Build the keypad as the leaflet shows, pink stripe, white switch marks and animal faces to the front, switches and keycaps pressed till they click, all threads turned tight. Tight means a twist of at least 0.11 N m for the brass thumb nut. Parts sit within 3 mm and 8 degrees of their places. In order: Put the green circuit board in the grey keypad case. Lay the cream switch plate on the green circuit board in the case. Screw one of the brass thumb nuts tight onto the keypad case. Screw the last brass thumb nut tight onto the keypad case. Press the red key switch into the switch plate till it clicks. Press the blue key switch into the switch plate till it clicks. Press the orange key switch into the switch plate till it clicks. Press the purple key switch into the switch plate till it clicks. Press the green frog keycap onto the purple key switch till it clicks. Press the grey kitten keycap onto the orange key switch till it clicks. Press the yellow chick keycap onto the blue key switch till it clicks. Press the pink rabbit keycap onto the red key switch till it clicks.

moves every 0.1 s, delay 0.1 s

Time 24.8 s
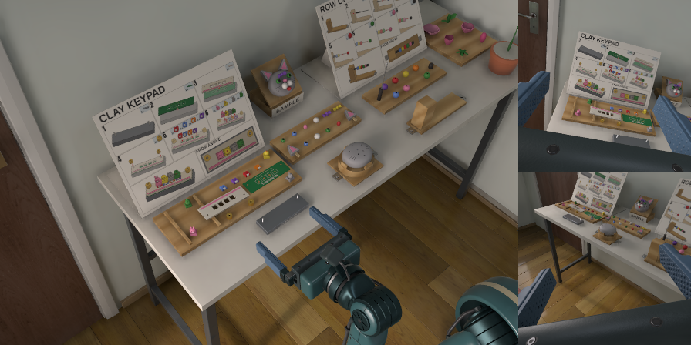C550 R710721476404521517511473596110e761762412 L515702385439514578578498562110e546768324

hold
R499502509503504499500 L504504506498504499500
R497504524508509497500 L511512516496509497500
R497506543516516493500 L521520525494515496500
R500507560525523488500 L530526532491519496500
R504503563530525485500 L533529535490521496500
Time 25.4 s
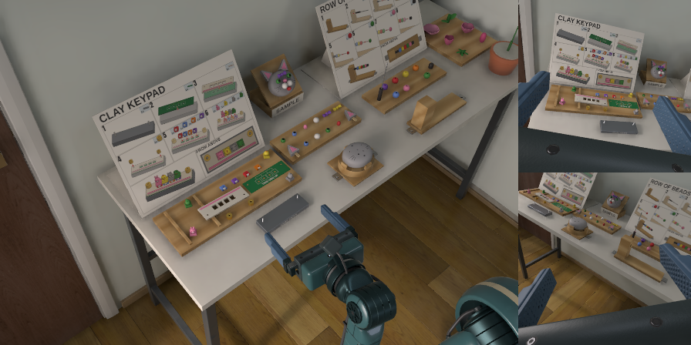C550 R709723493413523543528450582110e760762415 L523710395456524587589499545110e547769324

R508497560533524483500 L535529535490522496500
R509489552534523481500 L536529532489522497500
R510482545534522479500 L537529531489522498500
R509476535534519478500 L537528530489521499500
R507470528535518477500 L539528529489521500500
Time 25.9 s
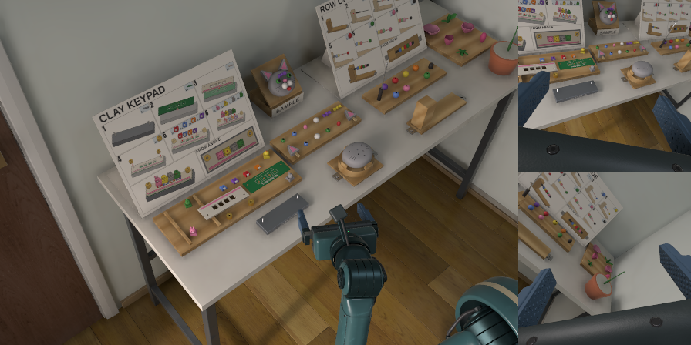C550 R713716519445507583524406524110e758763419 L542726413494544590600499507110e545766325

R504466520535517477500 L540528527489521501500
R500462511534516476500 L541527525490521501500
R495460503534515476500 L540526524491520502500e490493521
R490458497534514476500 L540525523491520503500e492495528
R485460490534513475500 L535521519492517503500
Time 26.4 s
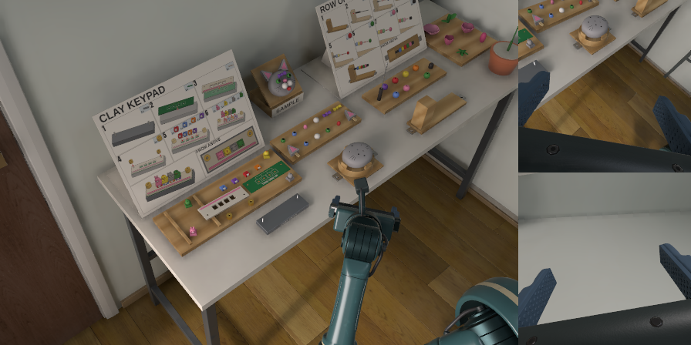C550 R712698524466472590483408465110e754764424 L561740425522559578596500472110e540762331

R480460483534513475500 L526516513494512502500
R475463477534512476500 L515509507497507502500
R470465472534511476500 L506504503
R465470467534511476500
R462475463535511476500
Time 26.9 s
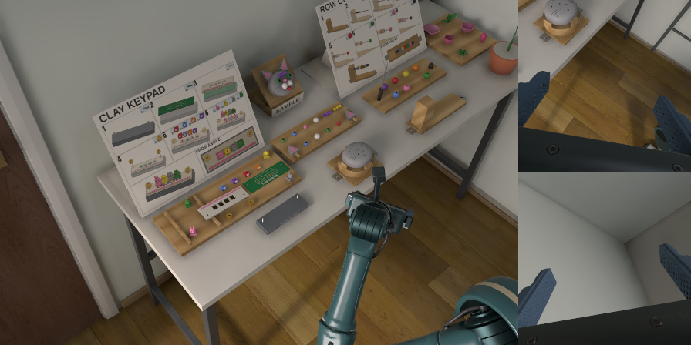C550 R697676510462433564436470430110e747766430 L571746430532566568591500458110e538761340

R459482460535510476500
R455488457535510476500
R454495455536509477500
R453502455536508477500
R452510455537508477500
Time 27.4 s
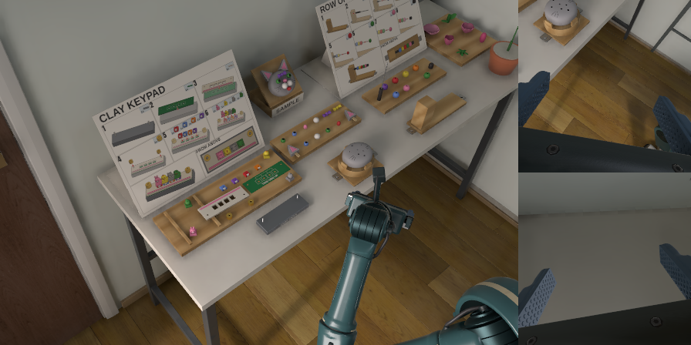C550 R676671489441424527425539446110e745765434 L571746430532565569591500458110e538761340

R453518456536507477500
R454525458536506477500e505487508
R456532461537506477500
R459538466537505478500
R462544469537504477500
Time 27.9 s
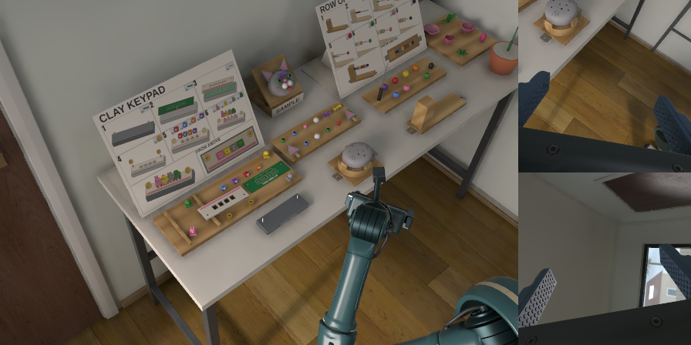C550 R651684466414449491449586501110e747759438 L571746430532565569591500458110e538761340

R467548475537503477500
R471552481537503477500
R476556487537502476500
R482557493537501476500
R488557500537501475500
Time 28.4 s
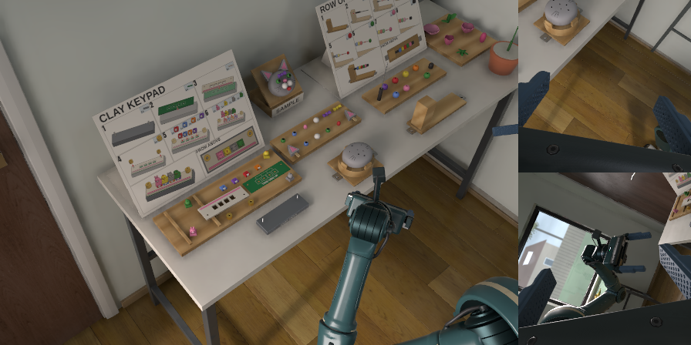C550 R634715455403507478490572569110e751744446 L571746430532565569591500458110e538761340

R493556506537501474500
R500552513535501474500
R506550519535501473500
R509539520530501476500
R509526518522501481500
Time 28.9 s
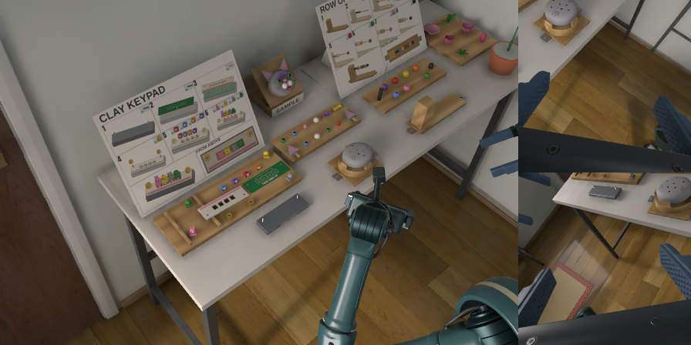C550 R633740461416555500512519598110e749737450 L571746430532565569591500458110e538761340

R507515512513501488500
R503506505505501495500
R501501501501500499500
hold
R500500500500500500500
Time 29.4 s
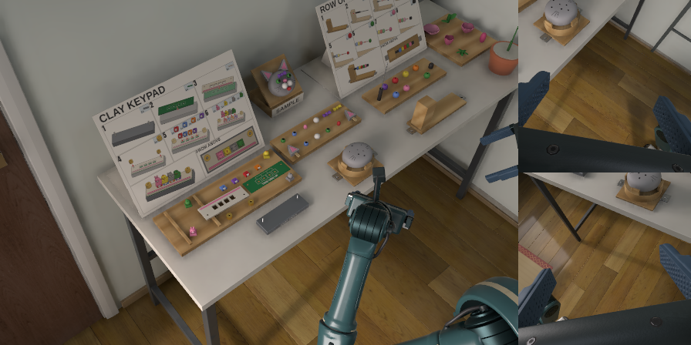C550 R636746466425565511514500599110e747736453 L571746430532565569591500458110e538761340

hold
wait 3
B504503502
B509508505
B516514507
B522519510
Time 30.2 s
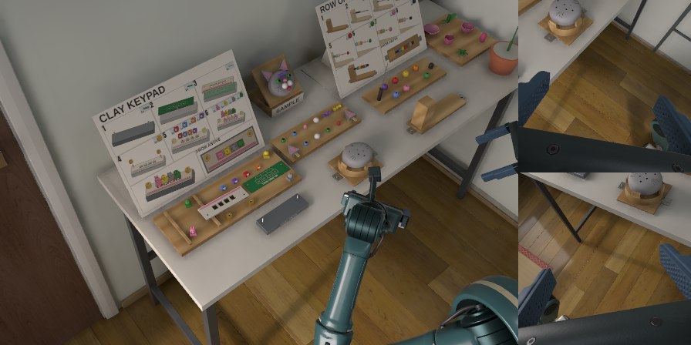C550 R632746467425565510513500599110e744736454 L567746431531565569591500459110e536761340

B527523513
B531528515
B535531517
B538534519
B540536520
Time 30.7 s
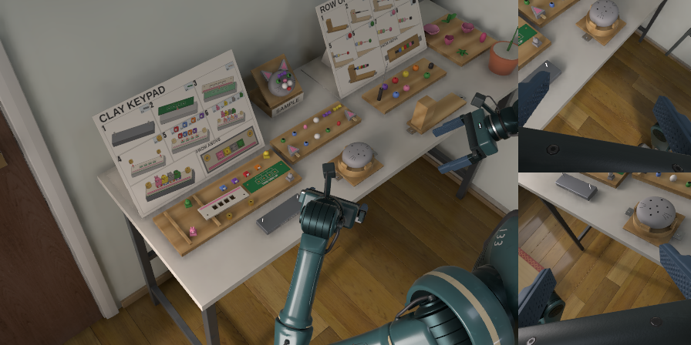C550 R601746474425566505507500600110e713736469 L539746434527565571593500464110e513761341

B541536520
R500499500 B542537520
B542537520
B539535519
B537533518
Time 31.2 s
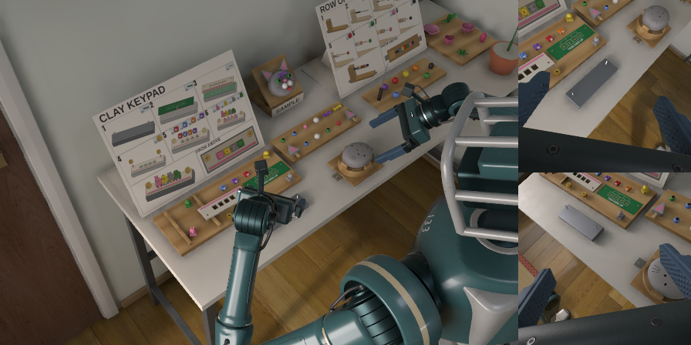C550 R564746480425566500500500600110e676736483 L505746435521565573596500472110e487761341

B534530516
B530526515
B525522513
L501499500 B520517510
B514512506
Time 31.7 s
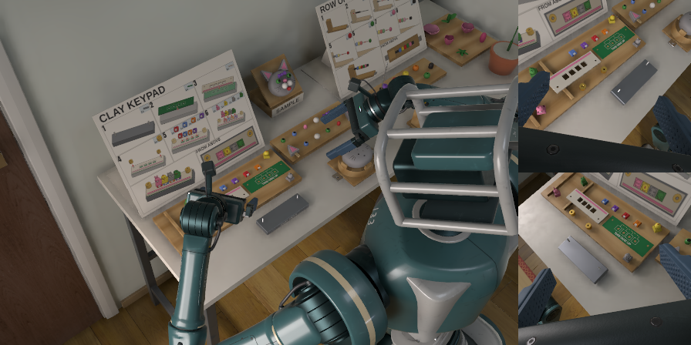C550 R538746482425566496494500600110e650736491 L482746434518565574597500477110e468761339

B508507504
hold
hold
hold
hold
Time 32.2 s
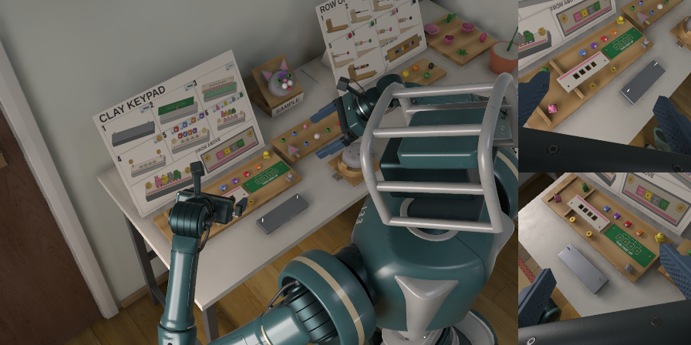C550 R535745482425566495494500600110e647736492 L479745434517565574597500477110e466761339

hold
R491510501500496500460
R481520503500491500460
R472530504500486500460
R467535504500483501460
R465537504500483501462
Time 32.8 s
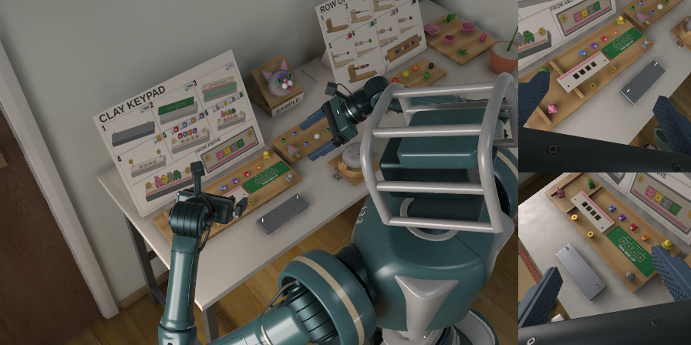C550 R528753483426566486481500598091e640741493 L479746434517565574597500477110e466761339

R466537505500483501500
R466537505500483501500
R466538505501482501500
R468536505501483500500
R472534505501486500500
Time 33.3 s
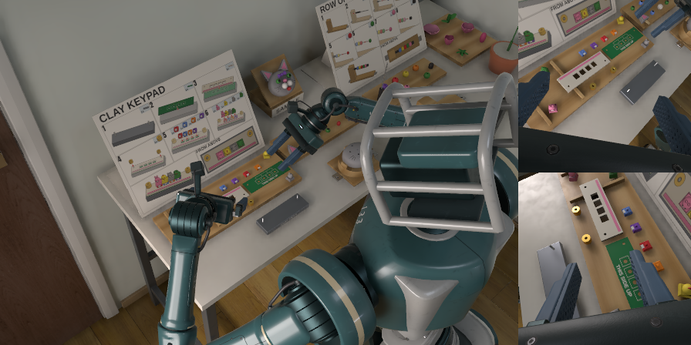C550 R507776486435564459447500585053e612753492 L479746434517565574597500477110e466761339

R482529504501491500500
R492522502500496500500
R498512501
R500504501
R500500501
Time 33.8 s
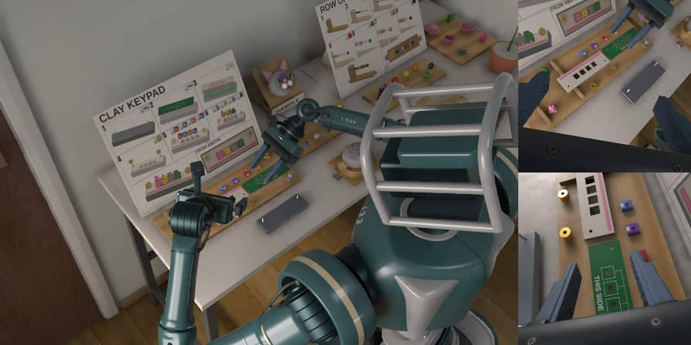C550 R500787487441564452437501578053e604755489 L479745434517565574597500477110e466761339

hold
R500501500
R500506500500500501500
R501511500
R501512500500500501500
R500511500
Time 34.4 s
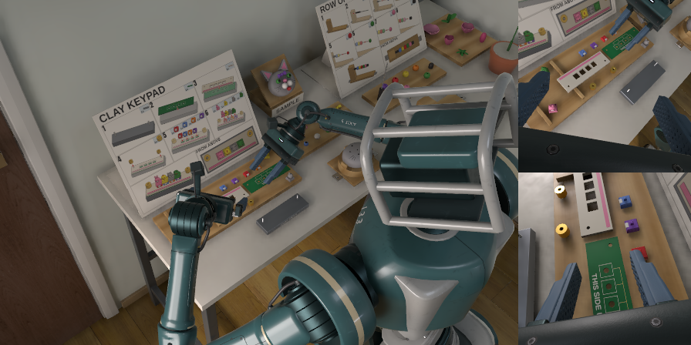C550 R500789487440564452438500578053e604756489 L479746434517565574597500477110e466761339

R500507500
hold
hold
R500501500500500500460
R500501500501500500460
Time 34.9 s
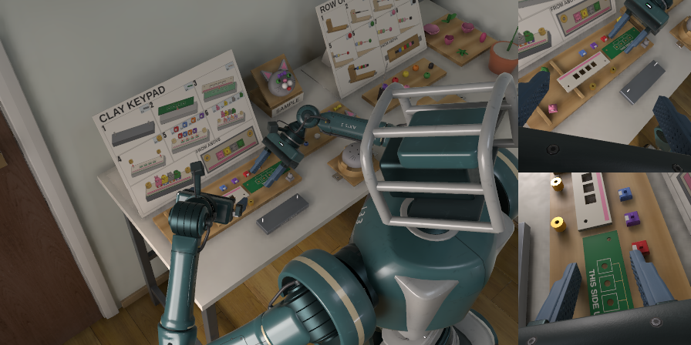C550 R500792487439563452438499578053e604758488 L479745434517565574597500477110e466761339

R500501500501500500460
R500501500500500500460
R500501500500500500490
R500501500500500499490
R500501500500500499490
hold
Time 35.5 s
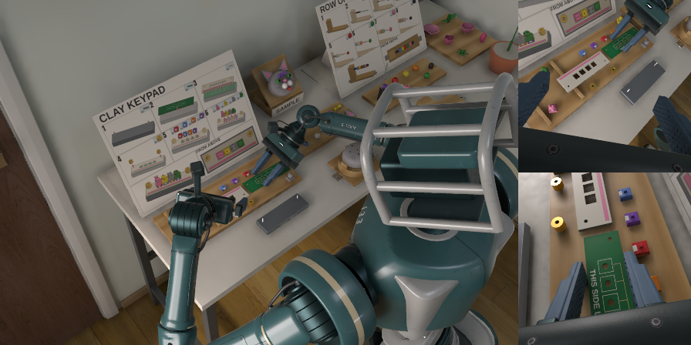C550 R500792487439564452438499578041e604758488 L479745434517565574597500477110e466761339

hold
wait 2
R500490499
R501478497
R506472488
R512476476
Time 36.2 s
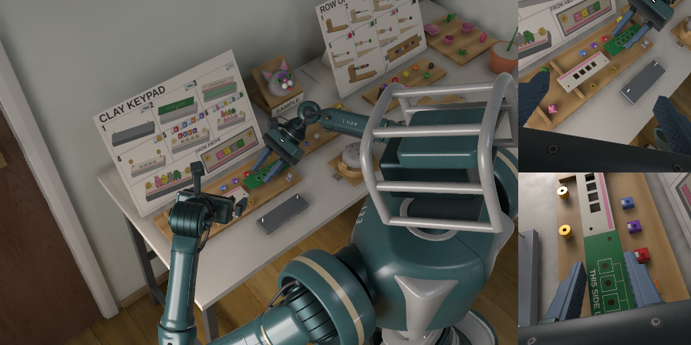C550 R502785485440564453438499578041e607755490 L479746434517565574597500477110e466761339

R518485465500499500500
R520494459
R521500458
R519503462499499500500
R512509476
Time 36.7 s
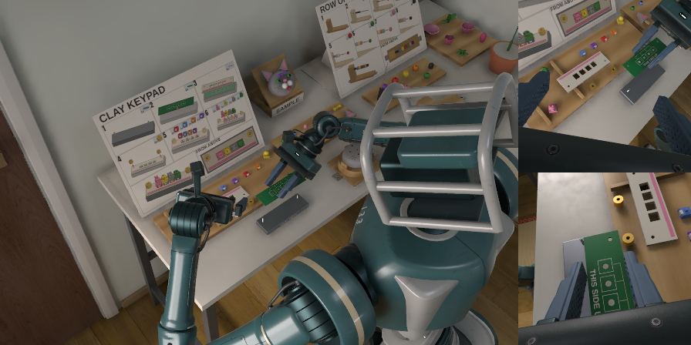C550 R512782465440564452437499578041e619757489 L479745434517565574597500477110e466761339

R506514489500499500500
R502510497
hold
hold
R496500493499500500500
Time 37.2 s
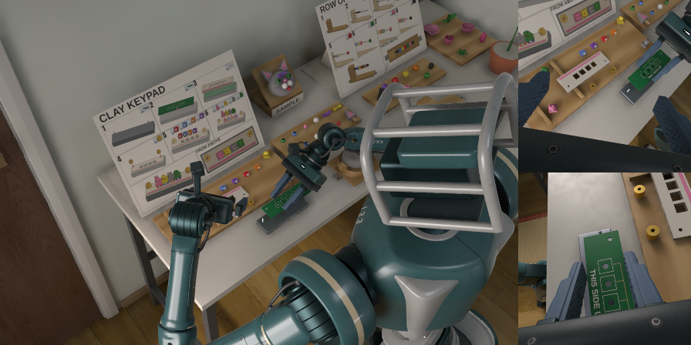C550 R514786462440564452436499577041e621759488 L479745434517565574597500477110e466761339

R494500487
R494503487
R496505492500499500500
R498505496499499500500
R500503499
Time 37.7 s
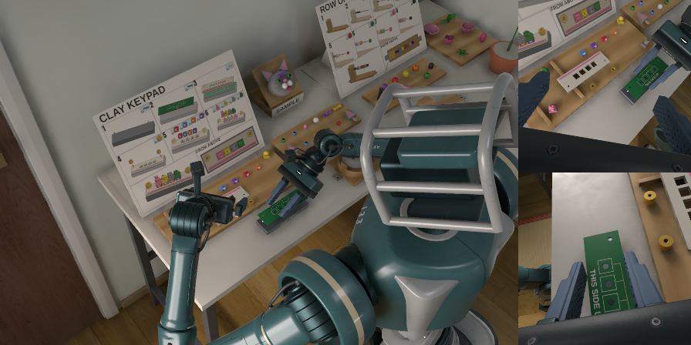C550 R511787457441564450436500577041e618760487 L479746434517565574597500477110e466761339

R500503500
R500503500
R500504500
R500505500
hold
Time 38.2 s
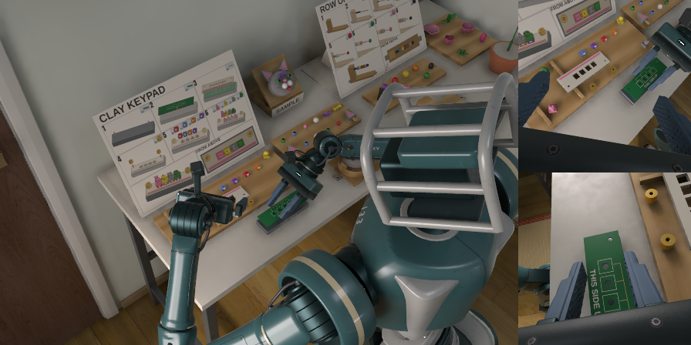C550 R511788457441563450436500577041e618761487 L479745434517565574597500477110e466761339

hold
R501504500
R502503500
hold
R501503501
R500503501
R499503501
R499503500
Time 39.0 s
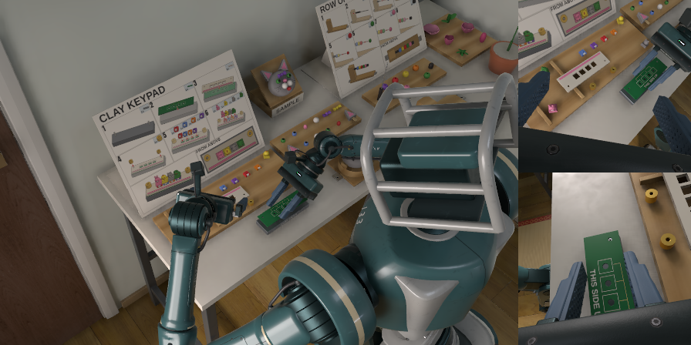C550 R511788457440563450436500577041e619761486 L479745434517565574597500477110e466761339

R499503499
R500503498
R501503498
R502503499
R502503500
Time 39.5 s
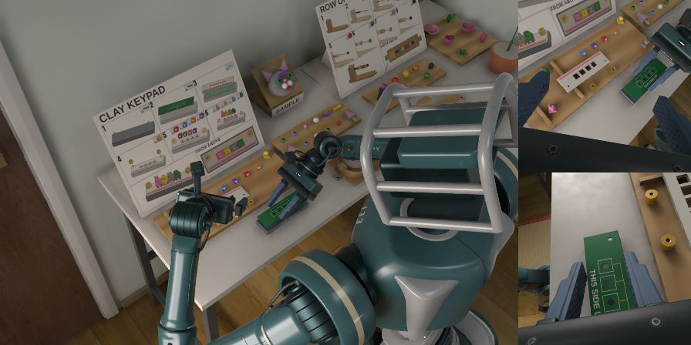C550 R511788456440563450436500577041e619761486 L479745434517565574597500477110e466761339

R501503501
R499502501
hold
hold
hold
R500502500
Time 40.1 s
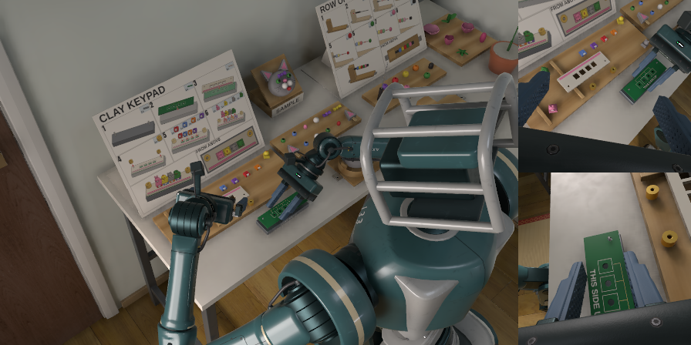C550 R511789456441563450436500577041e619761486 L479745434517565574597500477110e466761339

R500505500
R500507500
R500506500
hold
hold
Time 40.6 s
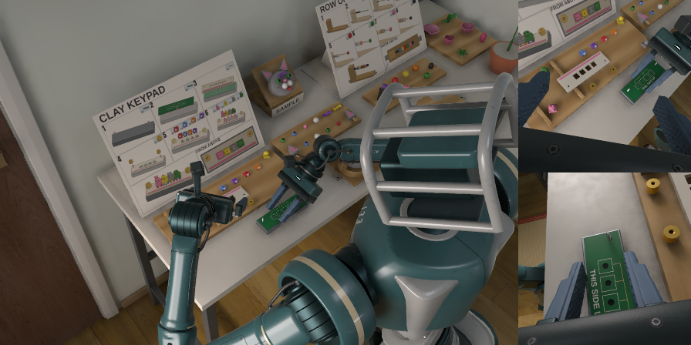C550 R511792457441563450436500577041e619762486 L479745434517565574597500477110e466761339

hold
R500500500500500500510
hold
hold
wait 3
R498491501501500499500
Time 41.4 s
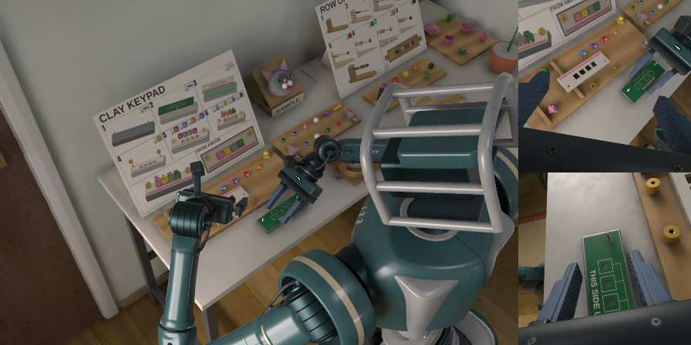C550 R511792457441563450436500577051e619762486 L479746434517565574597500477110e466761339

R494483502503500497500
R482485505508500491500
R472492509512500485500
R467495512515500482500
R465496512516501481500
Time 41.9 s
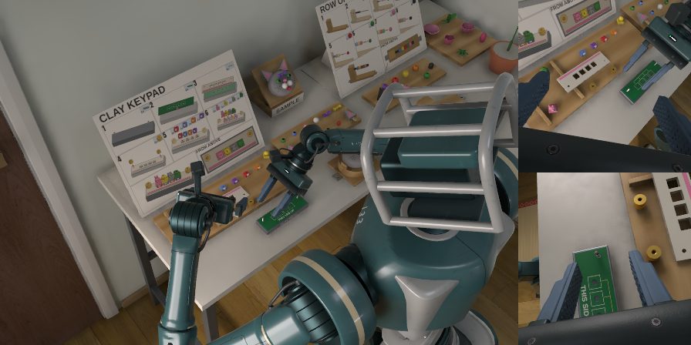C550 R504786459450575458436500577051e606756489 L479746434517565574597500477110e466761339

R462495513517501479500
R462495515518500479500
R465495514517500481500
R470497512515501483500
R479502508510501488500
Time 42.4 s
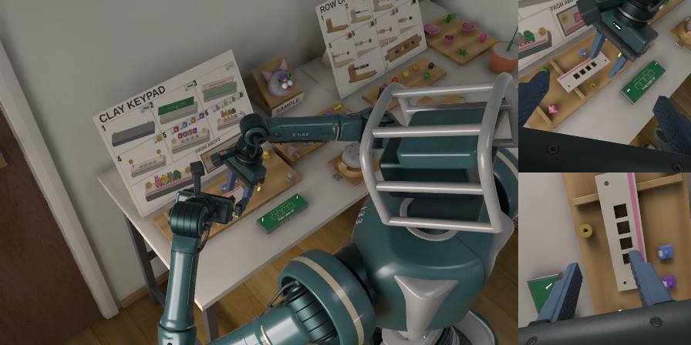C550 R484784465482597485436500577051e569737481 L479746434517566574597500477110e466761339

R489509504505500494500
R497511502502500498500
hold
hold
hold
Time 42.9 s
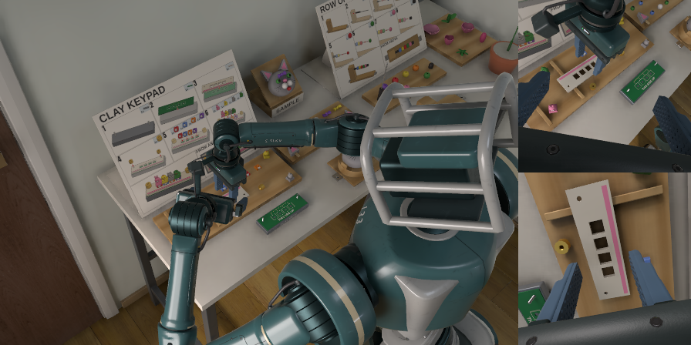C550 R479787467494600495437500578051e557732471 L479745434517565574597500477110e466761339

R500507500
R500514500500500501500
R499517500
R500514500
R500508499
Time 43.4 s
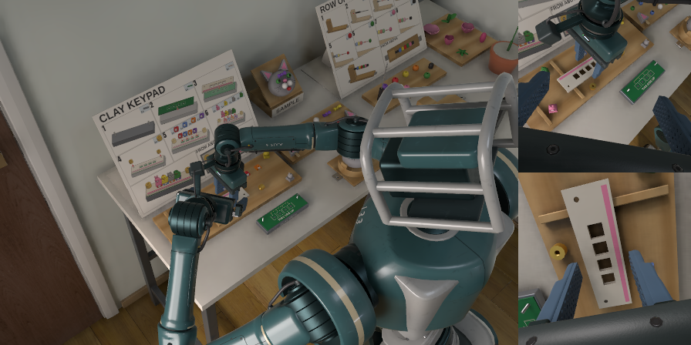C550 R478792467493600495437500578051e557735470 L479746434517565574597500477110e466761339

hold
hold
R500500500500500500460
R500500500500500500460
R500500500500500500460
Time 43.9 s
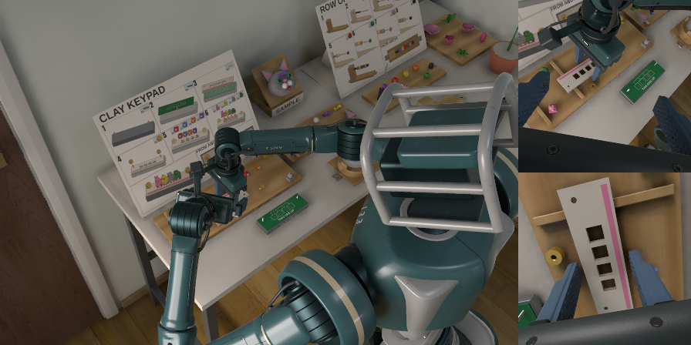C550 R479794467493600495437500578048e557735470 L479746434517565574597500477110e466761339

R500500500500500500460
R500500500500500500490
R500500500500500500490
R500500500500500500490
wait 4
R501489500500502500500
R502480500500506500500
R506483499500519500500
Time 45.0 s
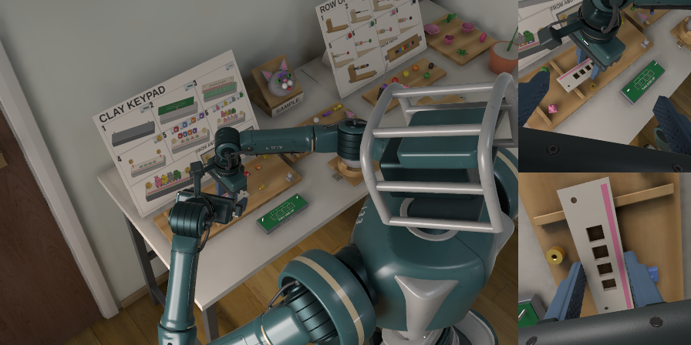C550 R479792467493600495438500578041e557735471 L479746434517565574597500477110e466761339

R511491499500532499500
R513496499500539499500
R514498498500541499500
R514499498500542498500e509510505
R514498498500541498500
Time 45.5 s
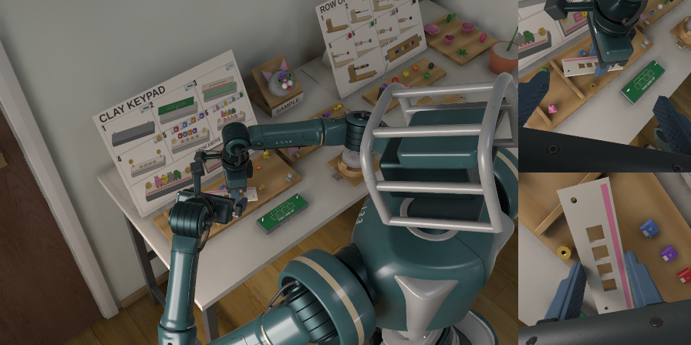C550 R484787467493600499490500600041e563735477 L479746434517565574597500477110e466761339

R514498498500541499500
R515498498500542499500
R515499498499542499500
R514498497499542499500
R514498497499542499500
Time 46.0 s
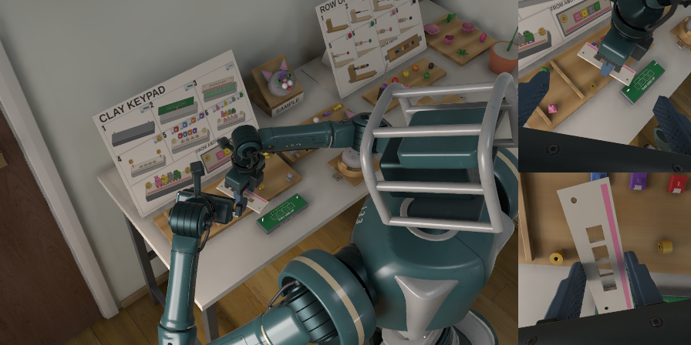C550 R493785465496600503568501573041e568741479 L479746434517565574597500477110e466761339

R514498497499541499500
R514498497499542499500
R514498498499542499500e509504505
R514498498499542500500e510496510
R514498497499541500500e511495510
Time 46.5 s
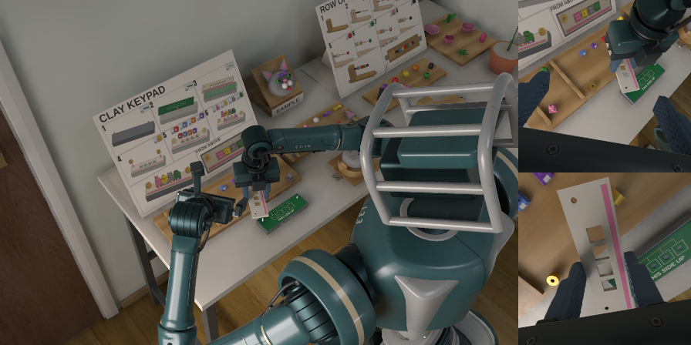C550 R500784464499600502600501504041e573743482 L479746434517565574597500477110e466761339

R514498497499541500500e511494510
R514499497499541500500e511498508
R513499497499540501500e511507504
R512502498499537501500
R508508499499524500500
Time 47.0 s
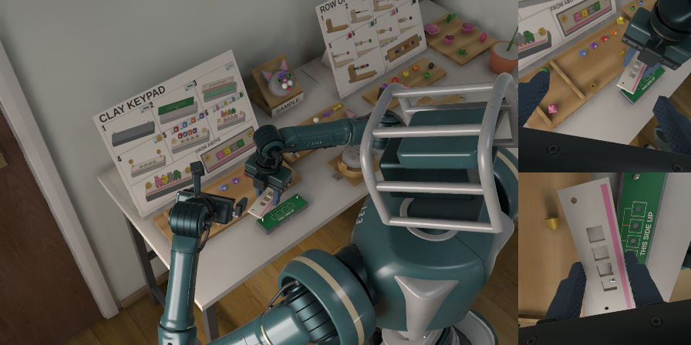C550 R507784463499600501580501440041e578743485 L479746434517565574597500477110e466761339

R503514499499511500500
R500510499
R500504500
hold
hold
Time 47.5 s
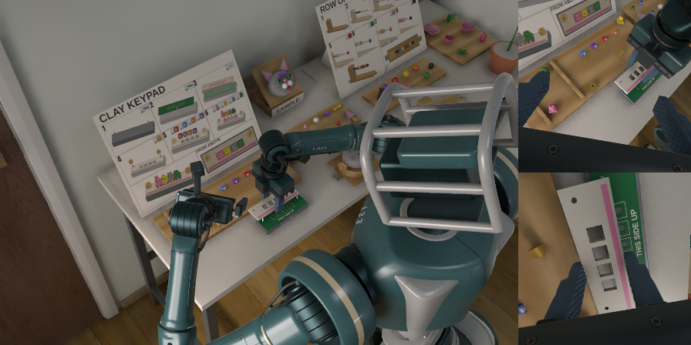C550 R509788463499600499564500423041e580747485 L479745434517565574597500477110e466761339

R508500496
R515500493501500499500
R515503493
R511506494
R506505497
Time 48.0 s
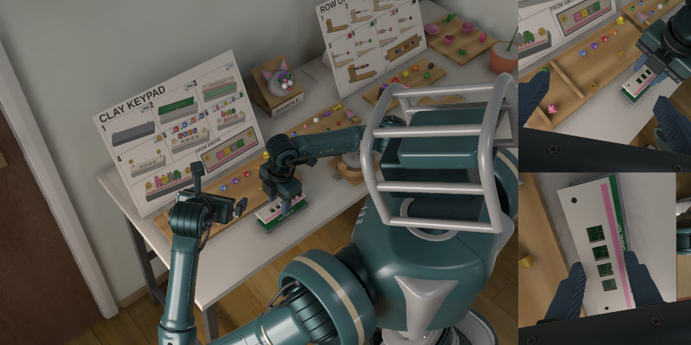C550 R514789460499600500564501423041e583748486 L479745434517565574597500477110e466761339

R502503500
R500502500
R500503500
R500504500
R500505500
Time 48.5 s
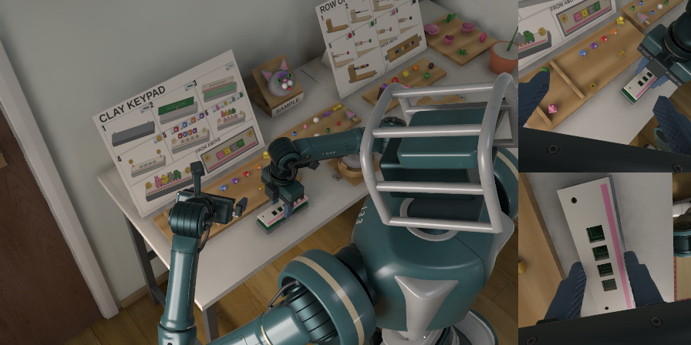C550 R515790460500600500564501423041e584749486 L479745434517565574597500477110e466761339

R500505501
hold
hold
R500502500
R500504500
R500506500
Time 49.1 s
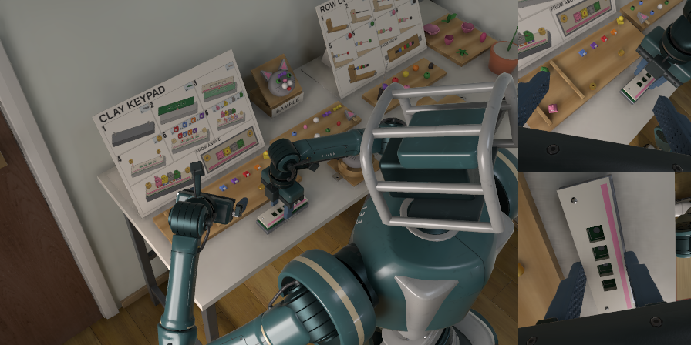C550 R515792460500600500564500423041e585750486 L479746434517565574597500477110e466761339

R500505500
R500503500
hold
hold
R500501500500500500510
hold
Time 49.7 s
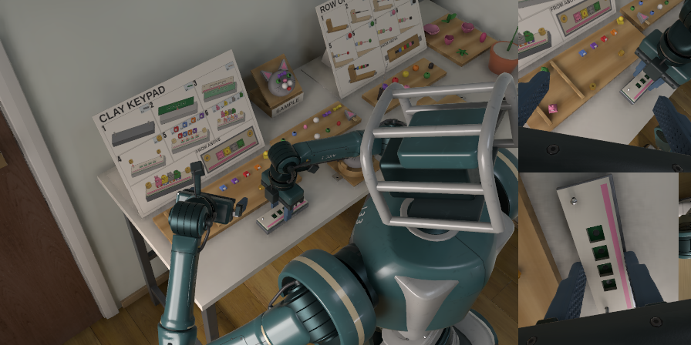C550 R515794460500600500564501423041e585751485 L479745434517565574597500477110e466761339

hold
hold
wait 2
R498489504498499502500
R494479510495498506475
R486480523487494514500
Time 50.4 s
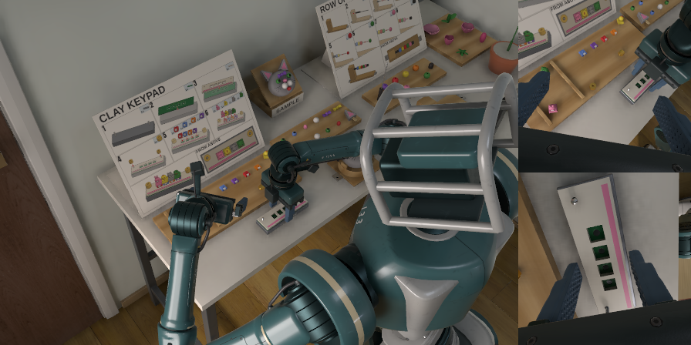C550 R515792460498600499564500423051e585750486 L479746434517565574597500477110e466761339

R479486535480491521500
R477488541477490524500
R478489539478491523500
R485499527485494516500
R493509513492497508500
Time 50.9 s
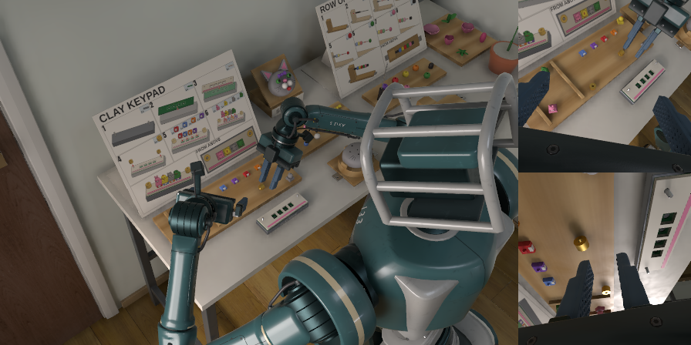C550 R505784478468588464575500434026e596751490 L479745434517565574597500477110e466761339

R498509503
hold
hold
R500501500
R500502500500499500500
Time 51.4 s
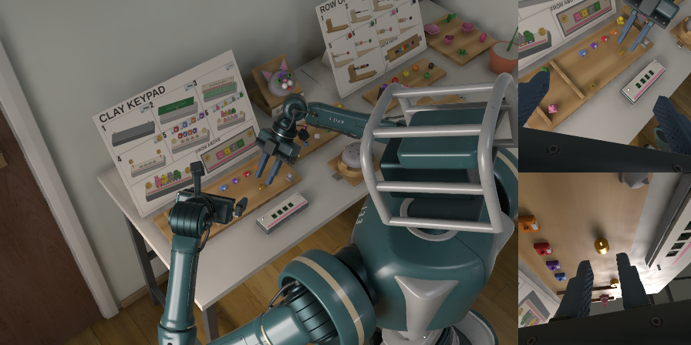C550 R503786481463582457577501436026e596753489 L479745434517565574597500477110e466761339

R499507500500496499500
R499513499501493499500
R499515499501494500500
R500514500500498500500
R500508500
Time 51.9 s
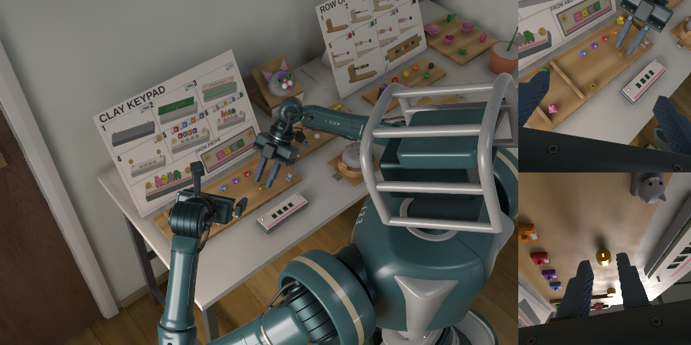C550 R503792481467583455582501442026e593754487 L479746434517565574597500477110e466761339

hold
hold
R500500500500500500474
hold
hold
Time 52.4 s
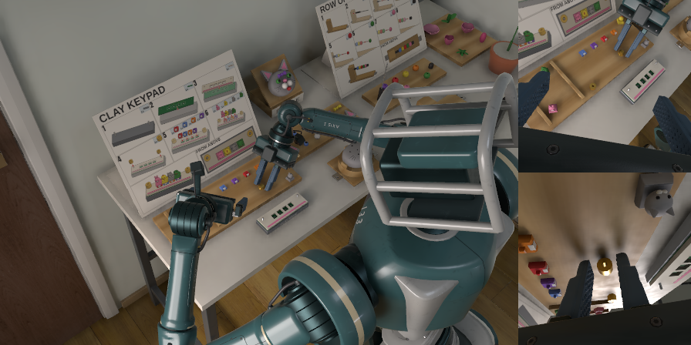C550 R503793481467583455581501442017e593754487 L479746434517565574597500477110e466761339

hold
hold
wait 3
R501490500502498499500
R501481499504495497500
R501485499511488493500
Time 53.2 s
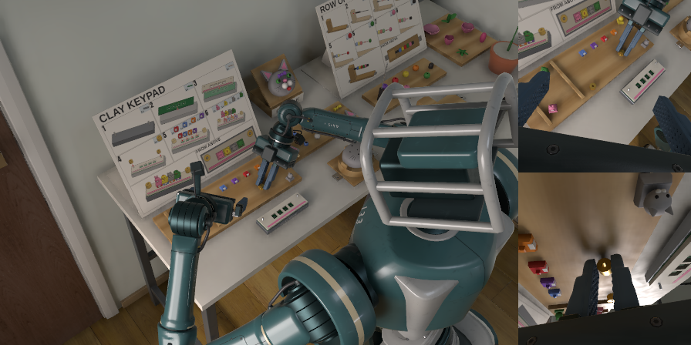C550 R503791480468583455582501443015e593753487 L479746434517565574597500477110e466761339

R502497498517480490500
R502502498522475490500
R503502498526473491500
R501501499528472494500
R499501500530470496500
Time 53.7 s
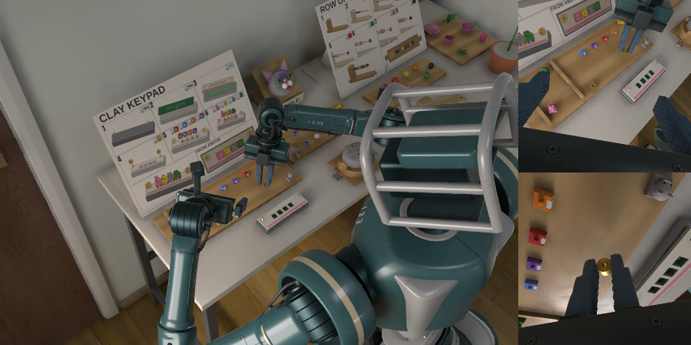C550 R504788479494598480597501477015e582743488 L479746434517565574597500477110e466761339

R497501500530470500500
R496500499530470503500
R495499499527472506500
R494499498524475508500
R494499498521477509500
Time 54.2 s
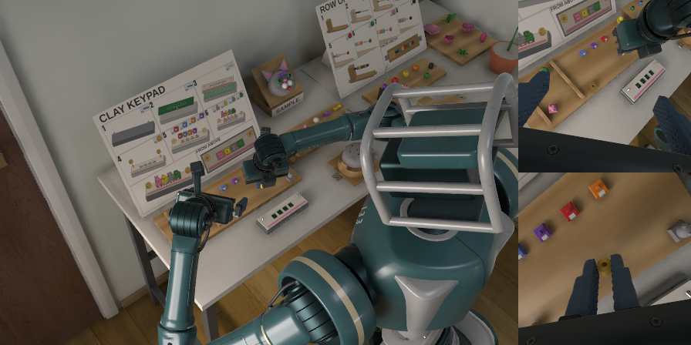C550 R502789479489594532595500532015e578737488 L479745434517565574597500477110e466761339

R494498497519478510500
R493498496517479512500
R493498496515481512500
R495498496511484510500
R496499496508488508500
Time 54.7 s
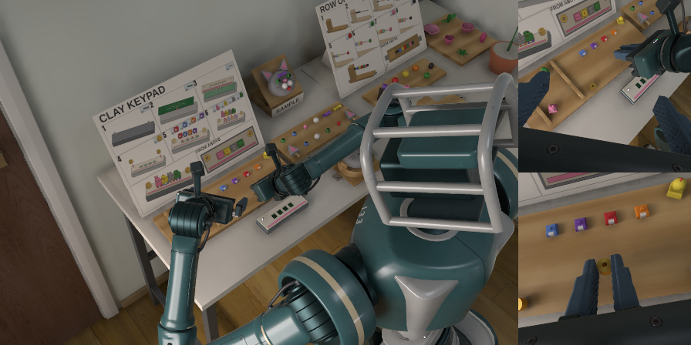C550 R499787477454572551575500567015e585736492 L479745434517565574597500477110e466761339

R496499496507490508500e508498504
R495500494506490508500e490466504
R494504491504491507500e468433498
R499509500503494504500e454421483
R503512508502499501500e462444478
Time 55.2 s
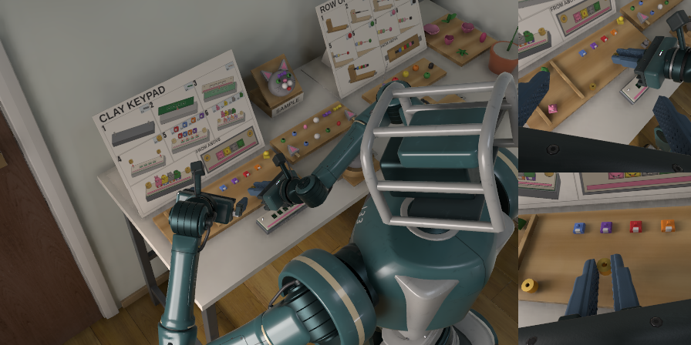C550 R495788473432556547558502582015e576714490 L479746434517565574597500477110e466761339

R503511509501501500500e473471480
R502508503e486489489
hold
hold
R500500500
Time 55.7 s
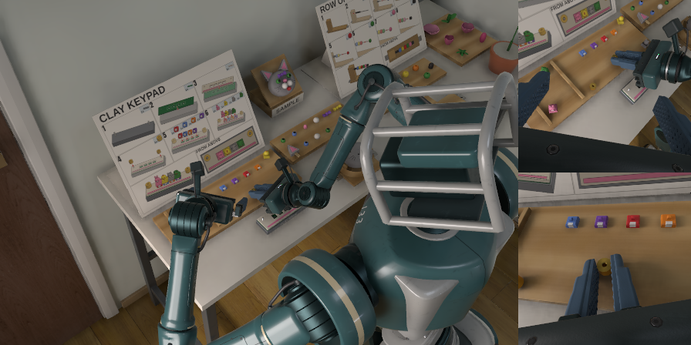C550 R496792475432555548558501582015e569706485 L479746434517565574597500477110e466761339

R500500500500500500511
hold
hold
hold
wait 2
R500487500
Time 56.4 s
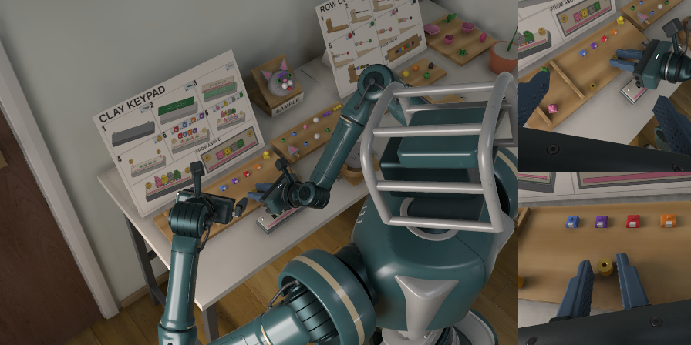C550 R496792475432555548558501582026e569707485 L479746434517565574597500477110e466761339

R500476500e513492508
R500482499e518506513
R500494500e517521513
R500500500e518526513
R500500500500499500503e514522509
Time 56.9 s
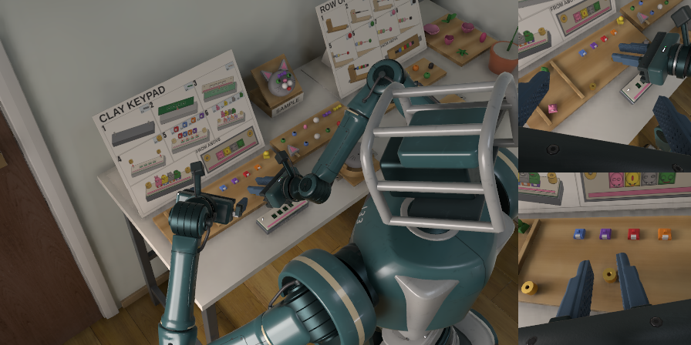C550 R496785475432555548558500582026e576708490 L479746434517565574597500477110e466761339

R499498499499492497500e515504508
R497494497496484494500
R498496496495478492500e524485510
R499499496495475490500e526491510
R499502497496474489500e520493507
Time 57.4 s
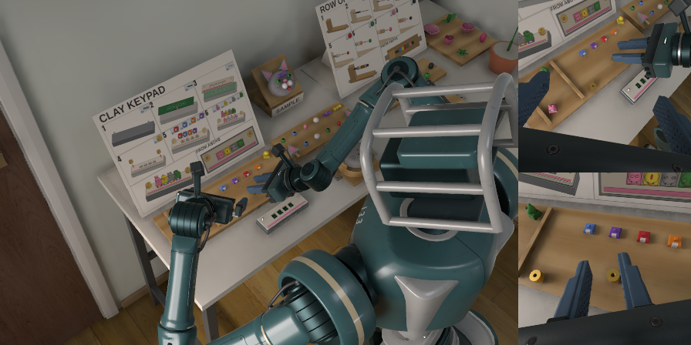C550 R496784474428562531540500592029e585709495 L479745434517565574597500477110e466761339

R499501496497474489500e510486502
R499500496499476490500e498476496
R500500497500479491500e484464487
R501501497500481492500
R501500499500486494500e470457472
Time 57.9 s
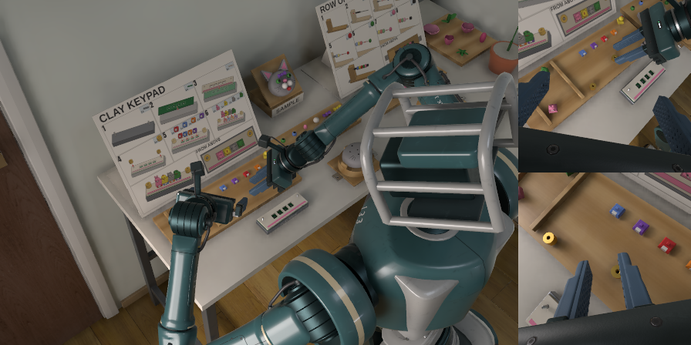C550 R496785472437578495493500600029e584693491 L479746434517565574597500477110e466761339

R499498502501492497500e480473479
R498500500501495498500e496497497
R499501498500495498500
R501501499500494497500e520527520
R502501500501494497500
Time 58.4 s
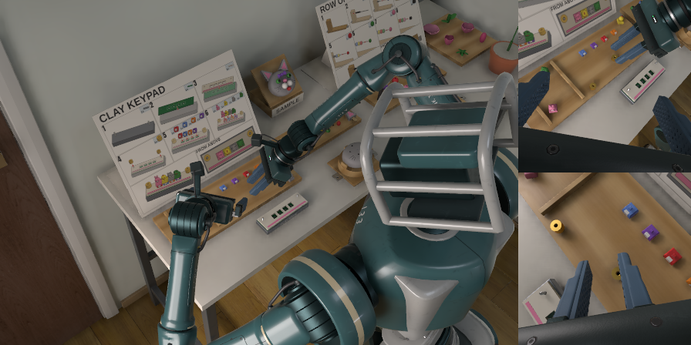C550 R495785472442581488479500598029e581690489 L479745434517565574597500477110e466761339

R501500500501494498500e511518510
R500500499500494498500
R501501500500494497500
R501501499502486494500
R502501499504477491500
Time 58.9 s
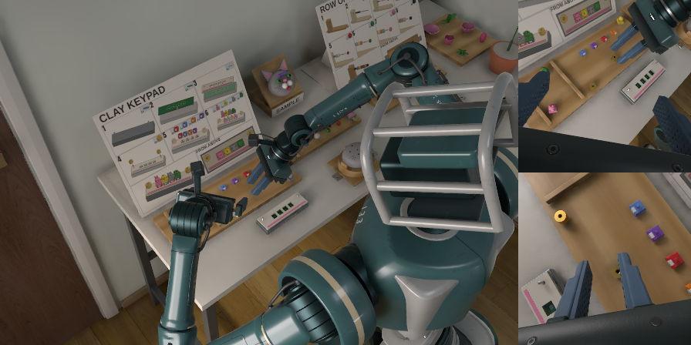C550 R496785472448584483468500595029e587700494 L479745434517565574597500477110e466761339

R502501500506472489500
R502500500508469489500
R502500500509467490500
R502501502510466491500
R502500504513464492500
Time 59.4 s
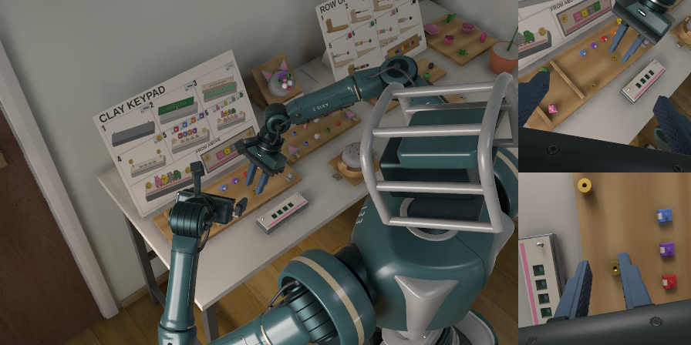C550 R497785472480595475421500561029e577709491 L479746434517565574597500477110e466761339

R501499505515463493500
R500499505516462495500e478492484
R499500506516463497500e483489486
R499505505512473499500
R499510503506484500500
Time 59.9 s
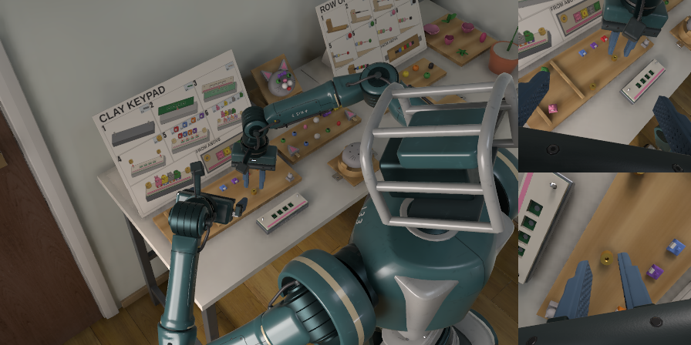C550 R497785474499600494400499504029e568706484 L479746434517565574597500477110e466761339

R500509502503493500500
hold
hold
hold
R500506499499501500500
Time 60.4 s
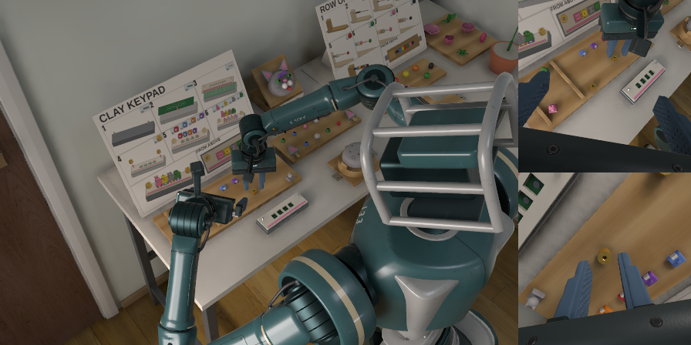C550 R497788475500600500401500489029e567706483 L479745434517565574597500477110e466761339

R500512499
R500515499499500500500
R500512500
R501507500
hold
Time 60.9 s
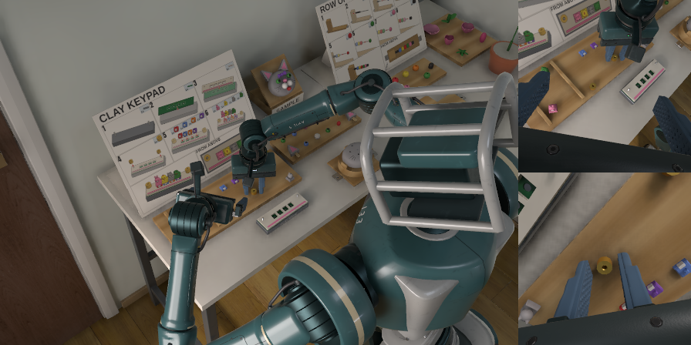C550 R497794475500600499401500489029e566710483 L479746434517565574597500477110e466761339

R500500500
hold
R500500500500500500471
hold
hold
hold
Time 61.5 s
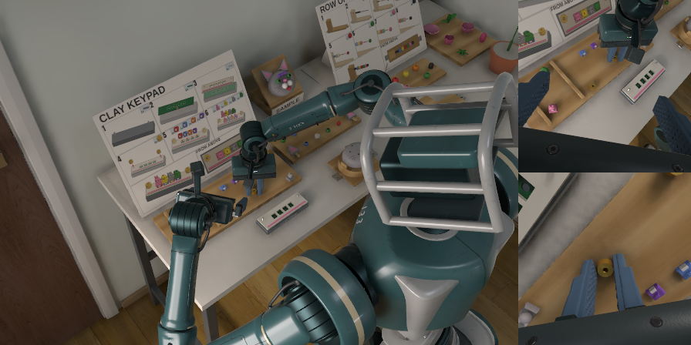C550 R497794475500600499401500489015e566710483 L479745434517565574597500477110e466761339

hold
hold
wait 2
R501490500500498500500 L508509505500505500460
R504480500500494500500 L517520510500510500460
R512482499500482500500 L524529515500515500460
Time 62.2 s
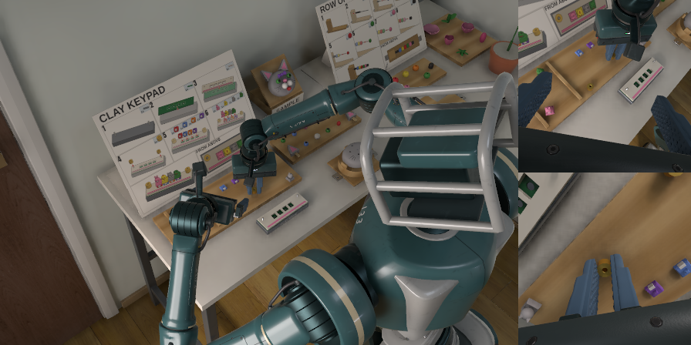C550 R498790475500600499401499485014e567707484 L483750436522566572595500470097e468763340

R520489497500470500500 L528534518501518500465
R525494496500463500500 L531537519501520500500
R527494496500460500500 L532538519501520500500
R527495496499460499500e521493511 L531536518500519500500
R526496497500460499500e521493510 L529536517500519500500
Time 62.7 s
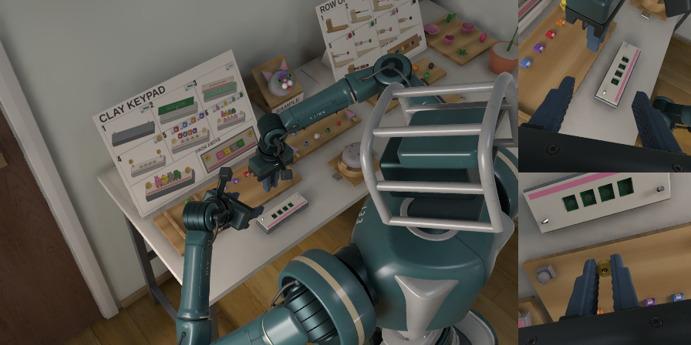C550 R511785473499600499432499427014e579703491 L499769447547565560579500438062e474771349

R526496497500461500500e520494509 L525534515500517500500
R526496496500461500500 L520531512501513500500
R526497496500461500500 L512527506500508500500
R522500497499466500500 L504521502
R515507497499478500500 L501512500
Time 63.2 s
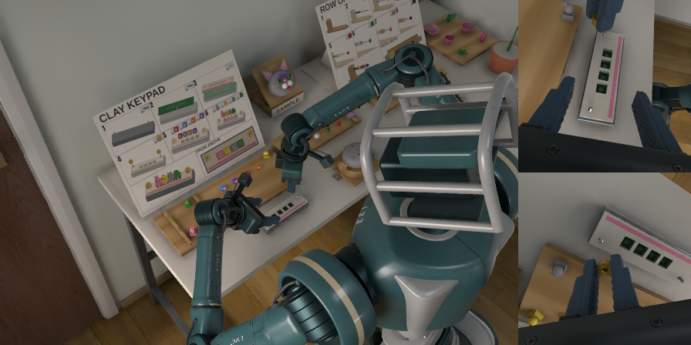C550 R524784472499600499496499400014e590701496 L508785452558564549564500423062e478775355

R507513498500489500500 L500505500
R502510500
R500504500
hold
hold
R501502500500500499500 L500509499e505504498
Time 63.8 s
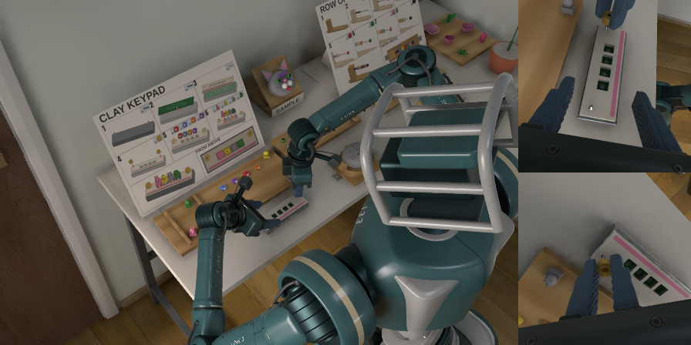C550 R526787471499600499506499400014e591703497 L508786452558564550565500424062e478775354

R501504501501500499500 L500518499501500500500e508506495
R501505501 L500522500e508506494
R500504500 L500519500
R500504500 L500511500
R500503500
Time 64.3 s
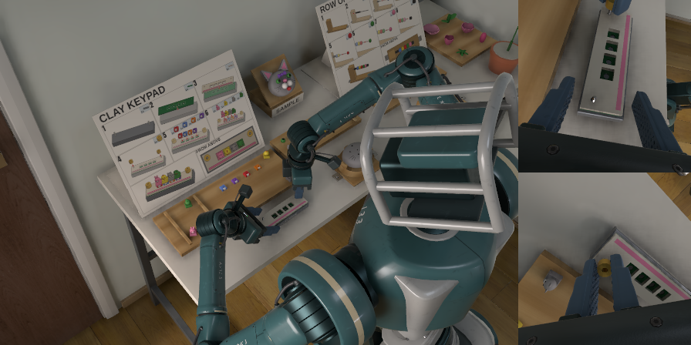C550 R526789471500600500505500400014e590704496 L507794452558564550565501424062e482778352

R500502500
hold
hold
hold
R500502500 L500500500500500501460
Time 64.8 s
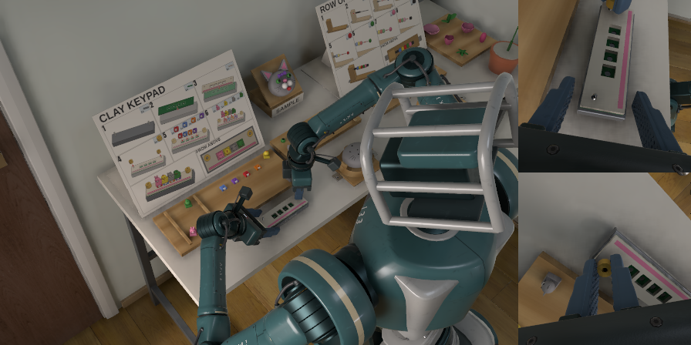C550 R526790471500600500505500400014e590704496 L507795452558564550565501424062e482778352

R500505500 L500500500500500501460
L500500500500500500460
R500502500 L500500500500500500460
L500500500500500500490
L500500500500500500490
L500500500500500500490
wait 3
R500502500500524500500
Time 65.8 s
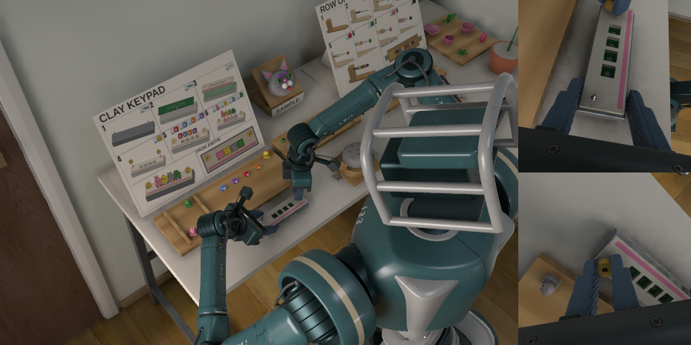C550 R526791471500600500505500400014e590705496 L508795452558564550565501424048e482778352

R500502500500547500500e498497499
R500502500500557500500
R500502501500558500500
R500502501500558500500e499496499
R500502501501558500500
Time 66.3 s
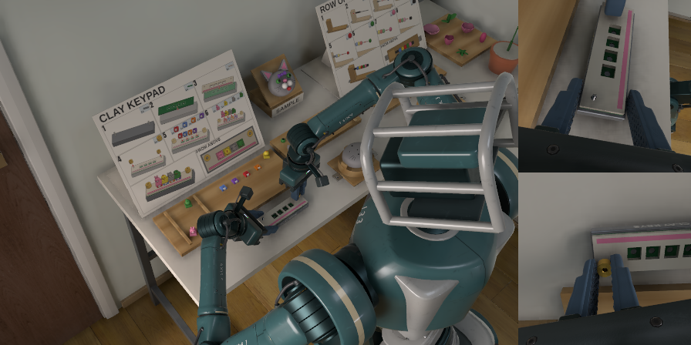C550 R526791471500600500427500431014e589704496 L508795452558564550565501424048e482778352

R501502501501558500500
R501502501501559500500
R501502502500559500500e497496498
R501502502500559500500
R501501502500558500500
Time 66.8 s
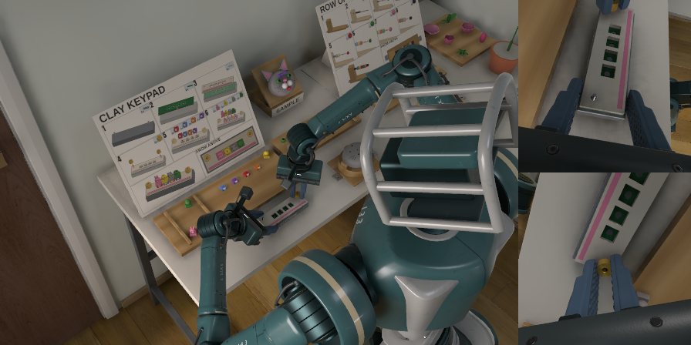C550 R526791471499600500405499531014e588702495 L508795452558564550565501424048e482778352

R502501502501558500500
R502501501501558499500e498493498
R502501501500558499500
R502501501500558499500
R502501501501558499500
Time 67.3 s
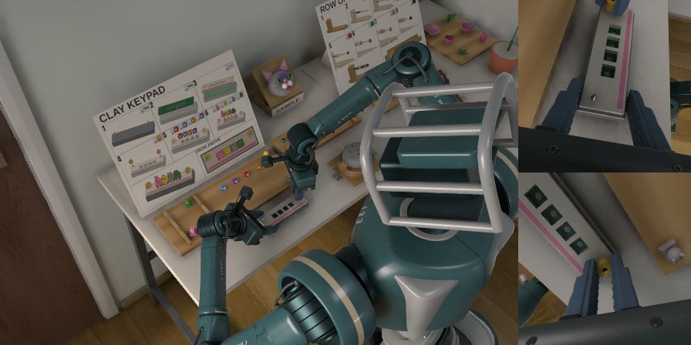C550 R526791471499600500481500598014e588699495 L508795452558564550565501424048e482778352

R502501501501559499500e495492496
R502501501500558500500
R502501500500557500500
R502501500500558499500
R502501500500558499500e499501500
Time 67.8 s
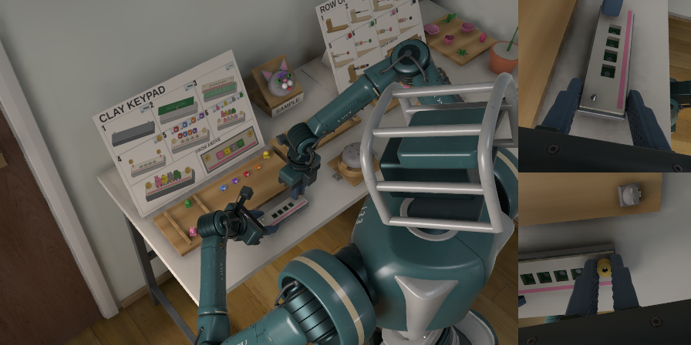C550 R526791472499600500577501564014e586696493 L508795452558564550565501424048e482778352

R501501500500557499500
R501501500500557500500
R501501500500558500500
R501501500500557500500
R500501500500553500500
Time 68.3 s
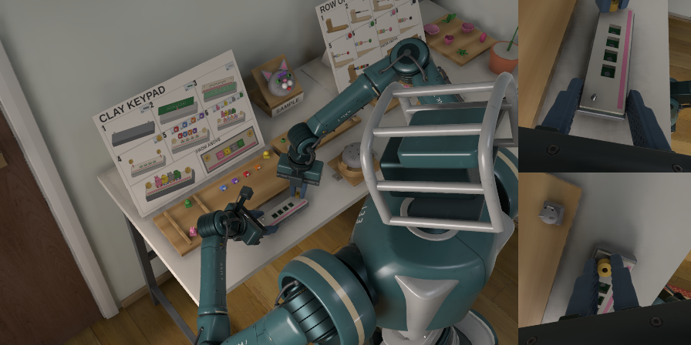C550 R526791472499600500589501454014e585694492 L508795452558564550564501424048e482778352

R500501500500534499500
R500501500500512500500
R500501500500502500500
hold
R500501500500499500513
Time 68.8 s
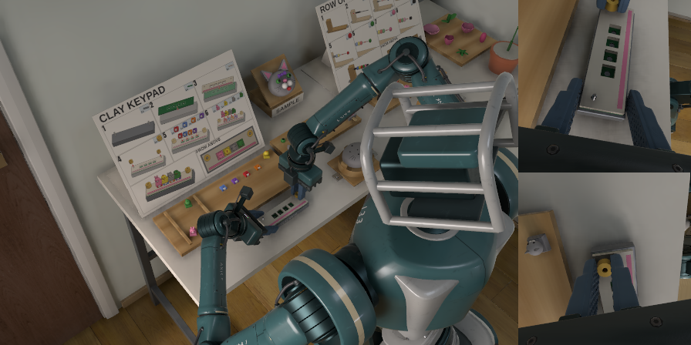C550 R526791471500600500570500429014e585693492 L508795452558564550565501424048e482778352

hold
hold
hold
R499499500500496500500
R500499500500477500500
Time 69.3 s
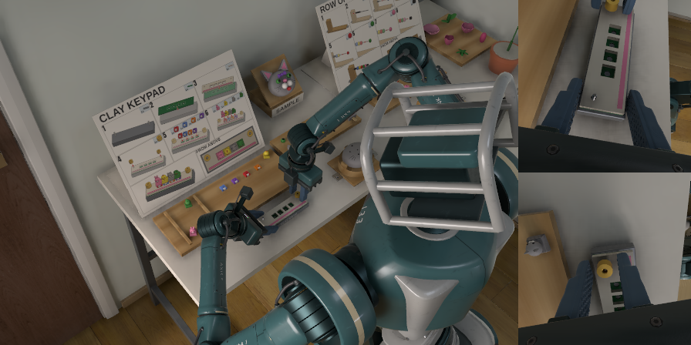C550 R526792471500600500572500431027e585693492 L508795452558564550565501424048e482778352

R500500500500456500500
R500501500500445500500
R499500500500443500500
R500500500500443500500e502505502
R500500500500444500500
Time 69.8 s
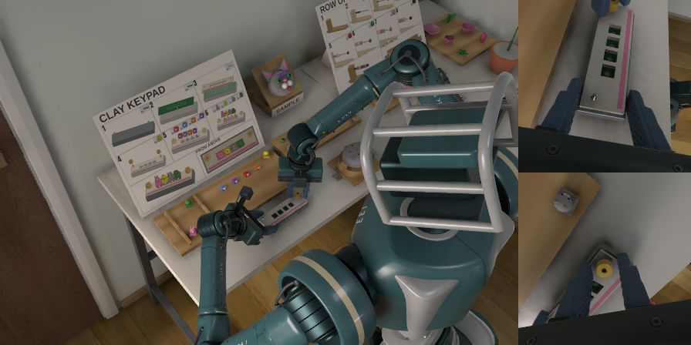C550 R526792472500600500600500507027e586697493 L508795452558564550565501424048e482778352

R500500500500443500500
R500500500500443500500
R500500500500444500500
R500500500500444499500e501503501
R500500500500442500500
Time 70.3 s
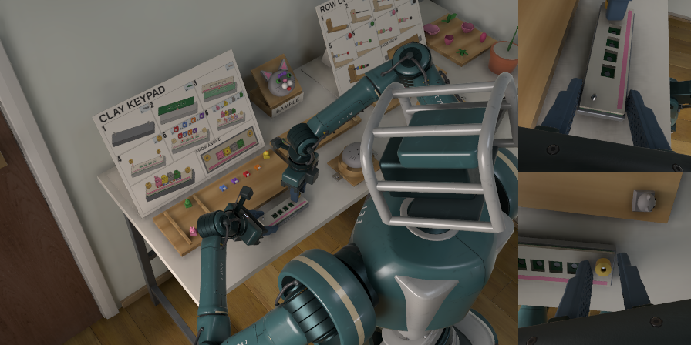C550 R526792472500600500542500591027e588700495 L508795452558564550565501424048e482778352

R499500500500443500500
R500500500499444500500
R500500500499444499500e501502501
R500500500500443500500
R500500499500444500500
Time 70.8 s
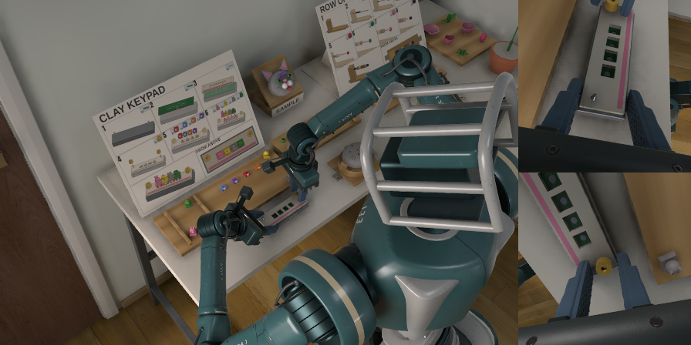C550 R526791472500600500433500575027e589702496 L508795452558564550565501424048e482778352

R500500499500443500500
R500500500500443500500
R500500500499444500500e500501500
R500500500499443500500
R499500500500443500500
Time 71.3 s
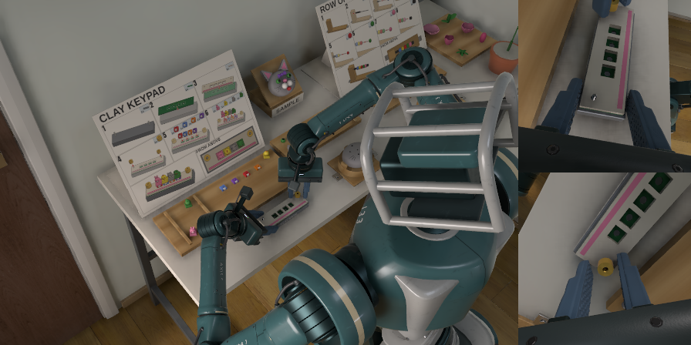C550 R526791472499600500402499478027e590704496 L508795452558564550565501424048e482778352

R500500500500444500500
R500500500500444500500
R500500500500443500500e500501500
R500500500500443499500
R500500500500447499473
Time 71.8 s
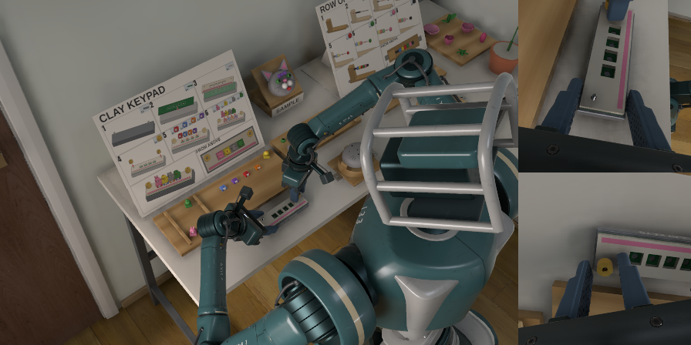C550 R526791472499600500461500408027e590706497 L508795452558564550565501424048e482778352

R500500500500467500500
R500500500500488500500
hold
hold
hold
R500500500500504500500
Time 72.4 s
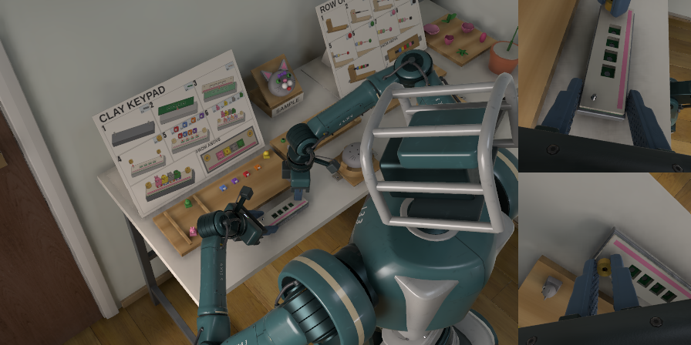C550 R526791472500600500500500400015e590706497 L508795452558564550565501424048e482778352

R500500500500524500500
R500500500500545500500e498497499
R500500500500555500500
R500500500501557500500
R500500500501557500500e499496499
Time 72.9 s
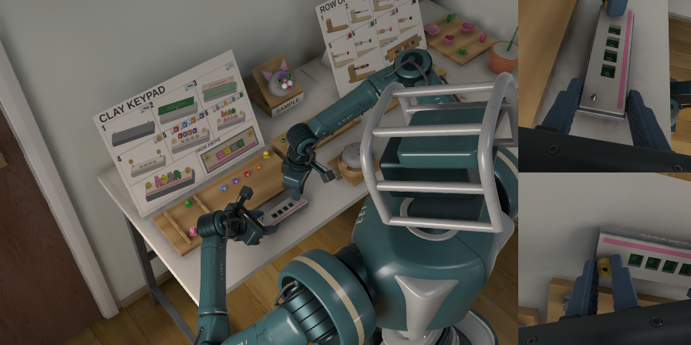C550 R526791471500600500448500415015e590705496 L508795452558564550565501424048e482778352

R500500500501557500500
R500500500500557500500
R500499500500557500500e499495499
R500499501501557500500
R500499501501557500500
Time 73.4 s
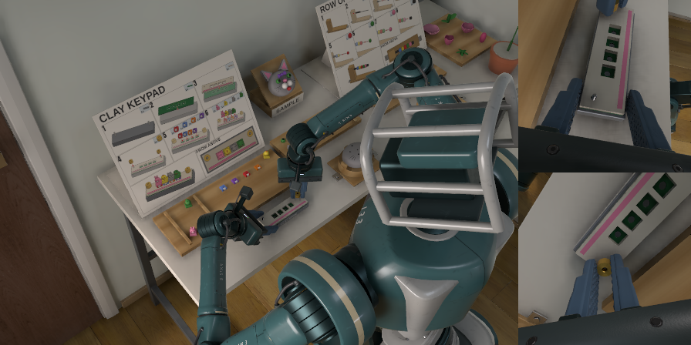C550 R526791471500600500400500504015e589704496 L508795452558564550565501424048e482778352

R500500501501558500500
R500500500501558500500e499495499
R500499500501557500500
R501499500500556500500
R500499501500557500500e498494498
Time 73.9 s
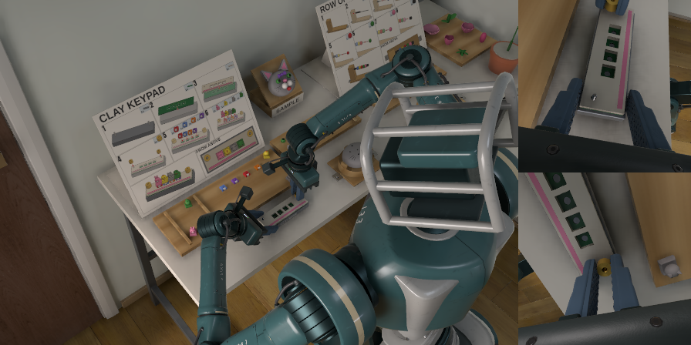C550 R526791471500600500456500590014e588702495 L508795452558564550565502424048e482778352

R500499501501557500500
R500499500501557500500
R501499500501558500500
R500499500500558500500e497493497
R500499500501557500500
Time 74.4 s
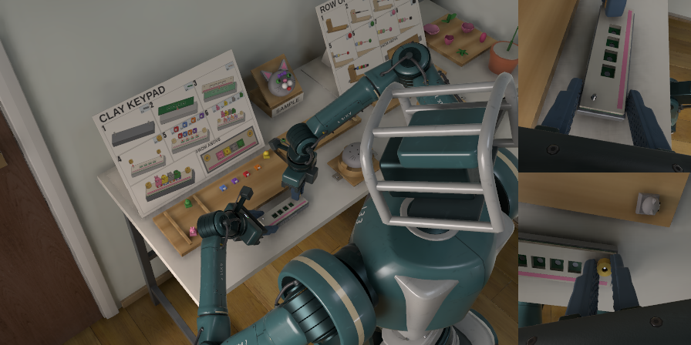C550 R526791471500600500557500582014e587700495 L508795452558564550564502424048e482778352

R500499500501556500500
R500499500500557500500
R500499500500558500500
R500499500501558500500
R500499500501557500500e495490495
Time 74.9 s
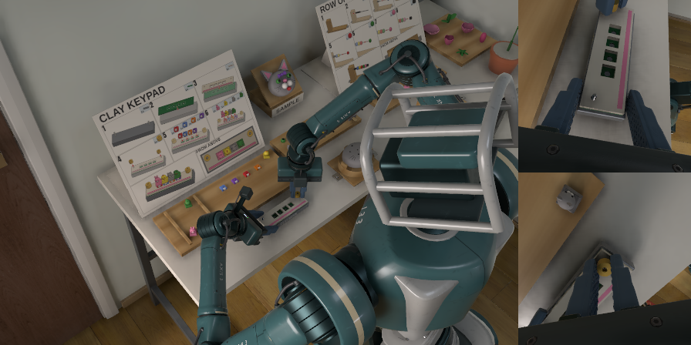C550 R526791471500600500598500480014e586696493 L508795452558564550565501424048e482778352

R500499500500553500500
R500499501500533500500
R500499501500513500500
hold
hold
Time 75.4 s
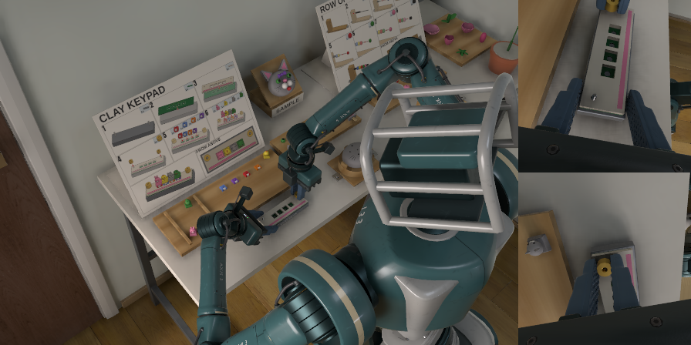C550 R526792471500600500568500427014e584693492 L507795452558564550565501424048e482778352

R500499500500499500513
hold
R500499500500500500500
hold
R501500500500496500500
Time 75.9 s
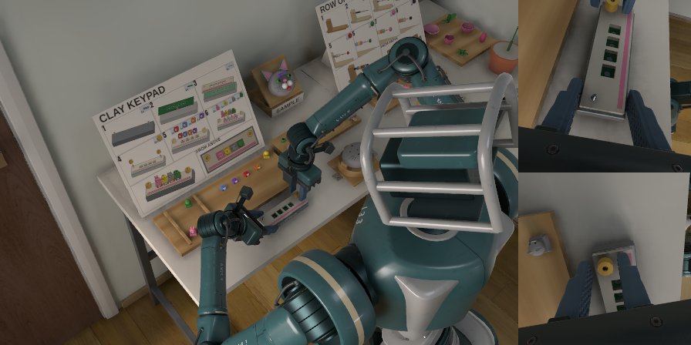C550 R526791472500600500568500427027e584693492 L508795452558564550565501424048e482778352

R501500499500476500500
R500501499500455500500
R500501500500446500500
R500500500500444499500e503505503
R500500500500443499500
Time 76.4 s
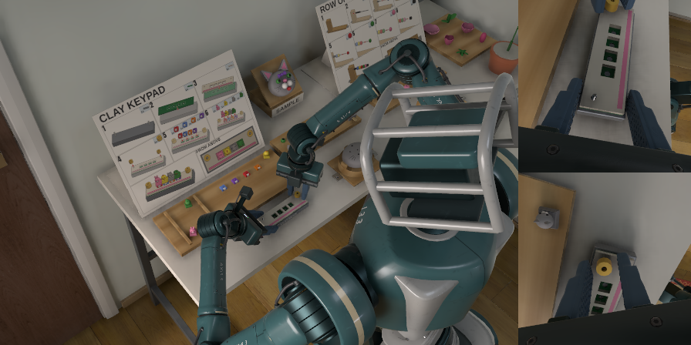C550 R526791471499600500596501473027e586696493 L507795452558564550565501424048e482778352

R499500499499443500500
R500500500499443500500
R500500500500443500500e503503502
R500500500500443500500
R500500500500443500500
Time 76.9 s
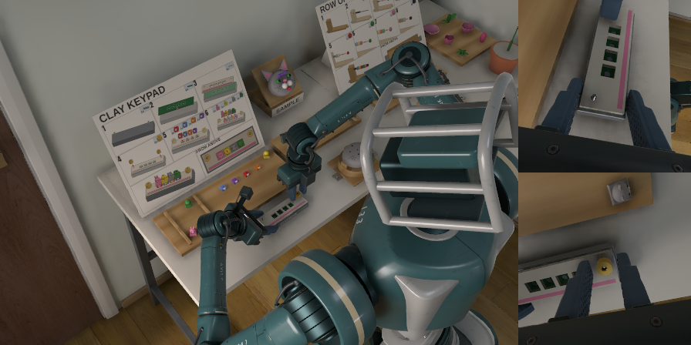C550 R526791472500600500563500578027e587699494 L507795452558565550565501424048e482778352

R500500500500444500500
R500500499500443500500e501503501
R500500499499442500500
R500500500499443500500
R500500501500444500500
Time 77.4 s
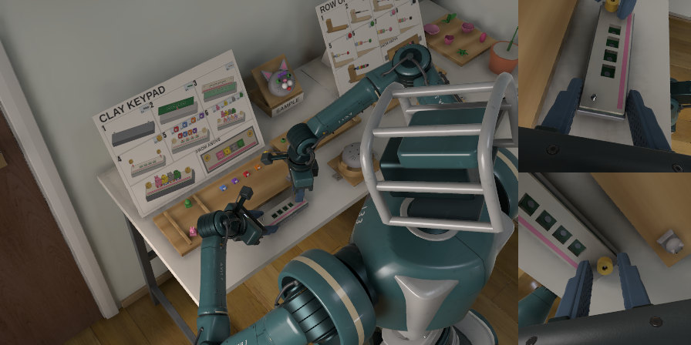C550 R526791471500600500472500596027e588702495 L507795452558565550565501424048e482778352

R500500500500443500500e499503500
R500500500500444500500
R500500500500444500500
R500501500500443500500
R500500500500443499500e500500500
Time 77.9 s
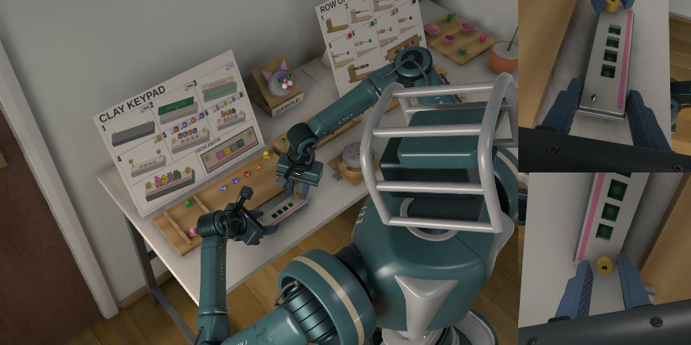C550 R526791472499600500403499524027e589704496 L507795452558565550565501424048e482778352

R500500500500443499500
R500500500499444500500
R500500500499443500500
R500500500500443500500e500500500
R500500499500443500500
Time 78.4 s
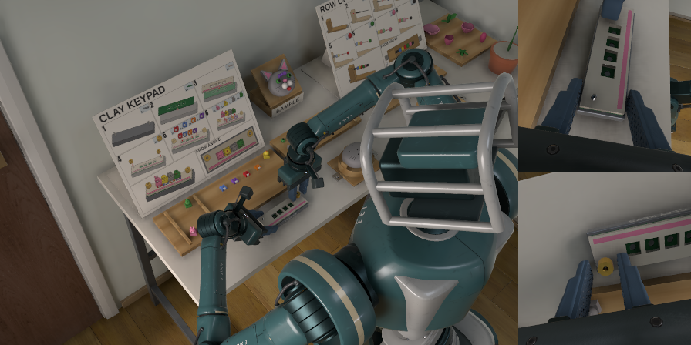C550 R526791472500600500431500427027e590706497 L507795452558565550565501424048e482778352

R500500499500448500473
R500500500500467500500
R500500500500488500500
R500500500500498500500
R500500500500504500500
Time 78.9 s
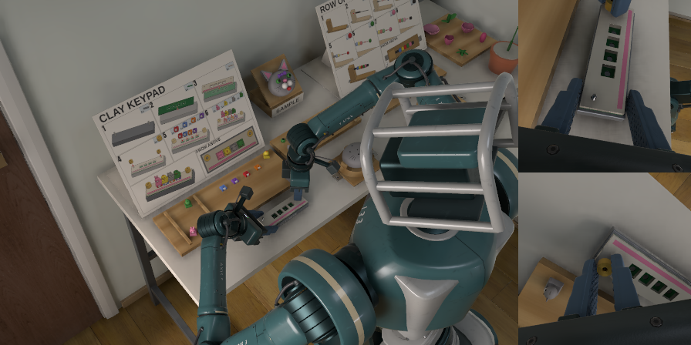C550 R526791472500600500496500400015e590706497 L507795452558565550565501424048e482778352

R500500500500524500500
R500500500500545500500e498497499
R500500500500555500500
R500500500500556500500
R500500500500557500500
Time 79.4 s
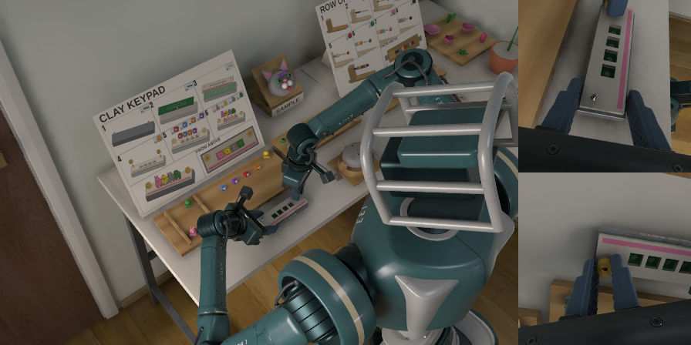C550 R526791471500600500445500416015e590705497 L507795452558565550565501424048e482778352

R500500501501557500500e499496499
R500500501501557500500
R500500501501557500500
R501500501500557500500e497494498
R501500501500557500500
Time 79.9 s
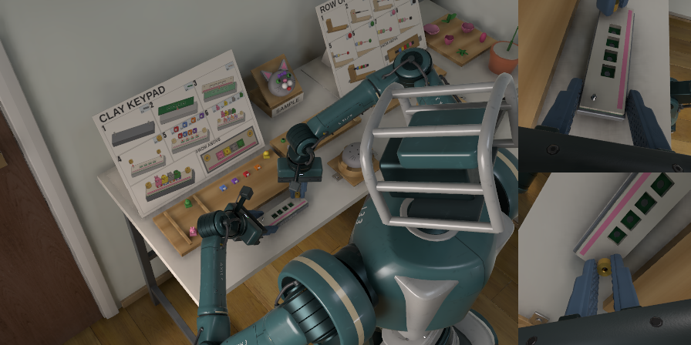C550 R526791471500600500400500507015e589705496 L507795452558565550565501424048e482778352

R501500501501557500500
R501499501501557500500
R501499501501557500500
R500500501500556500500e498493498
R500500501500556500500
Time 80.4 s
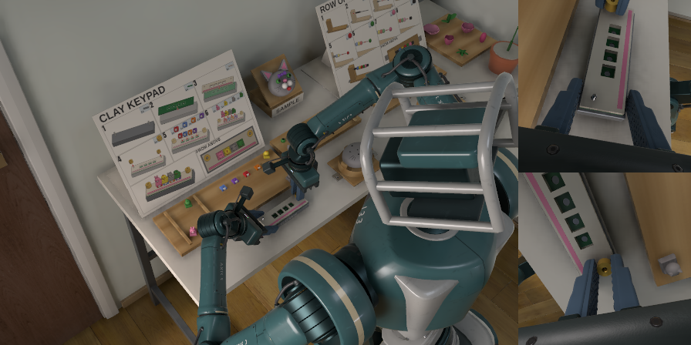C550 R526791471499600500467500594015e588701495 L508795452558564550564502424048e482778352

R500499501501557499500
R501499500501557499500
R501500500501557500500
R500500500500557500500
R500500500500557500500e497492497
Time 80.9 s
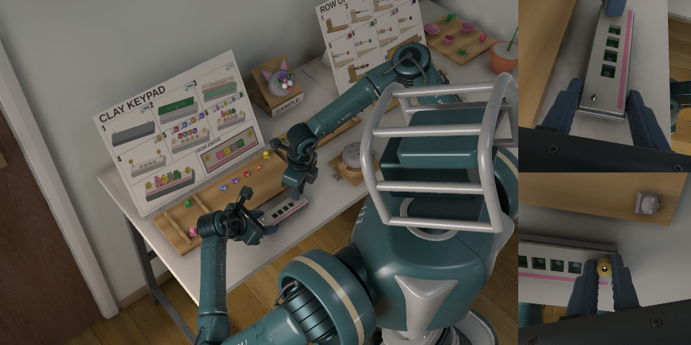C550 R526791471499600500558500582015e588700495 L508795452558564550564502423048e482778352

R500499500501557500500
R500499500501556500500
R500499500500556500500
R500499500500556500500
R500499500500557500500e495491495
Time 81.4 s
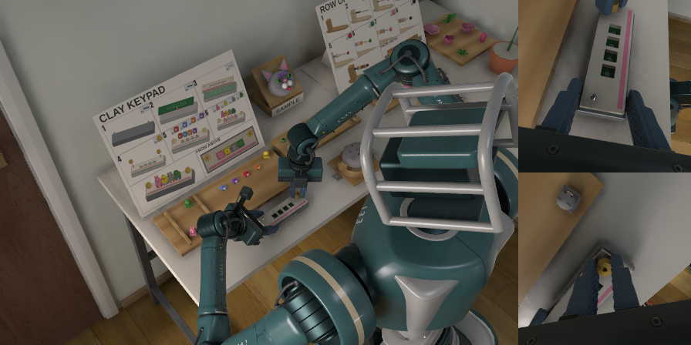C550 R526791471499600500600501490015e586696493 L508795452558564550565501424048e482778352

R500499500500553500500
R500499500500533500500
R500499500500512500500
hold
hold
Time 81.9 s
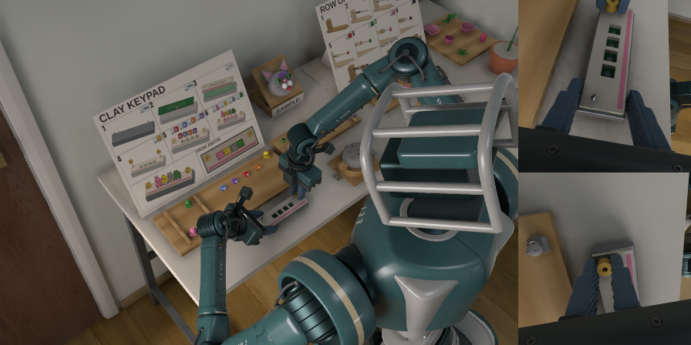C550 R526791471500600500568500426015e584693491 L508795452558564550565501424048e482778352

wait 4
R500498500
hold
hold
hold
R500499500500500500512
hold
hold
hold
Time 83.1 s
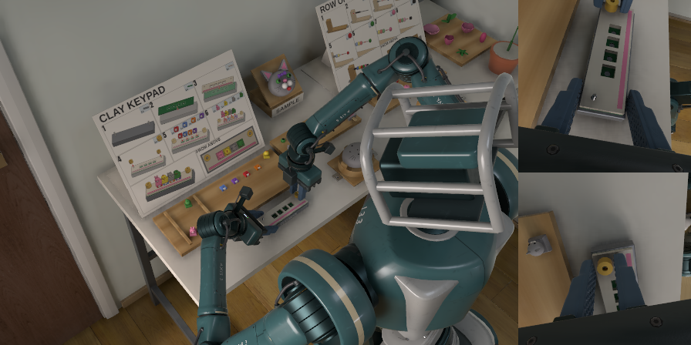C550 R526791471500600500568500426027e584693491 L508795452558564550565501424048e482778352

R501500500500487500500
R501500500500465500500
R500501500500449500500
R500501500499444500500
R500500500500443499500
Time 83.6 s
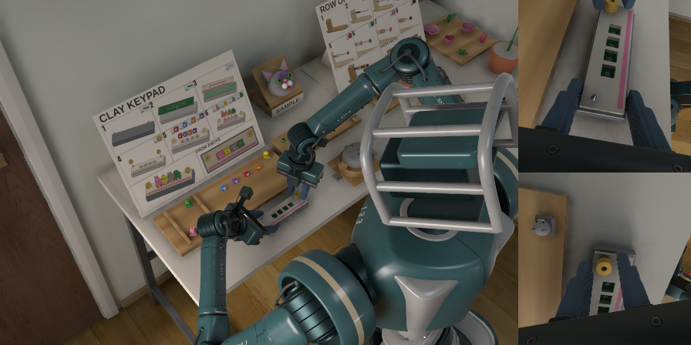C550 R526791471499600500593501463027e586695493 L507795452558565550565501424048e482778352

R499500500500444500500
R500500499500444500500e502504502
R500500500500444500500
R500500500500443500500
R500501500499444499500
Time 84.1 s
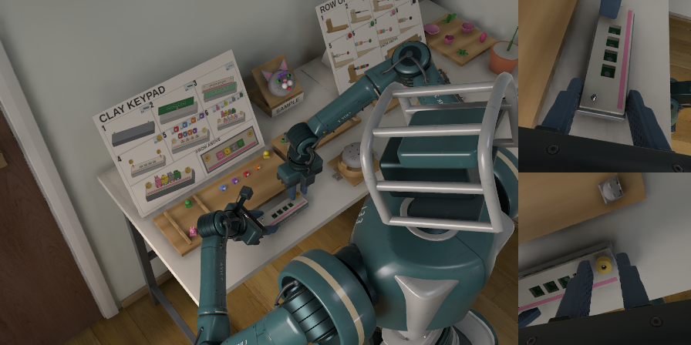C550 R526791471500600500571500570027e588699495 L507795452558565550565501424048e482778352

R500500500500443500500e501503501
R500500500500443500500
R500500500500443500500
R500500500499443500500
R500500499499444500500
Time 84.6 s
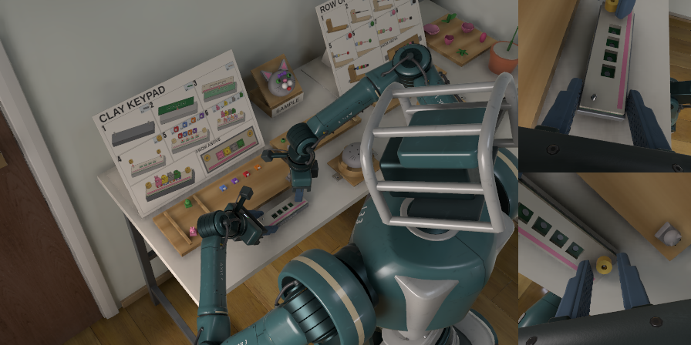C550 R526791472500600500483500599027e588701495 L507795452558565550565501424048e482778352

R500500500500444500500e500501500
R500500500500443500500
R500500500500443500500
R500500500500443500500
R500500499500443500500
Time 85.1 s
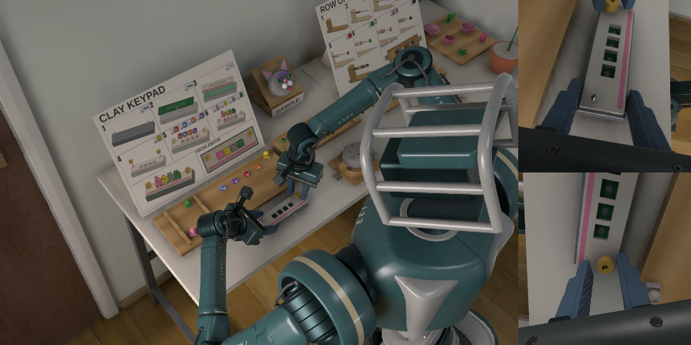C550 R526791472499600500406499534027e589703496 L507795452558565550565501424048e482778352

R500500500500443499500e499502500
R500500500500444499500
R500500500499443500500
R500500500499444500500e502502501
R500500500500443500500
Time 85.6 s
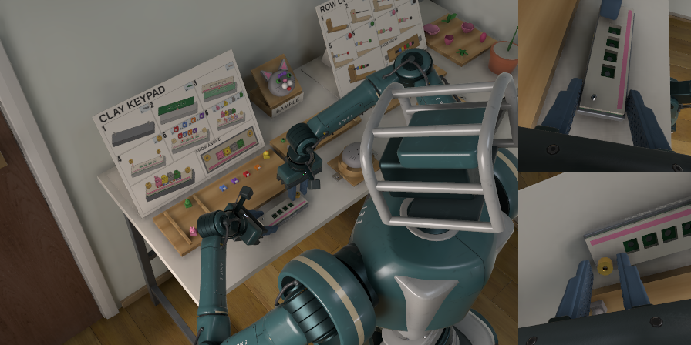C550 R526791471500600500424500435027e590706497 L507795452558565550565501424048e482778352

R500500500500443500500
R501500500500456500473
R500500500500478500500
hold
hold
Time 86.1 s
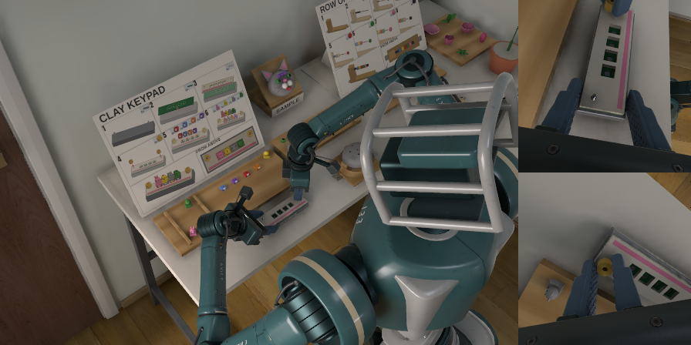C550 R526791472500600500496500400016e591707497 L507795452558565550565501424048e482778352

hold
hold
R500500500500513500500e499495499
R500500500500536500500
R500500500500553500500
R500500500500558500500
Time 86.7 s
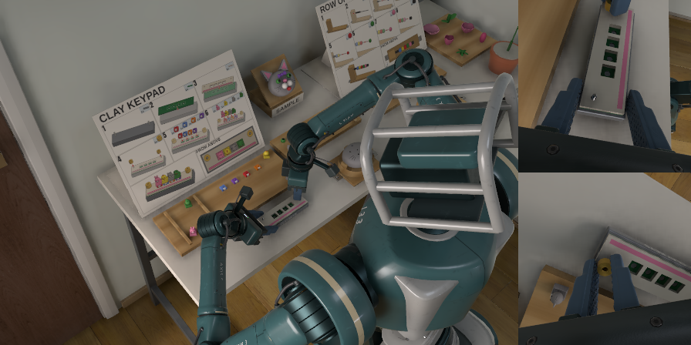C550 R526791471500600500473500404015e590705497 L507795452558565550565501424048e482778352

R500500501501558500500
R500500501501559500500e499494499
R500500501501559500500
R500500501501558500500
R501500501500558500500
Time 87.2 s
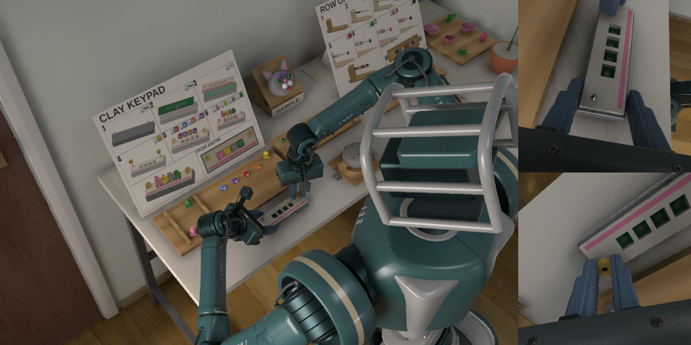C550 R526791471500600500401499490015e589704496 L507795452558565550565501424048e482778352

R501500501500559500500e499495499
R501500502501558500500
R501500501501559499500
R501500501500558499500
R501499500500558500500e498494498
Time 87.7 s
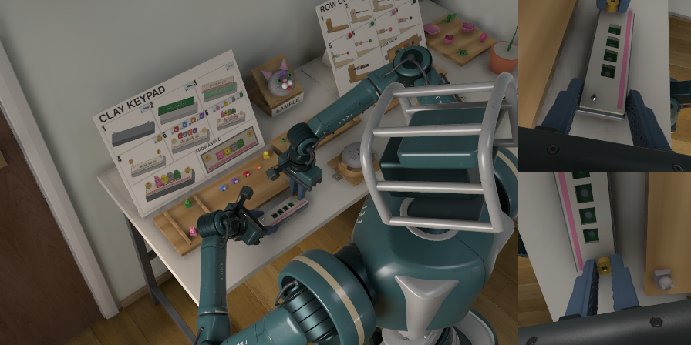C550 R526791471500600500436500577015e589703496 L508795452558565550565501424048e482778352

R500499500501559500500
R500499500501560500500
R500500501501559500500
R500500501500559500500e498494498
R500500501500558500500
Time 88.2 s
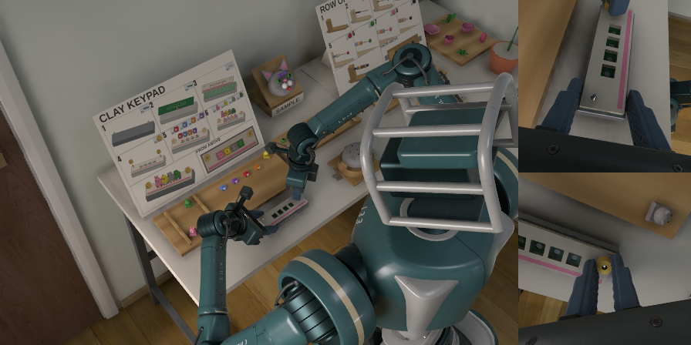C550 R526791471500600500538500593015e588701495 L508795452558565550565501424048e482778352

R500500501501560500500
R500499501501547500500
R500500500501523500500
R500500500
hold
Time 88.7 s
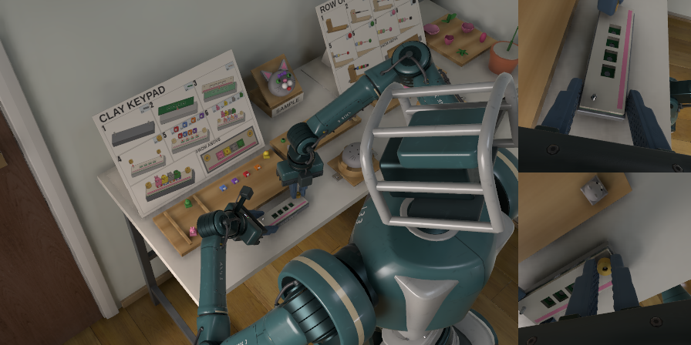C550 R526791472499600500594500534015e587698494 L508795452558565550564501423048e482778352

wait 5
R500500499500501500514 L499500500500500500515
hold
R500500500
hold
hold
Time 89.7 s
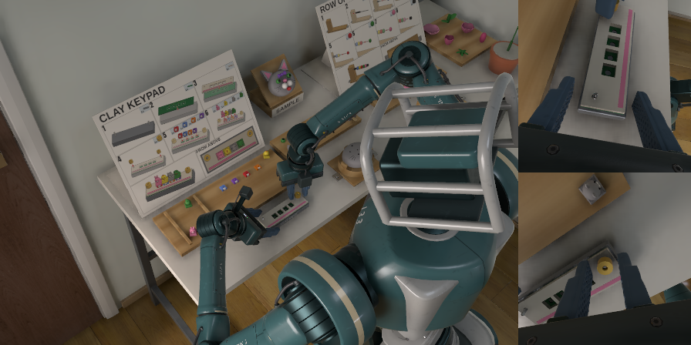C550 R526791471499600500594500533028e587698494 L507795452558565550564501423063e481778352

hold
R500491500500496500500 L500487500500499500500
R500484500499490500534 L499477500499496500467
R502486500499478499500 L494479502497489503500
R503494500500466499500e504498501 L490489504495481505500
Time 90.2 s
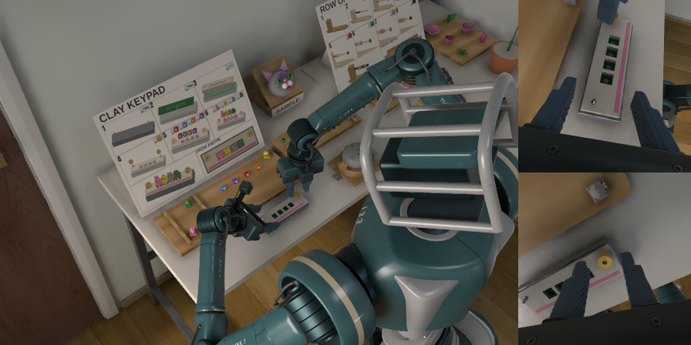C550 R526787472499600500590501543039e588697494 L507789452555566552568501427055e480777353

R503498500500460500500e503500501 L488495504493476505500
R503498500501459501500 L488498504492475505500
R502498501502459504500 L488499503492475504500e507504508
R500498501503460508500 L487499503491475504500
R499498500504462514500 L487500502491474503500
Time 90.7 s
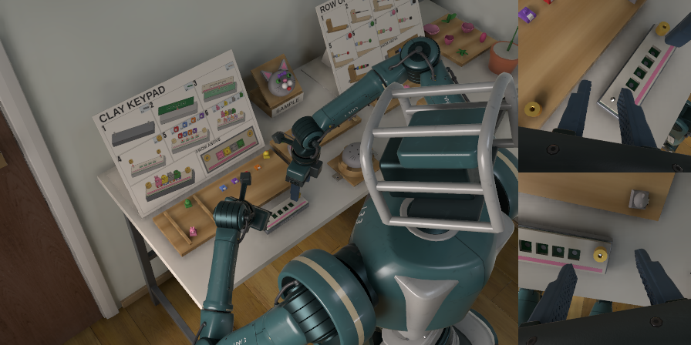C550 R528785472495600502537500593062e592696495 L500787454523577559593500463030e481777354

R497498499503465519500 L488500502491474502500
R497497498501469522500 L488499501490474501500
R497497497498473523500e542512508 L488499501489473500500e496493525
R497497497496475522500 L488499501489471499500e485484525
R497497496495477520500 L487499500489471498500e481479525
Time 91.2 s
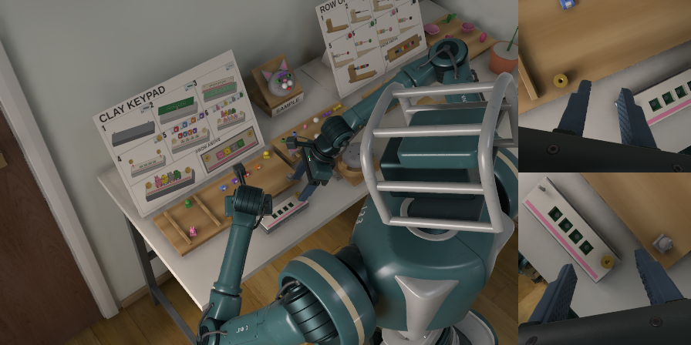C550 R526784471460591491479500598062e609700500 L494786455494588548599500512030e482777364

R498497495493479519500 L487498499489470496500e482477526
R499496496492480517500 L488498499489468495500e484476526
R499496496491480516500e528542499 L489498499489466493500e485473525
R500498496491481515500e522546496 L489498500490465491500e485472521
R501505497494486511500 L489497500491464490500e485471518
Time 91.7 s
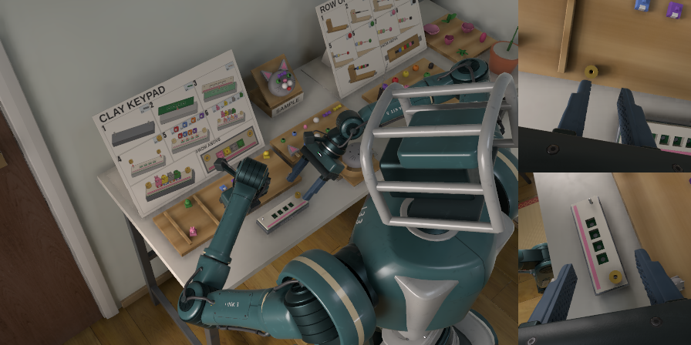C550 R525782469442571460444501583062e626715501 L487785454482596521575499566030e473765378

R500510497497492506500 L489497500492463489500e486471514
R500509498 L489498501494463487500e486473508
R500504499499499501500 L491500502496465487500e486475503
L494506501498476491500e489483499
L497512500499488496500e496495497
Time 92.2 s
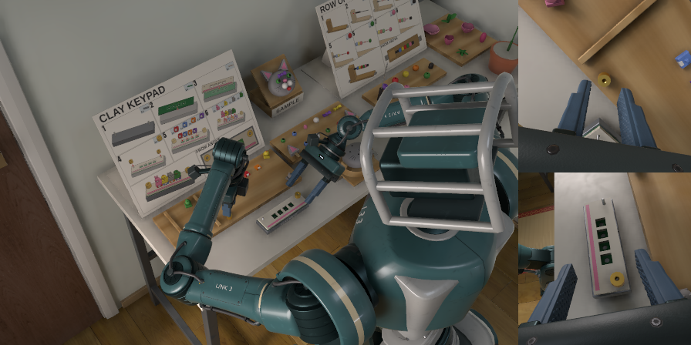C550 R526785468441564450435500576062e629726500 L482785455497600502520499598030e465750384

L500510500
hold
hold
hold
L501507500
L502513500499500499500
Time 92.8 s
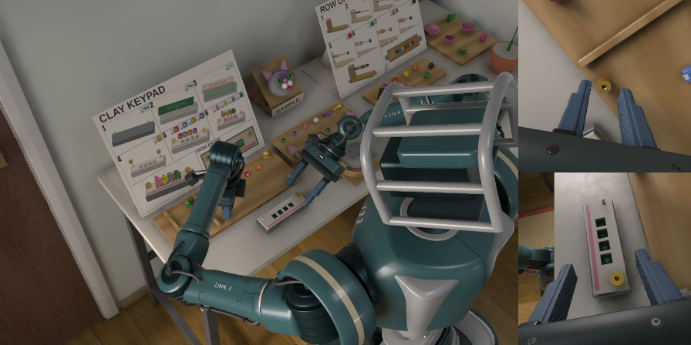C550 R526785468441564450435500576062e629726500 L481788455499600501514499599030e464749383

L501515500
L500512500
L500508500
hold
hold
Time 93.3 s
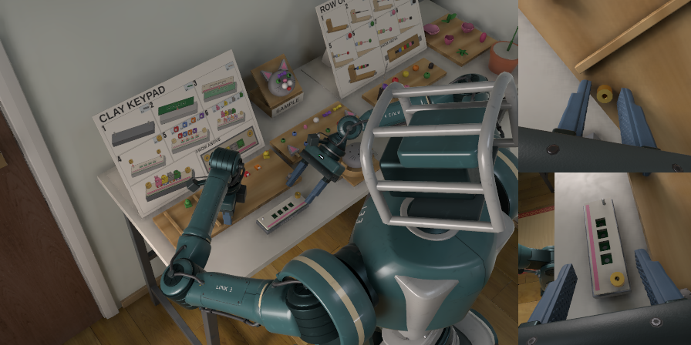C550 R526785468441564450435500576062e629726500 L482794455500600500514500599030e465751382

L500500500500500500471
hold
hold
hold
hold
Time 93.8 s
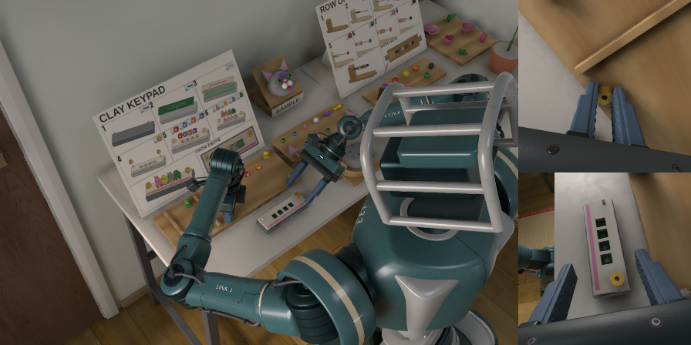C550 R526785468441564450435500576062e629726500 L482794455500600500514500599015e465751382

hold
R501510500 L502490500500499500500
R502520500500501500500 L505480499500495500500e495489503
R502523500 L515480498500484500500e495487505
R501519500501501500460 L525486497500472500500e496487506
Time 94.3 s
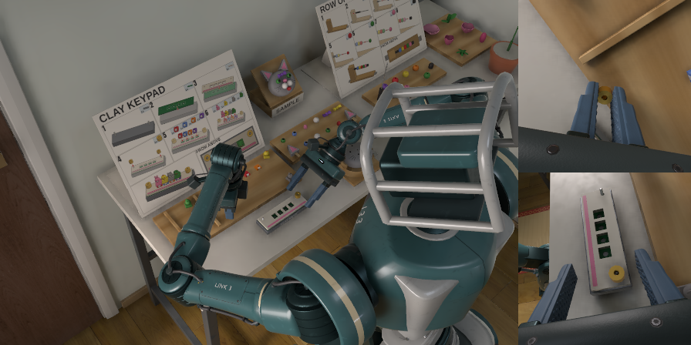C550 R526790468441564451436500577062e629728500 L483789455500600501507499600015e464749383

R500511500501500500460 L531490496500465500500e497486508
R500504500500500500460 L534492495500463499500e502494509
R500500500500500500460 L532495496500465499500
R500500500500500500490 L529498496500468500500
R500500500500500500490 L518506497500479500500
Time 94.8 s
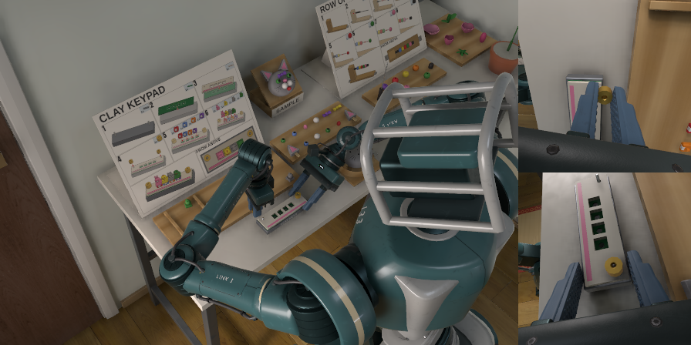C550 R526794468441564452436499577048e628730499 L500785452500600501447499585015e465745387

R500500500500500500490 L508512499500491499500
L501510500
L500504500500499500500
L500500500
hold
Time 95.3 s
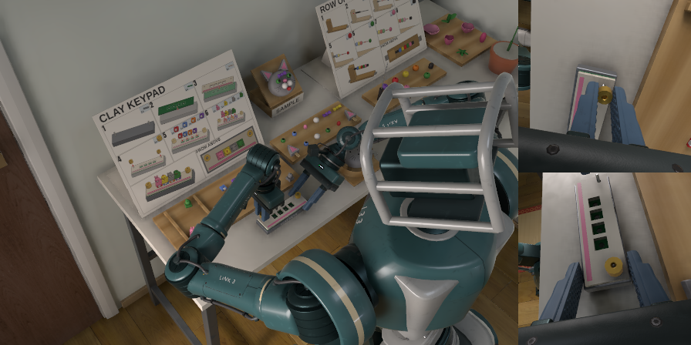C550 R526794468441564452436499577047e628730499 L503788452500600501436499576015e467749388

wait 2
L501502500500501500500
L501504501
L501504501
L500503500
L500504500
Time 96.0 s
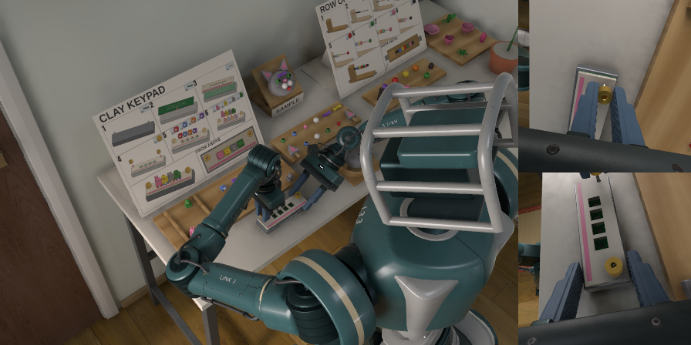C550 R526794468441564452436499577047e628730499 L504789452500600501436499577015e468749388

L500504500
hold
L500502500
hold
hold
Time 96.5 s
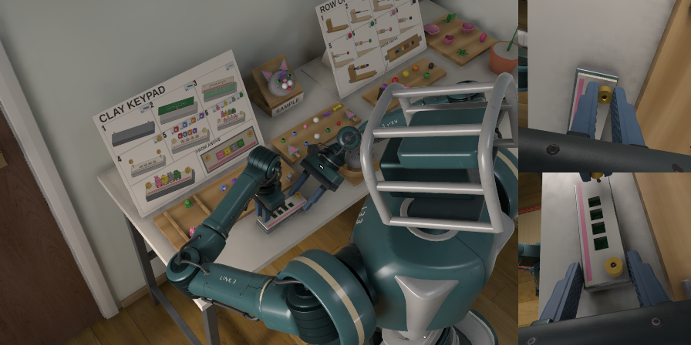C550 R526794468441564452436499577047e628730499 L504791452500600501436499577015e468750388

hold
L500502500
L500505500
hold
hold
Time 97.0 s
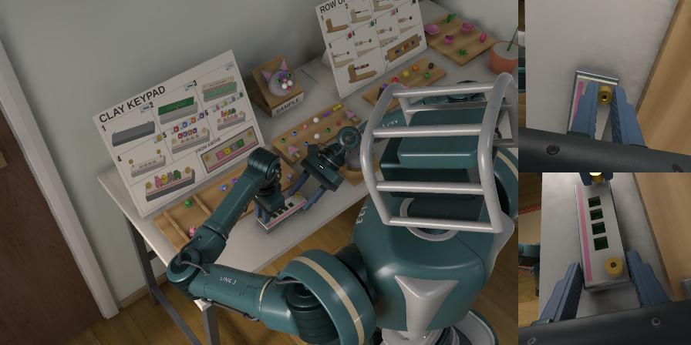C550 R526794468441564452436499577047e628730499 L504792452500600500436500577015e468750388

L500501500501524500500
L500501500501548500500
L500501500500558500500
L500501500500558501500
L500501500500558501500
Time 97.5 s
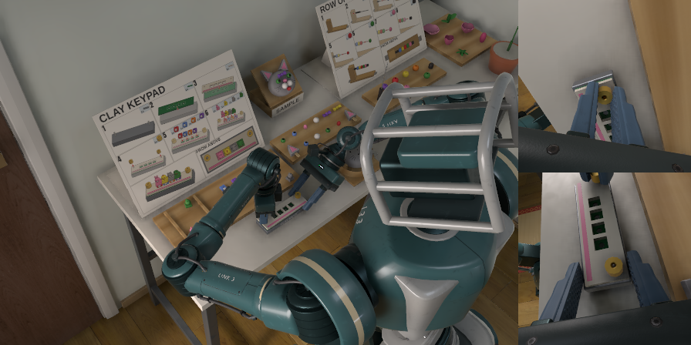C550 R526794468441564452436499577047e628730499 L504792452500600501498499600015e466747388

L500501500500558501500
L500501500500559501500
L500501500500558501500
L500501500500558500500
L500501500500558501500
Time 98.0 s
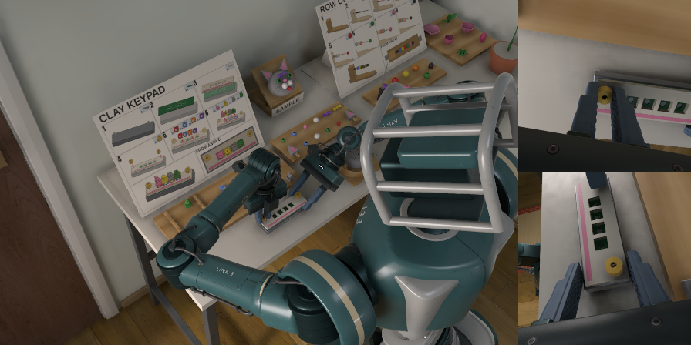C550 R526794468441564452436499577047e628730499 L504792452500600501588500548015e464741389

L499501500500558501500
L499501500500559501500
L499501500500558501500
L499501500500558501500
L499501500500558501500
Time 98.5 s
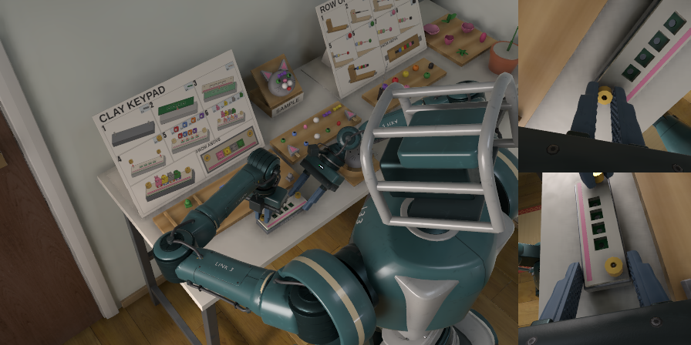C550 R526794468440564452436499577047e628730499 L504792452500600501583500445015e462736389

L499501500500558501500
L499501500500559502500
L499501500500558502500
L499500500500558501500
L498500500500558501500
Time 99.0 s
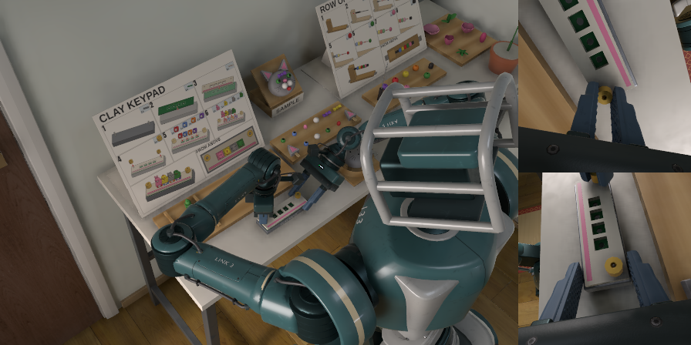C550 R526794468440564452436499577047e628730499 L504792452500600501490501400015e461731391

L498500500500558501500
L498500501500558501500
L499500501500558501500
L499500501500558501500
L499500501500558501500
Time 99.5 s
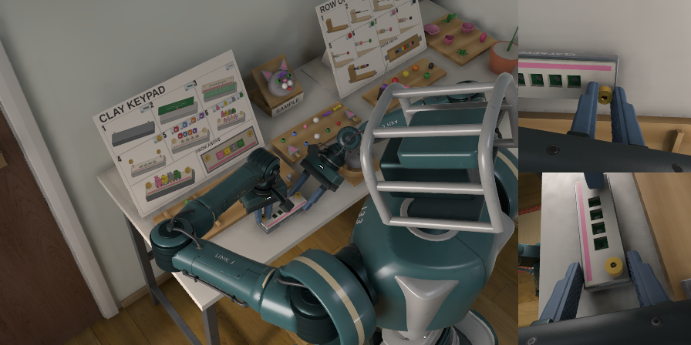C550 R526794468440564452437499577047e628730499 L504792452501600500407501463015e461728391

L499500501501554501500
L499500501501535501500
hold
hold
hold
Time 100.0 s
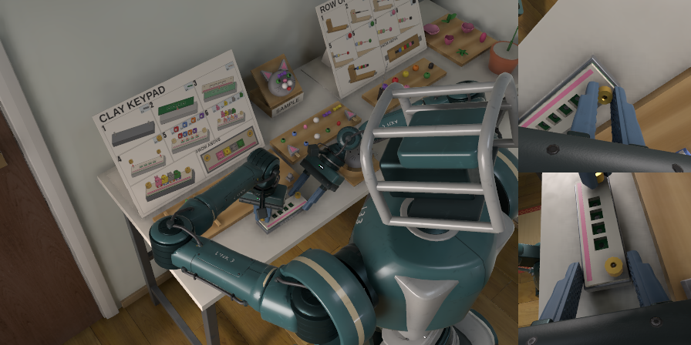C550 R526794468440564452437499577047e628730499 L504792452501600501403500524015e461726391

L499500501500500501512
hold
L500500500
hold
L500500500500487500500
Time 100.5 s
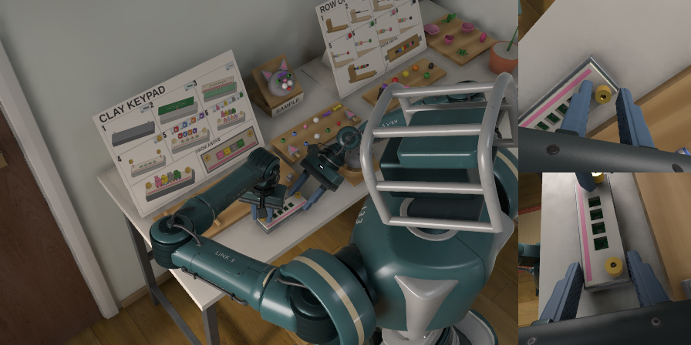C550 R526794468441564452436499577047e628730499 L504792452500600501403500524027e461726392

L500500500500464500500
L500500500501449499500
L501500500501445499500
L500500499500443499500
L500500500500443499500
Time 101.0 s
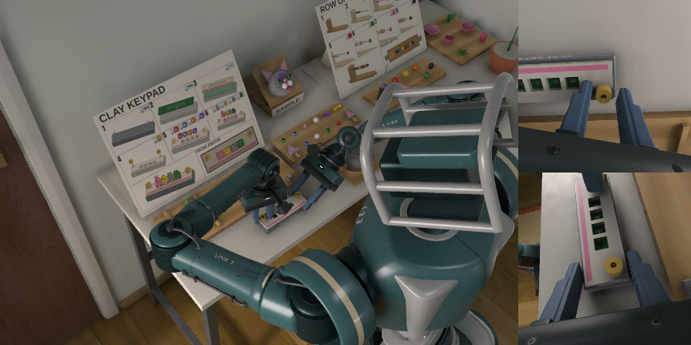C550 R526794468440564452436499577047e628730499 L504792452500600501413501451027e461728391

L500500500500443499500
L500500500500444500500
L500500500500444500500
L501500500500443499500
L500500500500443499500
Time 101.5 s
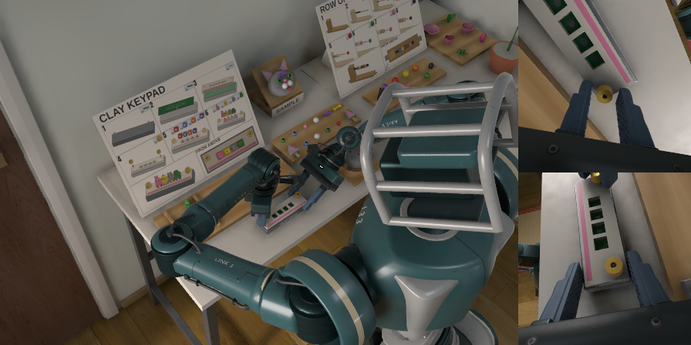C550 R526794468441564452436499577047e628730499 L504792452500600501511501401027e462732390

L500500500500444500500
L500500500500443500500
L500500500500443499500
L500500500501443499500
L500500500500443500500e501505499
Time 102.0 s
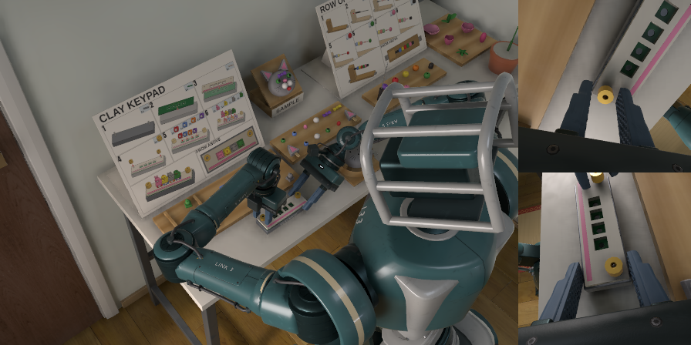C550 R526794468441564452436499577047e628730499 L504792452500600501592500461027e462737389

L501500500500443500500
L501500500500443500500
L500500500500444499500
L500500500500444499500
L500500500500444500500
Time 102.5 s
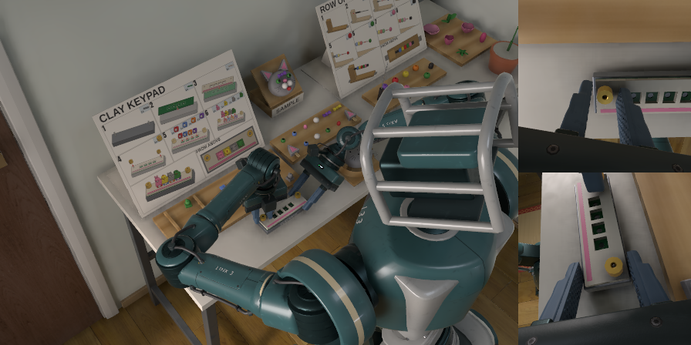C550 R526794468441564452436499577047e628730499 L504792452500600501580499560027e463741389

L501500499500443500500
L500500500500443500500
L500500500500443499500
L501500500500443499500
L500500500500443500500
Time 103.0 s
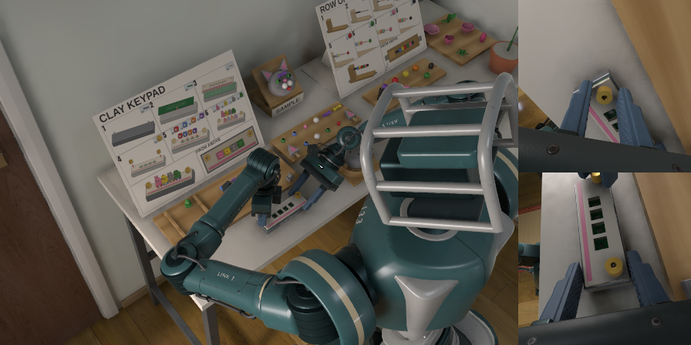C550 R526794468441564452436499577047e628730499 L504792452500600501496499600027e465745388

L500500500500456500473
L500500500500478500500
hold
hold
hold
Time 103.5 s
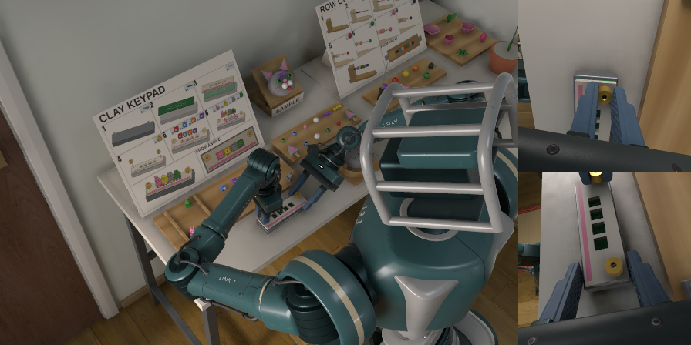C550 R526794468441564452436499577047e628730499 L504792452500600501448499586015e467749388

hold
L500500500500513500500
L500500500500536500500
L500500500500552501500
L500500500500556501500
L500500500500557501500
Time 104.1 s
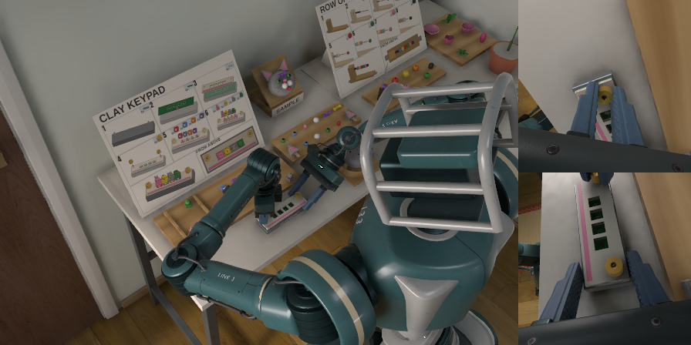C550 R526794468441564452436499577047e628730499 L504792452500600501513499599015e465745388

L500499500500557501500
L500499500500558501500
L500499500500558500500
L500500500500558500500
L499500500500557501500
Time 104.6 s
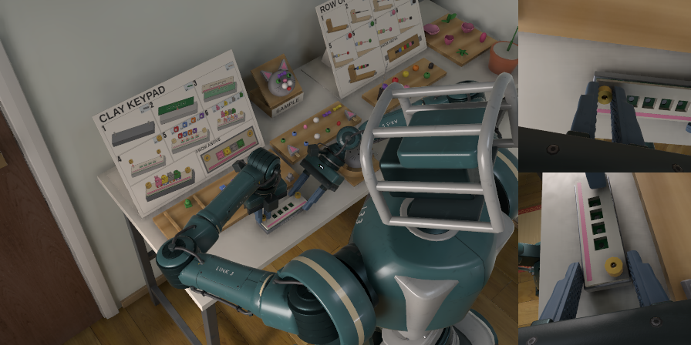C550 R526794468441564452436499577047e628730499 L504792452500600501589500546015e463740389

L499499500500558501500
L499499500500558501500
L499499500500558501500
L499500500500558501500
L499500500500558501500
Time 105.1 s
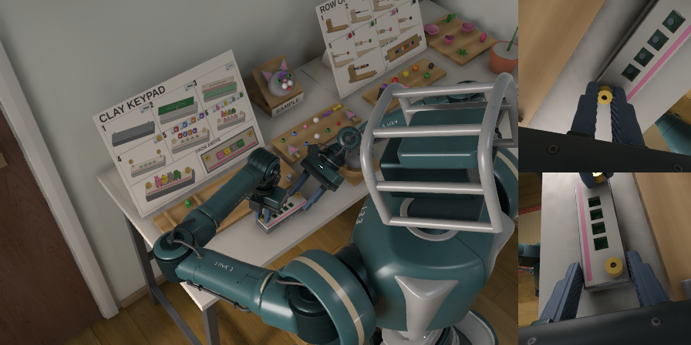C550 R526794468440564452436499577047e628730499 L504792452500600501576500435015e462734390

L499499500500558501500
L499499500500558501500
L499499500500557501500
L499499500501557501500
L499499500501557501500
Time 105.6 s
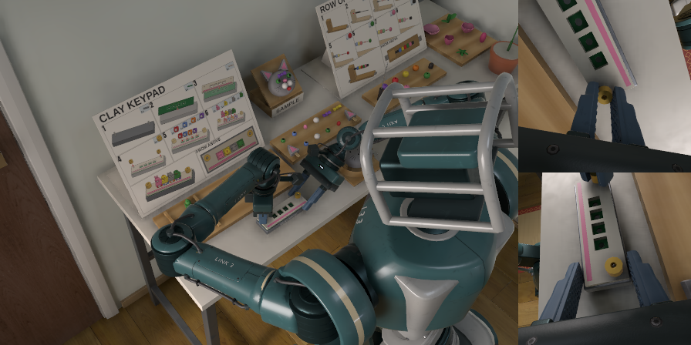C550 R526794468440564452436499577047e628730499 L504792452500600500489500401015e461731390

L499499500500558501500
L499499501500558501500
L499499501500558501500
L499499500501558501500
L499499500501558501500
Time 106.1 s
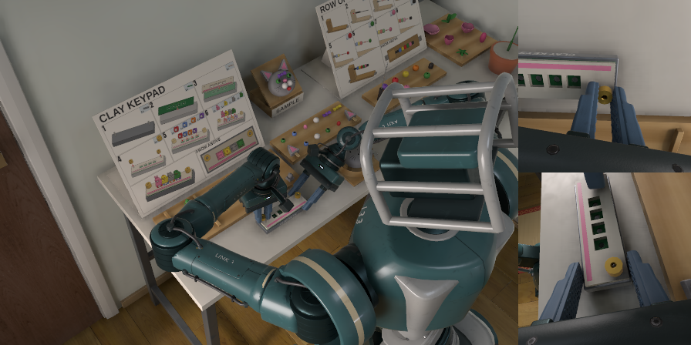C550 R526794468440564452437499578047e628730499 L504792452500600500407500462015e461728391

L499499500500558501500
L499499500500545501500
L500499500500522501500
hold
hold
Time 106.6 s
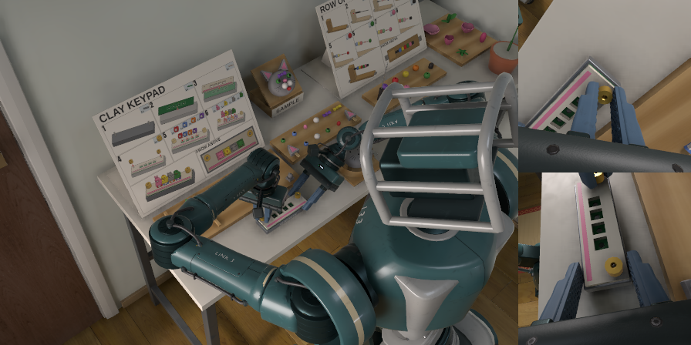C550 R526794468440564452437499577047e628730499 L504792452500600501406500535015e461725391

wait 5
L500499501500500500512
hold
L500499500
hold
L500500500500487500500
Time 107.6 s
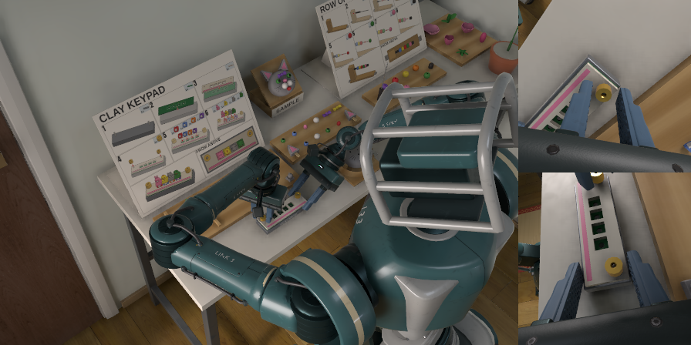C550 R526794468441564452436499577047e628730499 L504792452500600501406500535027e461725392

L500500500500465500500
L500500500500450500500
L501500500500444499500
L501501499500443499500
L500500499500442500500
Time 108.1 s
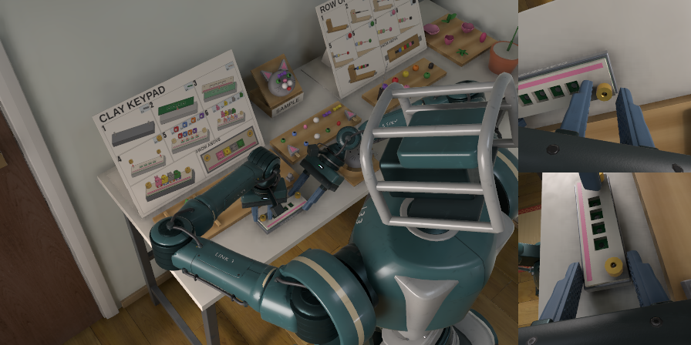C550 R526794468441564452436499577047e628730499 L504791452500600501404500471027e461727391

L500500500500443500500
L500500500501444499500
L500500500501444499500
L500500500500443499500
L501500500500444499500e501503500
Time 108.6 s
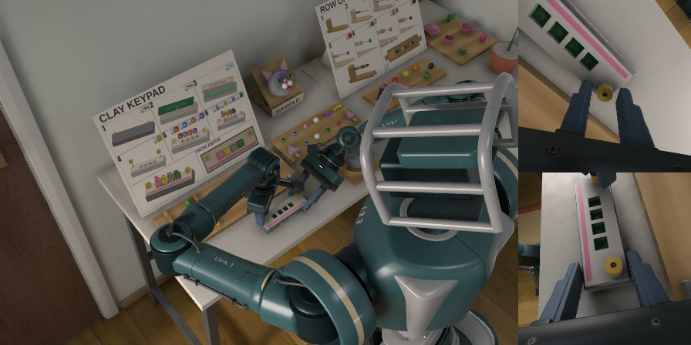C550 R526794468441564452436499577047e628730499 L504792452500600501489501401027e461732390

L500500500500443500500
L500500500500443500500
L500501500500443499500
L500500500500444499500
L500500500500443500500
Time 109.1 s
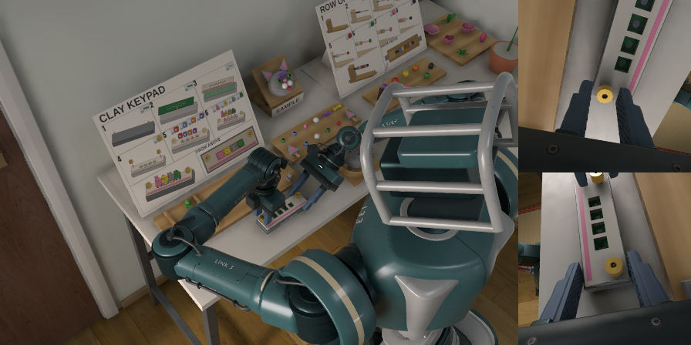C550 R526794468441564452436499577047e628730499 L504792452500600501581500442027e462735390

L501500500500443500500
L501500500500443499500
L500500500500444499500
L500500500500443500500
L500500500500444500500
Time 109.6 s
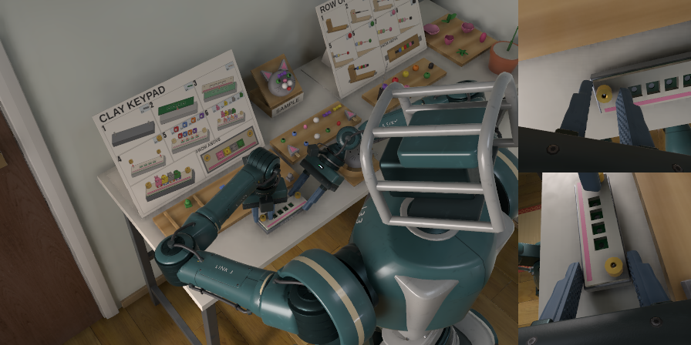C550 R526794468441564452436499577047e628730499 L504791452500600501594499533027e463739389

L500500500500443500500
L501501500500443500500
L501500500500444500500
L500500500500444499500
L500500500500444499500
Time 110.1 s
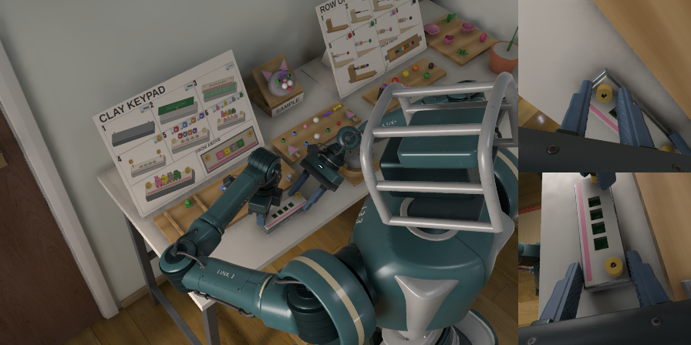C550 R526794468441564452436499577047e628730499 L504792452500600501518499598027e465744388

L500500500500457500473
L500500500500479500500
L500500500500494500500
hold
hold
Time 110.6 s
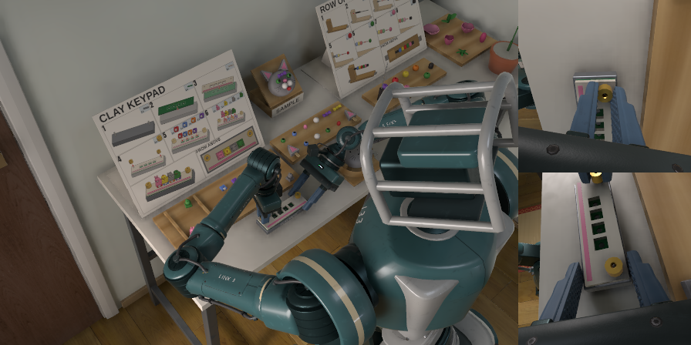C550 R526794468441564452436499577047e628730499 L504791452500600501458499591015e467748388

hold
L500500500500513500500
L500500500500535501500
L500500500500551501500
L500500500500556501500
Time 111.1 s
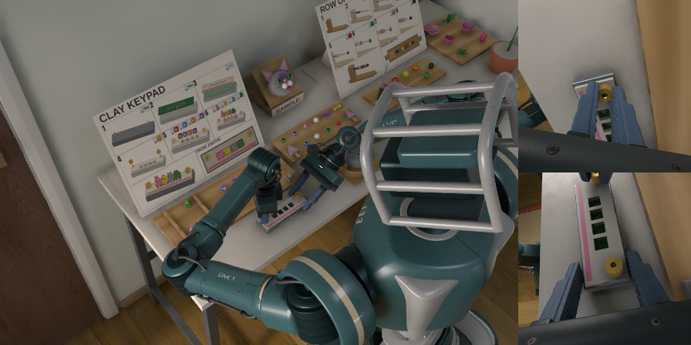C550 R526794468441564452436499577047e628730499 L504792452500600501501499600014e465745388

L500500500500556500500
L500500500500557500500
L500500500500557501500
L500500501500557501500
L500500501500557501500
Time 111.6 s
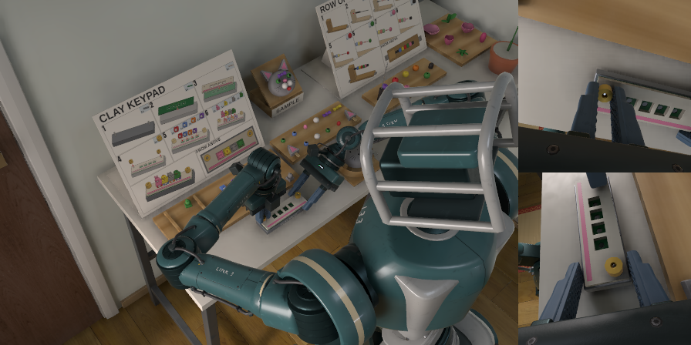C550 R526794468441564452436499577047e628730499 L504792452500600501587500549014e463739389

L500500501500557500500
L500500500500557500500
L500500500500558501500
L500500500500557501500
L500500501500557501500
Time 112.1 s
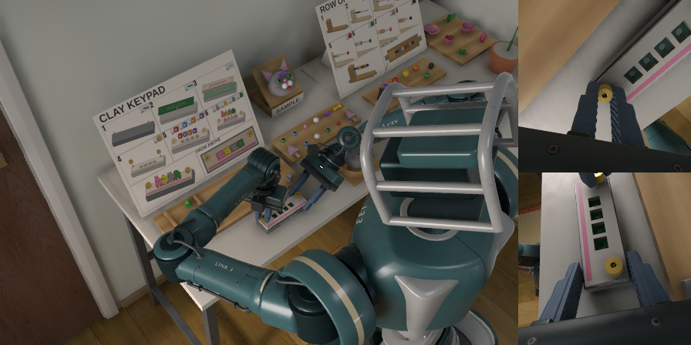C550 R526794468441564452436499577047e628730499 L504792452500600501590500456014e462736390

L500500501500556500500
L500500501500556501500
L500500500500557501500
L500500500500557500500
L500500500500557500500
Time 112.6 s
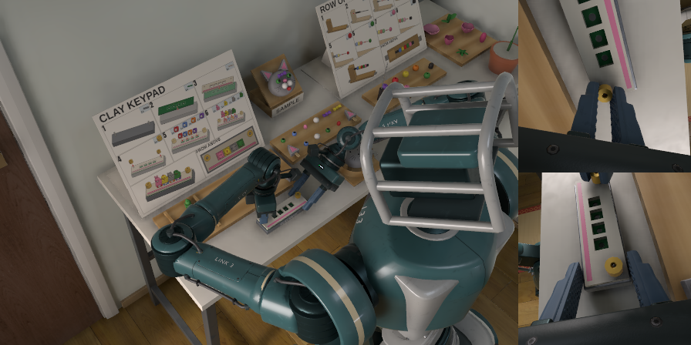C550 R526794468441564452436499577047e628730499 L504792452500600501507501400014e461731391

L500499500500557501500
L500499500500557501500
L500499500500556501500
L499500500500556501500
L499500500500557501500
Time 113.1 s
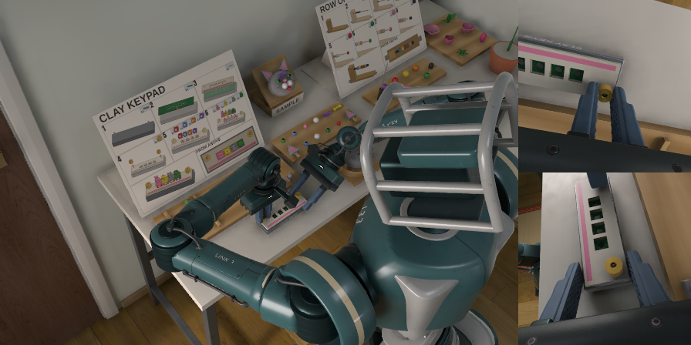C550 R526794468441564452436499577047e628730499 L504792452500600501417500445014e461728391

L499499500500558501500
L499499500500557501500
L499499500500544501500
L499500500500521501500
L499500500500505501500
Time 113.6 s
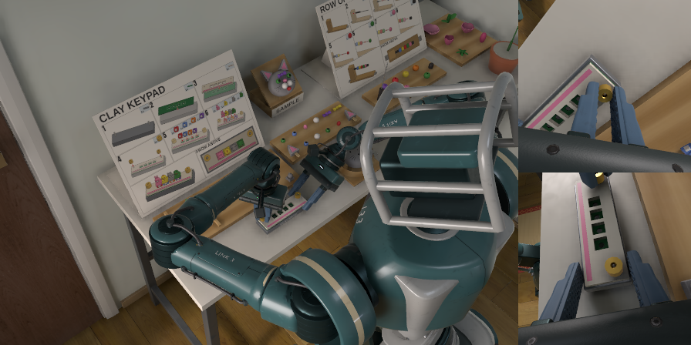C550 R526794468440564452436499577047e628730499 L504792452500600501406500534014e461725391

hold
hold
L500499500500500501513
hold
L500500500
L500500500500500500500
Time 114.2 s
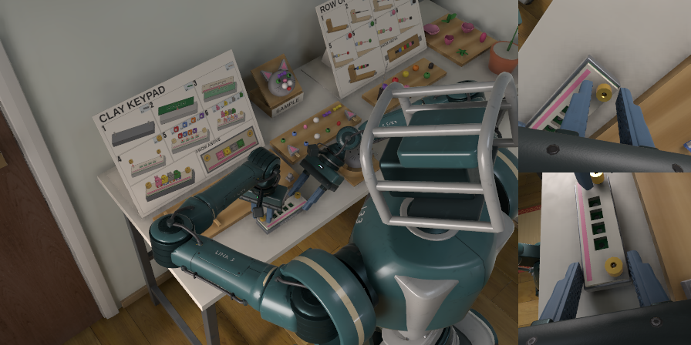C550 R526794468441564452436499577047e628730499 L504791452500600501406499535027e461725392

L500500500500487500500
L500500500500465499500
L501500500500449499500
L500500500500444499500
L500501500500444500500
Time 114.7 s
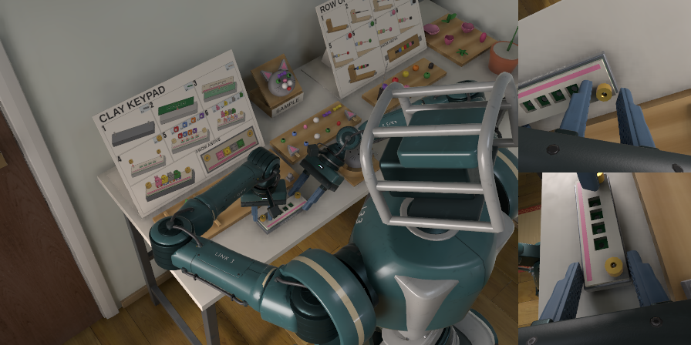C550 R526794468441564452436499577047e628730499 L504791452500600501402500481027e461726391

L500500500500443500500
L501500500500444499500
L500500500501443499500
L500500500500444500500
L500500500500444499500
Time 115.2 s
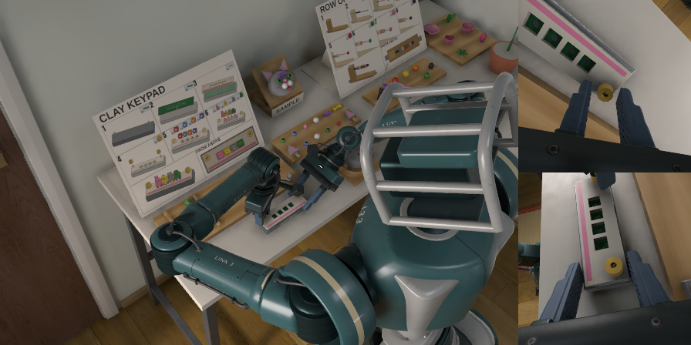C550 R526794468441564452436499577047e628730499 L504791452500600501469501405027e461730391

L500500500500444499500
L500500500500443500500e500504499
L501500500500443500500
L501500500500444500500
L500500500500443499500
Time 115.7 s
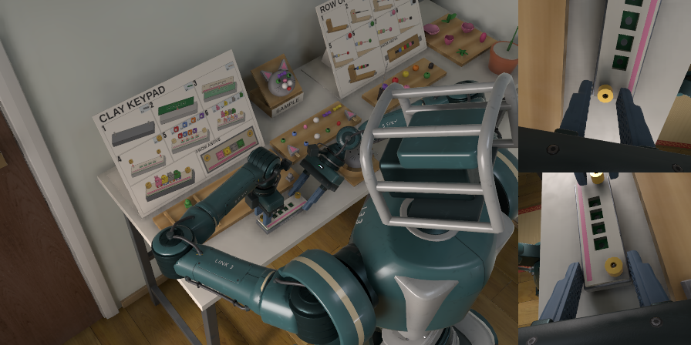C550 R526794468441564452436499577047e628730499 L504791452500600500575500433027e462734390

L500500500501443499500
L500500500501443500500
L500500500500443500500
L500500500500443499500
L500501500500443499500
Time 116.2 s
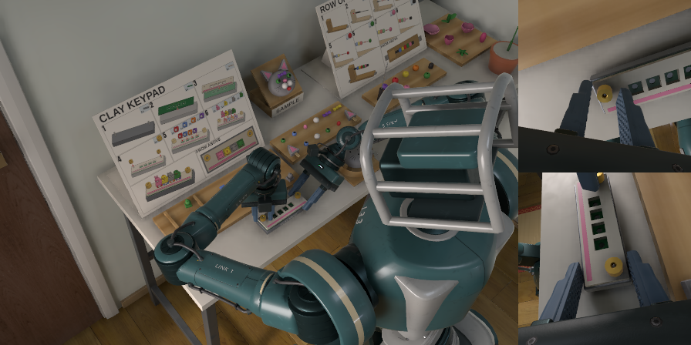C550 R526794468441564452436499577047e628730499 L504791452500600501594500533027e463739389

L500501499500444500500
L501500500500444500500
L501500500500443499500
L500500501500443499500
L500500500500443499500
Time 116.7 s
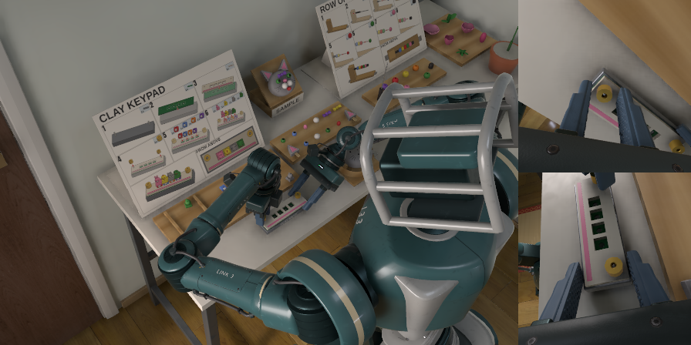C550 R526794468441564452436499577047e628730499 L504792452500600501528499596027e464743388

L501500500500444500500
L500500500500456500473
L500500500500478500500
hold
hold
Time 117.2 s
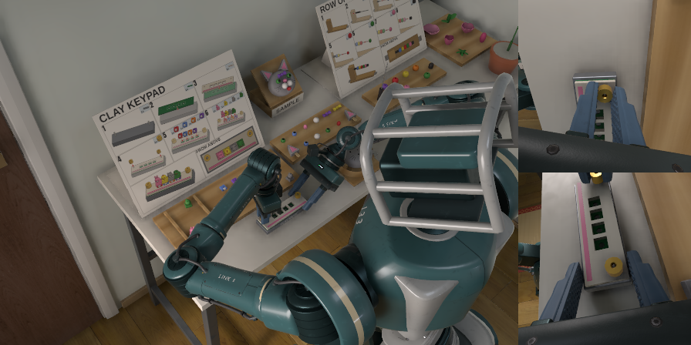C550 R526794468441564452436499577047e628730499 L504792452500600501458499591015e466748388

hold
hold
L500500500500512500500
L500500500500535500500
L500500500500551500500
L500500500500554501500
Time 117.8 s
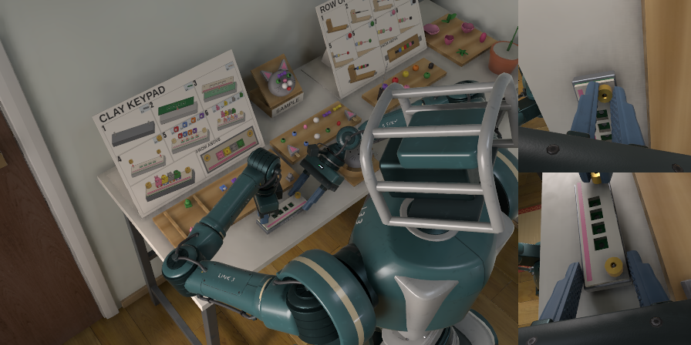C550 R526794468441564452436499577047e628730499 L504792452500600501481499598015e466746388

L500500500500556501500
L500500500500555501500
L500500500500556501500
L500499500500556501500
L500499500500555501500
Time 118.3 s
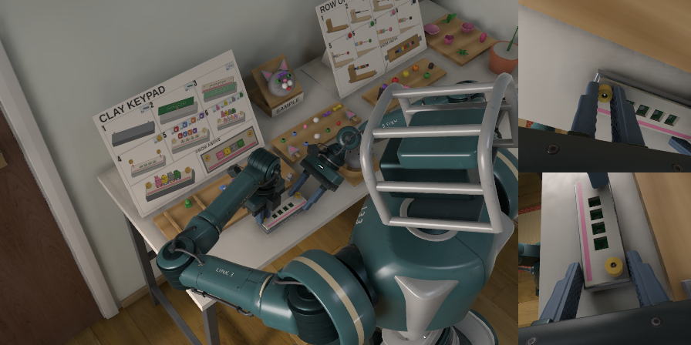C550 R526794468441564452436499577047e628730499 L504792452500600501575499566015e463741389

L500500500500556501500
L500500500500557501500
L500500500499556500500
L500499500499557501500
L500499500500557501500
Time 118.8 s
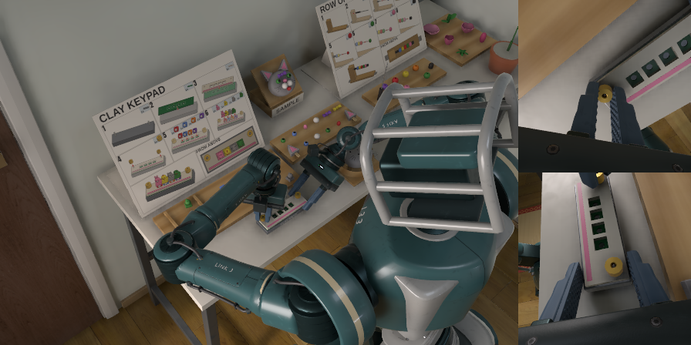C550 R526794468441564452436499577047e628730499 L504792452500600501595500469015e462736389

L500499500500557501500
L500500500500556501500
L500500501500556500500
L500500500500557500500
L499499500500557501500
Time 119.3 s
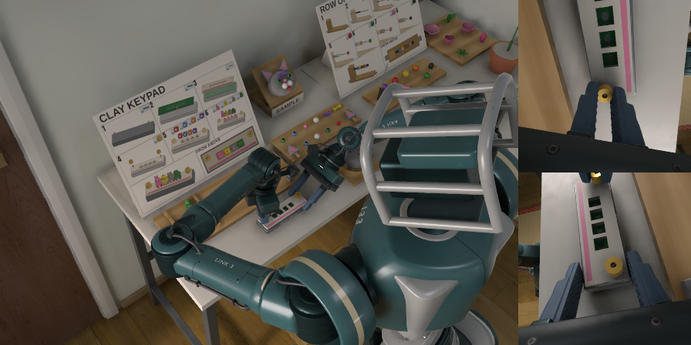C550 R526794468440564452437499577047e628730499 L504792452500600501522501402015e461732390

L500499500500556501500
L501500500500544500500
L500500500500523500500
hold
hold
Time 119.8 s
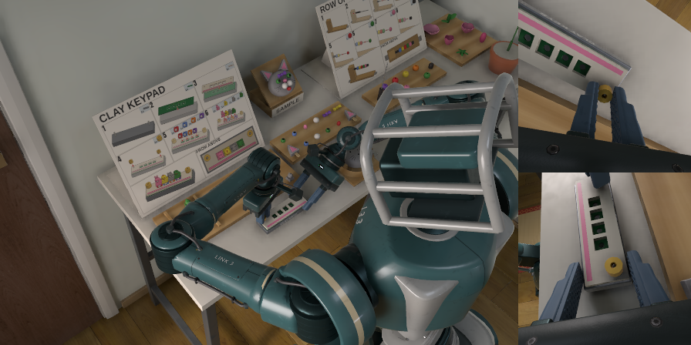C550 R526794468440564452437499577047e628730499 L504792452500600501443501418015e461729391

hold
hold
L500499500500511501500
L500499500500520501500
L500499500500515500500
hold
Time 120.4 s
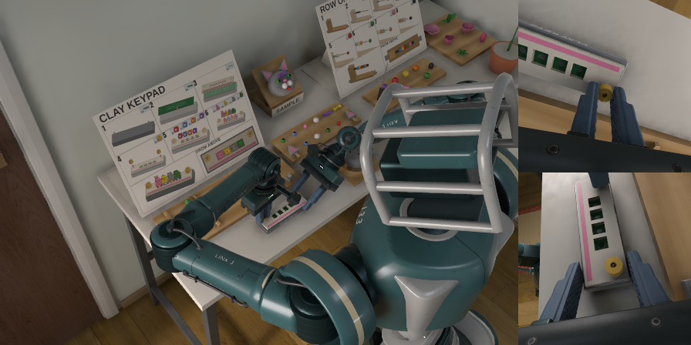C550 R526794468440564452436499577047e628730499 L504792452500600501430500429015e461728391

L500500500500501500500
hold
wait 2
L500500500500511500500
L500500500500521500500
L500499500500516500500
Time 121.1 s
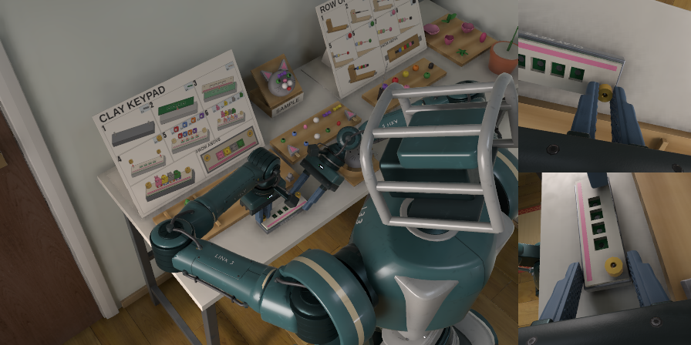C550 R526794468440564452437499577047e628730499 L504792452500600501422501438015e461728391

hold
hold
R500500500500499500515 L500500500500501500513
hold
hold
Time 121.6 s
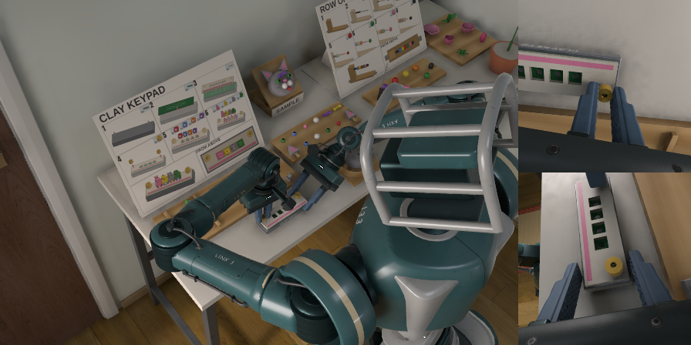C550 R526794468441564452436499577055e628730499 L504792452500600501416501446019e461728391

hold
R500500500
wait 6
R499488500 L500489499499498500500
R496477502500500500465 L498478497498494499527
R483478511 L495478491495482495500
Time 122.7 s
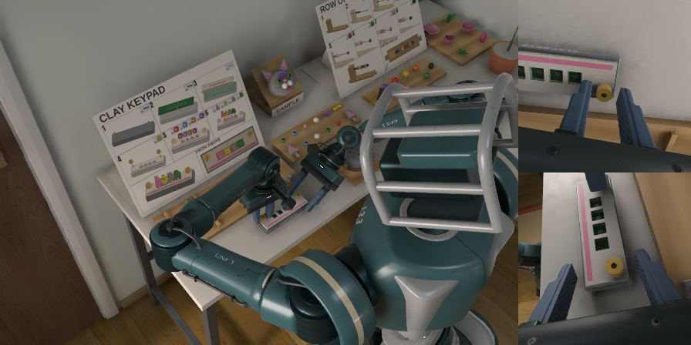C550 R526791468441564451436499577062e628728500 L504788452500600500417500444028e460726391

R470485520500500499500 L492484486491469491500
R461490525 L491488484489463488500
R459493527501501499500 L492490485491463486500e489500477
R458494527 L492490486493464486500
R457494527501501499500 L492490488495465486500
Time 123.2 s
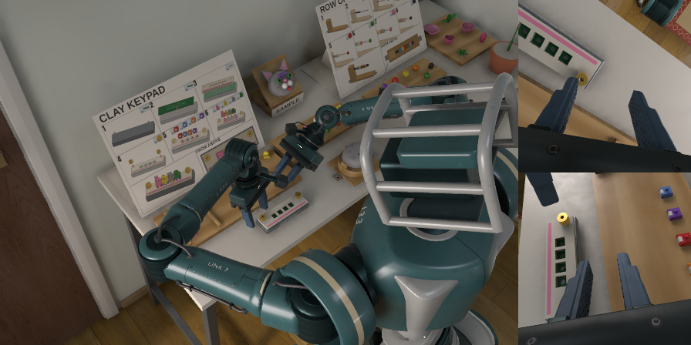C550 R510784479442565452436500577027e615728501 L500781445520598491457501410055e456725383

R459496527502501499500 L492490489498467486500
R463497525502501499500 L492490491499468487500
R476505517 L493491492500469487500
R489512508 L493491493502471488500
R497510503 L492491493504472489500
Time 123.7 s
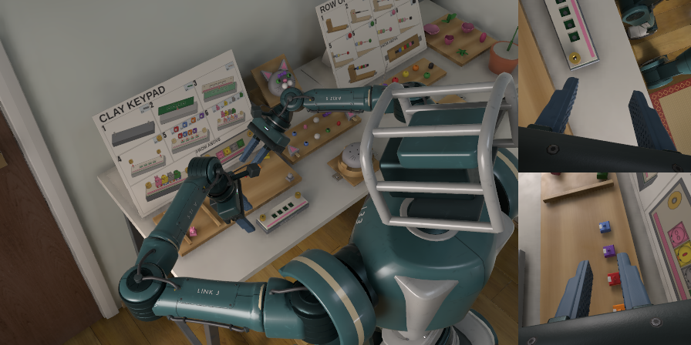C550 R490784491442567453437500578027e592731496 L496775439547588511523500403055e451728358

L491491494504474489500
L491491494505474490500
L491492495506474491500
L490492495507475492500
L489492495507476492500
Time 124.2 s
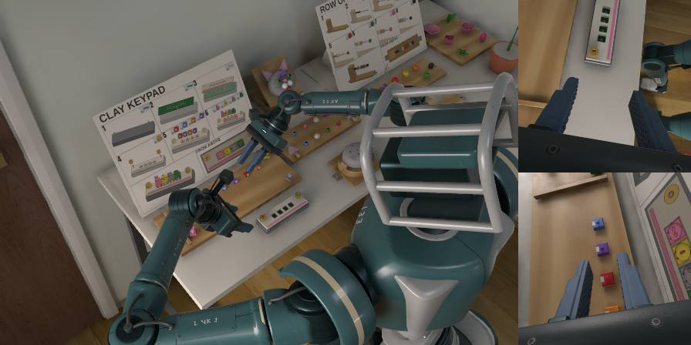C550 R490786491442567454437500578027e591732496 L492771436549577540564500423055e451727340

L490492495507478494500
L492493496506482496500
L496496497504490497500
hold
hold
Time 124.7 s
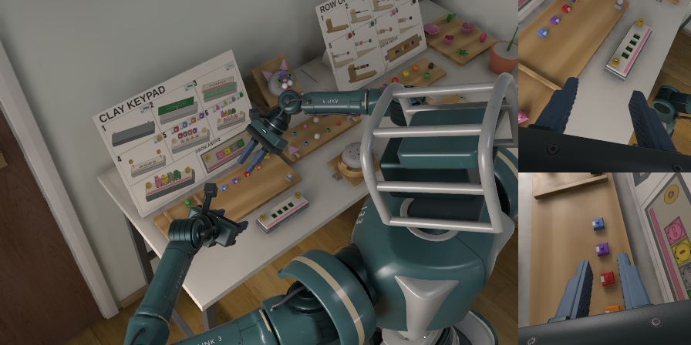C550 R490785491442567454437500578027e592732496 L487767434538566565587499450055e455724325

hold
R501507499500499500500
R502514498500498500500
R501516498
R501513500
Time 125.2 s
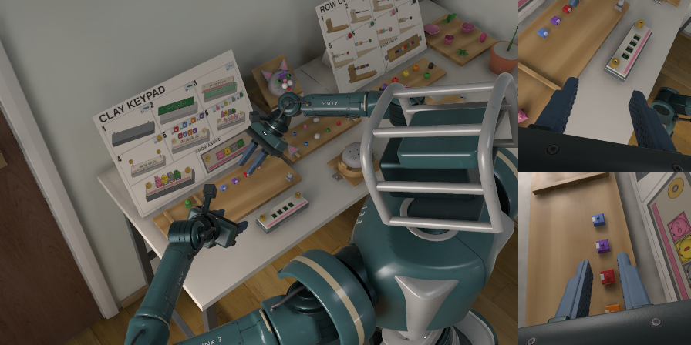C550 R490789491443567453436500577027e591734495 L487767434538566564586499450055e455724325

R500508500
Re497498500
hold
hold
hold
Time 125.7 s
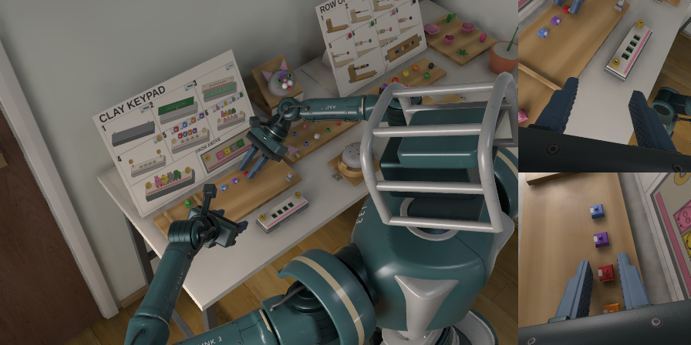C550 R490792491443567453436500577027e590735494 L487767434538566564586499450055e455724325

R500500500500500500473
hold
hold
hold
hold
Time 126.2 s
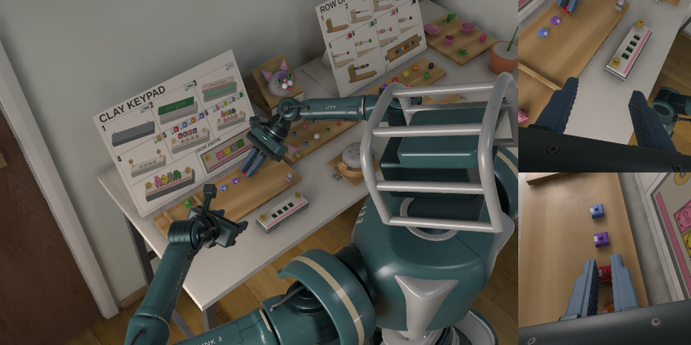C550 R490792491443567453436500577014e590735494 L487767434538566564586499450055e455724325

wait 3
R501490499
R503481495
R510482481
R517490468
R521494461
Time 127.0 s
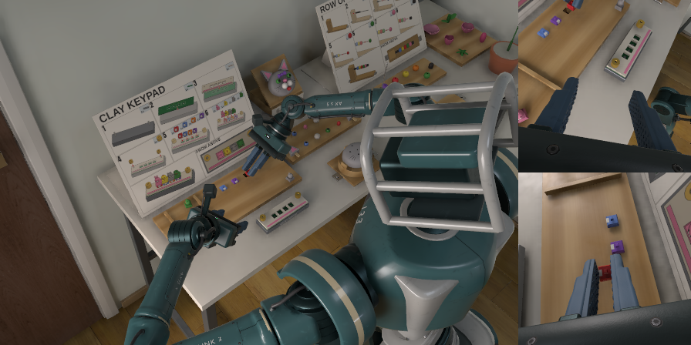C550 R494786484443567453436499577014e597730498 L487767434538566564586499450055e455724325

R522495458499501500500
R522496457
R522496457e513483504
R520498460
R518501464500500499500
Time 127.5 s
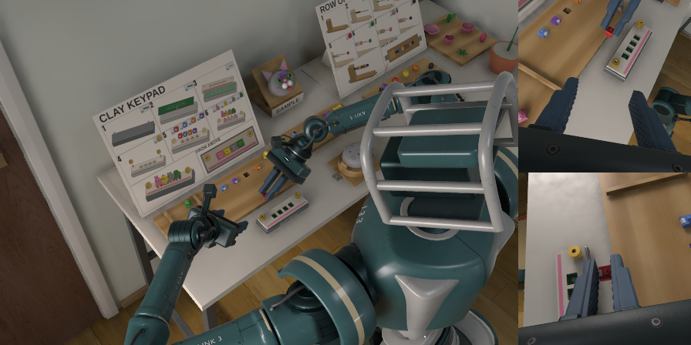C550 R505783463442567453437500578014e606724500 L487767434538566564586499450055e455724325

R512508477
R505512490
R502510497
hold
hold
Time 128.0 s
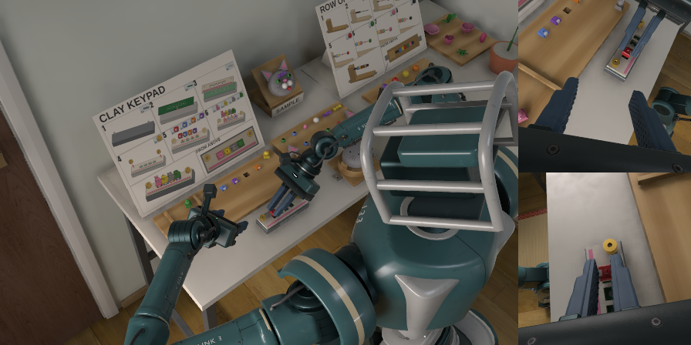C550 R509787455443567453437500578014e607721501 L487767434538566564586499450055e455724325

hold
R500501500
R500503500
R500504500
R500504500
R500504500
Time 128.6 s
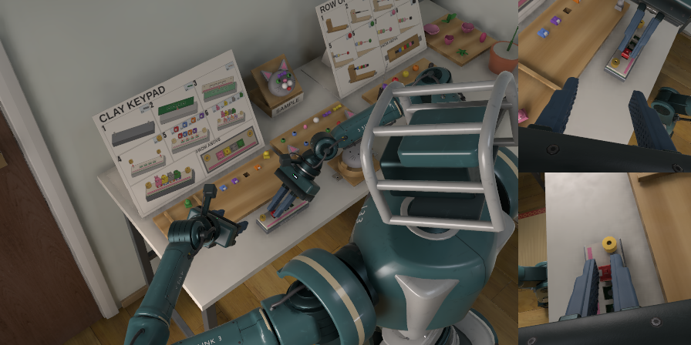C550 R509789455443567453437500578014e607722501 L487767434538566564586499450055e455724325

R500505500
hold
hold
R500504500
R501507500
R501510500
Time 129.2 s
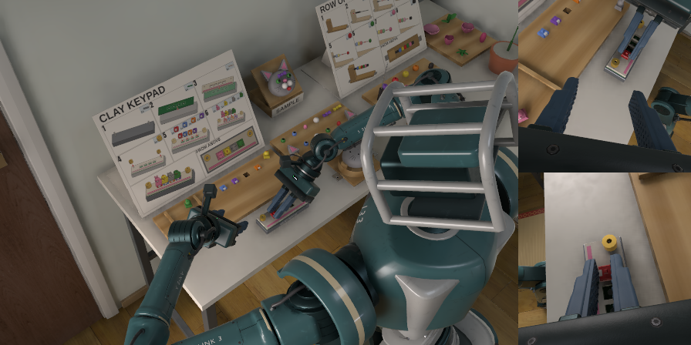C550 R509790455442567453437500578014e607723501 L487767434538566564586499450055e455724325

R501511500
R501511500
hold
hold
R500504500
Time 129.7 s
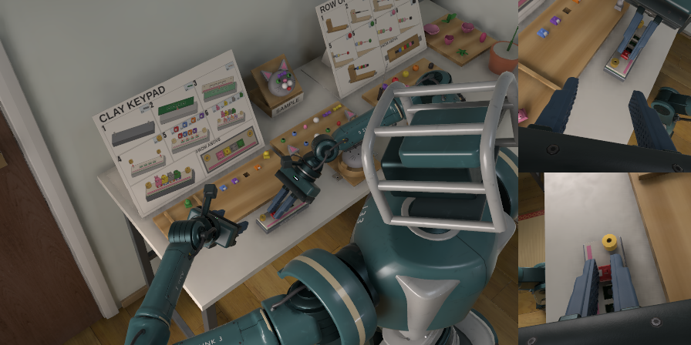C550 R509790455441566453437499578014e607724501 L488767434538566564586499450055e455724325

R500499500
R500497500
hold
hold
hold
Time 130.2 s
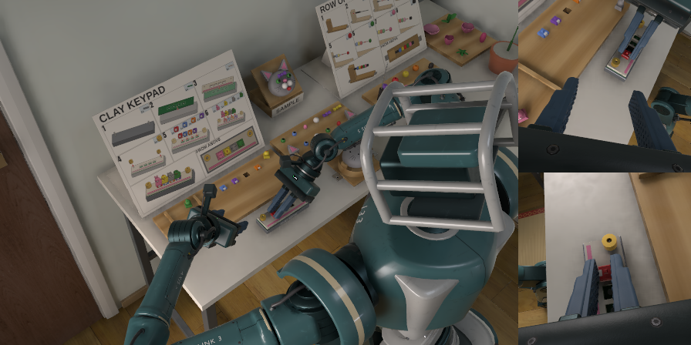C550 R510790455443567453437500578014e607723501 L487767434538566564586499450055e455724325

R499500500500500500510
R500502500500500500509
hold
hold
hold
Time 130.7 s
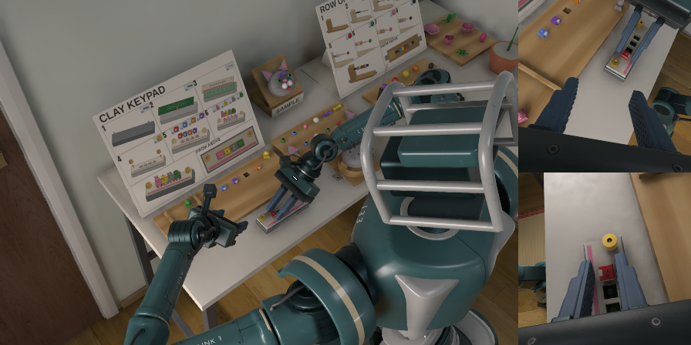C550 R509790455443567453437500578023e607723501 L487767434538566564586499450055e455724325

R498490502
R494481504500500501504
R482484512
R470491522499500502500
R463495526498500502500
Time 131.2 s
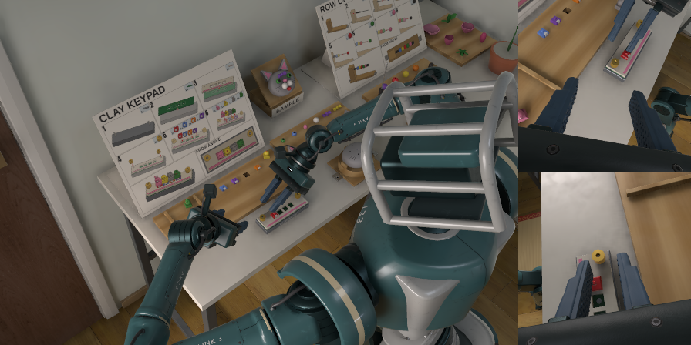C550 R504784459442567453437499578027e606722501 L487767434538566564586499450055e455724325

R461496528498500502500
R460496528498500502500
R461497529499501503500
R463499527499501503500
R466501524
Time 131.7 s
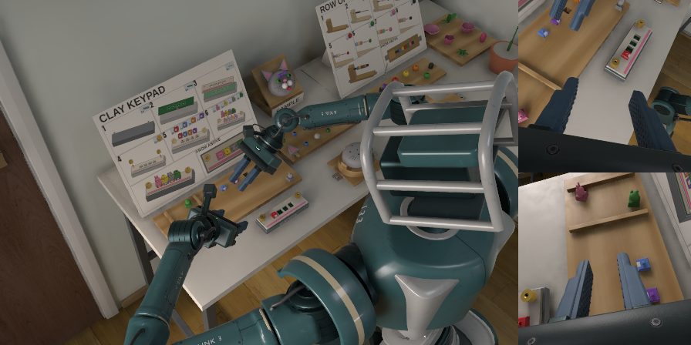C550 R483782474439562451437500578027e591731496 L487767434538567564586499450055e455724325

R477507516499500501500
R490512508
R498510504
hold
hold
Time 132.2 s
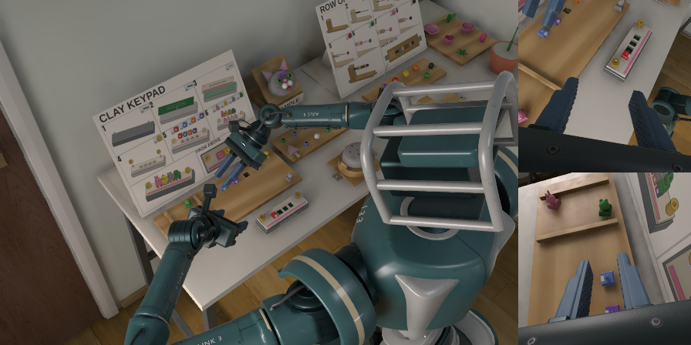C550 R475786479439561450437501578027e580736489 L487767434538566564586499450055e455724325

hold
R500507499501501500500
R500513497
R500515497
R500513499
R500508500
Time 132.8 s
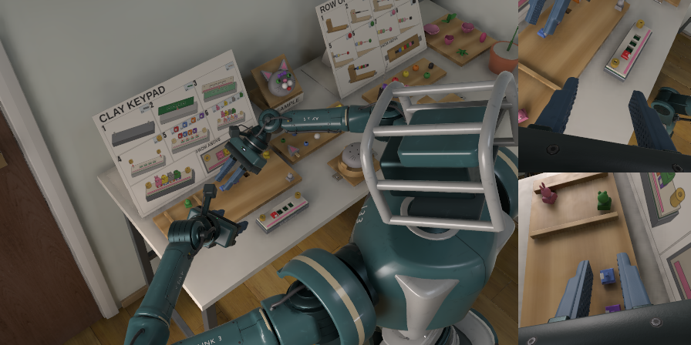C550 R475790479438561451438500578027e580738488 L487767434538566564586499450055e455724325

R500503501
hold
hold
R500500500500500500473
hold
hold
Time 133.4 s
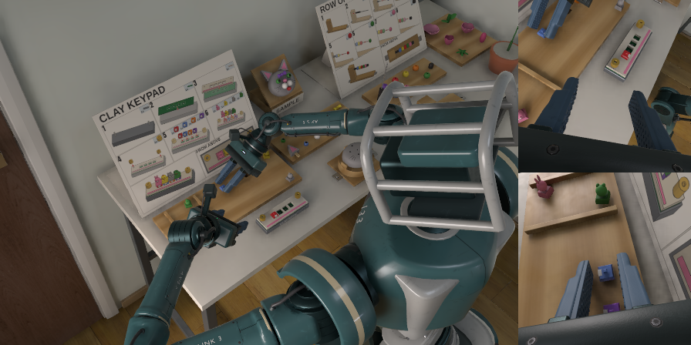C550 R475792479438561451438500578022e579739487 L487767434538566564586499450055e455724325

hold
hold
hold
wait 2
R502490499
R507481496e512485513
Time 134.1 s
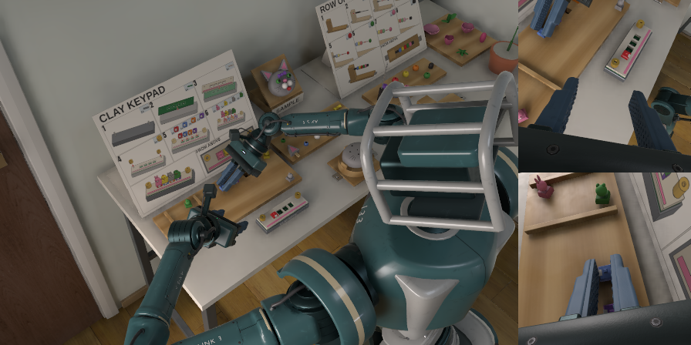C550 R475791478438561451438500578014e580739488 L487767434538566564586499450055e455724325

R520482489
R534490482
R542494478
R545496475
R543496475
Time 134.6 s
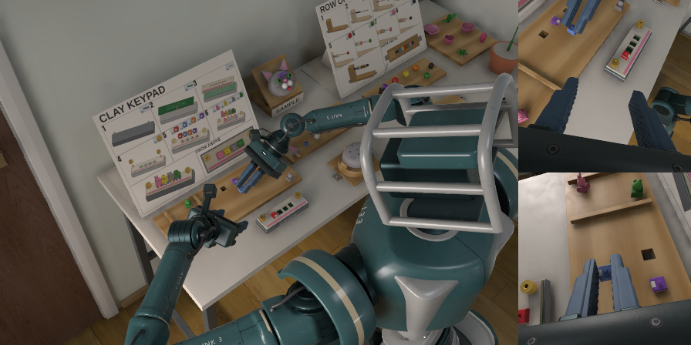C550 R490785470438561451438499579014e595732497 L487767434538566564586499450055e455725325

R543496475
R542498477
R538501479
R523508486500498500500
R511514493
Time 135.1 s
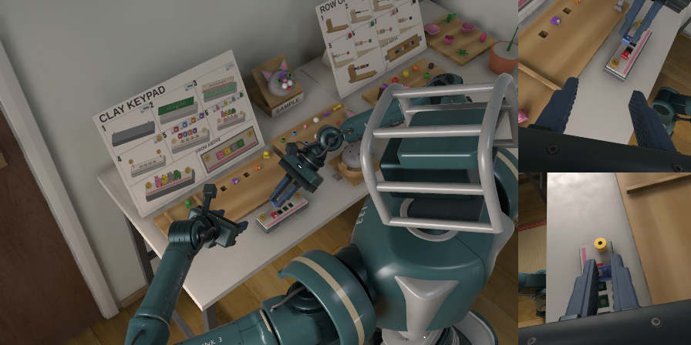C550 R512784459438561451438499578014e614726501 L487767434538566564586499450055e455725325

R503511498
hold
hold
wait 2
R499501500
R499503500
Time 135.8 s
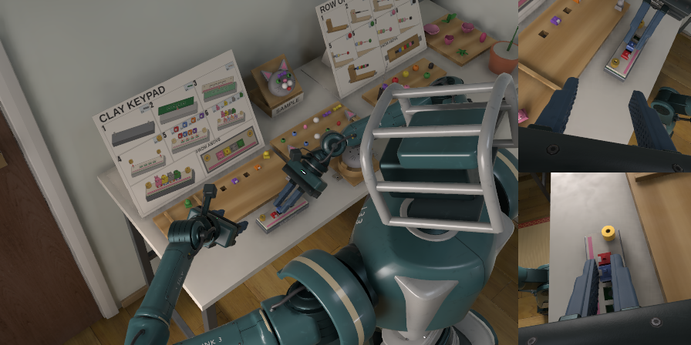C550 R513788458438561450437499577014e616728501 L487767434538566564586499450055e455725325

R500504499
R500504499
R500504500
R500504500
hold
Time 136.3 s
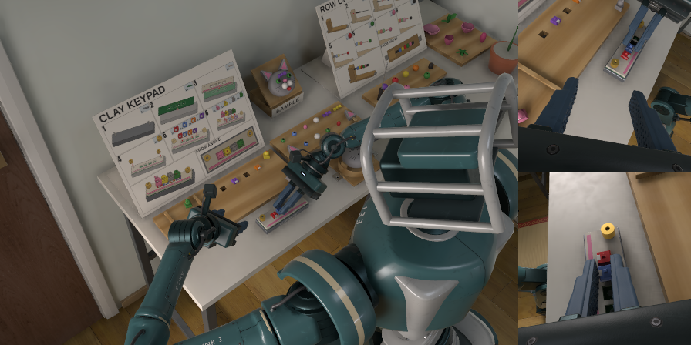C550 R513789458438561450437499577014e616729500 L487767434538566564586499450055e455725325

hold
R500504500
R500507500
R501509500
R501511500
Re495499500
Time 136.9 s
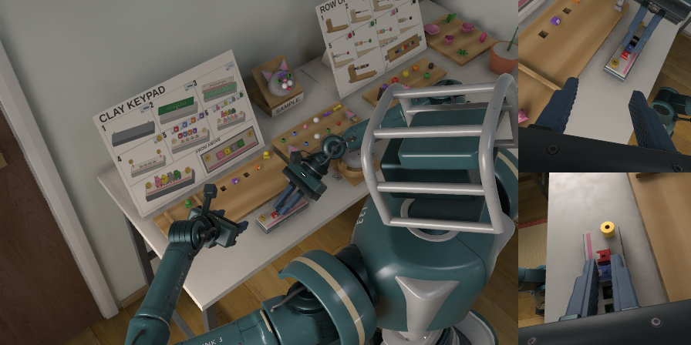C550 R513790458438560450437498577014e616731500 L488767434538566564586499450055e455725325

hold
hold
hold
R500504500
R500499500
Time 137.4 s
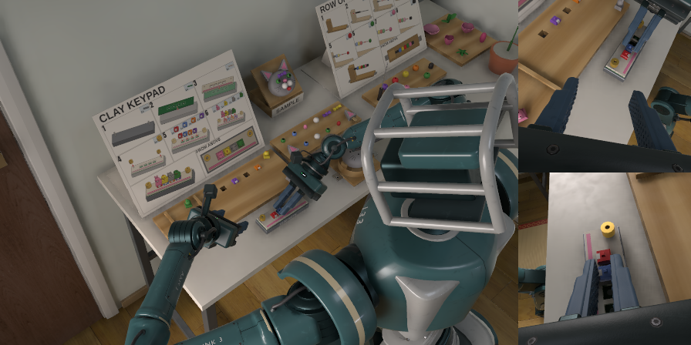C550 R513790458437560450437498577014e616730500 L488767434538566564586499450055e455724325

R499497500
hold
hold
hold
R500500500500500500510
R500501500500500500509
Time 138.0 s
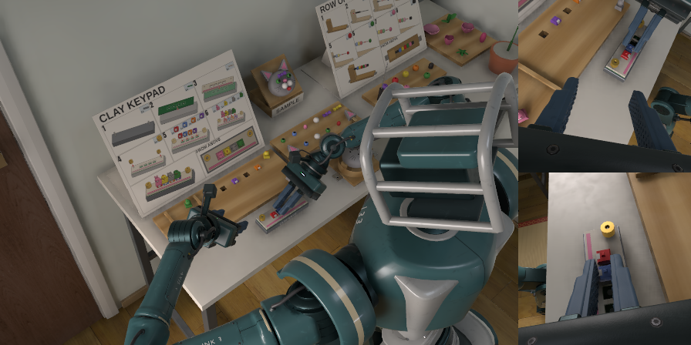C550 R513789458439561450437499577014e615728501 L487767434538566564586499450055e455724325

R501502500
hold
hold
hold
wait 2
R499490502
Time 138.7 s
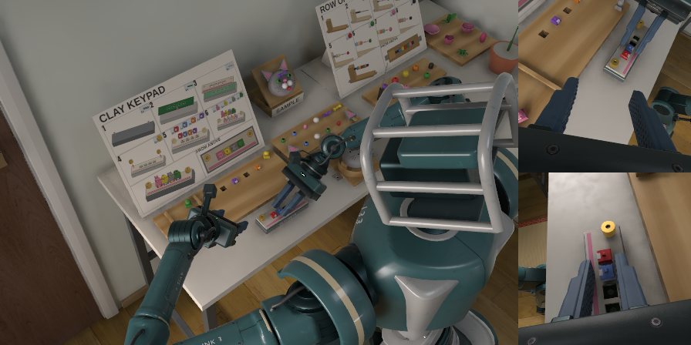C550 R513790458439561450437499577023e615729500 L487767434538566564586499450055e455724325

R497481507500501500504
R492483521501501499500
R487490535501500498500
R483495543501500497500
R482497545502500497500
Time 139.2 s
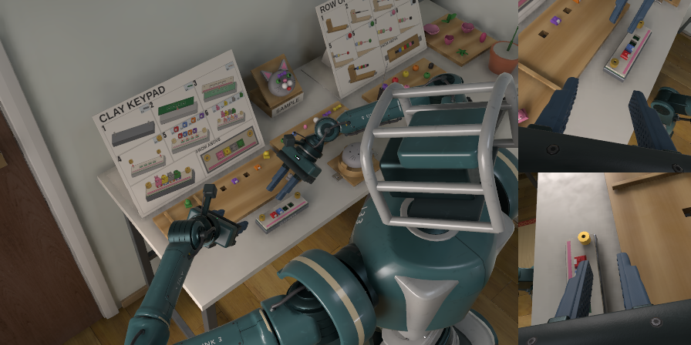C550 R509783469439563452437499578027e614726501 L487767434538566564586499450055e455724325

R482498545502500498500
R482498546502500498500
R483499544502501498500
R485500540501501498500
R491507525
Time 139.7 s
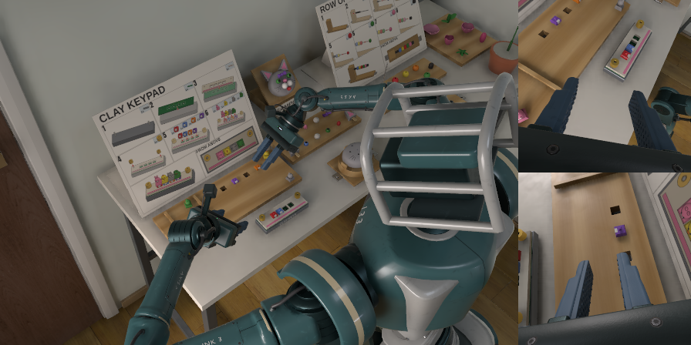C550 R498782495442567453437500578027e600729499 L487767434538567564586499450055e455724325

R495513512
R498510504
R500503502501501500500
hold
R500500500501500500500
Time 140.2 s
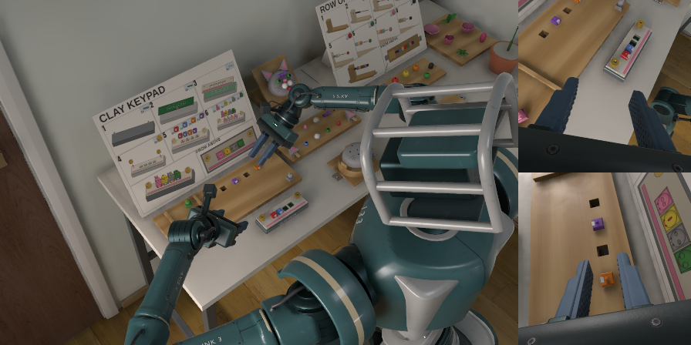C550 R497786498442568454438500578027e597731498 L487767434538566564586499450055e455724325

R500502500
R502507499500499500500
R503513498500498500500
R502515499
R501513500
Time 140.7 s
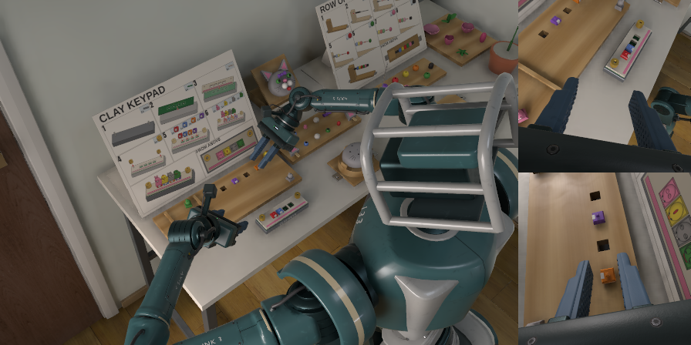C550 R498790497443568453436500577027e597734497 L487767434538566564586499450055e455724325

R500507500
hold
R500501500
R500501500500500500473
hold
hold
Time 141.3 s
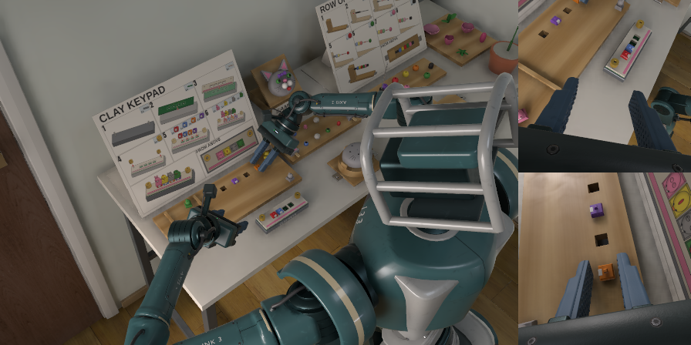C550 R498792497443568453436500577019e596735496 L487767434538566564586499450055e455724325

hold
hold
hold
R501490498e504491503
R503481494e509485506
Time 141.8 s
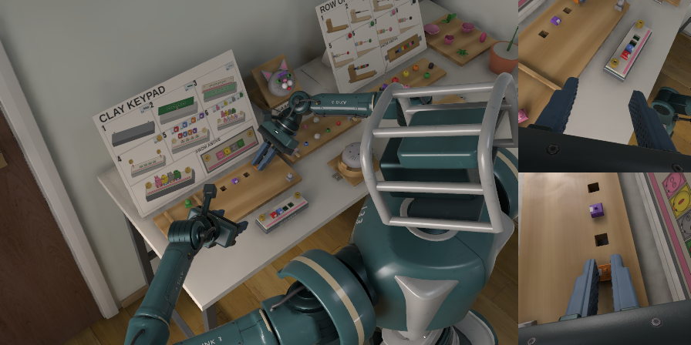C550 R498792497443568453436500577014e596735496 L487767434538566564586499450055e455724325

R509482481 L500500500
R516489468
R520494461
R521495457
R521496456
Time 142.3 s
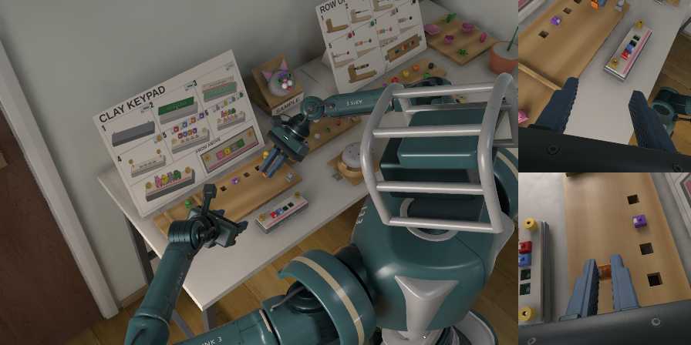C550 R505785483443568454436499577014e607728500 L487767434538566564586499450055e455725325

R521497458500500500500
R520499460e514485502
R518501464
R511508477
R505513490
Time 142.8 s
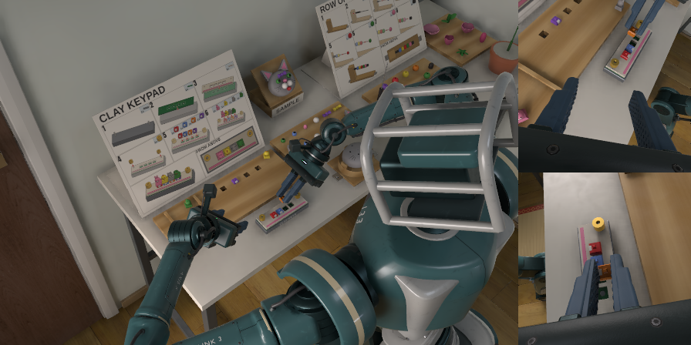C550 R516785462443568454437499577014e616722501 L487767434538566564586499450055e455724325

R501510497
R500503500
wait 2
R500501500
hold
R500503500
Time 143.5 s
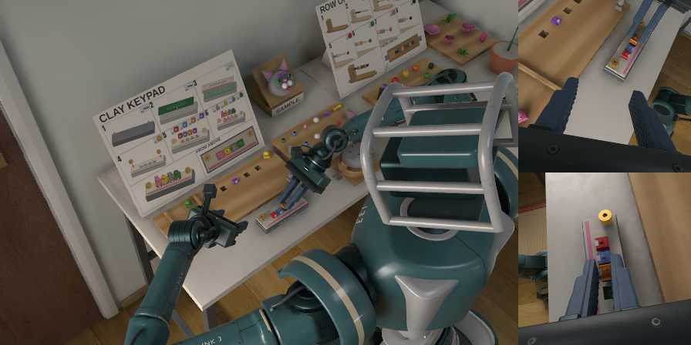C550 R517788461443568454437499577014e616723501 L487767434538566564586499450055e455724325

R500504500
R500505500
R500504500
R500503500
hold
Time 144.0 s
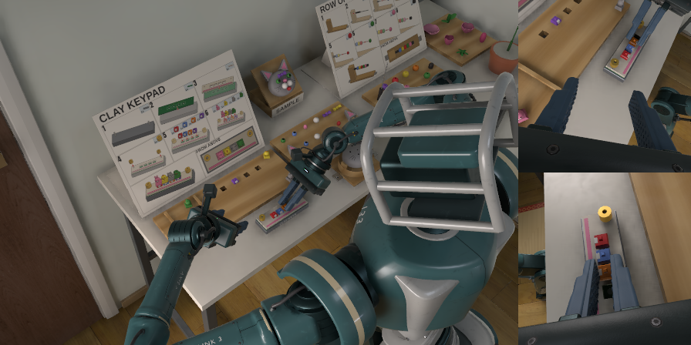C550 R517790461443568454437499577014e616724501 L487767434538566564586499450055e455724325

hold
R500504500
R501507500
R501510500500501499500
R501511500
R501511500
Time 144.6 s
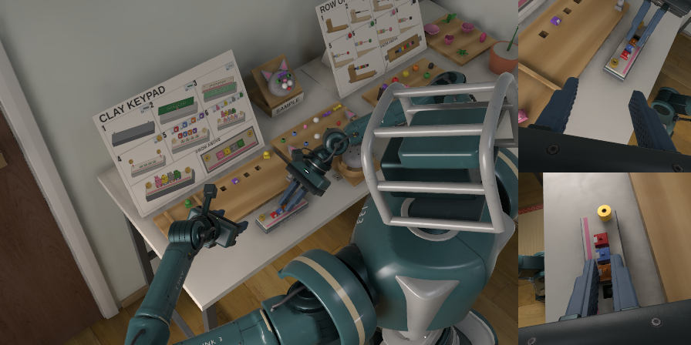C550 R517790461442567454437499578014e616725501 L488767434538566564586499450055e455724325

hold
hold
R500504500
R500499500
R500497500
hold
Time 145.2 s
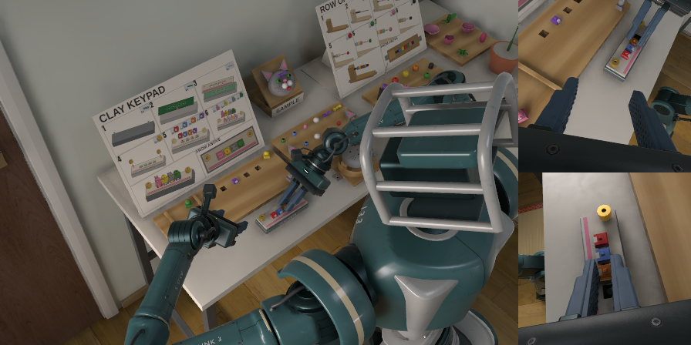C550 R517790461443568454437500578014e616724501 L487767434538566564586499450055e455724325

hold
hold
R500500500500500501510
R500502500500500501509
hold
hold
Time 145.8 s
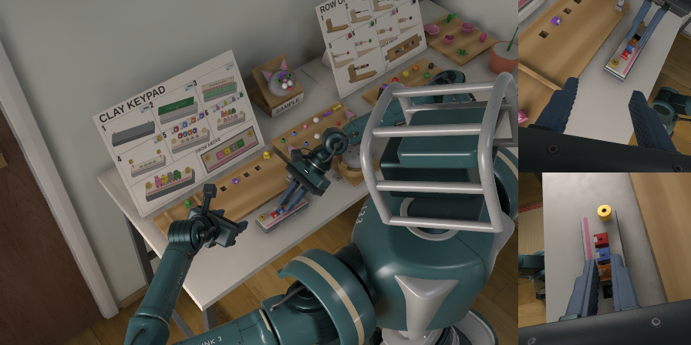C550 R517790461443568455437499578014e616724501 L487767434538566564586499450055e455724325

hold
hold
hold
hold
hold
R498490501
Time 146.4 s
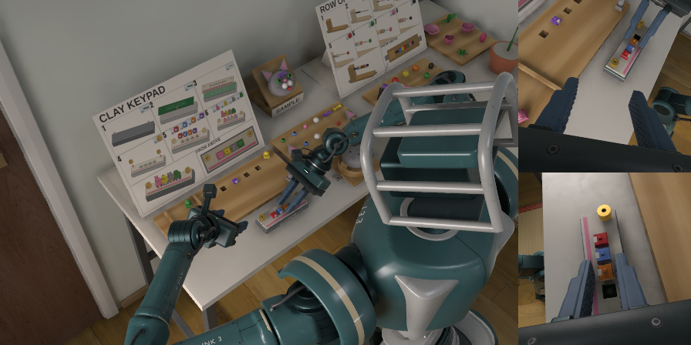C550 R517790461443568454437499578023e616724501 L487767434538566564586499450055e455724325

R494481504500500500504
R482483513499500501500
R470490522498500501500
R463495526498500502500
R461497528498501503500
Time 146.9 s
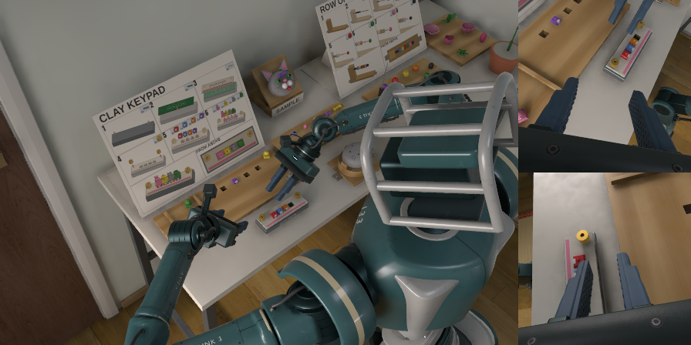C550 R505783469441566453437500578027e609726501 L487767434538567564586499450055e455724325

R462497528498501502500
R461497529498501502500
R462498528499501502500
R466502525499501502500
R479507516
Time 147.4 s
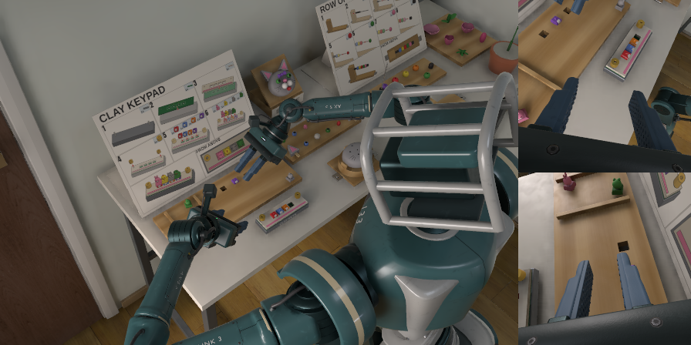C550 R485782484439562451438501578027e590733495 L487767434538567564586499450055e455724325

R491512507500501501500
R497509504
hold
R500501500500500500500
hold
R501501500
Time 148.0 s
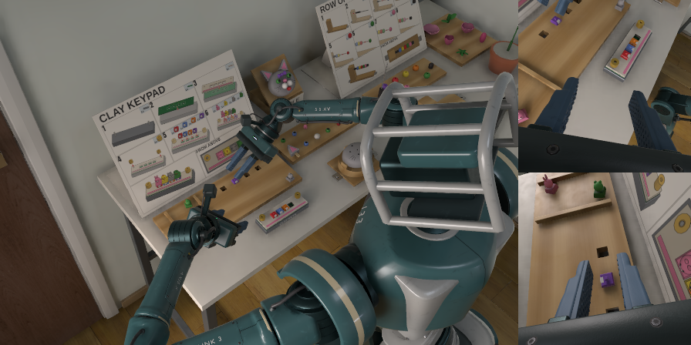C550 R482786485438561451438500579027e587736493 L487767434538566564586499450055e455724325

R501506499500499500500
R502513498
R501515498500499500500
R501513499
R500508500
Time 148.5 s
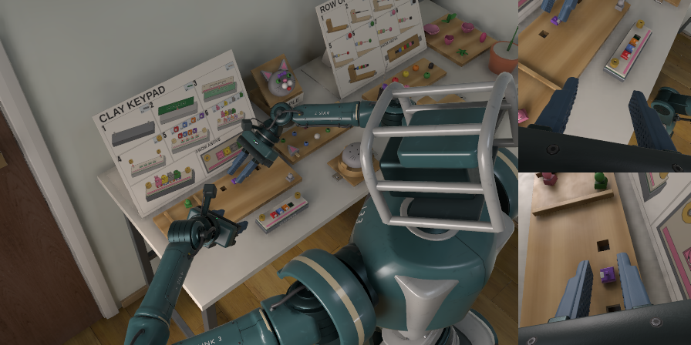C550 R483790485439561450437500578027e586738492 L487767434538566564586499450055e455724325

Re500498500
hold
hold
hold
R500500500500500500473
hold
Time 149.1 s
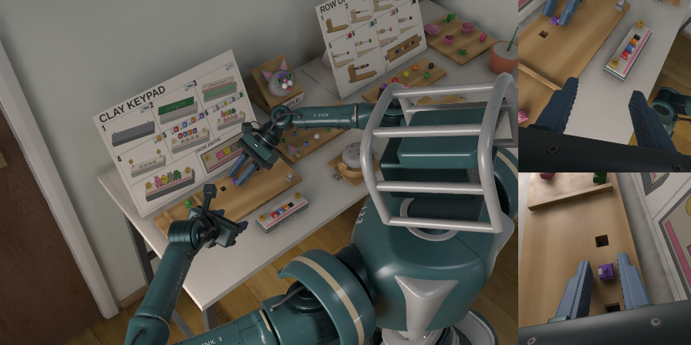C550 R483792485439561450437500578027e586739491 L487767434538566564586499450055e455724325

hold
hold
hold
hold
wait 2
R502490499
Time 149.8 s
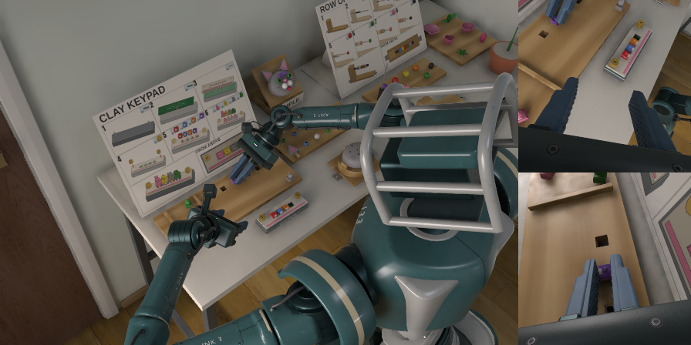C550 R483792485439561450437500578014e586739491 L487767434538566564586499450055e455724325

R506481497
R520482489
R534490481
R542494477
R543495476
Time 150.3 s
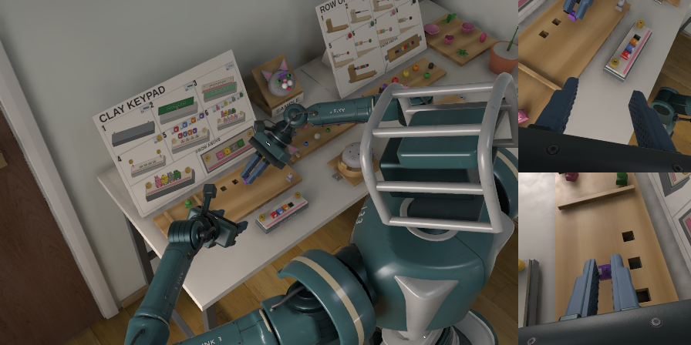C550 R493785479438561451437500578014e597734497 L487767434538566564586499450055e455724325

R544496475e544488507
R543497475e539486505
R541498477e537489502
R536501479
R524508486
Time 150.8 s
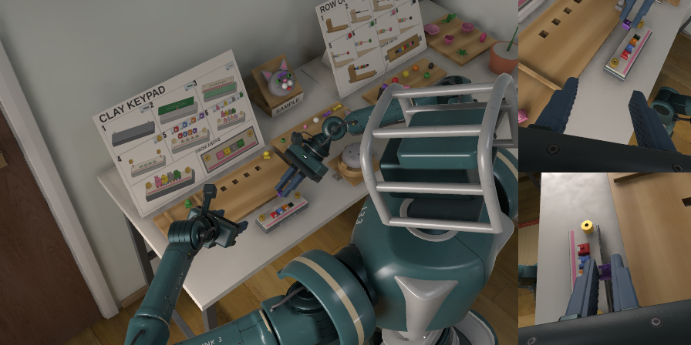C550 R518784466438561451437500578014e623727500 L487767434538566564586499450055e455725325

R510513494500500500500
R503511498
hold
hold
hold
hold
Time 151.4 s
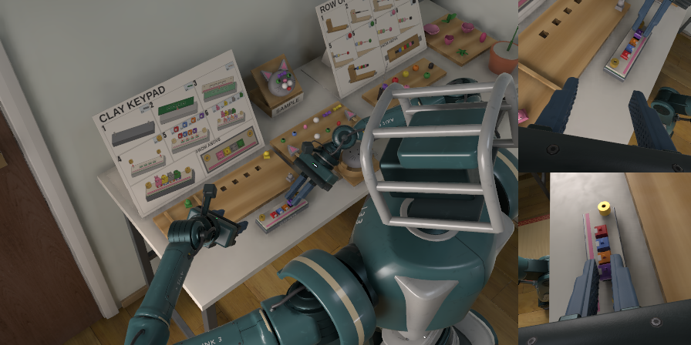C550 R521788464438561451437500578014e625729500 L487767434538566564586499450055e455725325

R500501500
R500503500
R500504500
R500504500
R500505500
hold
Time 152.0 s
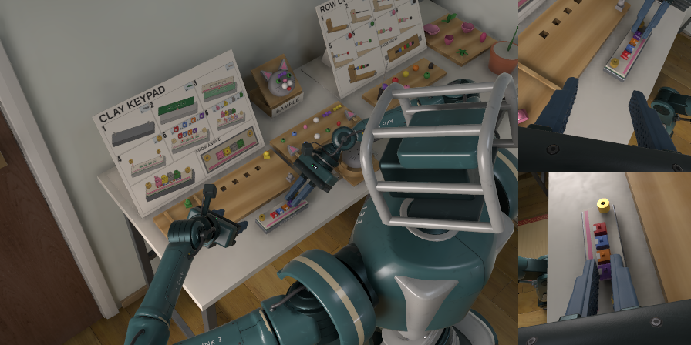C550 R521789464438561451437500578014e625730500 L487767434538566564586499450055e455725325

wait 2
R501504500
R501507500
R501509500
R501511500
hold
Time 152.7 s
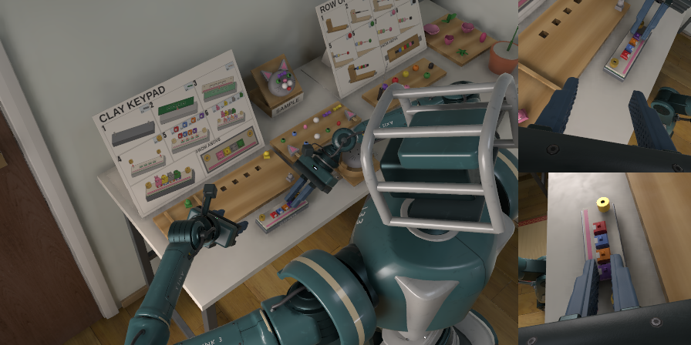C550 R521790464438560450437499578014e625731500 L487767434538566564586499450055e455724325

hold
R501504500
R501499500
R500497500
hold
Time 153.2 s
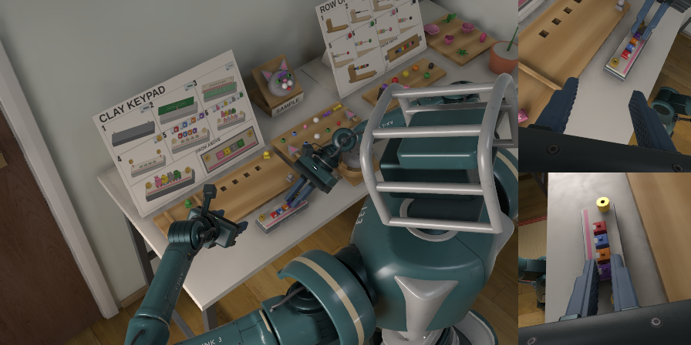C550 R521790464438561451437499578014e625731500 L487767434538566564586499450055e455725325

hold
hold
R500500500500500500510
R500502500500500500509
hold
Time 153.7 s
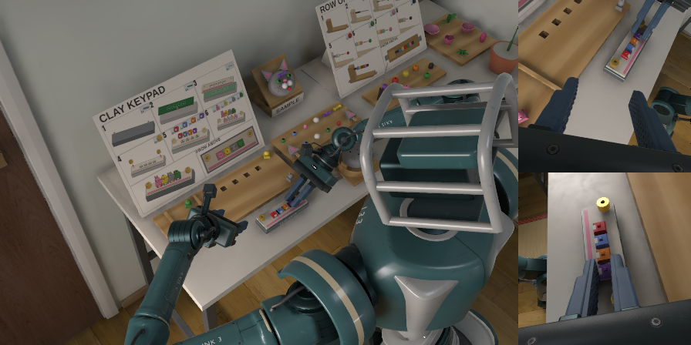C550 R521790464438562451437500578018e624730500 L487767434538566564586499450055e455725325

hold
hold
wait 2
R502490501 L492505508495505504475e494499517
R505479504500502500532 L484510517489510508500e489502536
R514474512500507499500 L479512523486513511500
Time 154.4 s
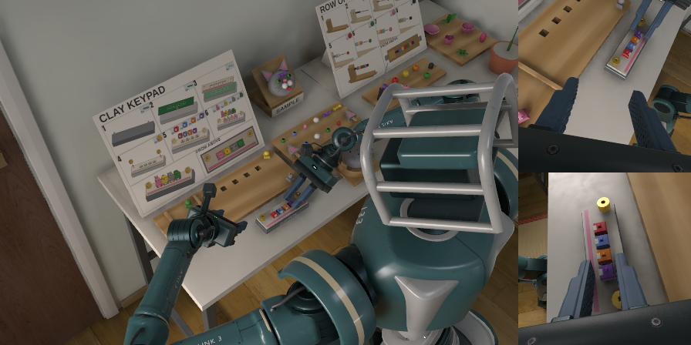C550 R521788464438562451437500578023e625729500 L486768435538569561585500447050e454724328

R525475519501511498500 L476513524485516512500
R532475523501514498500 L472514527484518515500
R534476524501515498500 L469515529484518518500
R533477524501515498500 L467515531485519520500
R531479522501513498500 L465515531486520521500
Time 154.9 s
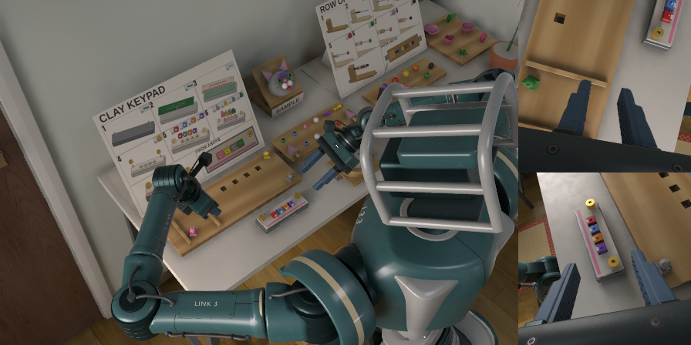C550 R534775474431564466455500589055e644718497 L472775449532591527565500424030e450725359

R525483518501510498500 L465515532487519522500
R518488513500507498500 L467515530490517521500
R509494507500504499500 L477516520494512515500
L488517509497506508500
L495512503
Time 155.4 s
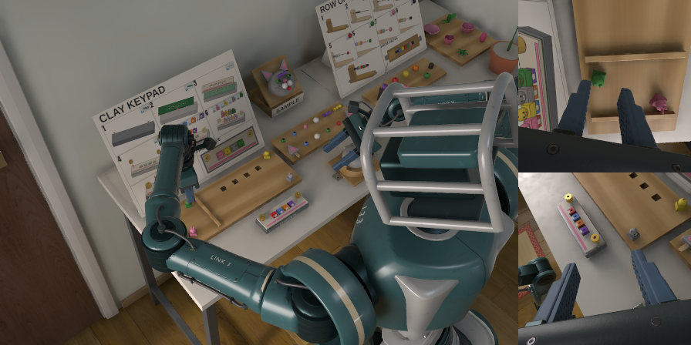C550 R546767483429567479471500596055e659715489 L455783464504600501538499408030e459723389

hold
hold
hold
L500510500501499501500
L501519500501498501500
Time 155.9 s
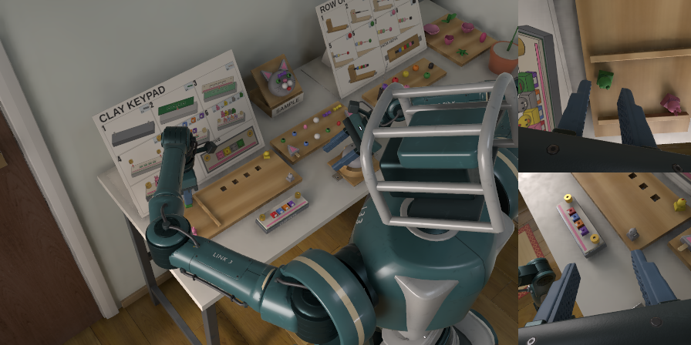C550 R546767483428567479471499596055e659715489 L454786465501600500536500407030e460724390

L501521500
L500517501
L500510500
L500503500
hold
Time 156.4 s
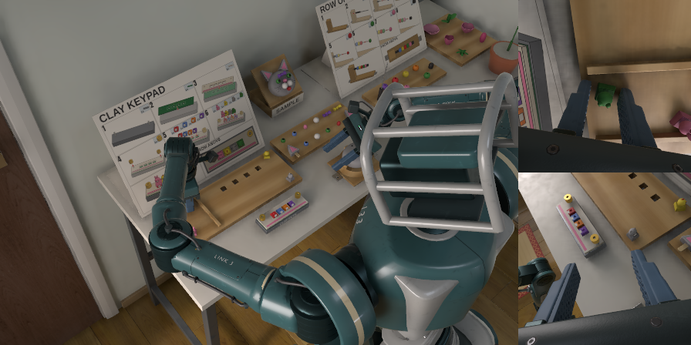C550 R546767483429567479471499596055e659715489 L454795465500600501538501408030e461728391

L500500500500500500470
hold
hold
hold
hold
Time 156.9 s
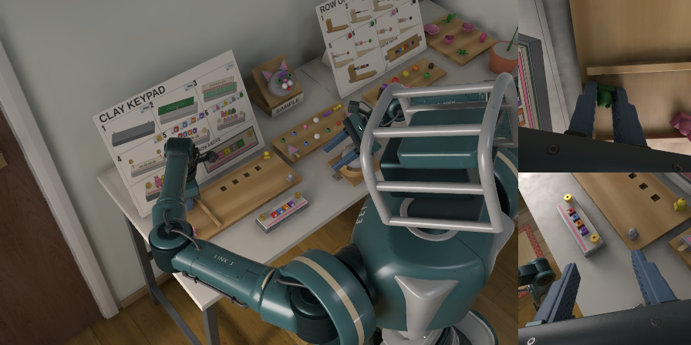C550 R546767483429567479471499596055e659715489 L454795465500600501538501408017e461728391

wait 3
L502490500500498500500
L508480500500493500500
L524482500500481500500
L541490500500468499500
L550495499500462499500
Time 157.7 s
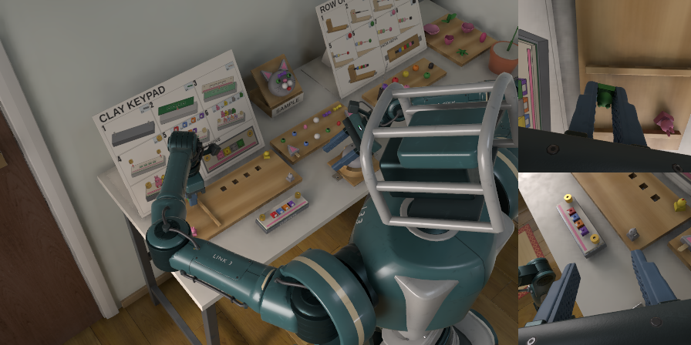C550 R546767483428567479471499596055e659715489 L459789465500600501551501414017e460725390

L552496499500460499500
L551497500500460499500e506500510
L552497500500459499500e508499513
L553497499500458500500
L552497499500458500500
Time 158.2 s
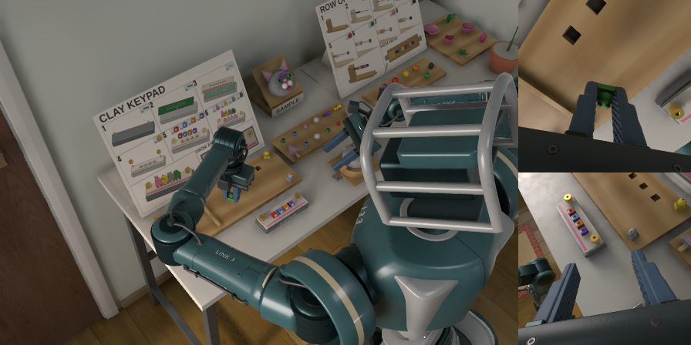C550 R546767483429567479471499596055e659715489 L487787465500600501595500469017e462725394

L551497499500459499500
L552497499500459499500
L550498499500461499500
L545501500500464499500
L529508500500476499500
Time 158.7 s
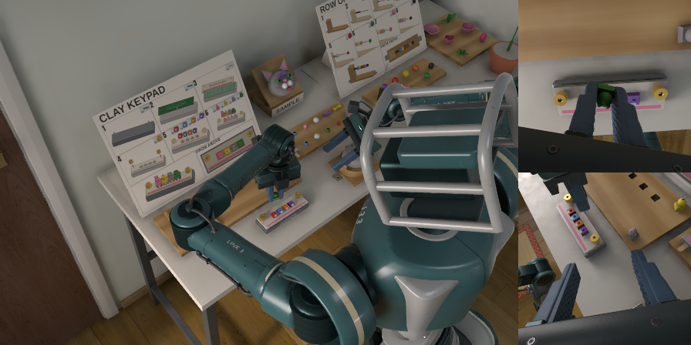C550 R546767483429567479471499596055e659715489 L517785464500600500588500548017e472728406

L513513500500489500500
L503510500500496500500
L501504500
hold
hold
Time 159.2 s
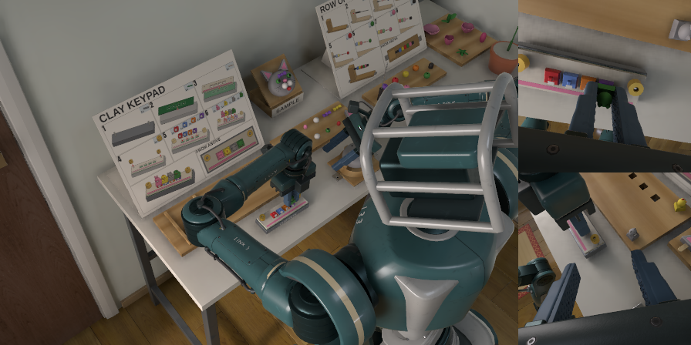C550 R546767483428567479471499596055e659715489 L523789464500600500578500562017e474731407

hold
L500501501
L500502501
L500503500
L500504500
L500504500
hold
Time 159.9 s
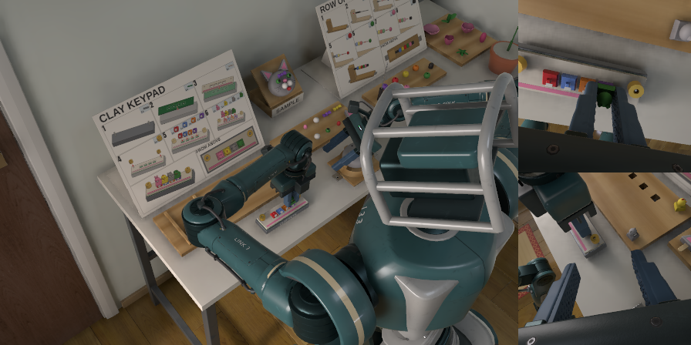C550 R546767483428567479471499596055e659715489 L522790465500600500578500562017e474731407

hold
L500505500
L500508499
L499510499
L499512499
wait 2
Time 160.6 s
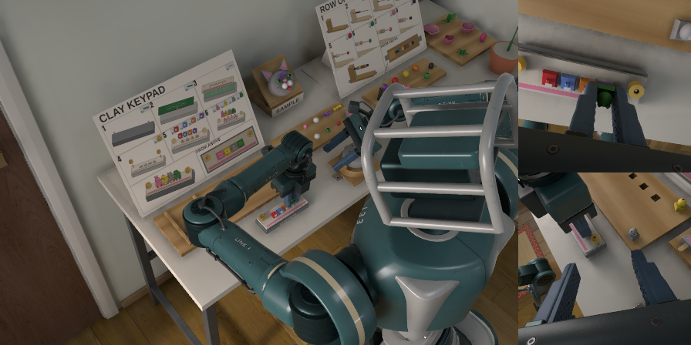C550 R546767483428567479471499596055e659715489 L523791465499600501578500562017e475731407

hold
hold
L499514499
L499517499
L499518498
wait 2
L499509499
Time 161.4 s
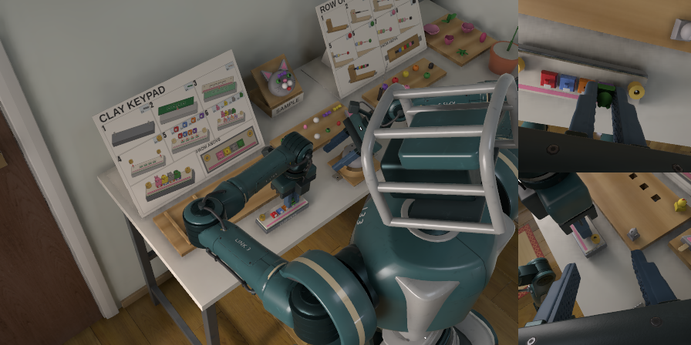C550 R546767483428567479471499596055e659715489 L523791464499600501578500562017e475732407

L499503500
L499500500
L500498500
hold
hold
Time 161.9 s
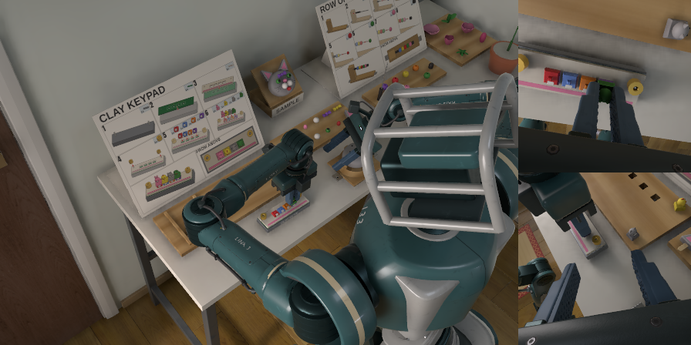C550 R546767483428567479471499596055e659715489 L523789465501600502578499562013e475731407

hold
L496502497
L497500497
L498499498
hold
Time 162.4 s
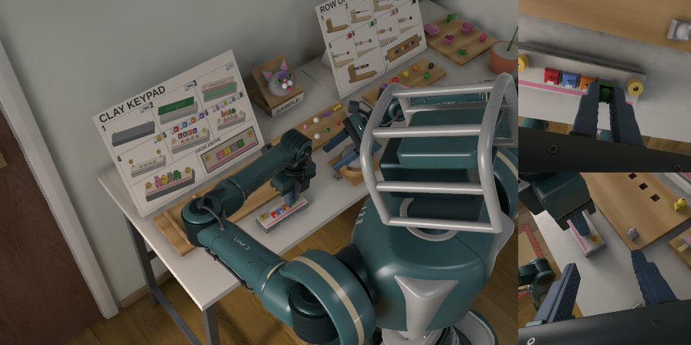C550 R546767483429567479471499596055e659715489 L523789465500600501578500562013e474731407

hold
hold
L500498500
L500497500
L500497500
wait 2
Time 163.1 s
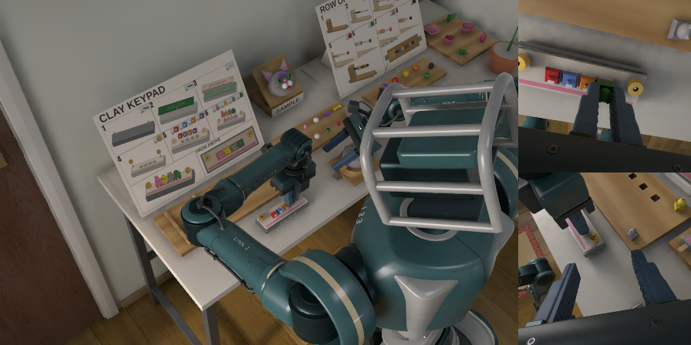C550 R546767483428567479471499596055e659715489 L522789464500600500578500562013e474730407

L500501501500500500513
L500502501
L500502500
hold
hold
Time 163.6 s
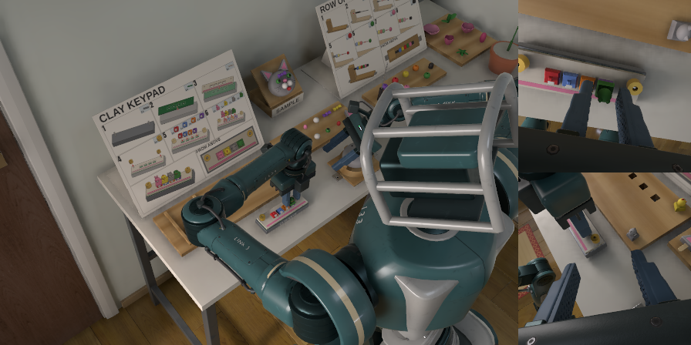C550 R546767483428567479471499596055e659715489 L522789465500600500578500562026e474730407

hold
R511495507500503500500 L500487501501500501500
R523488516500506500500 L500476505504499503500
R534482522500509500500 L499479519515498512500
R537481524500510500500 L499489534524496520500
R532484521500508500500 L499493538527495523500
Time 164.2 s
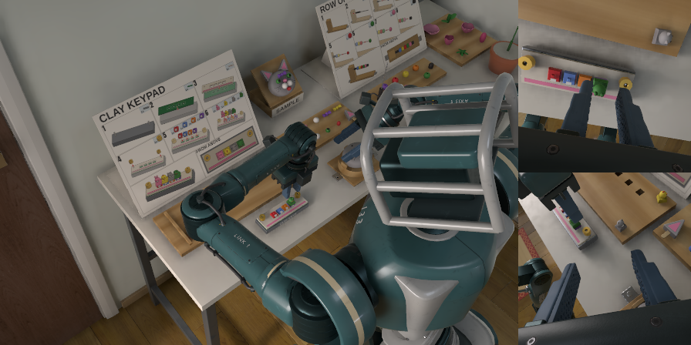C550 R555762489427567485479499598055e668715482 L522782468492599511577500563026e475726409

R523488516500506500500 L499495536526496523500
R512494509 L498499533524497521500
L498503527520497518500
L499511517514498512500
L500516508507499506500
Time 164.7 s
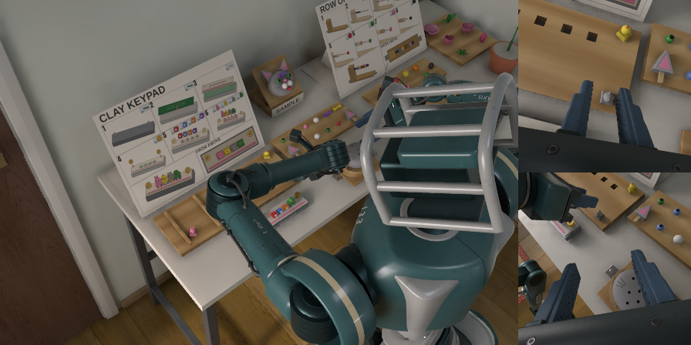C550 R565757496426567492488499599055e676716474 L521781487454574548572500569026e487723418

L500512503
hold
L500501500500500500500
L500500500
L500501500
L500506501
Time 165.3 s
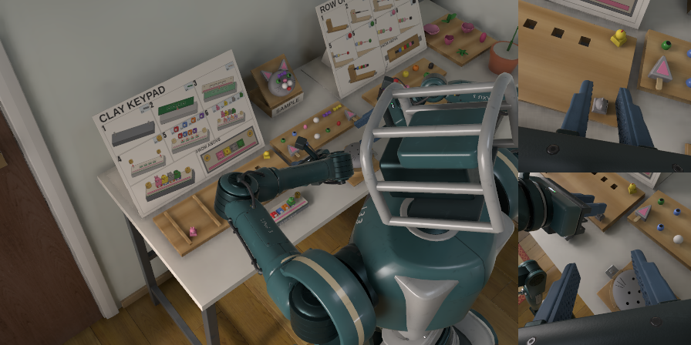C550 R565757496426567492488499599055e676716474 L521785489449568552571499570026e490726420

L500512502500499500500
L500514501
L501512500
L501507500
hold
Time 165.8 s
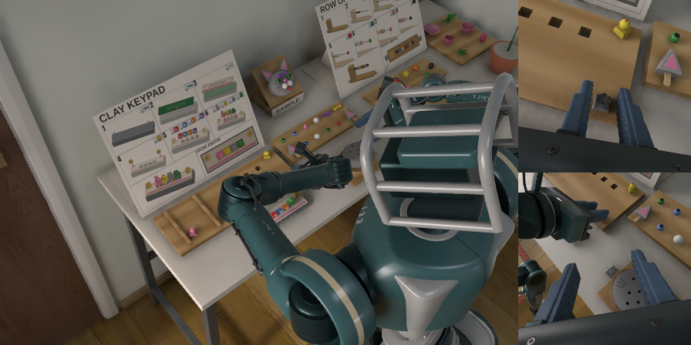C550 R565757496426567492488499599055e676716474 L521791489449569552571499571026e492729420

hold
L500500500500500500474
hold
hold
hold
hold
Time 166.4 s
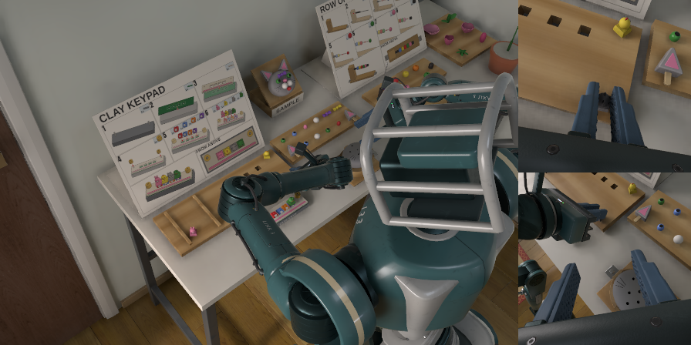C550 R565757496426567492488499599055e676716474 L521791489449568552571499571013e492730420

hold
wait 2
L500488499500502500500
L499477498500505500500
L499477495500513500500
L498484491499521500500e471478485
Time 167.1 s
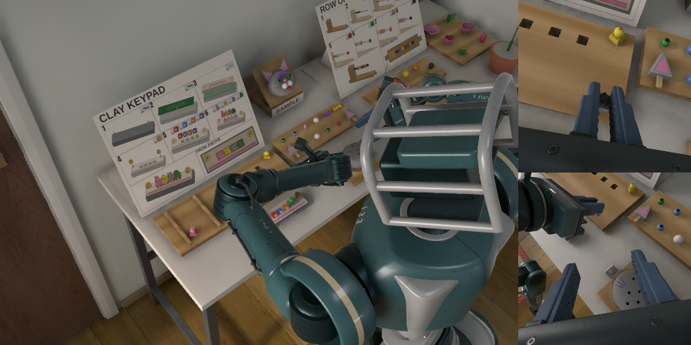C550 R565757496426567492488499599055e676716474 L521785489452568555575499566012e489726419

L498490488500526500500
L499494487500527500500
L500496486500528500500
L499496486500528500500
L499496486500528500500e472484469
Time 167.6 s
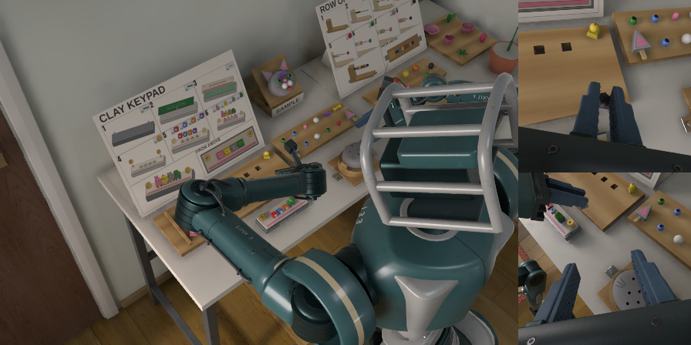C550 R565757496426567492488499599055e676716474 L521780481487568572598500517012e469716404

L499497485500527500500e476482470
L500496485500528500500e480481471
L500496484499528499500e483482472
L499496483499528499500e486484473
L500496483500528500500e494476483
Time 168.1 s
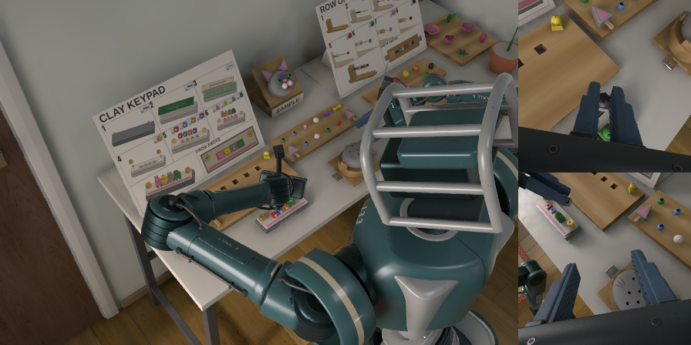C550 R565757496426567492488499599055e676716474 L521778472525568568594499466012e459707388

L501496483500529500500
L500495483501528500500
L497503485501524500500e529452519
L497511486500522500500e520479517
L499519489499515500500
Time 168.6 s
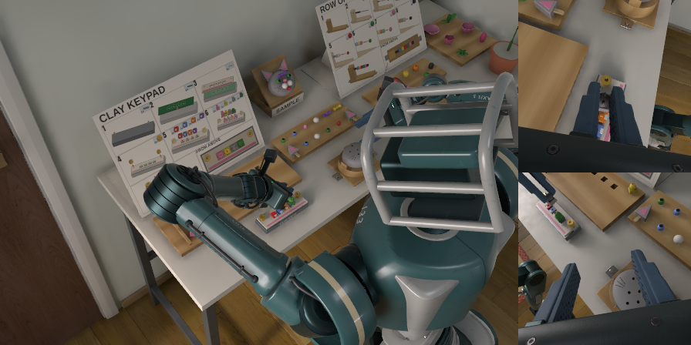C550 R565757496426567492488499599055e676716474 L520779464554568550568500427012e467686393

L500522493499507500500
L501515497
L501506500
hold
hold
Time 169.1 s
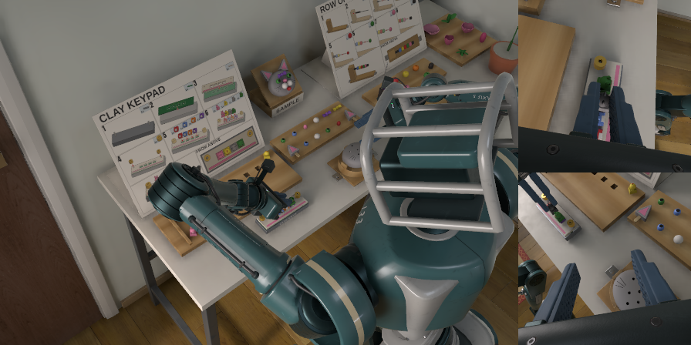C550 R565757496426567492488499599055e676716474 L520785462557568546563499422012e467690395

L501500501
L502501501
L502503501
L501504501
L500504500
L500503500
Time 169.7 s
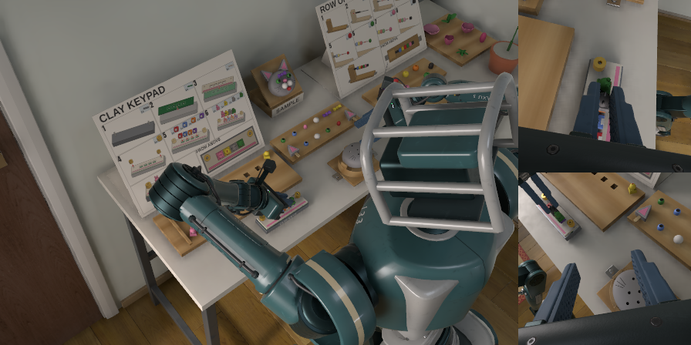C550 R565757496426567492488499599055e676716474 L521787463557568546563499422012e467692395

L499502500
hold
hold
L500506500
L500510499
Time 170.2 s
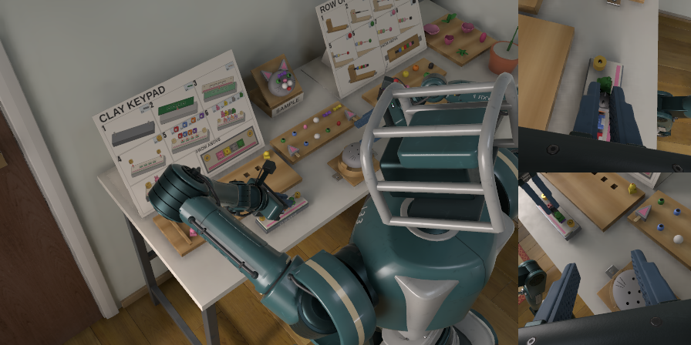C550 R565757496426567492488499599055e676716474 L521787463557568546563499422012e466692395

L499512499
L500514499
L500515498
hold
hold
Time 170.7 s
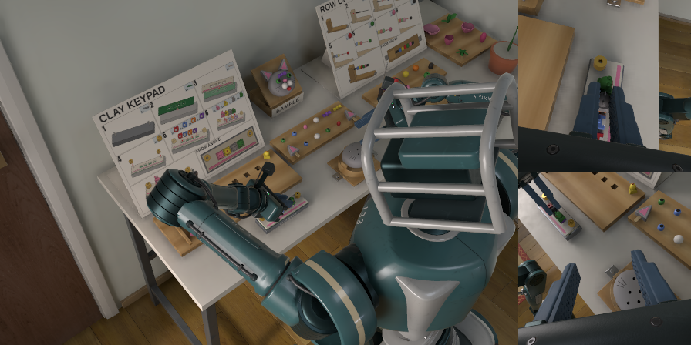C550 R565757496426567492488499599055e676715474 L521788463558566547563500422012e465694395

L499508499
L499502499
L500499500
L500498500
L500497500
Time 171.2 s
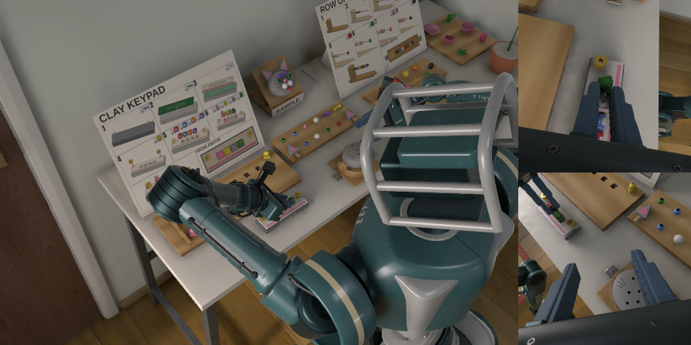C550 R565757496426567492488499599055e676716474 L521788463557568546563499423012e467692396

hold
L500498500
hold
L500499500500500500514
L500500500
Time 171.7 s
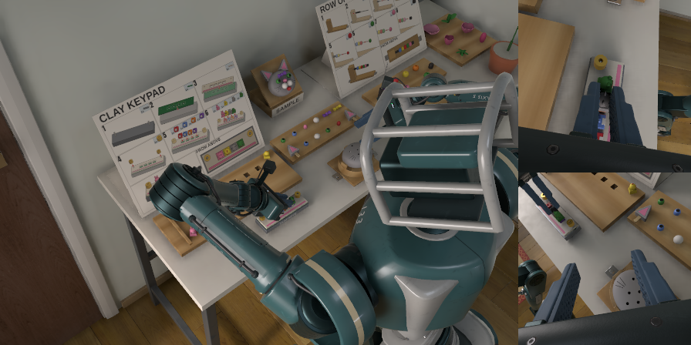C550 R565757496426567492488499599055e676716474 L521787463557568546563499423012e467692396

L500502500
hold
hold
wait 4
Re500503499
hold
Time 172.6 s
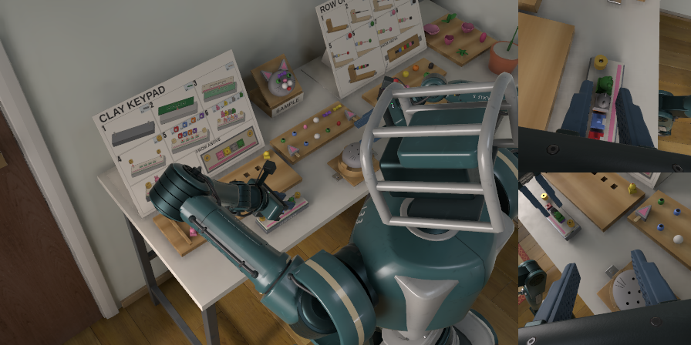C550 R565757496426567492488499599055e676716474 L521788463557568546563499423026e467692396

hold
Re500499499
Re499500499
Re499500499
Re500500499
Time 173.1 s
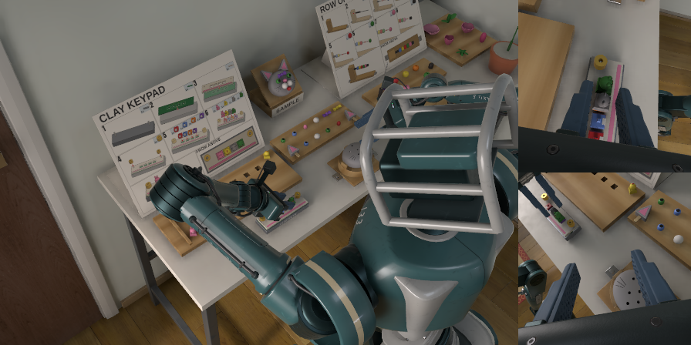C550 R565757496426567492488499599055e676716474 L521788463557568546563499423026e467692396

Re500500499
Re500500499
Re499500499
Re499500499
Re499501499
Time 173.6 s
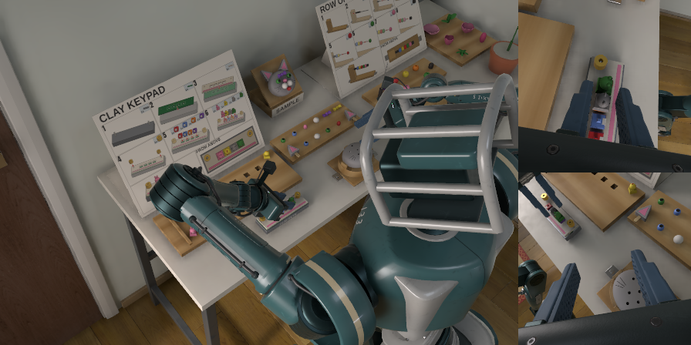C550 R565757496426567492488499599055e676716474 L521788463557568546563499423026e467692396

Re500501500
Re500500499
hold
hold
R498501501500500499470 L499498500
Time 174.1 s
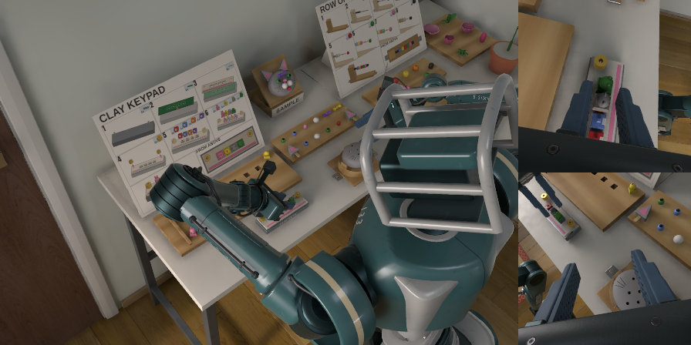C550 R565757496426567492488499599055e676716474 L521788463557568546563499423026e467692396

R490505503500500496500 L499487500
R479510505501500492500 L499476499500499500529
R469515507501500487500 L494473496498491502500
R461517509502500484500 L487475493495483505500
R458518510502500483500 L482479491494477506500
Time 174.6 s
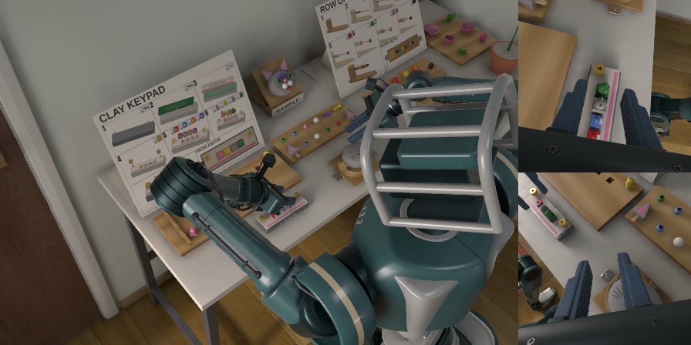C550 R555762499436577492488500599025e659712489 L519778462551570549570499429045e469680390

R458518511502501483500 L479484488493475506500
R459518511502501483500e431486526 L474484483493475505500e501478475
R459518511502500484500e429487518 L468483479494476503500e498481468
R459517511502500484500 L462484475498482501500e483497452
R458517511503500483500 L458486471501489500500e472515437
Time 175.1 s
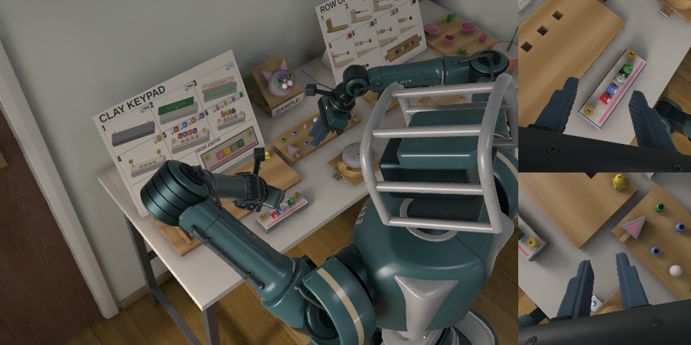C550 R532772504463593495489501599025e621706501 L505768453521580557594500466055e466672372

R458517510503500483500 L457487470503493499500e471528428
R459516510502500484500 L458488471503494499500e477536425
R461517510502500485500 L458489471504495499500e486542425
R466516508502500487500 L460489472504496499500e495547429
R477517505501500491500 L459488471504495499500e503554433
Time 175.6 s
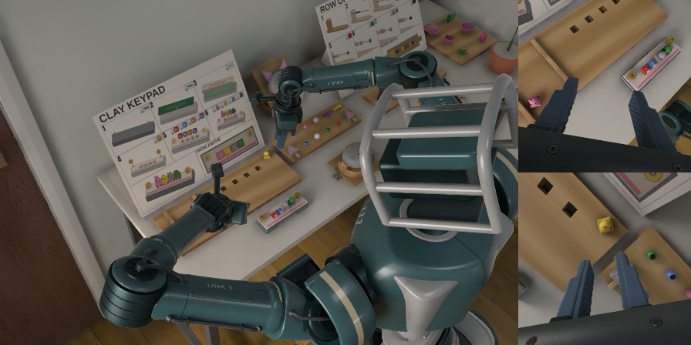C550 R510781509493600499489500599025e582711494 L482762437515576564598500478055e456692332

R489517503501500495500 L458488470504495500500e511556439
R497511502 L459488471504495500500e515552449
R499504501 L459488472504495499500
L465491476503495500500
L474493483502497500500
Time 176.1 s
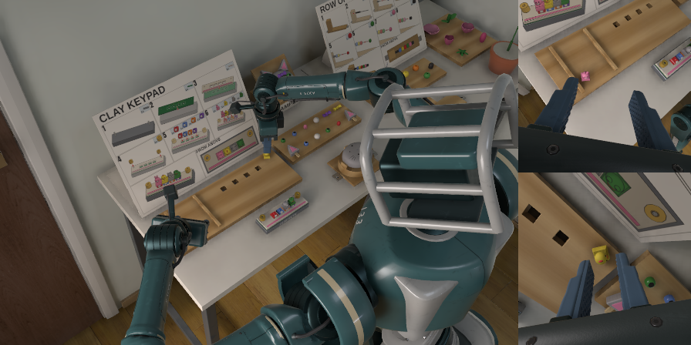C550 R505786510500600500489500599025e575714490 L463755422510571570599499486055e462714309

L487496492501498500500
L496499498
L499500500
hold
hold
hold
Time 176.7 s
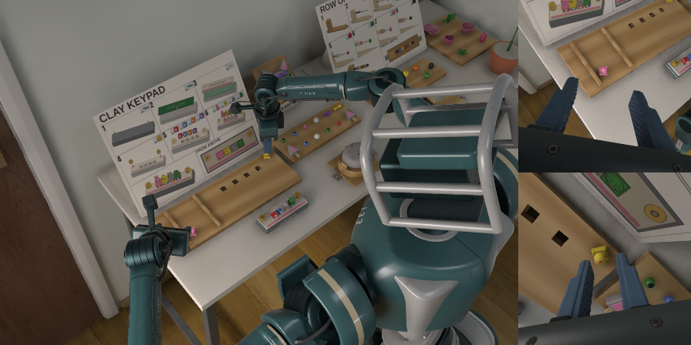C550 R505787510500600500489500599025e575714490 L456754418508569572599500489055e466718305

R501506498500499500500
R502512496500498501500
R501514496
R500512498
R500507500
hold
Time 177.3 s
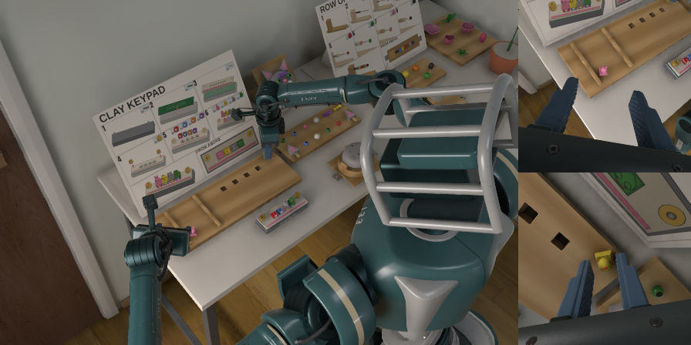C550 R505792509499600500487500599025e576717490 L456754418508569572599500489055e466718305

R500500500
R500500500500500500475
hold
hold
hold
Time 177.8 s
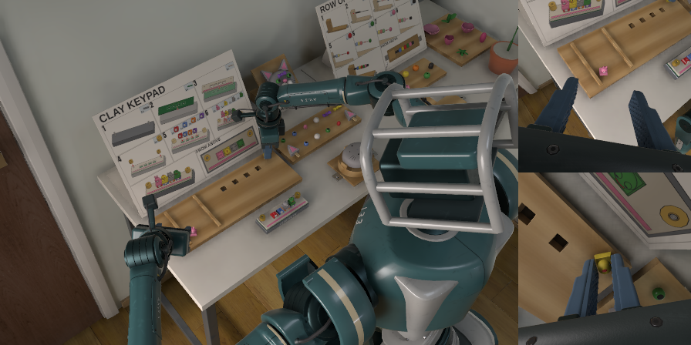C550 R506792509499600500487500599014e576717490 L456754418508569572599500489055e466718305

hold
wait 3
R500489498500503500500
R501479494500508500500
R503480485500522500500
R504487476500536500500
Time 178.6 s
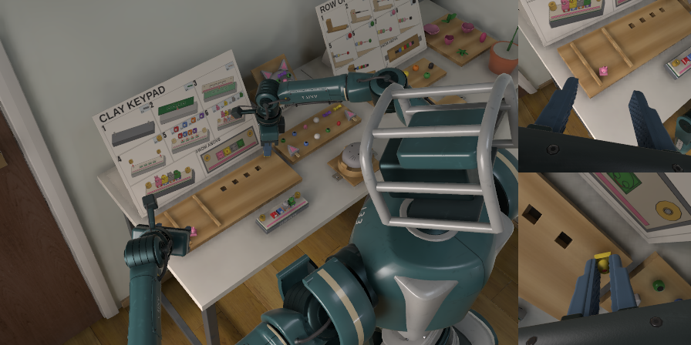C550 R506787507499600500497500600012e578712492 L456753418508569572599500489055e466718305

R504491471500543500500
R505492470499544500500
R505493470499545500500
R504493470499545499500e499483497
R504493470500545499500
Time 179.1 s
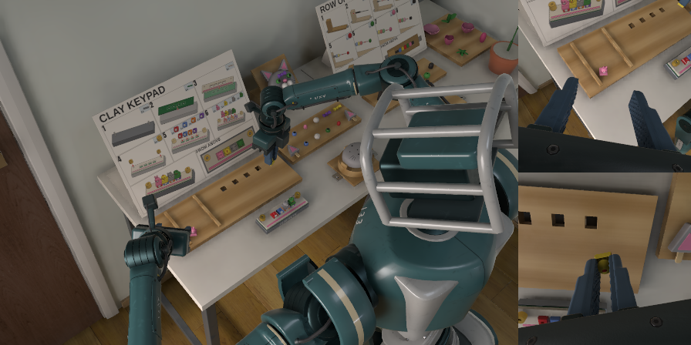C550 R508782493499600500563501578012e581706493 L456754418508569572599500489055e466718305

R504492470500545500500
R505492470500545500500
R505492470499545500500
R504492470499545500500
R504493470500545500500
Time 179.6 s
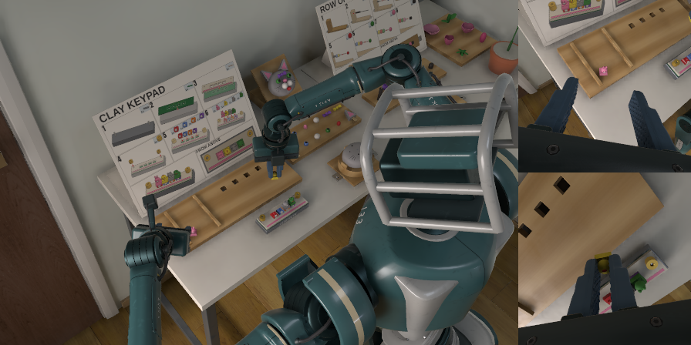C550 R511778477499600500600501506012e580697490 L456754418508569572599500489055e466718305

R504494470500544500500
R505496471500544500500
R504508476500537500500e490490490
R503521481499529500500e487498491
R502526489499517500500e489506495
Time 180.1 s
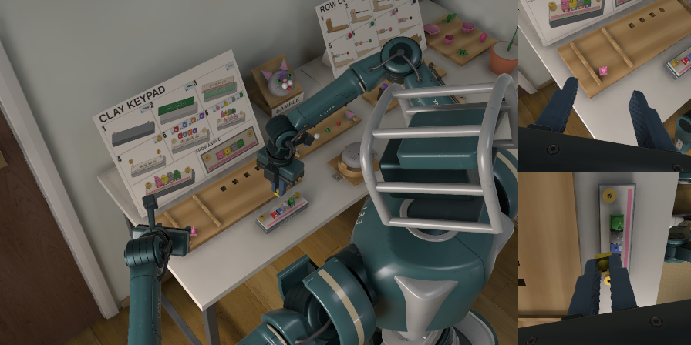C550 R514779460500600500571501430012e575689484 L456753418508569572599500489055e466718305

R500523496500507500500e492511499
R500514499
R500505500
hold
hold
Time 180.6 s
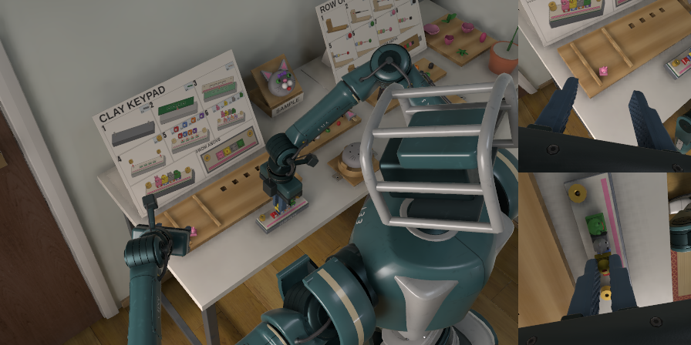C550 R514787458500600500563500422012e573692484 L456753418508569572599500489055e466718305

R501500500
R502501501
R501503501
R500504500
R500504500
R500503500
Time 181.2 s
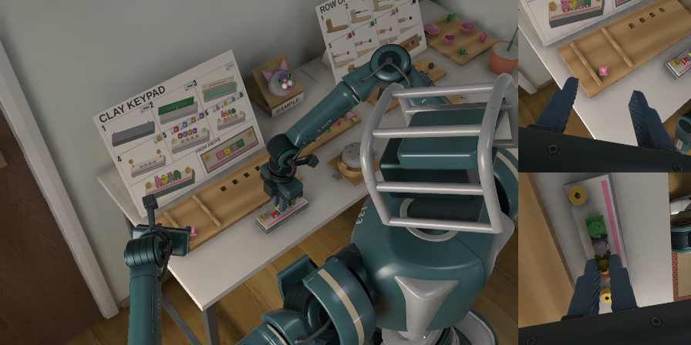C550 R514788458500600500563500422012e573693484 L456754418508569572599500489055e466718305

hold
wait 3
R501506500
R501510500
R501513500
R502516500
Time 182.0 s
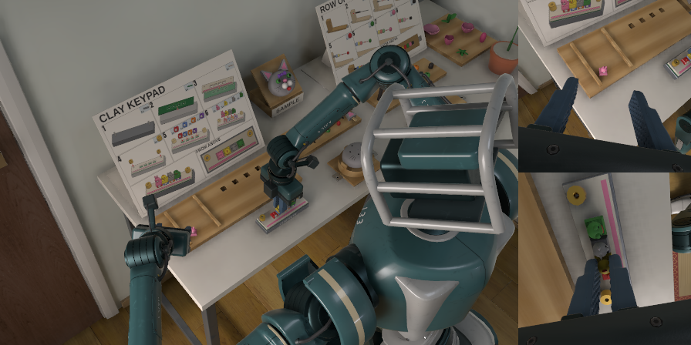C550 R514788458499600500563501422012e572694484 L456753417508569572599500489055e466718305

hold
hold
hold
R501508501
R501502501
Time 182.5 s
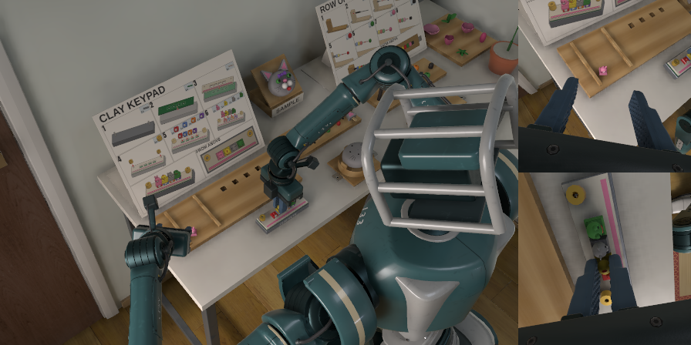C550 R514789458499600500563501422012e572694484 L456753417508569572599500489055e466718305

R501499501
R500497501
hold
hold
R500498499
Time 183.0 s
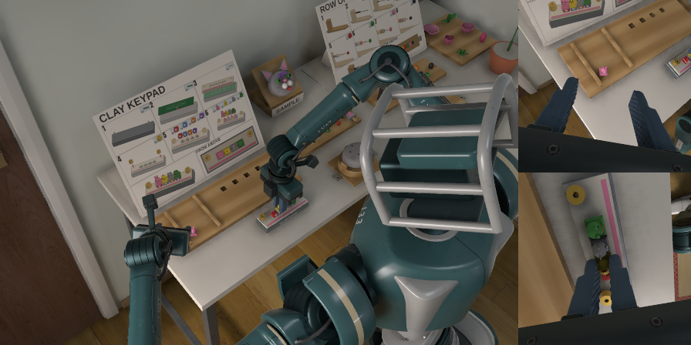C550 R514788459500600500563500422012e573693484 L456753418508569572599500489055e466718305

hold
hold
R500500500500500500514
R500502500
hold
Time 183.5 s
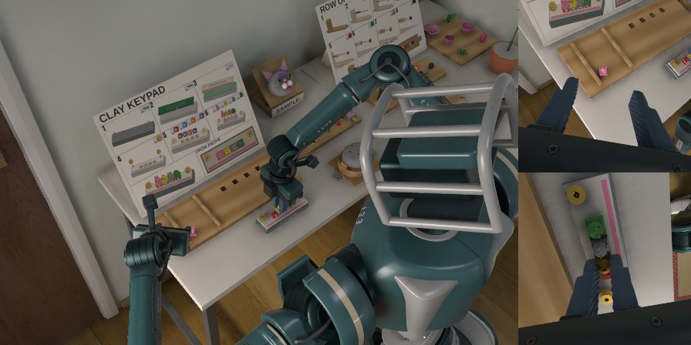C550 R514788458499600500563500422018e573693484 L456753418508569572599500489055e466718305

hold
hold
hold
R499488500500499500500
R497477499501495499500
R488480498504482497500
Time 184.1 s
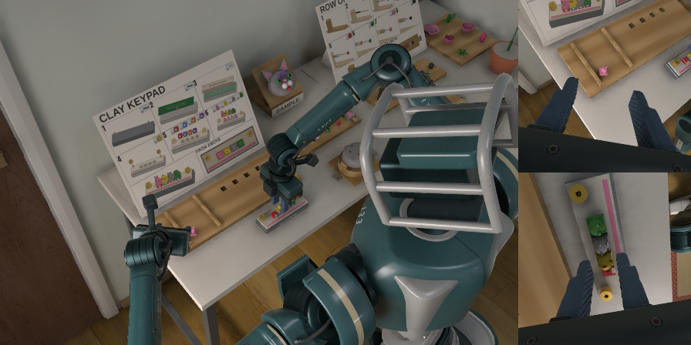C550 R514785458500600500564500423026e573693484 L456754418508569572599500489055e466718305

R479491496506469494500
R473498494508462494500
R471500495510460495500
R470500495511459497500
R471500495511460498500
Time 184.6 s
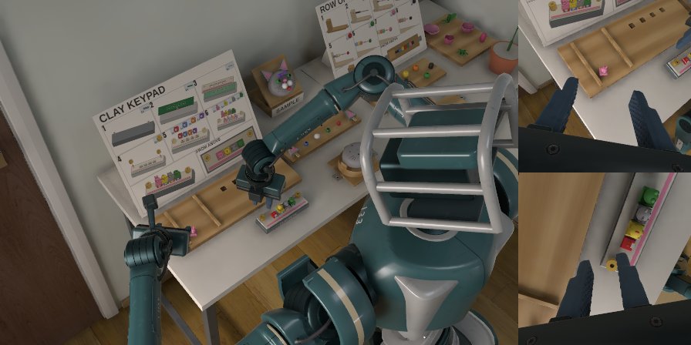C550 R502781456504599516597501475026e562693476 L456753418508569571599500489055e466718305

R470500495511461500500
R471500495510463502500
R471500495509464503500e493508494
R471499495509465504500e496507497
R472499494508466505500e498505499
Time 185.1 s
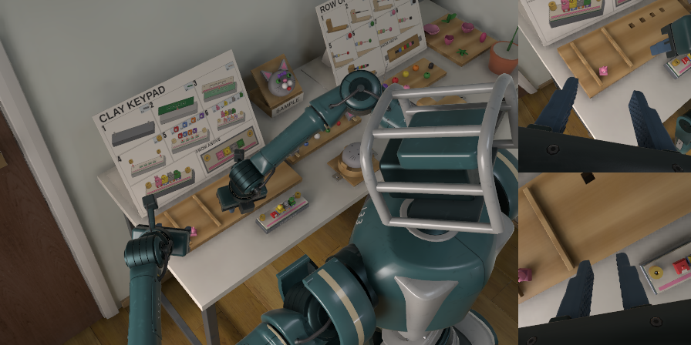C550 R486781453484594531590501543026e554696467 L456754418508569572599500489055e466718305

R473500492507466505500e500510504
R474500492506468506500e502513508
R475500493505469507500e503508507
R475499492504470507500
R476500491503471507500
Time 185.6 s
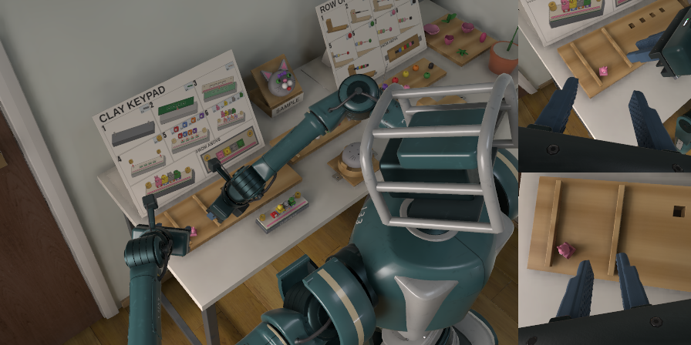C550 R470781448454586522544500590026e555701469 L456754418508569572599500489055e466719305

R477500491502472508500
R479499491502473508500
R480500491501473507500
R481502491500474507500
R486508494500482505500
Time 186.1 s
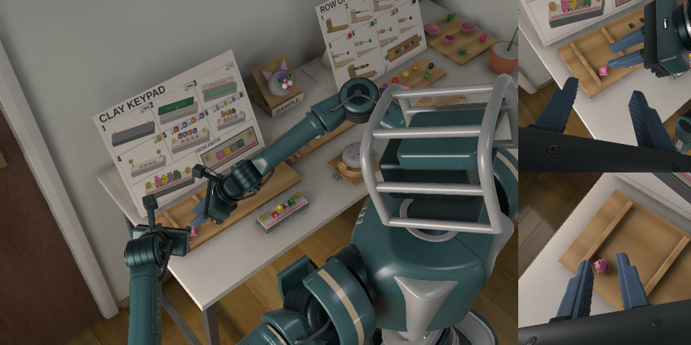C550 R459781443437578496494501600026e556708473 L456753418508569572599500489055e466719305

R492513497500490503500
R497510498
hold
R500500500500500500500
hold
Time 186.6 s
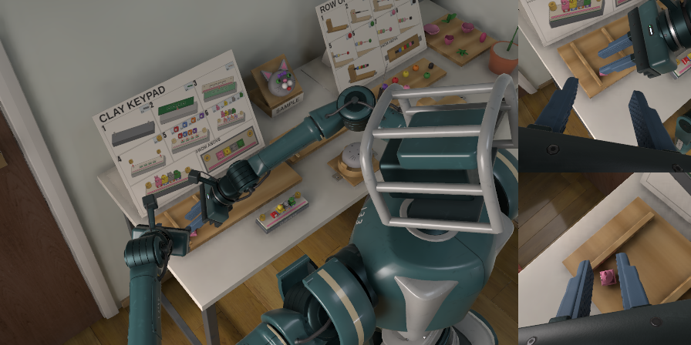C550 R457785442436576490485501599026e556713473 L456753418508569572599500489055e466718305

hold
R501506499
R502512498e499503498
R501514498e497506497
R500511499e497505498
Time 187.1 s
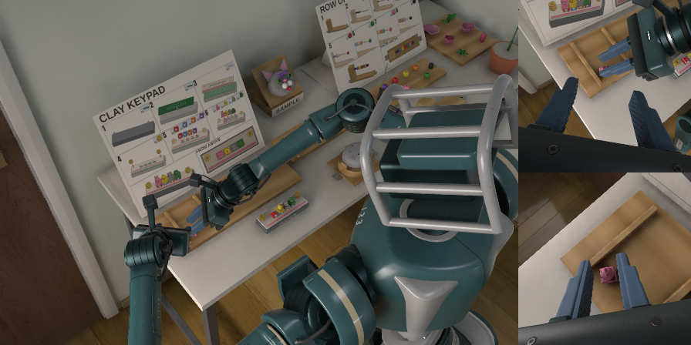C550 R457788442436576490485501599026e556714472 L456754418508569572599500489055e466719305

R501508500
hold
hold
R500500500500500500474
hold
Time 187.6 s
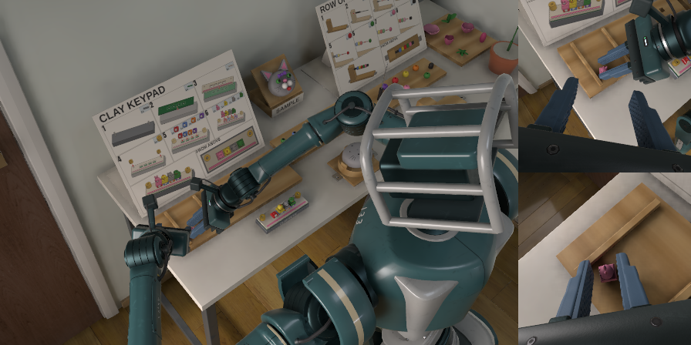C550 R457791442436576490485501599026e555716472 L456754418508569572599500489055e466718305

hold
hold
hold
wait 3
R502489500500499500500
R506480502500498500500
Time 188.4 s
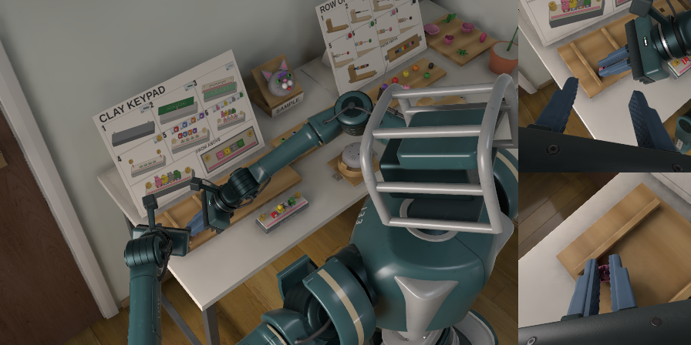C550 R457790441436576490485501599012e555715472 L456754418508569572599500489055e466718305

R521482506500494500500
R537490508500489500500
R545494511500486500500
R548496511500486499500
R549496511500486499500e540491527
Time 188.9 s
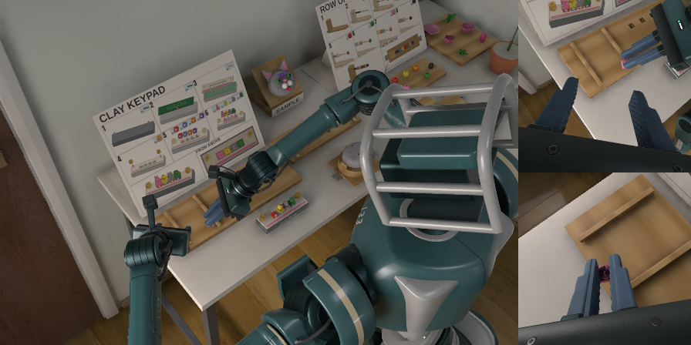C550 R471783445438576482472500596012e566708483 L456754418508569572599500489055e466718305

R549496510499485500500
R549496510500485500500
R549497510500485500500
R546498510500486499500
R542502509499487499500
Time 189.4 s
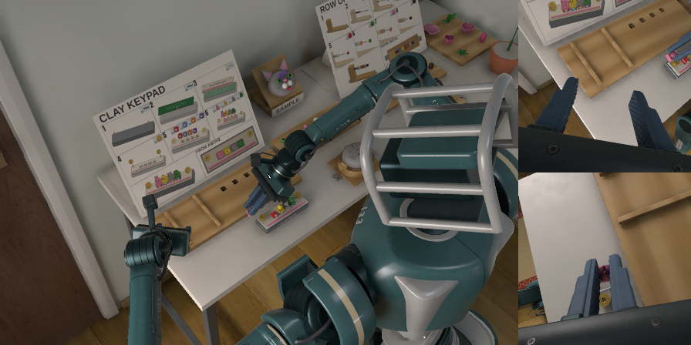C550 R499780452445576465445499584012e595709499 L456754418508569572599500489055e466718305

R527508506499492500500
R512514502500496500500
R504511500
hold
hold
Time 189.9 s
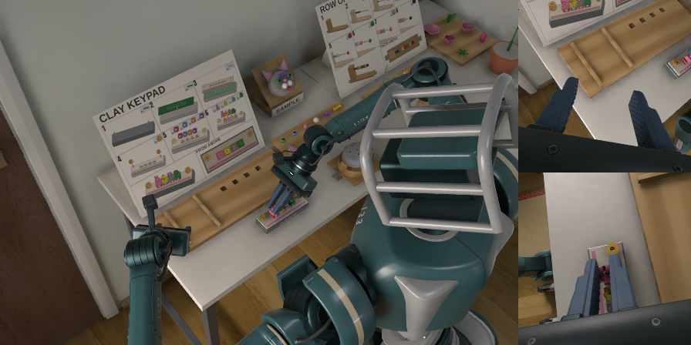C550 R509784454450576459437499577012e602715500 L456754418508569572599500489055e466718305

hold
R501501501
R502502502
R502503501
R500504500
R500504500
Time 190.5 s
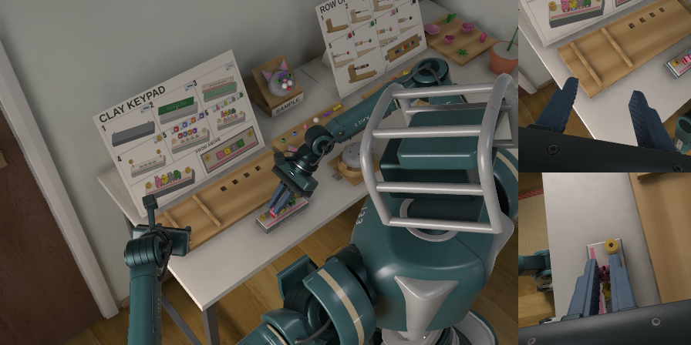C550 R510785455450576459437499577012e603715501 L456754418508569572599500489055e466718305

R500504500
hold
hold
R501505500
R501510500
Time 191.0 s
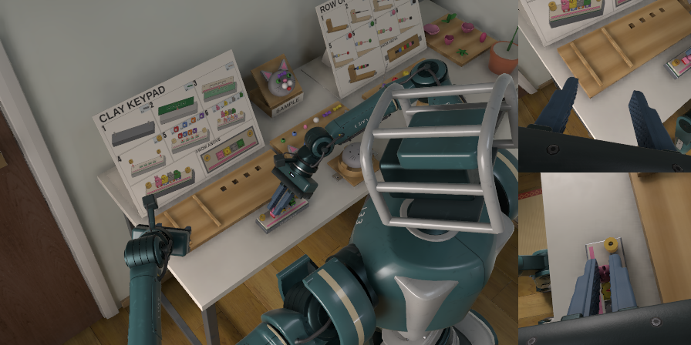C550 R509786455449576459437499577012e603716500 L456753418508569572599500489055e466718305

R501513500
R502516500
R502516500
hold
hold
R502509500
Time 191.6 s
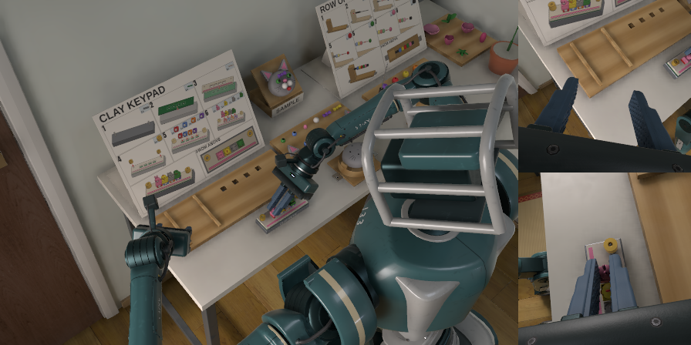C550 R509787455447574459437498578012e603717501 L456753417508569572599500489055e466718305

R501503500
R501500500
R501498500
R501497500
hold
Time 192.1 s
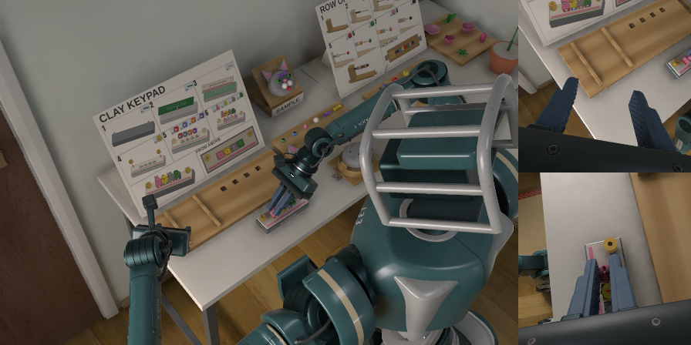C550 R510787455450576459437499577012e603716501 L456754418508569572599500489055e466719305

hold
hold
hold
R500501500500500500514
R500502500
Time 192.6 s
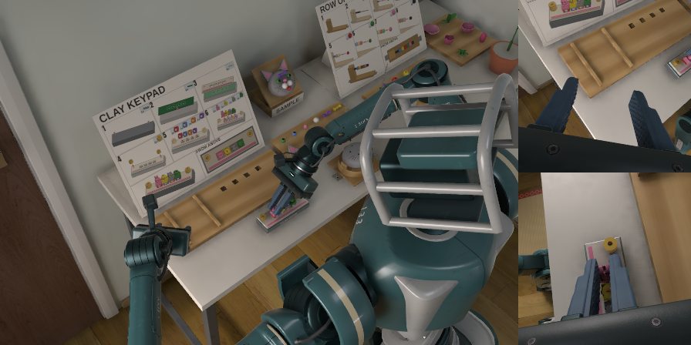C550 R510786455450576459437499577012e603716501 L456753418508569572599500489055e466718305

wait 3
R500501500
hold
R500501500
hold
R500501500
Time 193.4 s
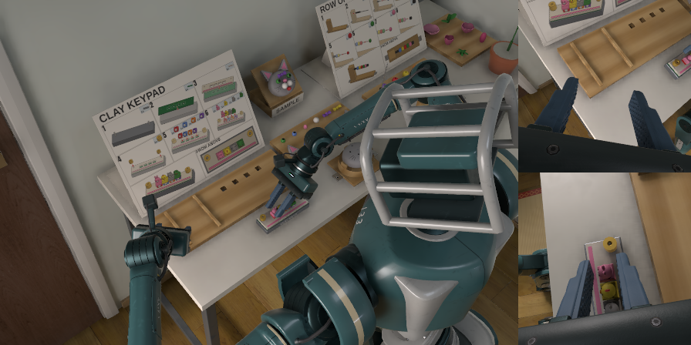C550 R510787455450576459437500577026e603716500 L456754418508569572599500489055e466718305

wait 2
R503487502500501501500e505490501 Le500500499
R508474504499502501540e515483502
R521470509498505503540
R535472515496508504540
R542473518496509505540
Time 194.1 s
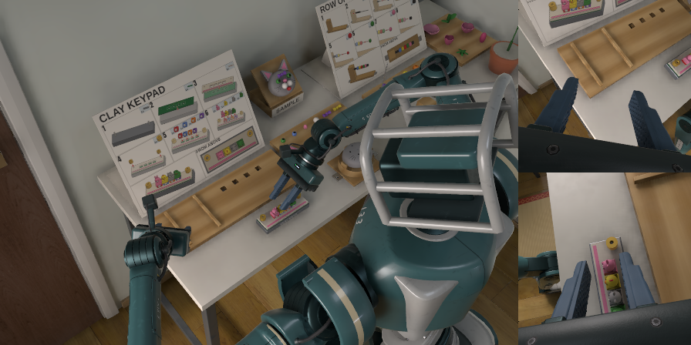C550 R516777458445574461441499581041e617710502 L456754418508569572599500489055e466718305

R541474518496509506535
R533479514497507505500
R524485510498505503500
R512493505
hold
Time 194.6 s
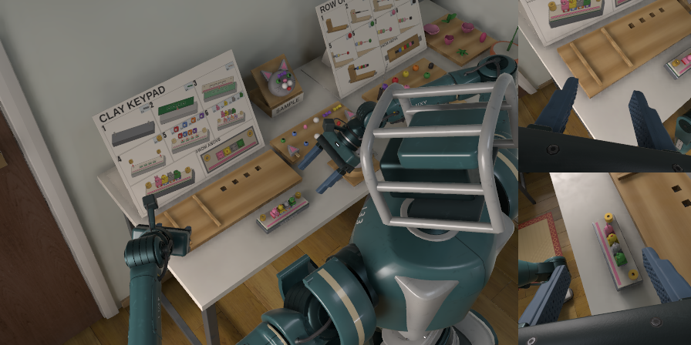C550 R534766466434567465452499588080e642710497 L456753418508569572599500489055e466718305

R500500500499500500500
hold
hold
hold
hold
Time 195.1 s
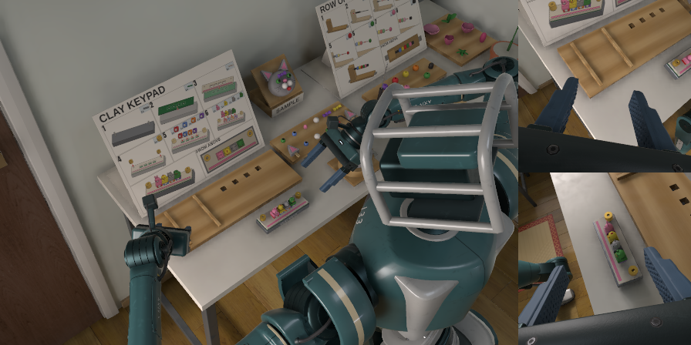C550 R534766466434566465453500588080e642711497 L456753418508569572599500489055e466718305

hold
hold
hold
hold
hold
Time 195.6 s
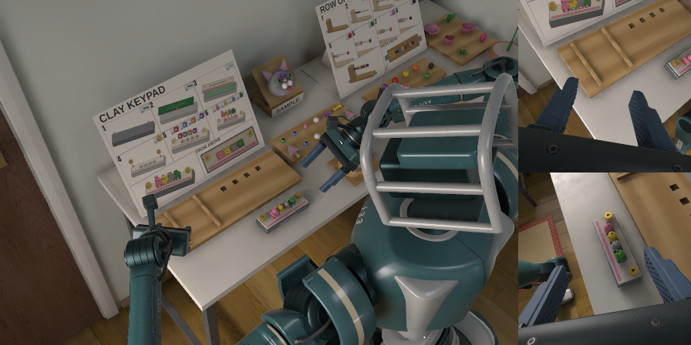C550 R534766466434567465453500588080e642711497 L456754418508569572599500489055e466718305

hold
hold
hold
hold
hold
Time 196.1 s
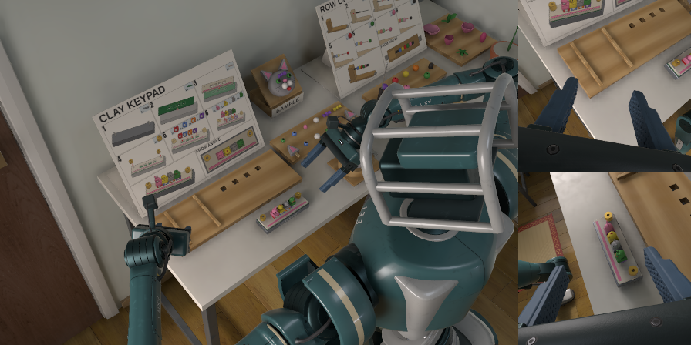C550 R534766466434567465453500588080e642711497 L456754418508569572599500489055e466718305

done
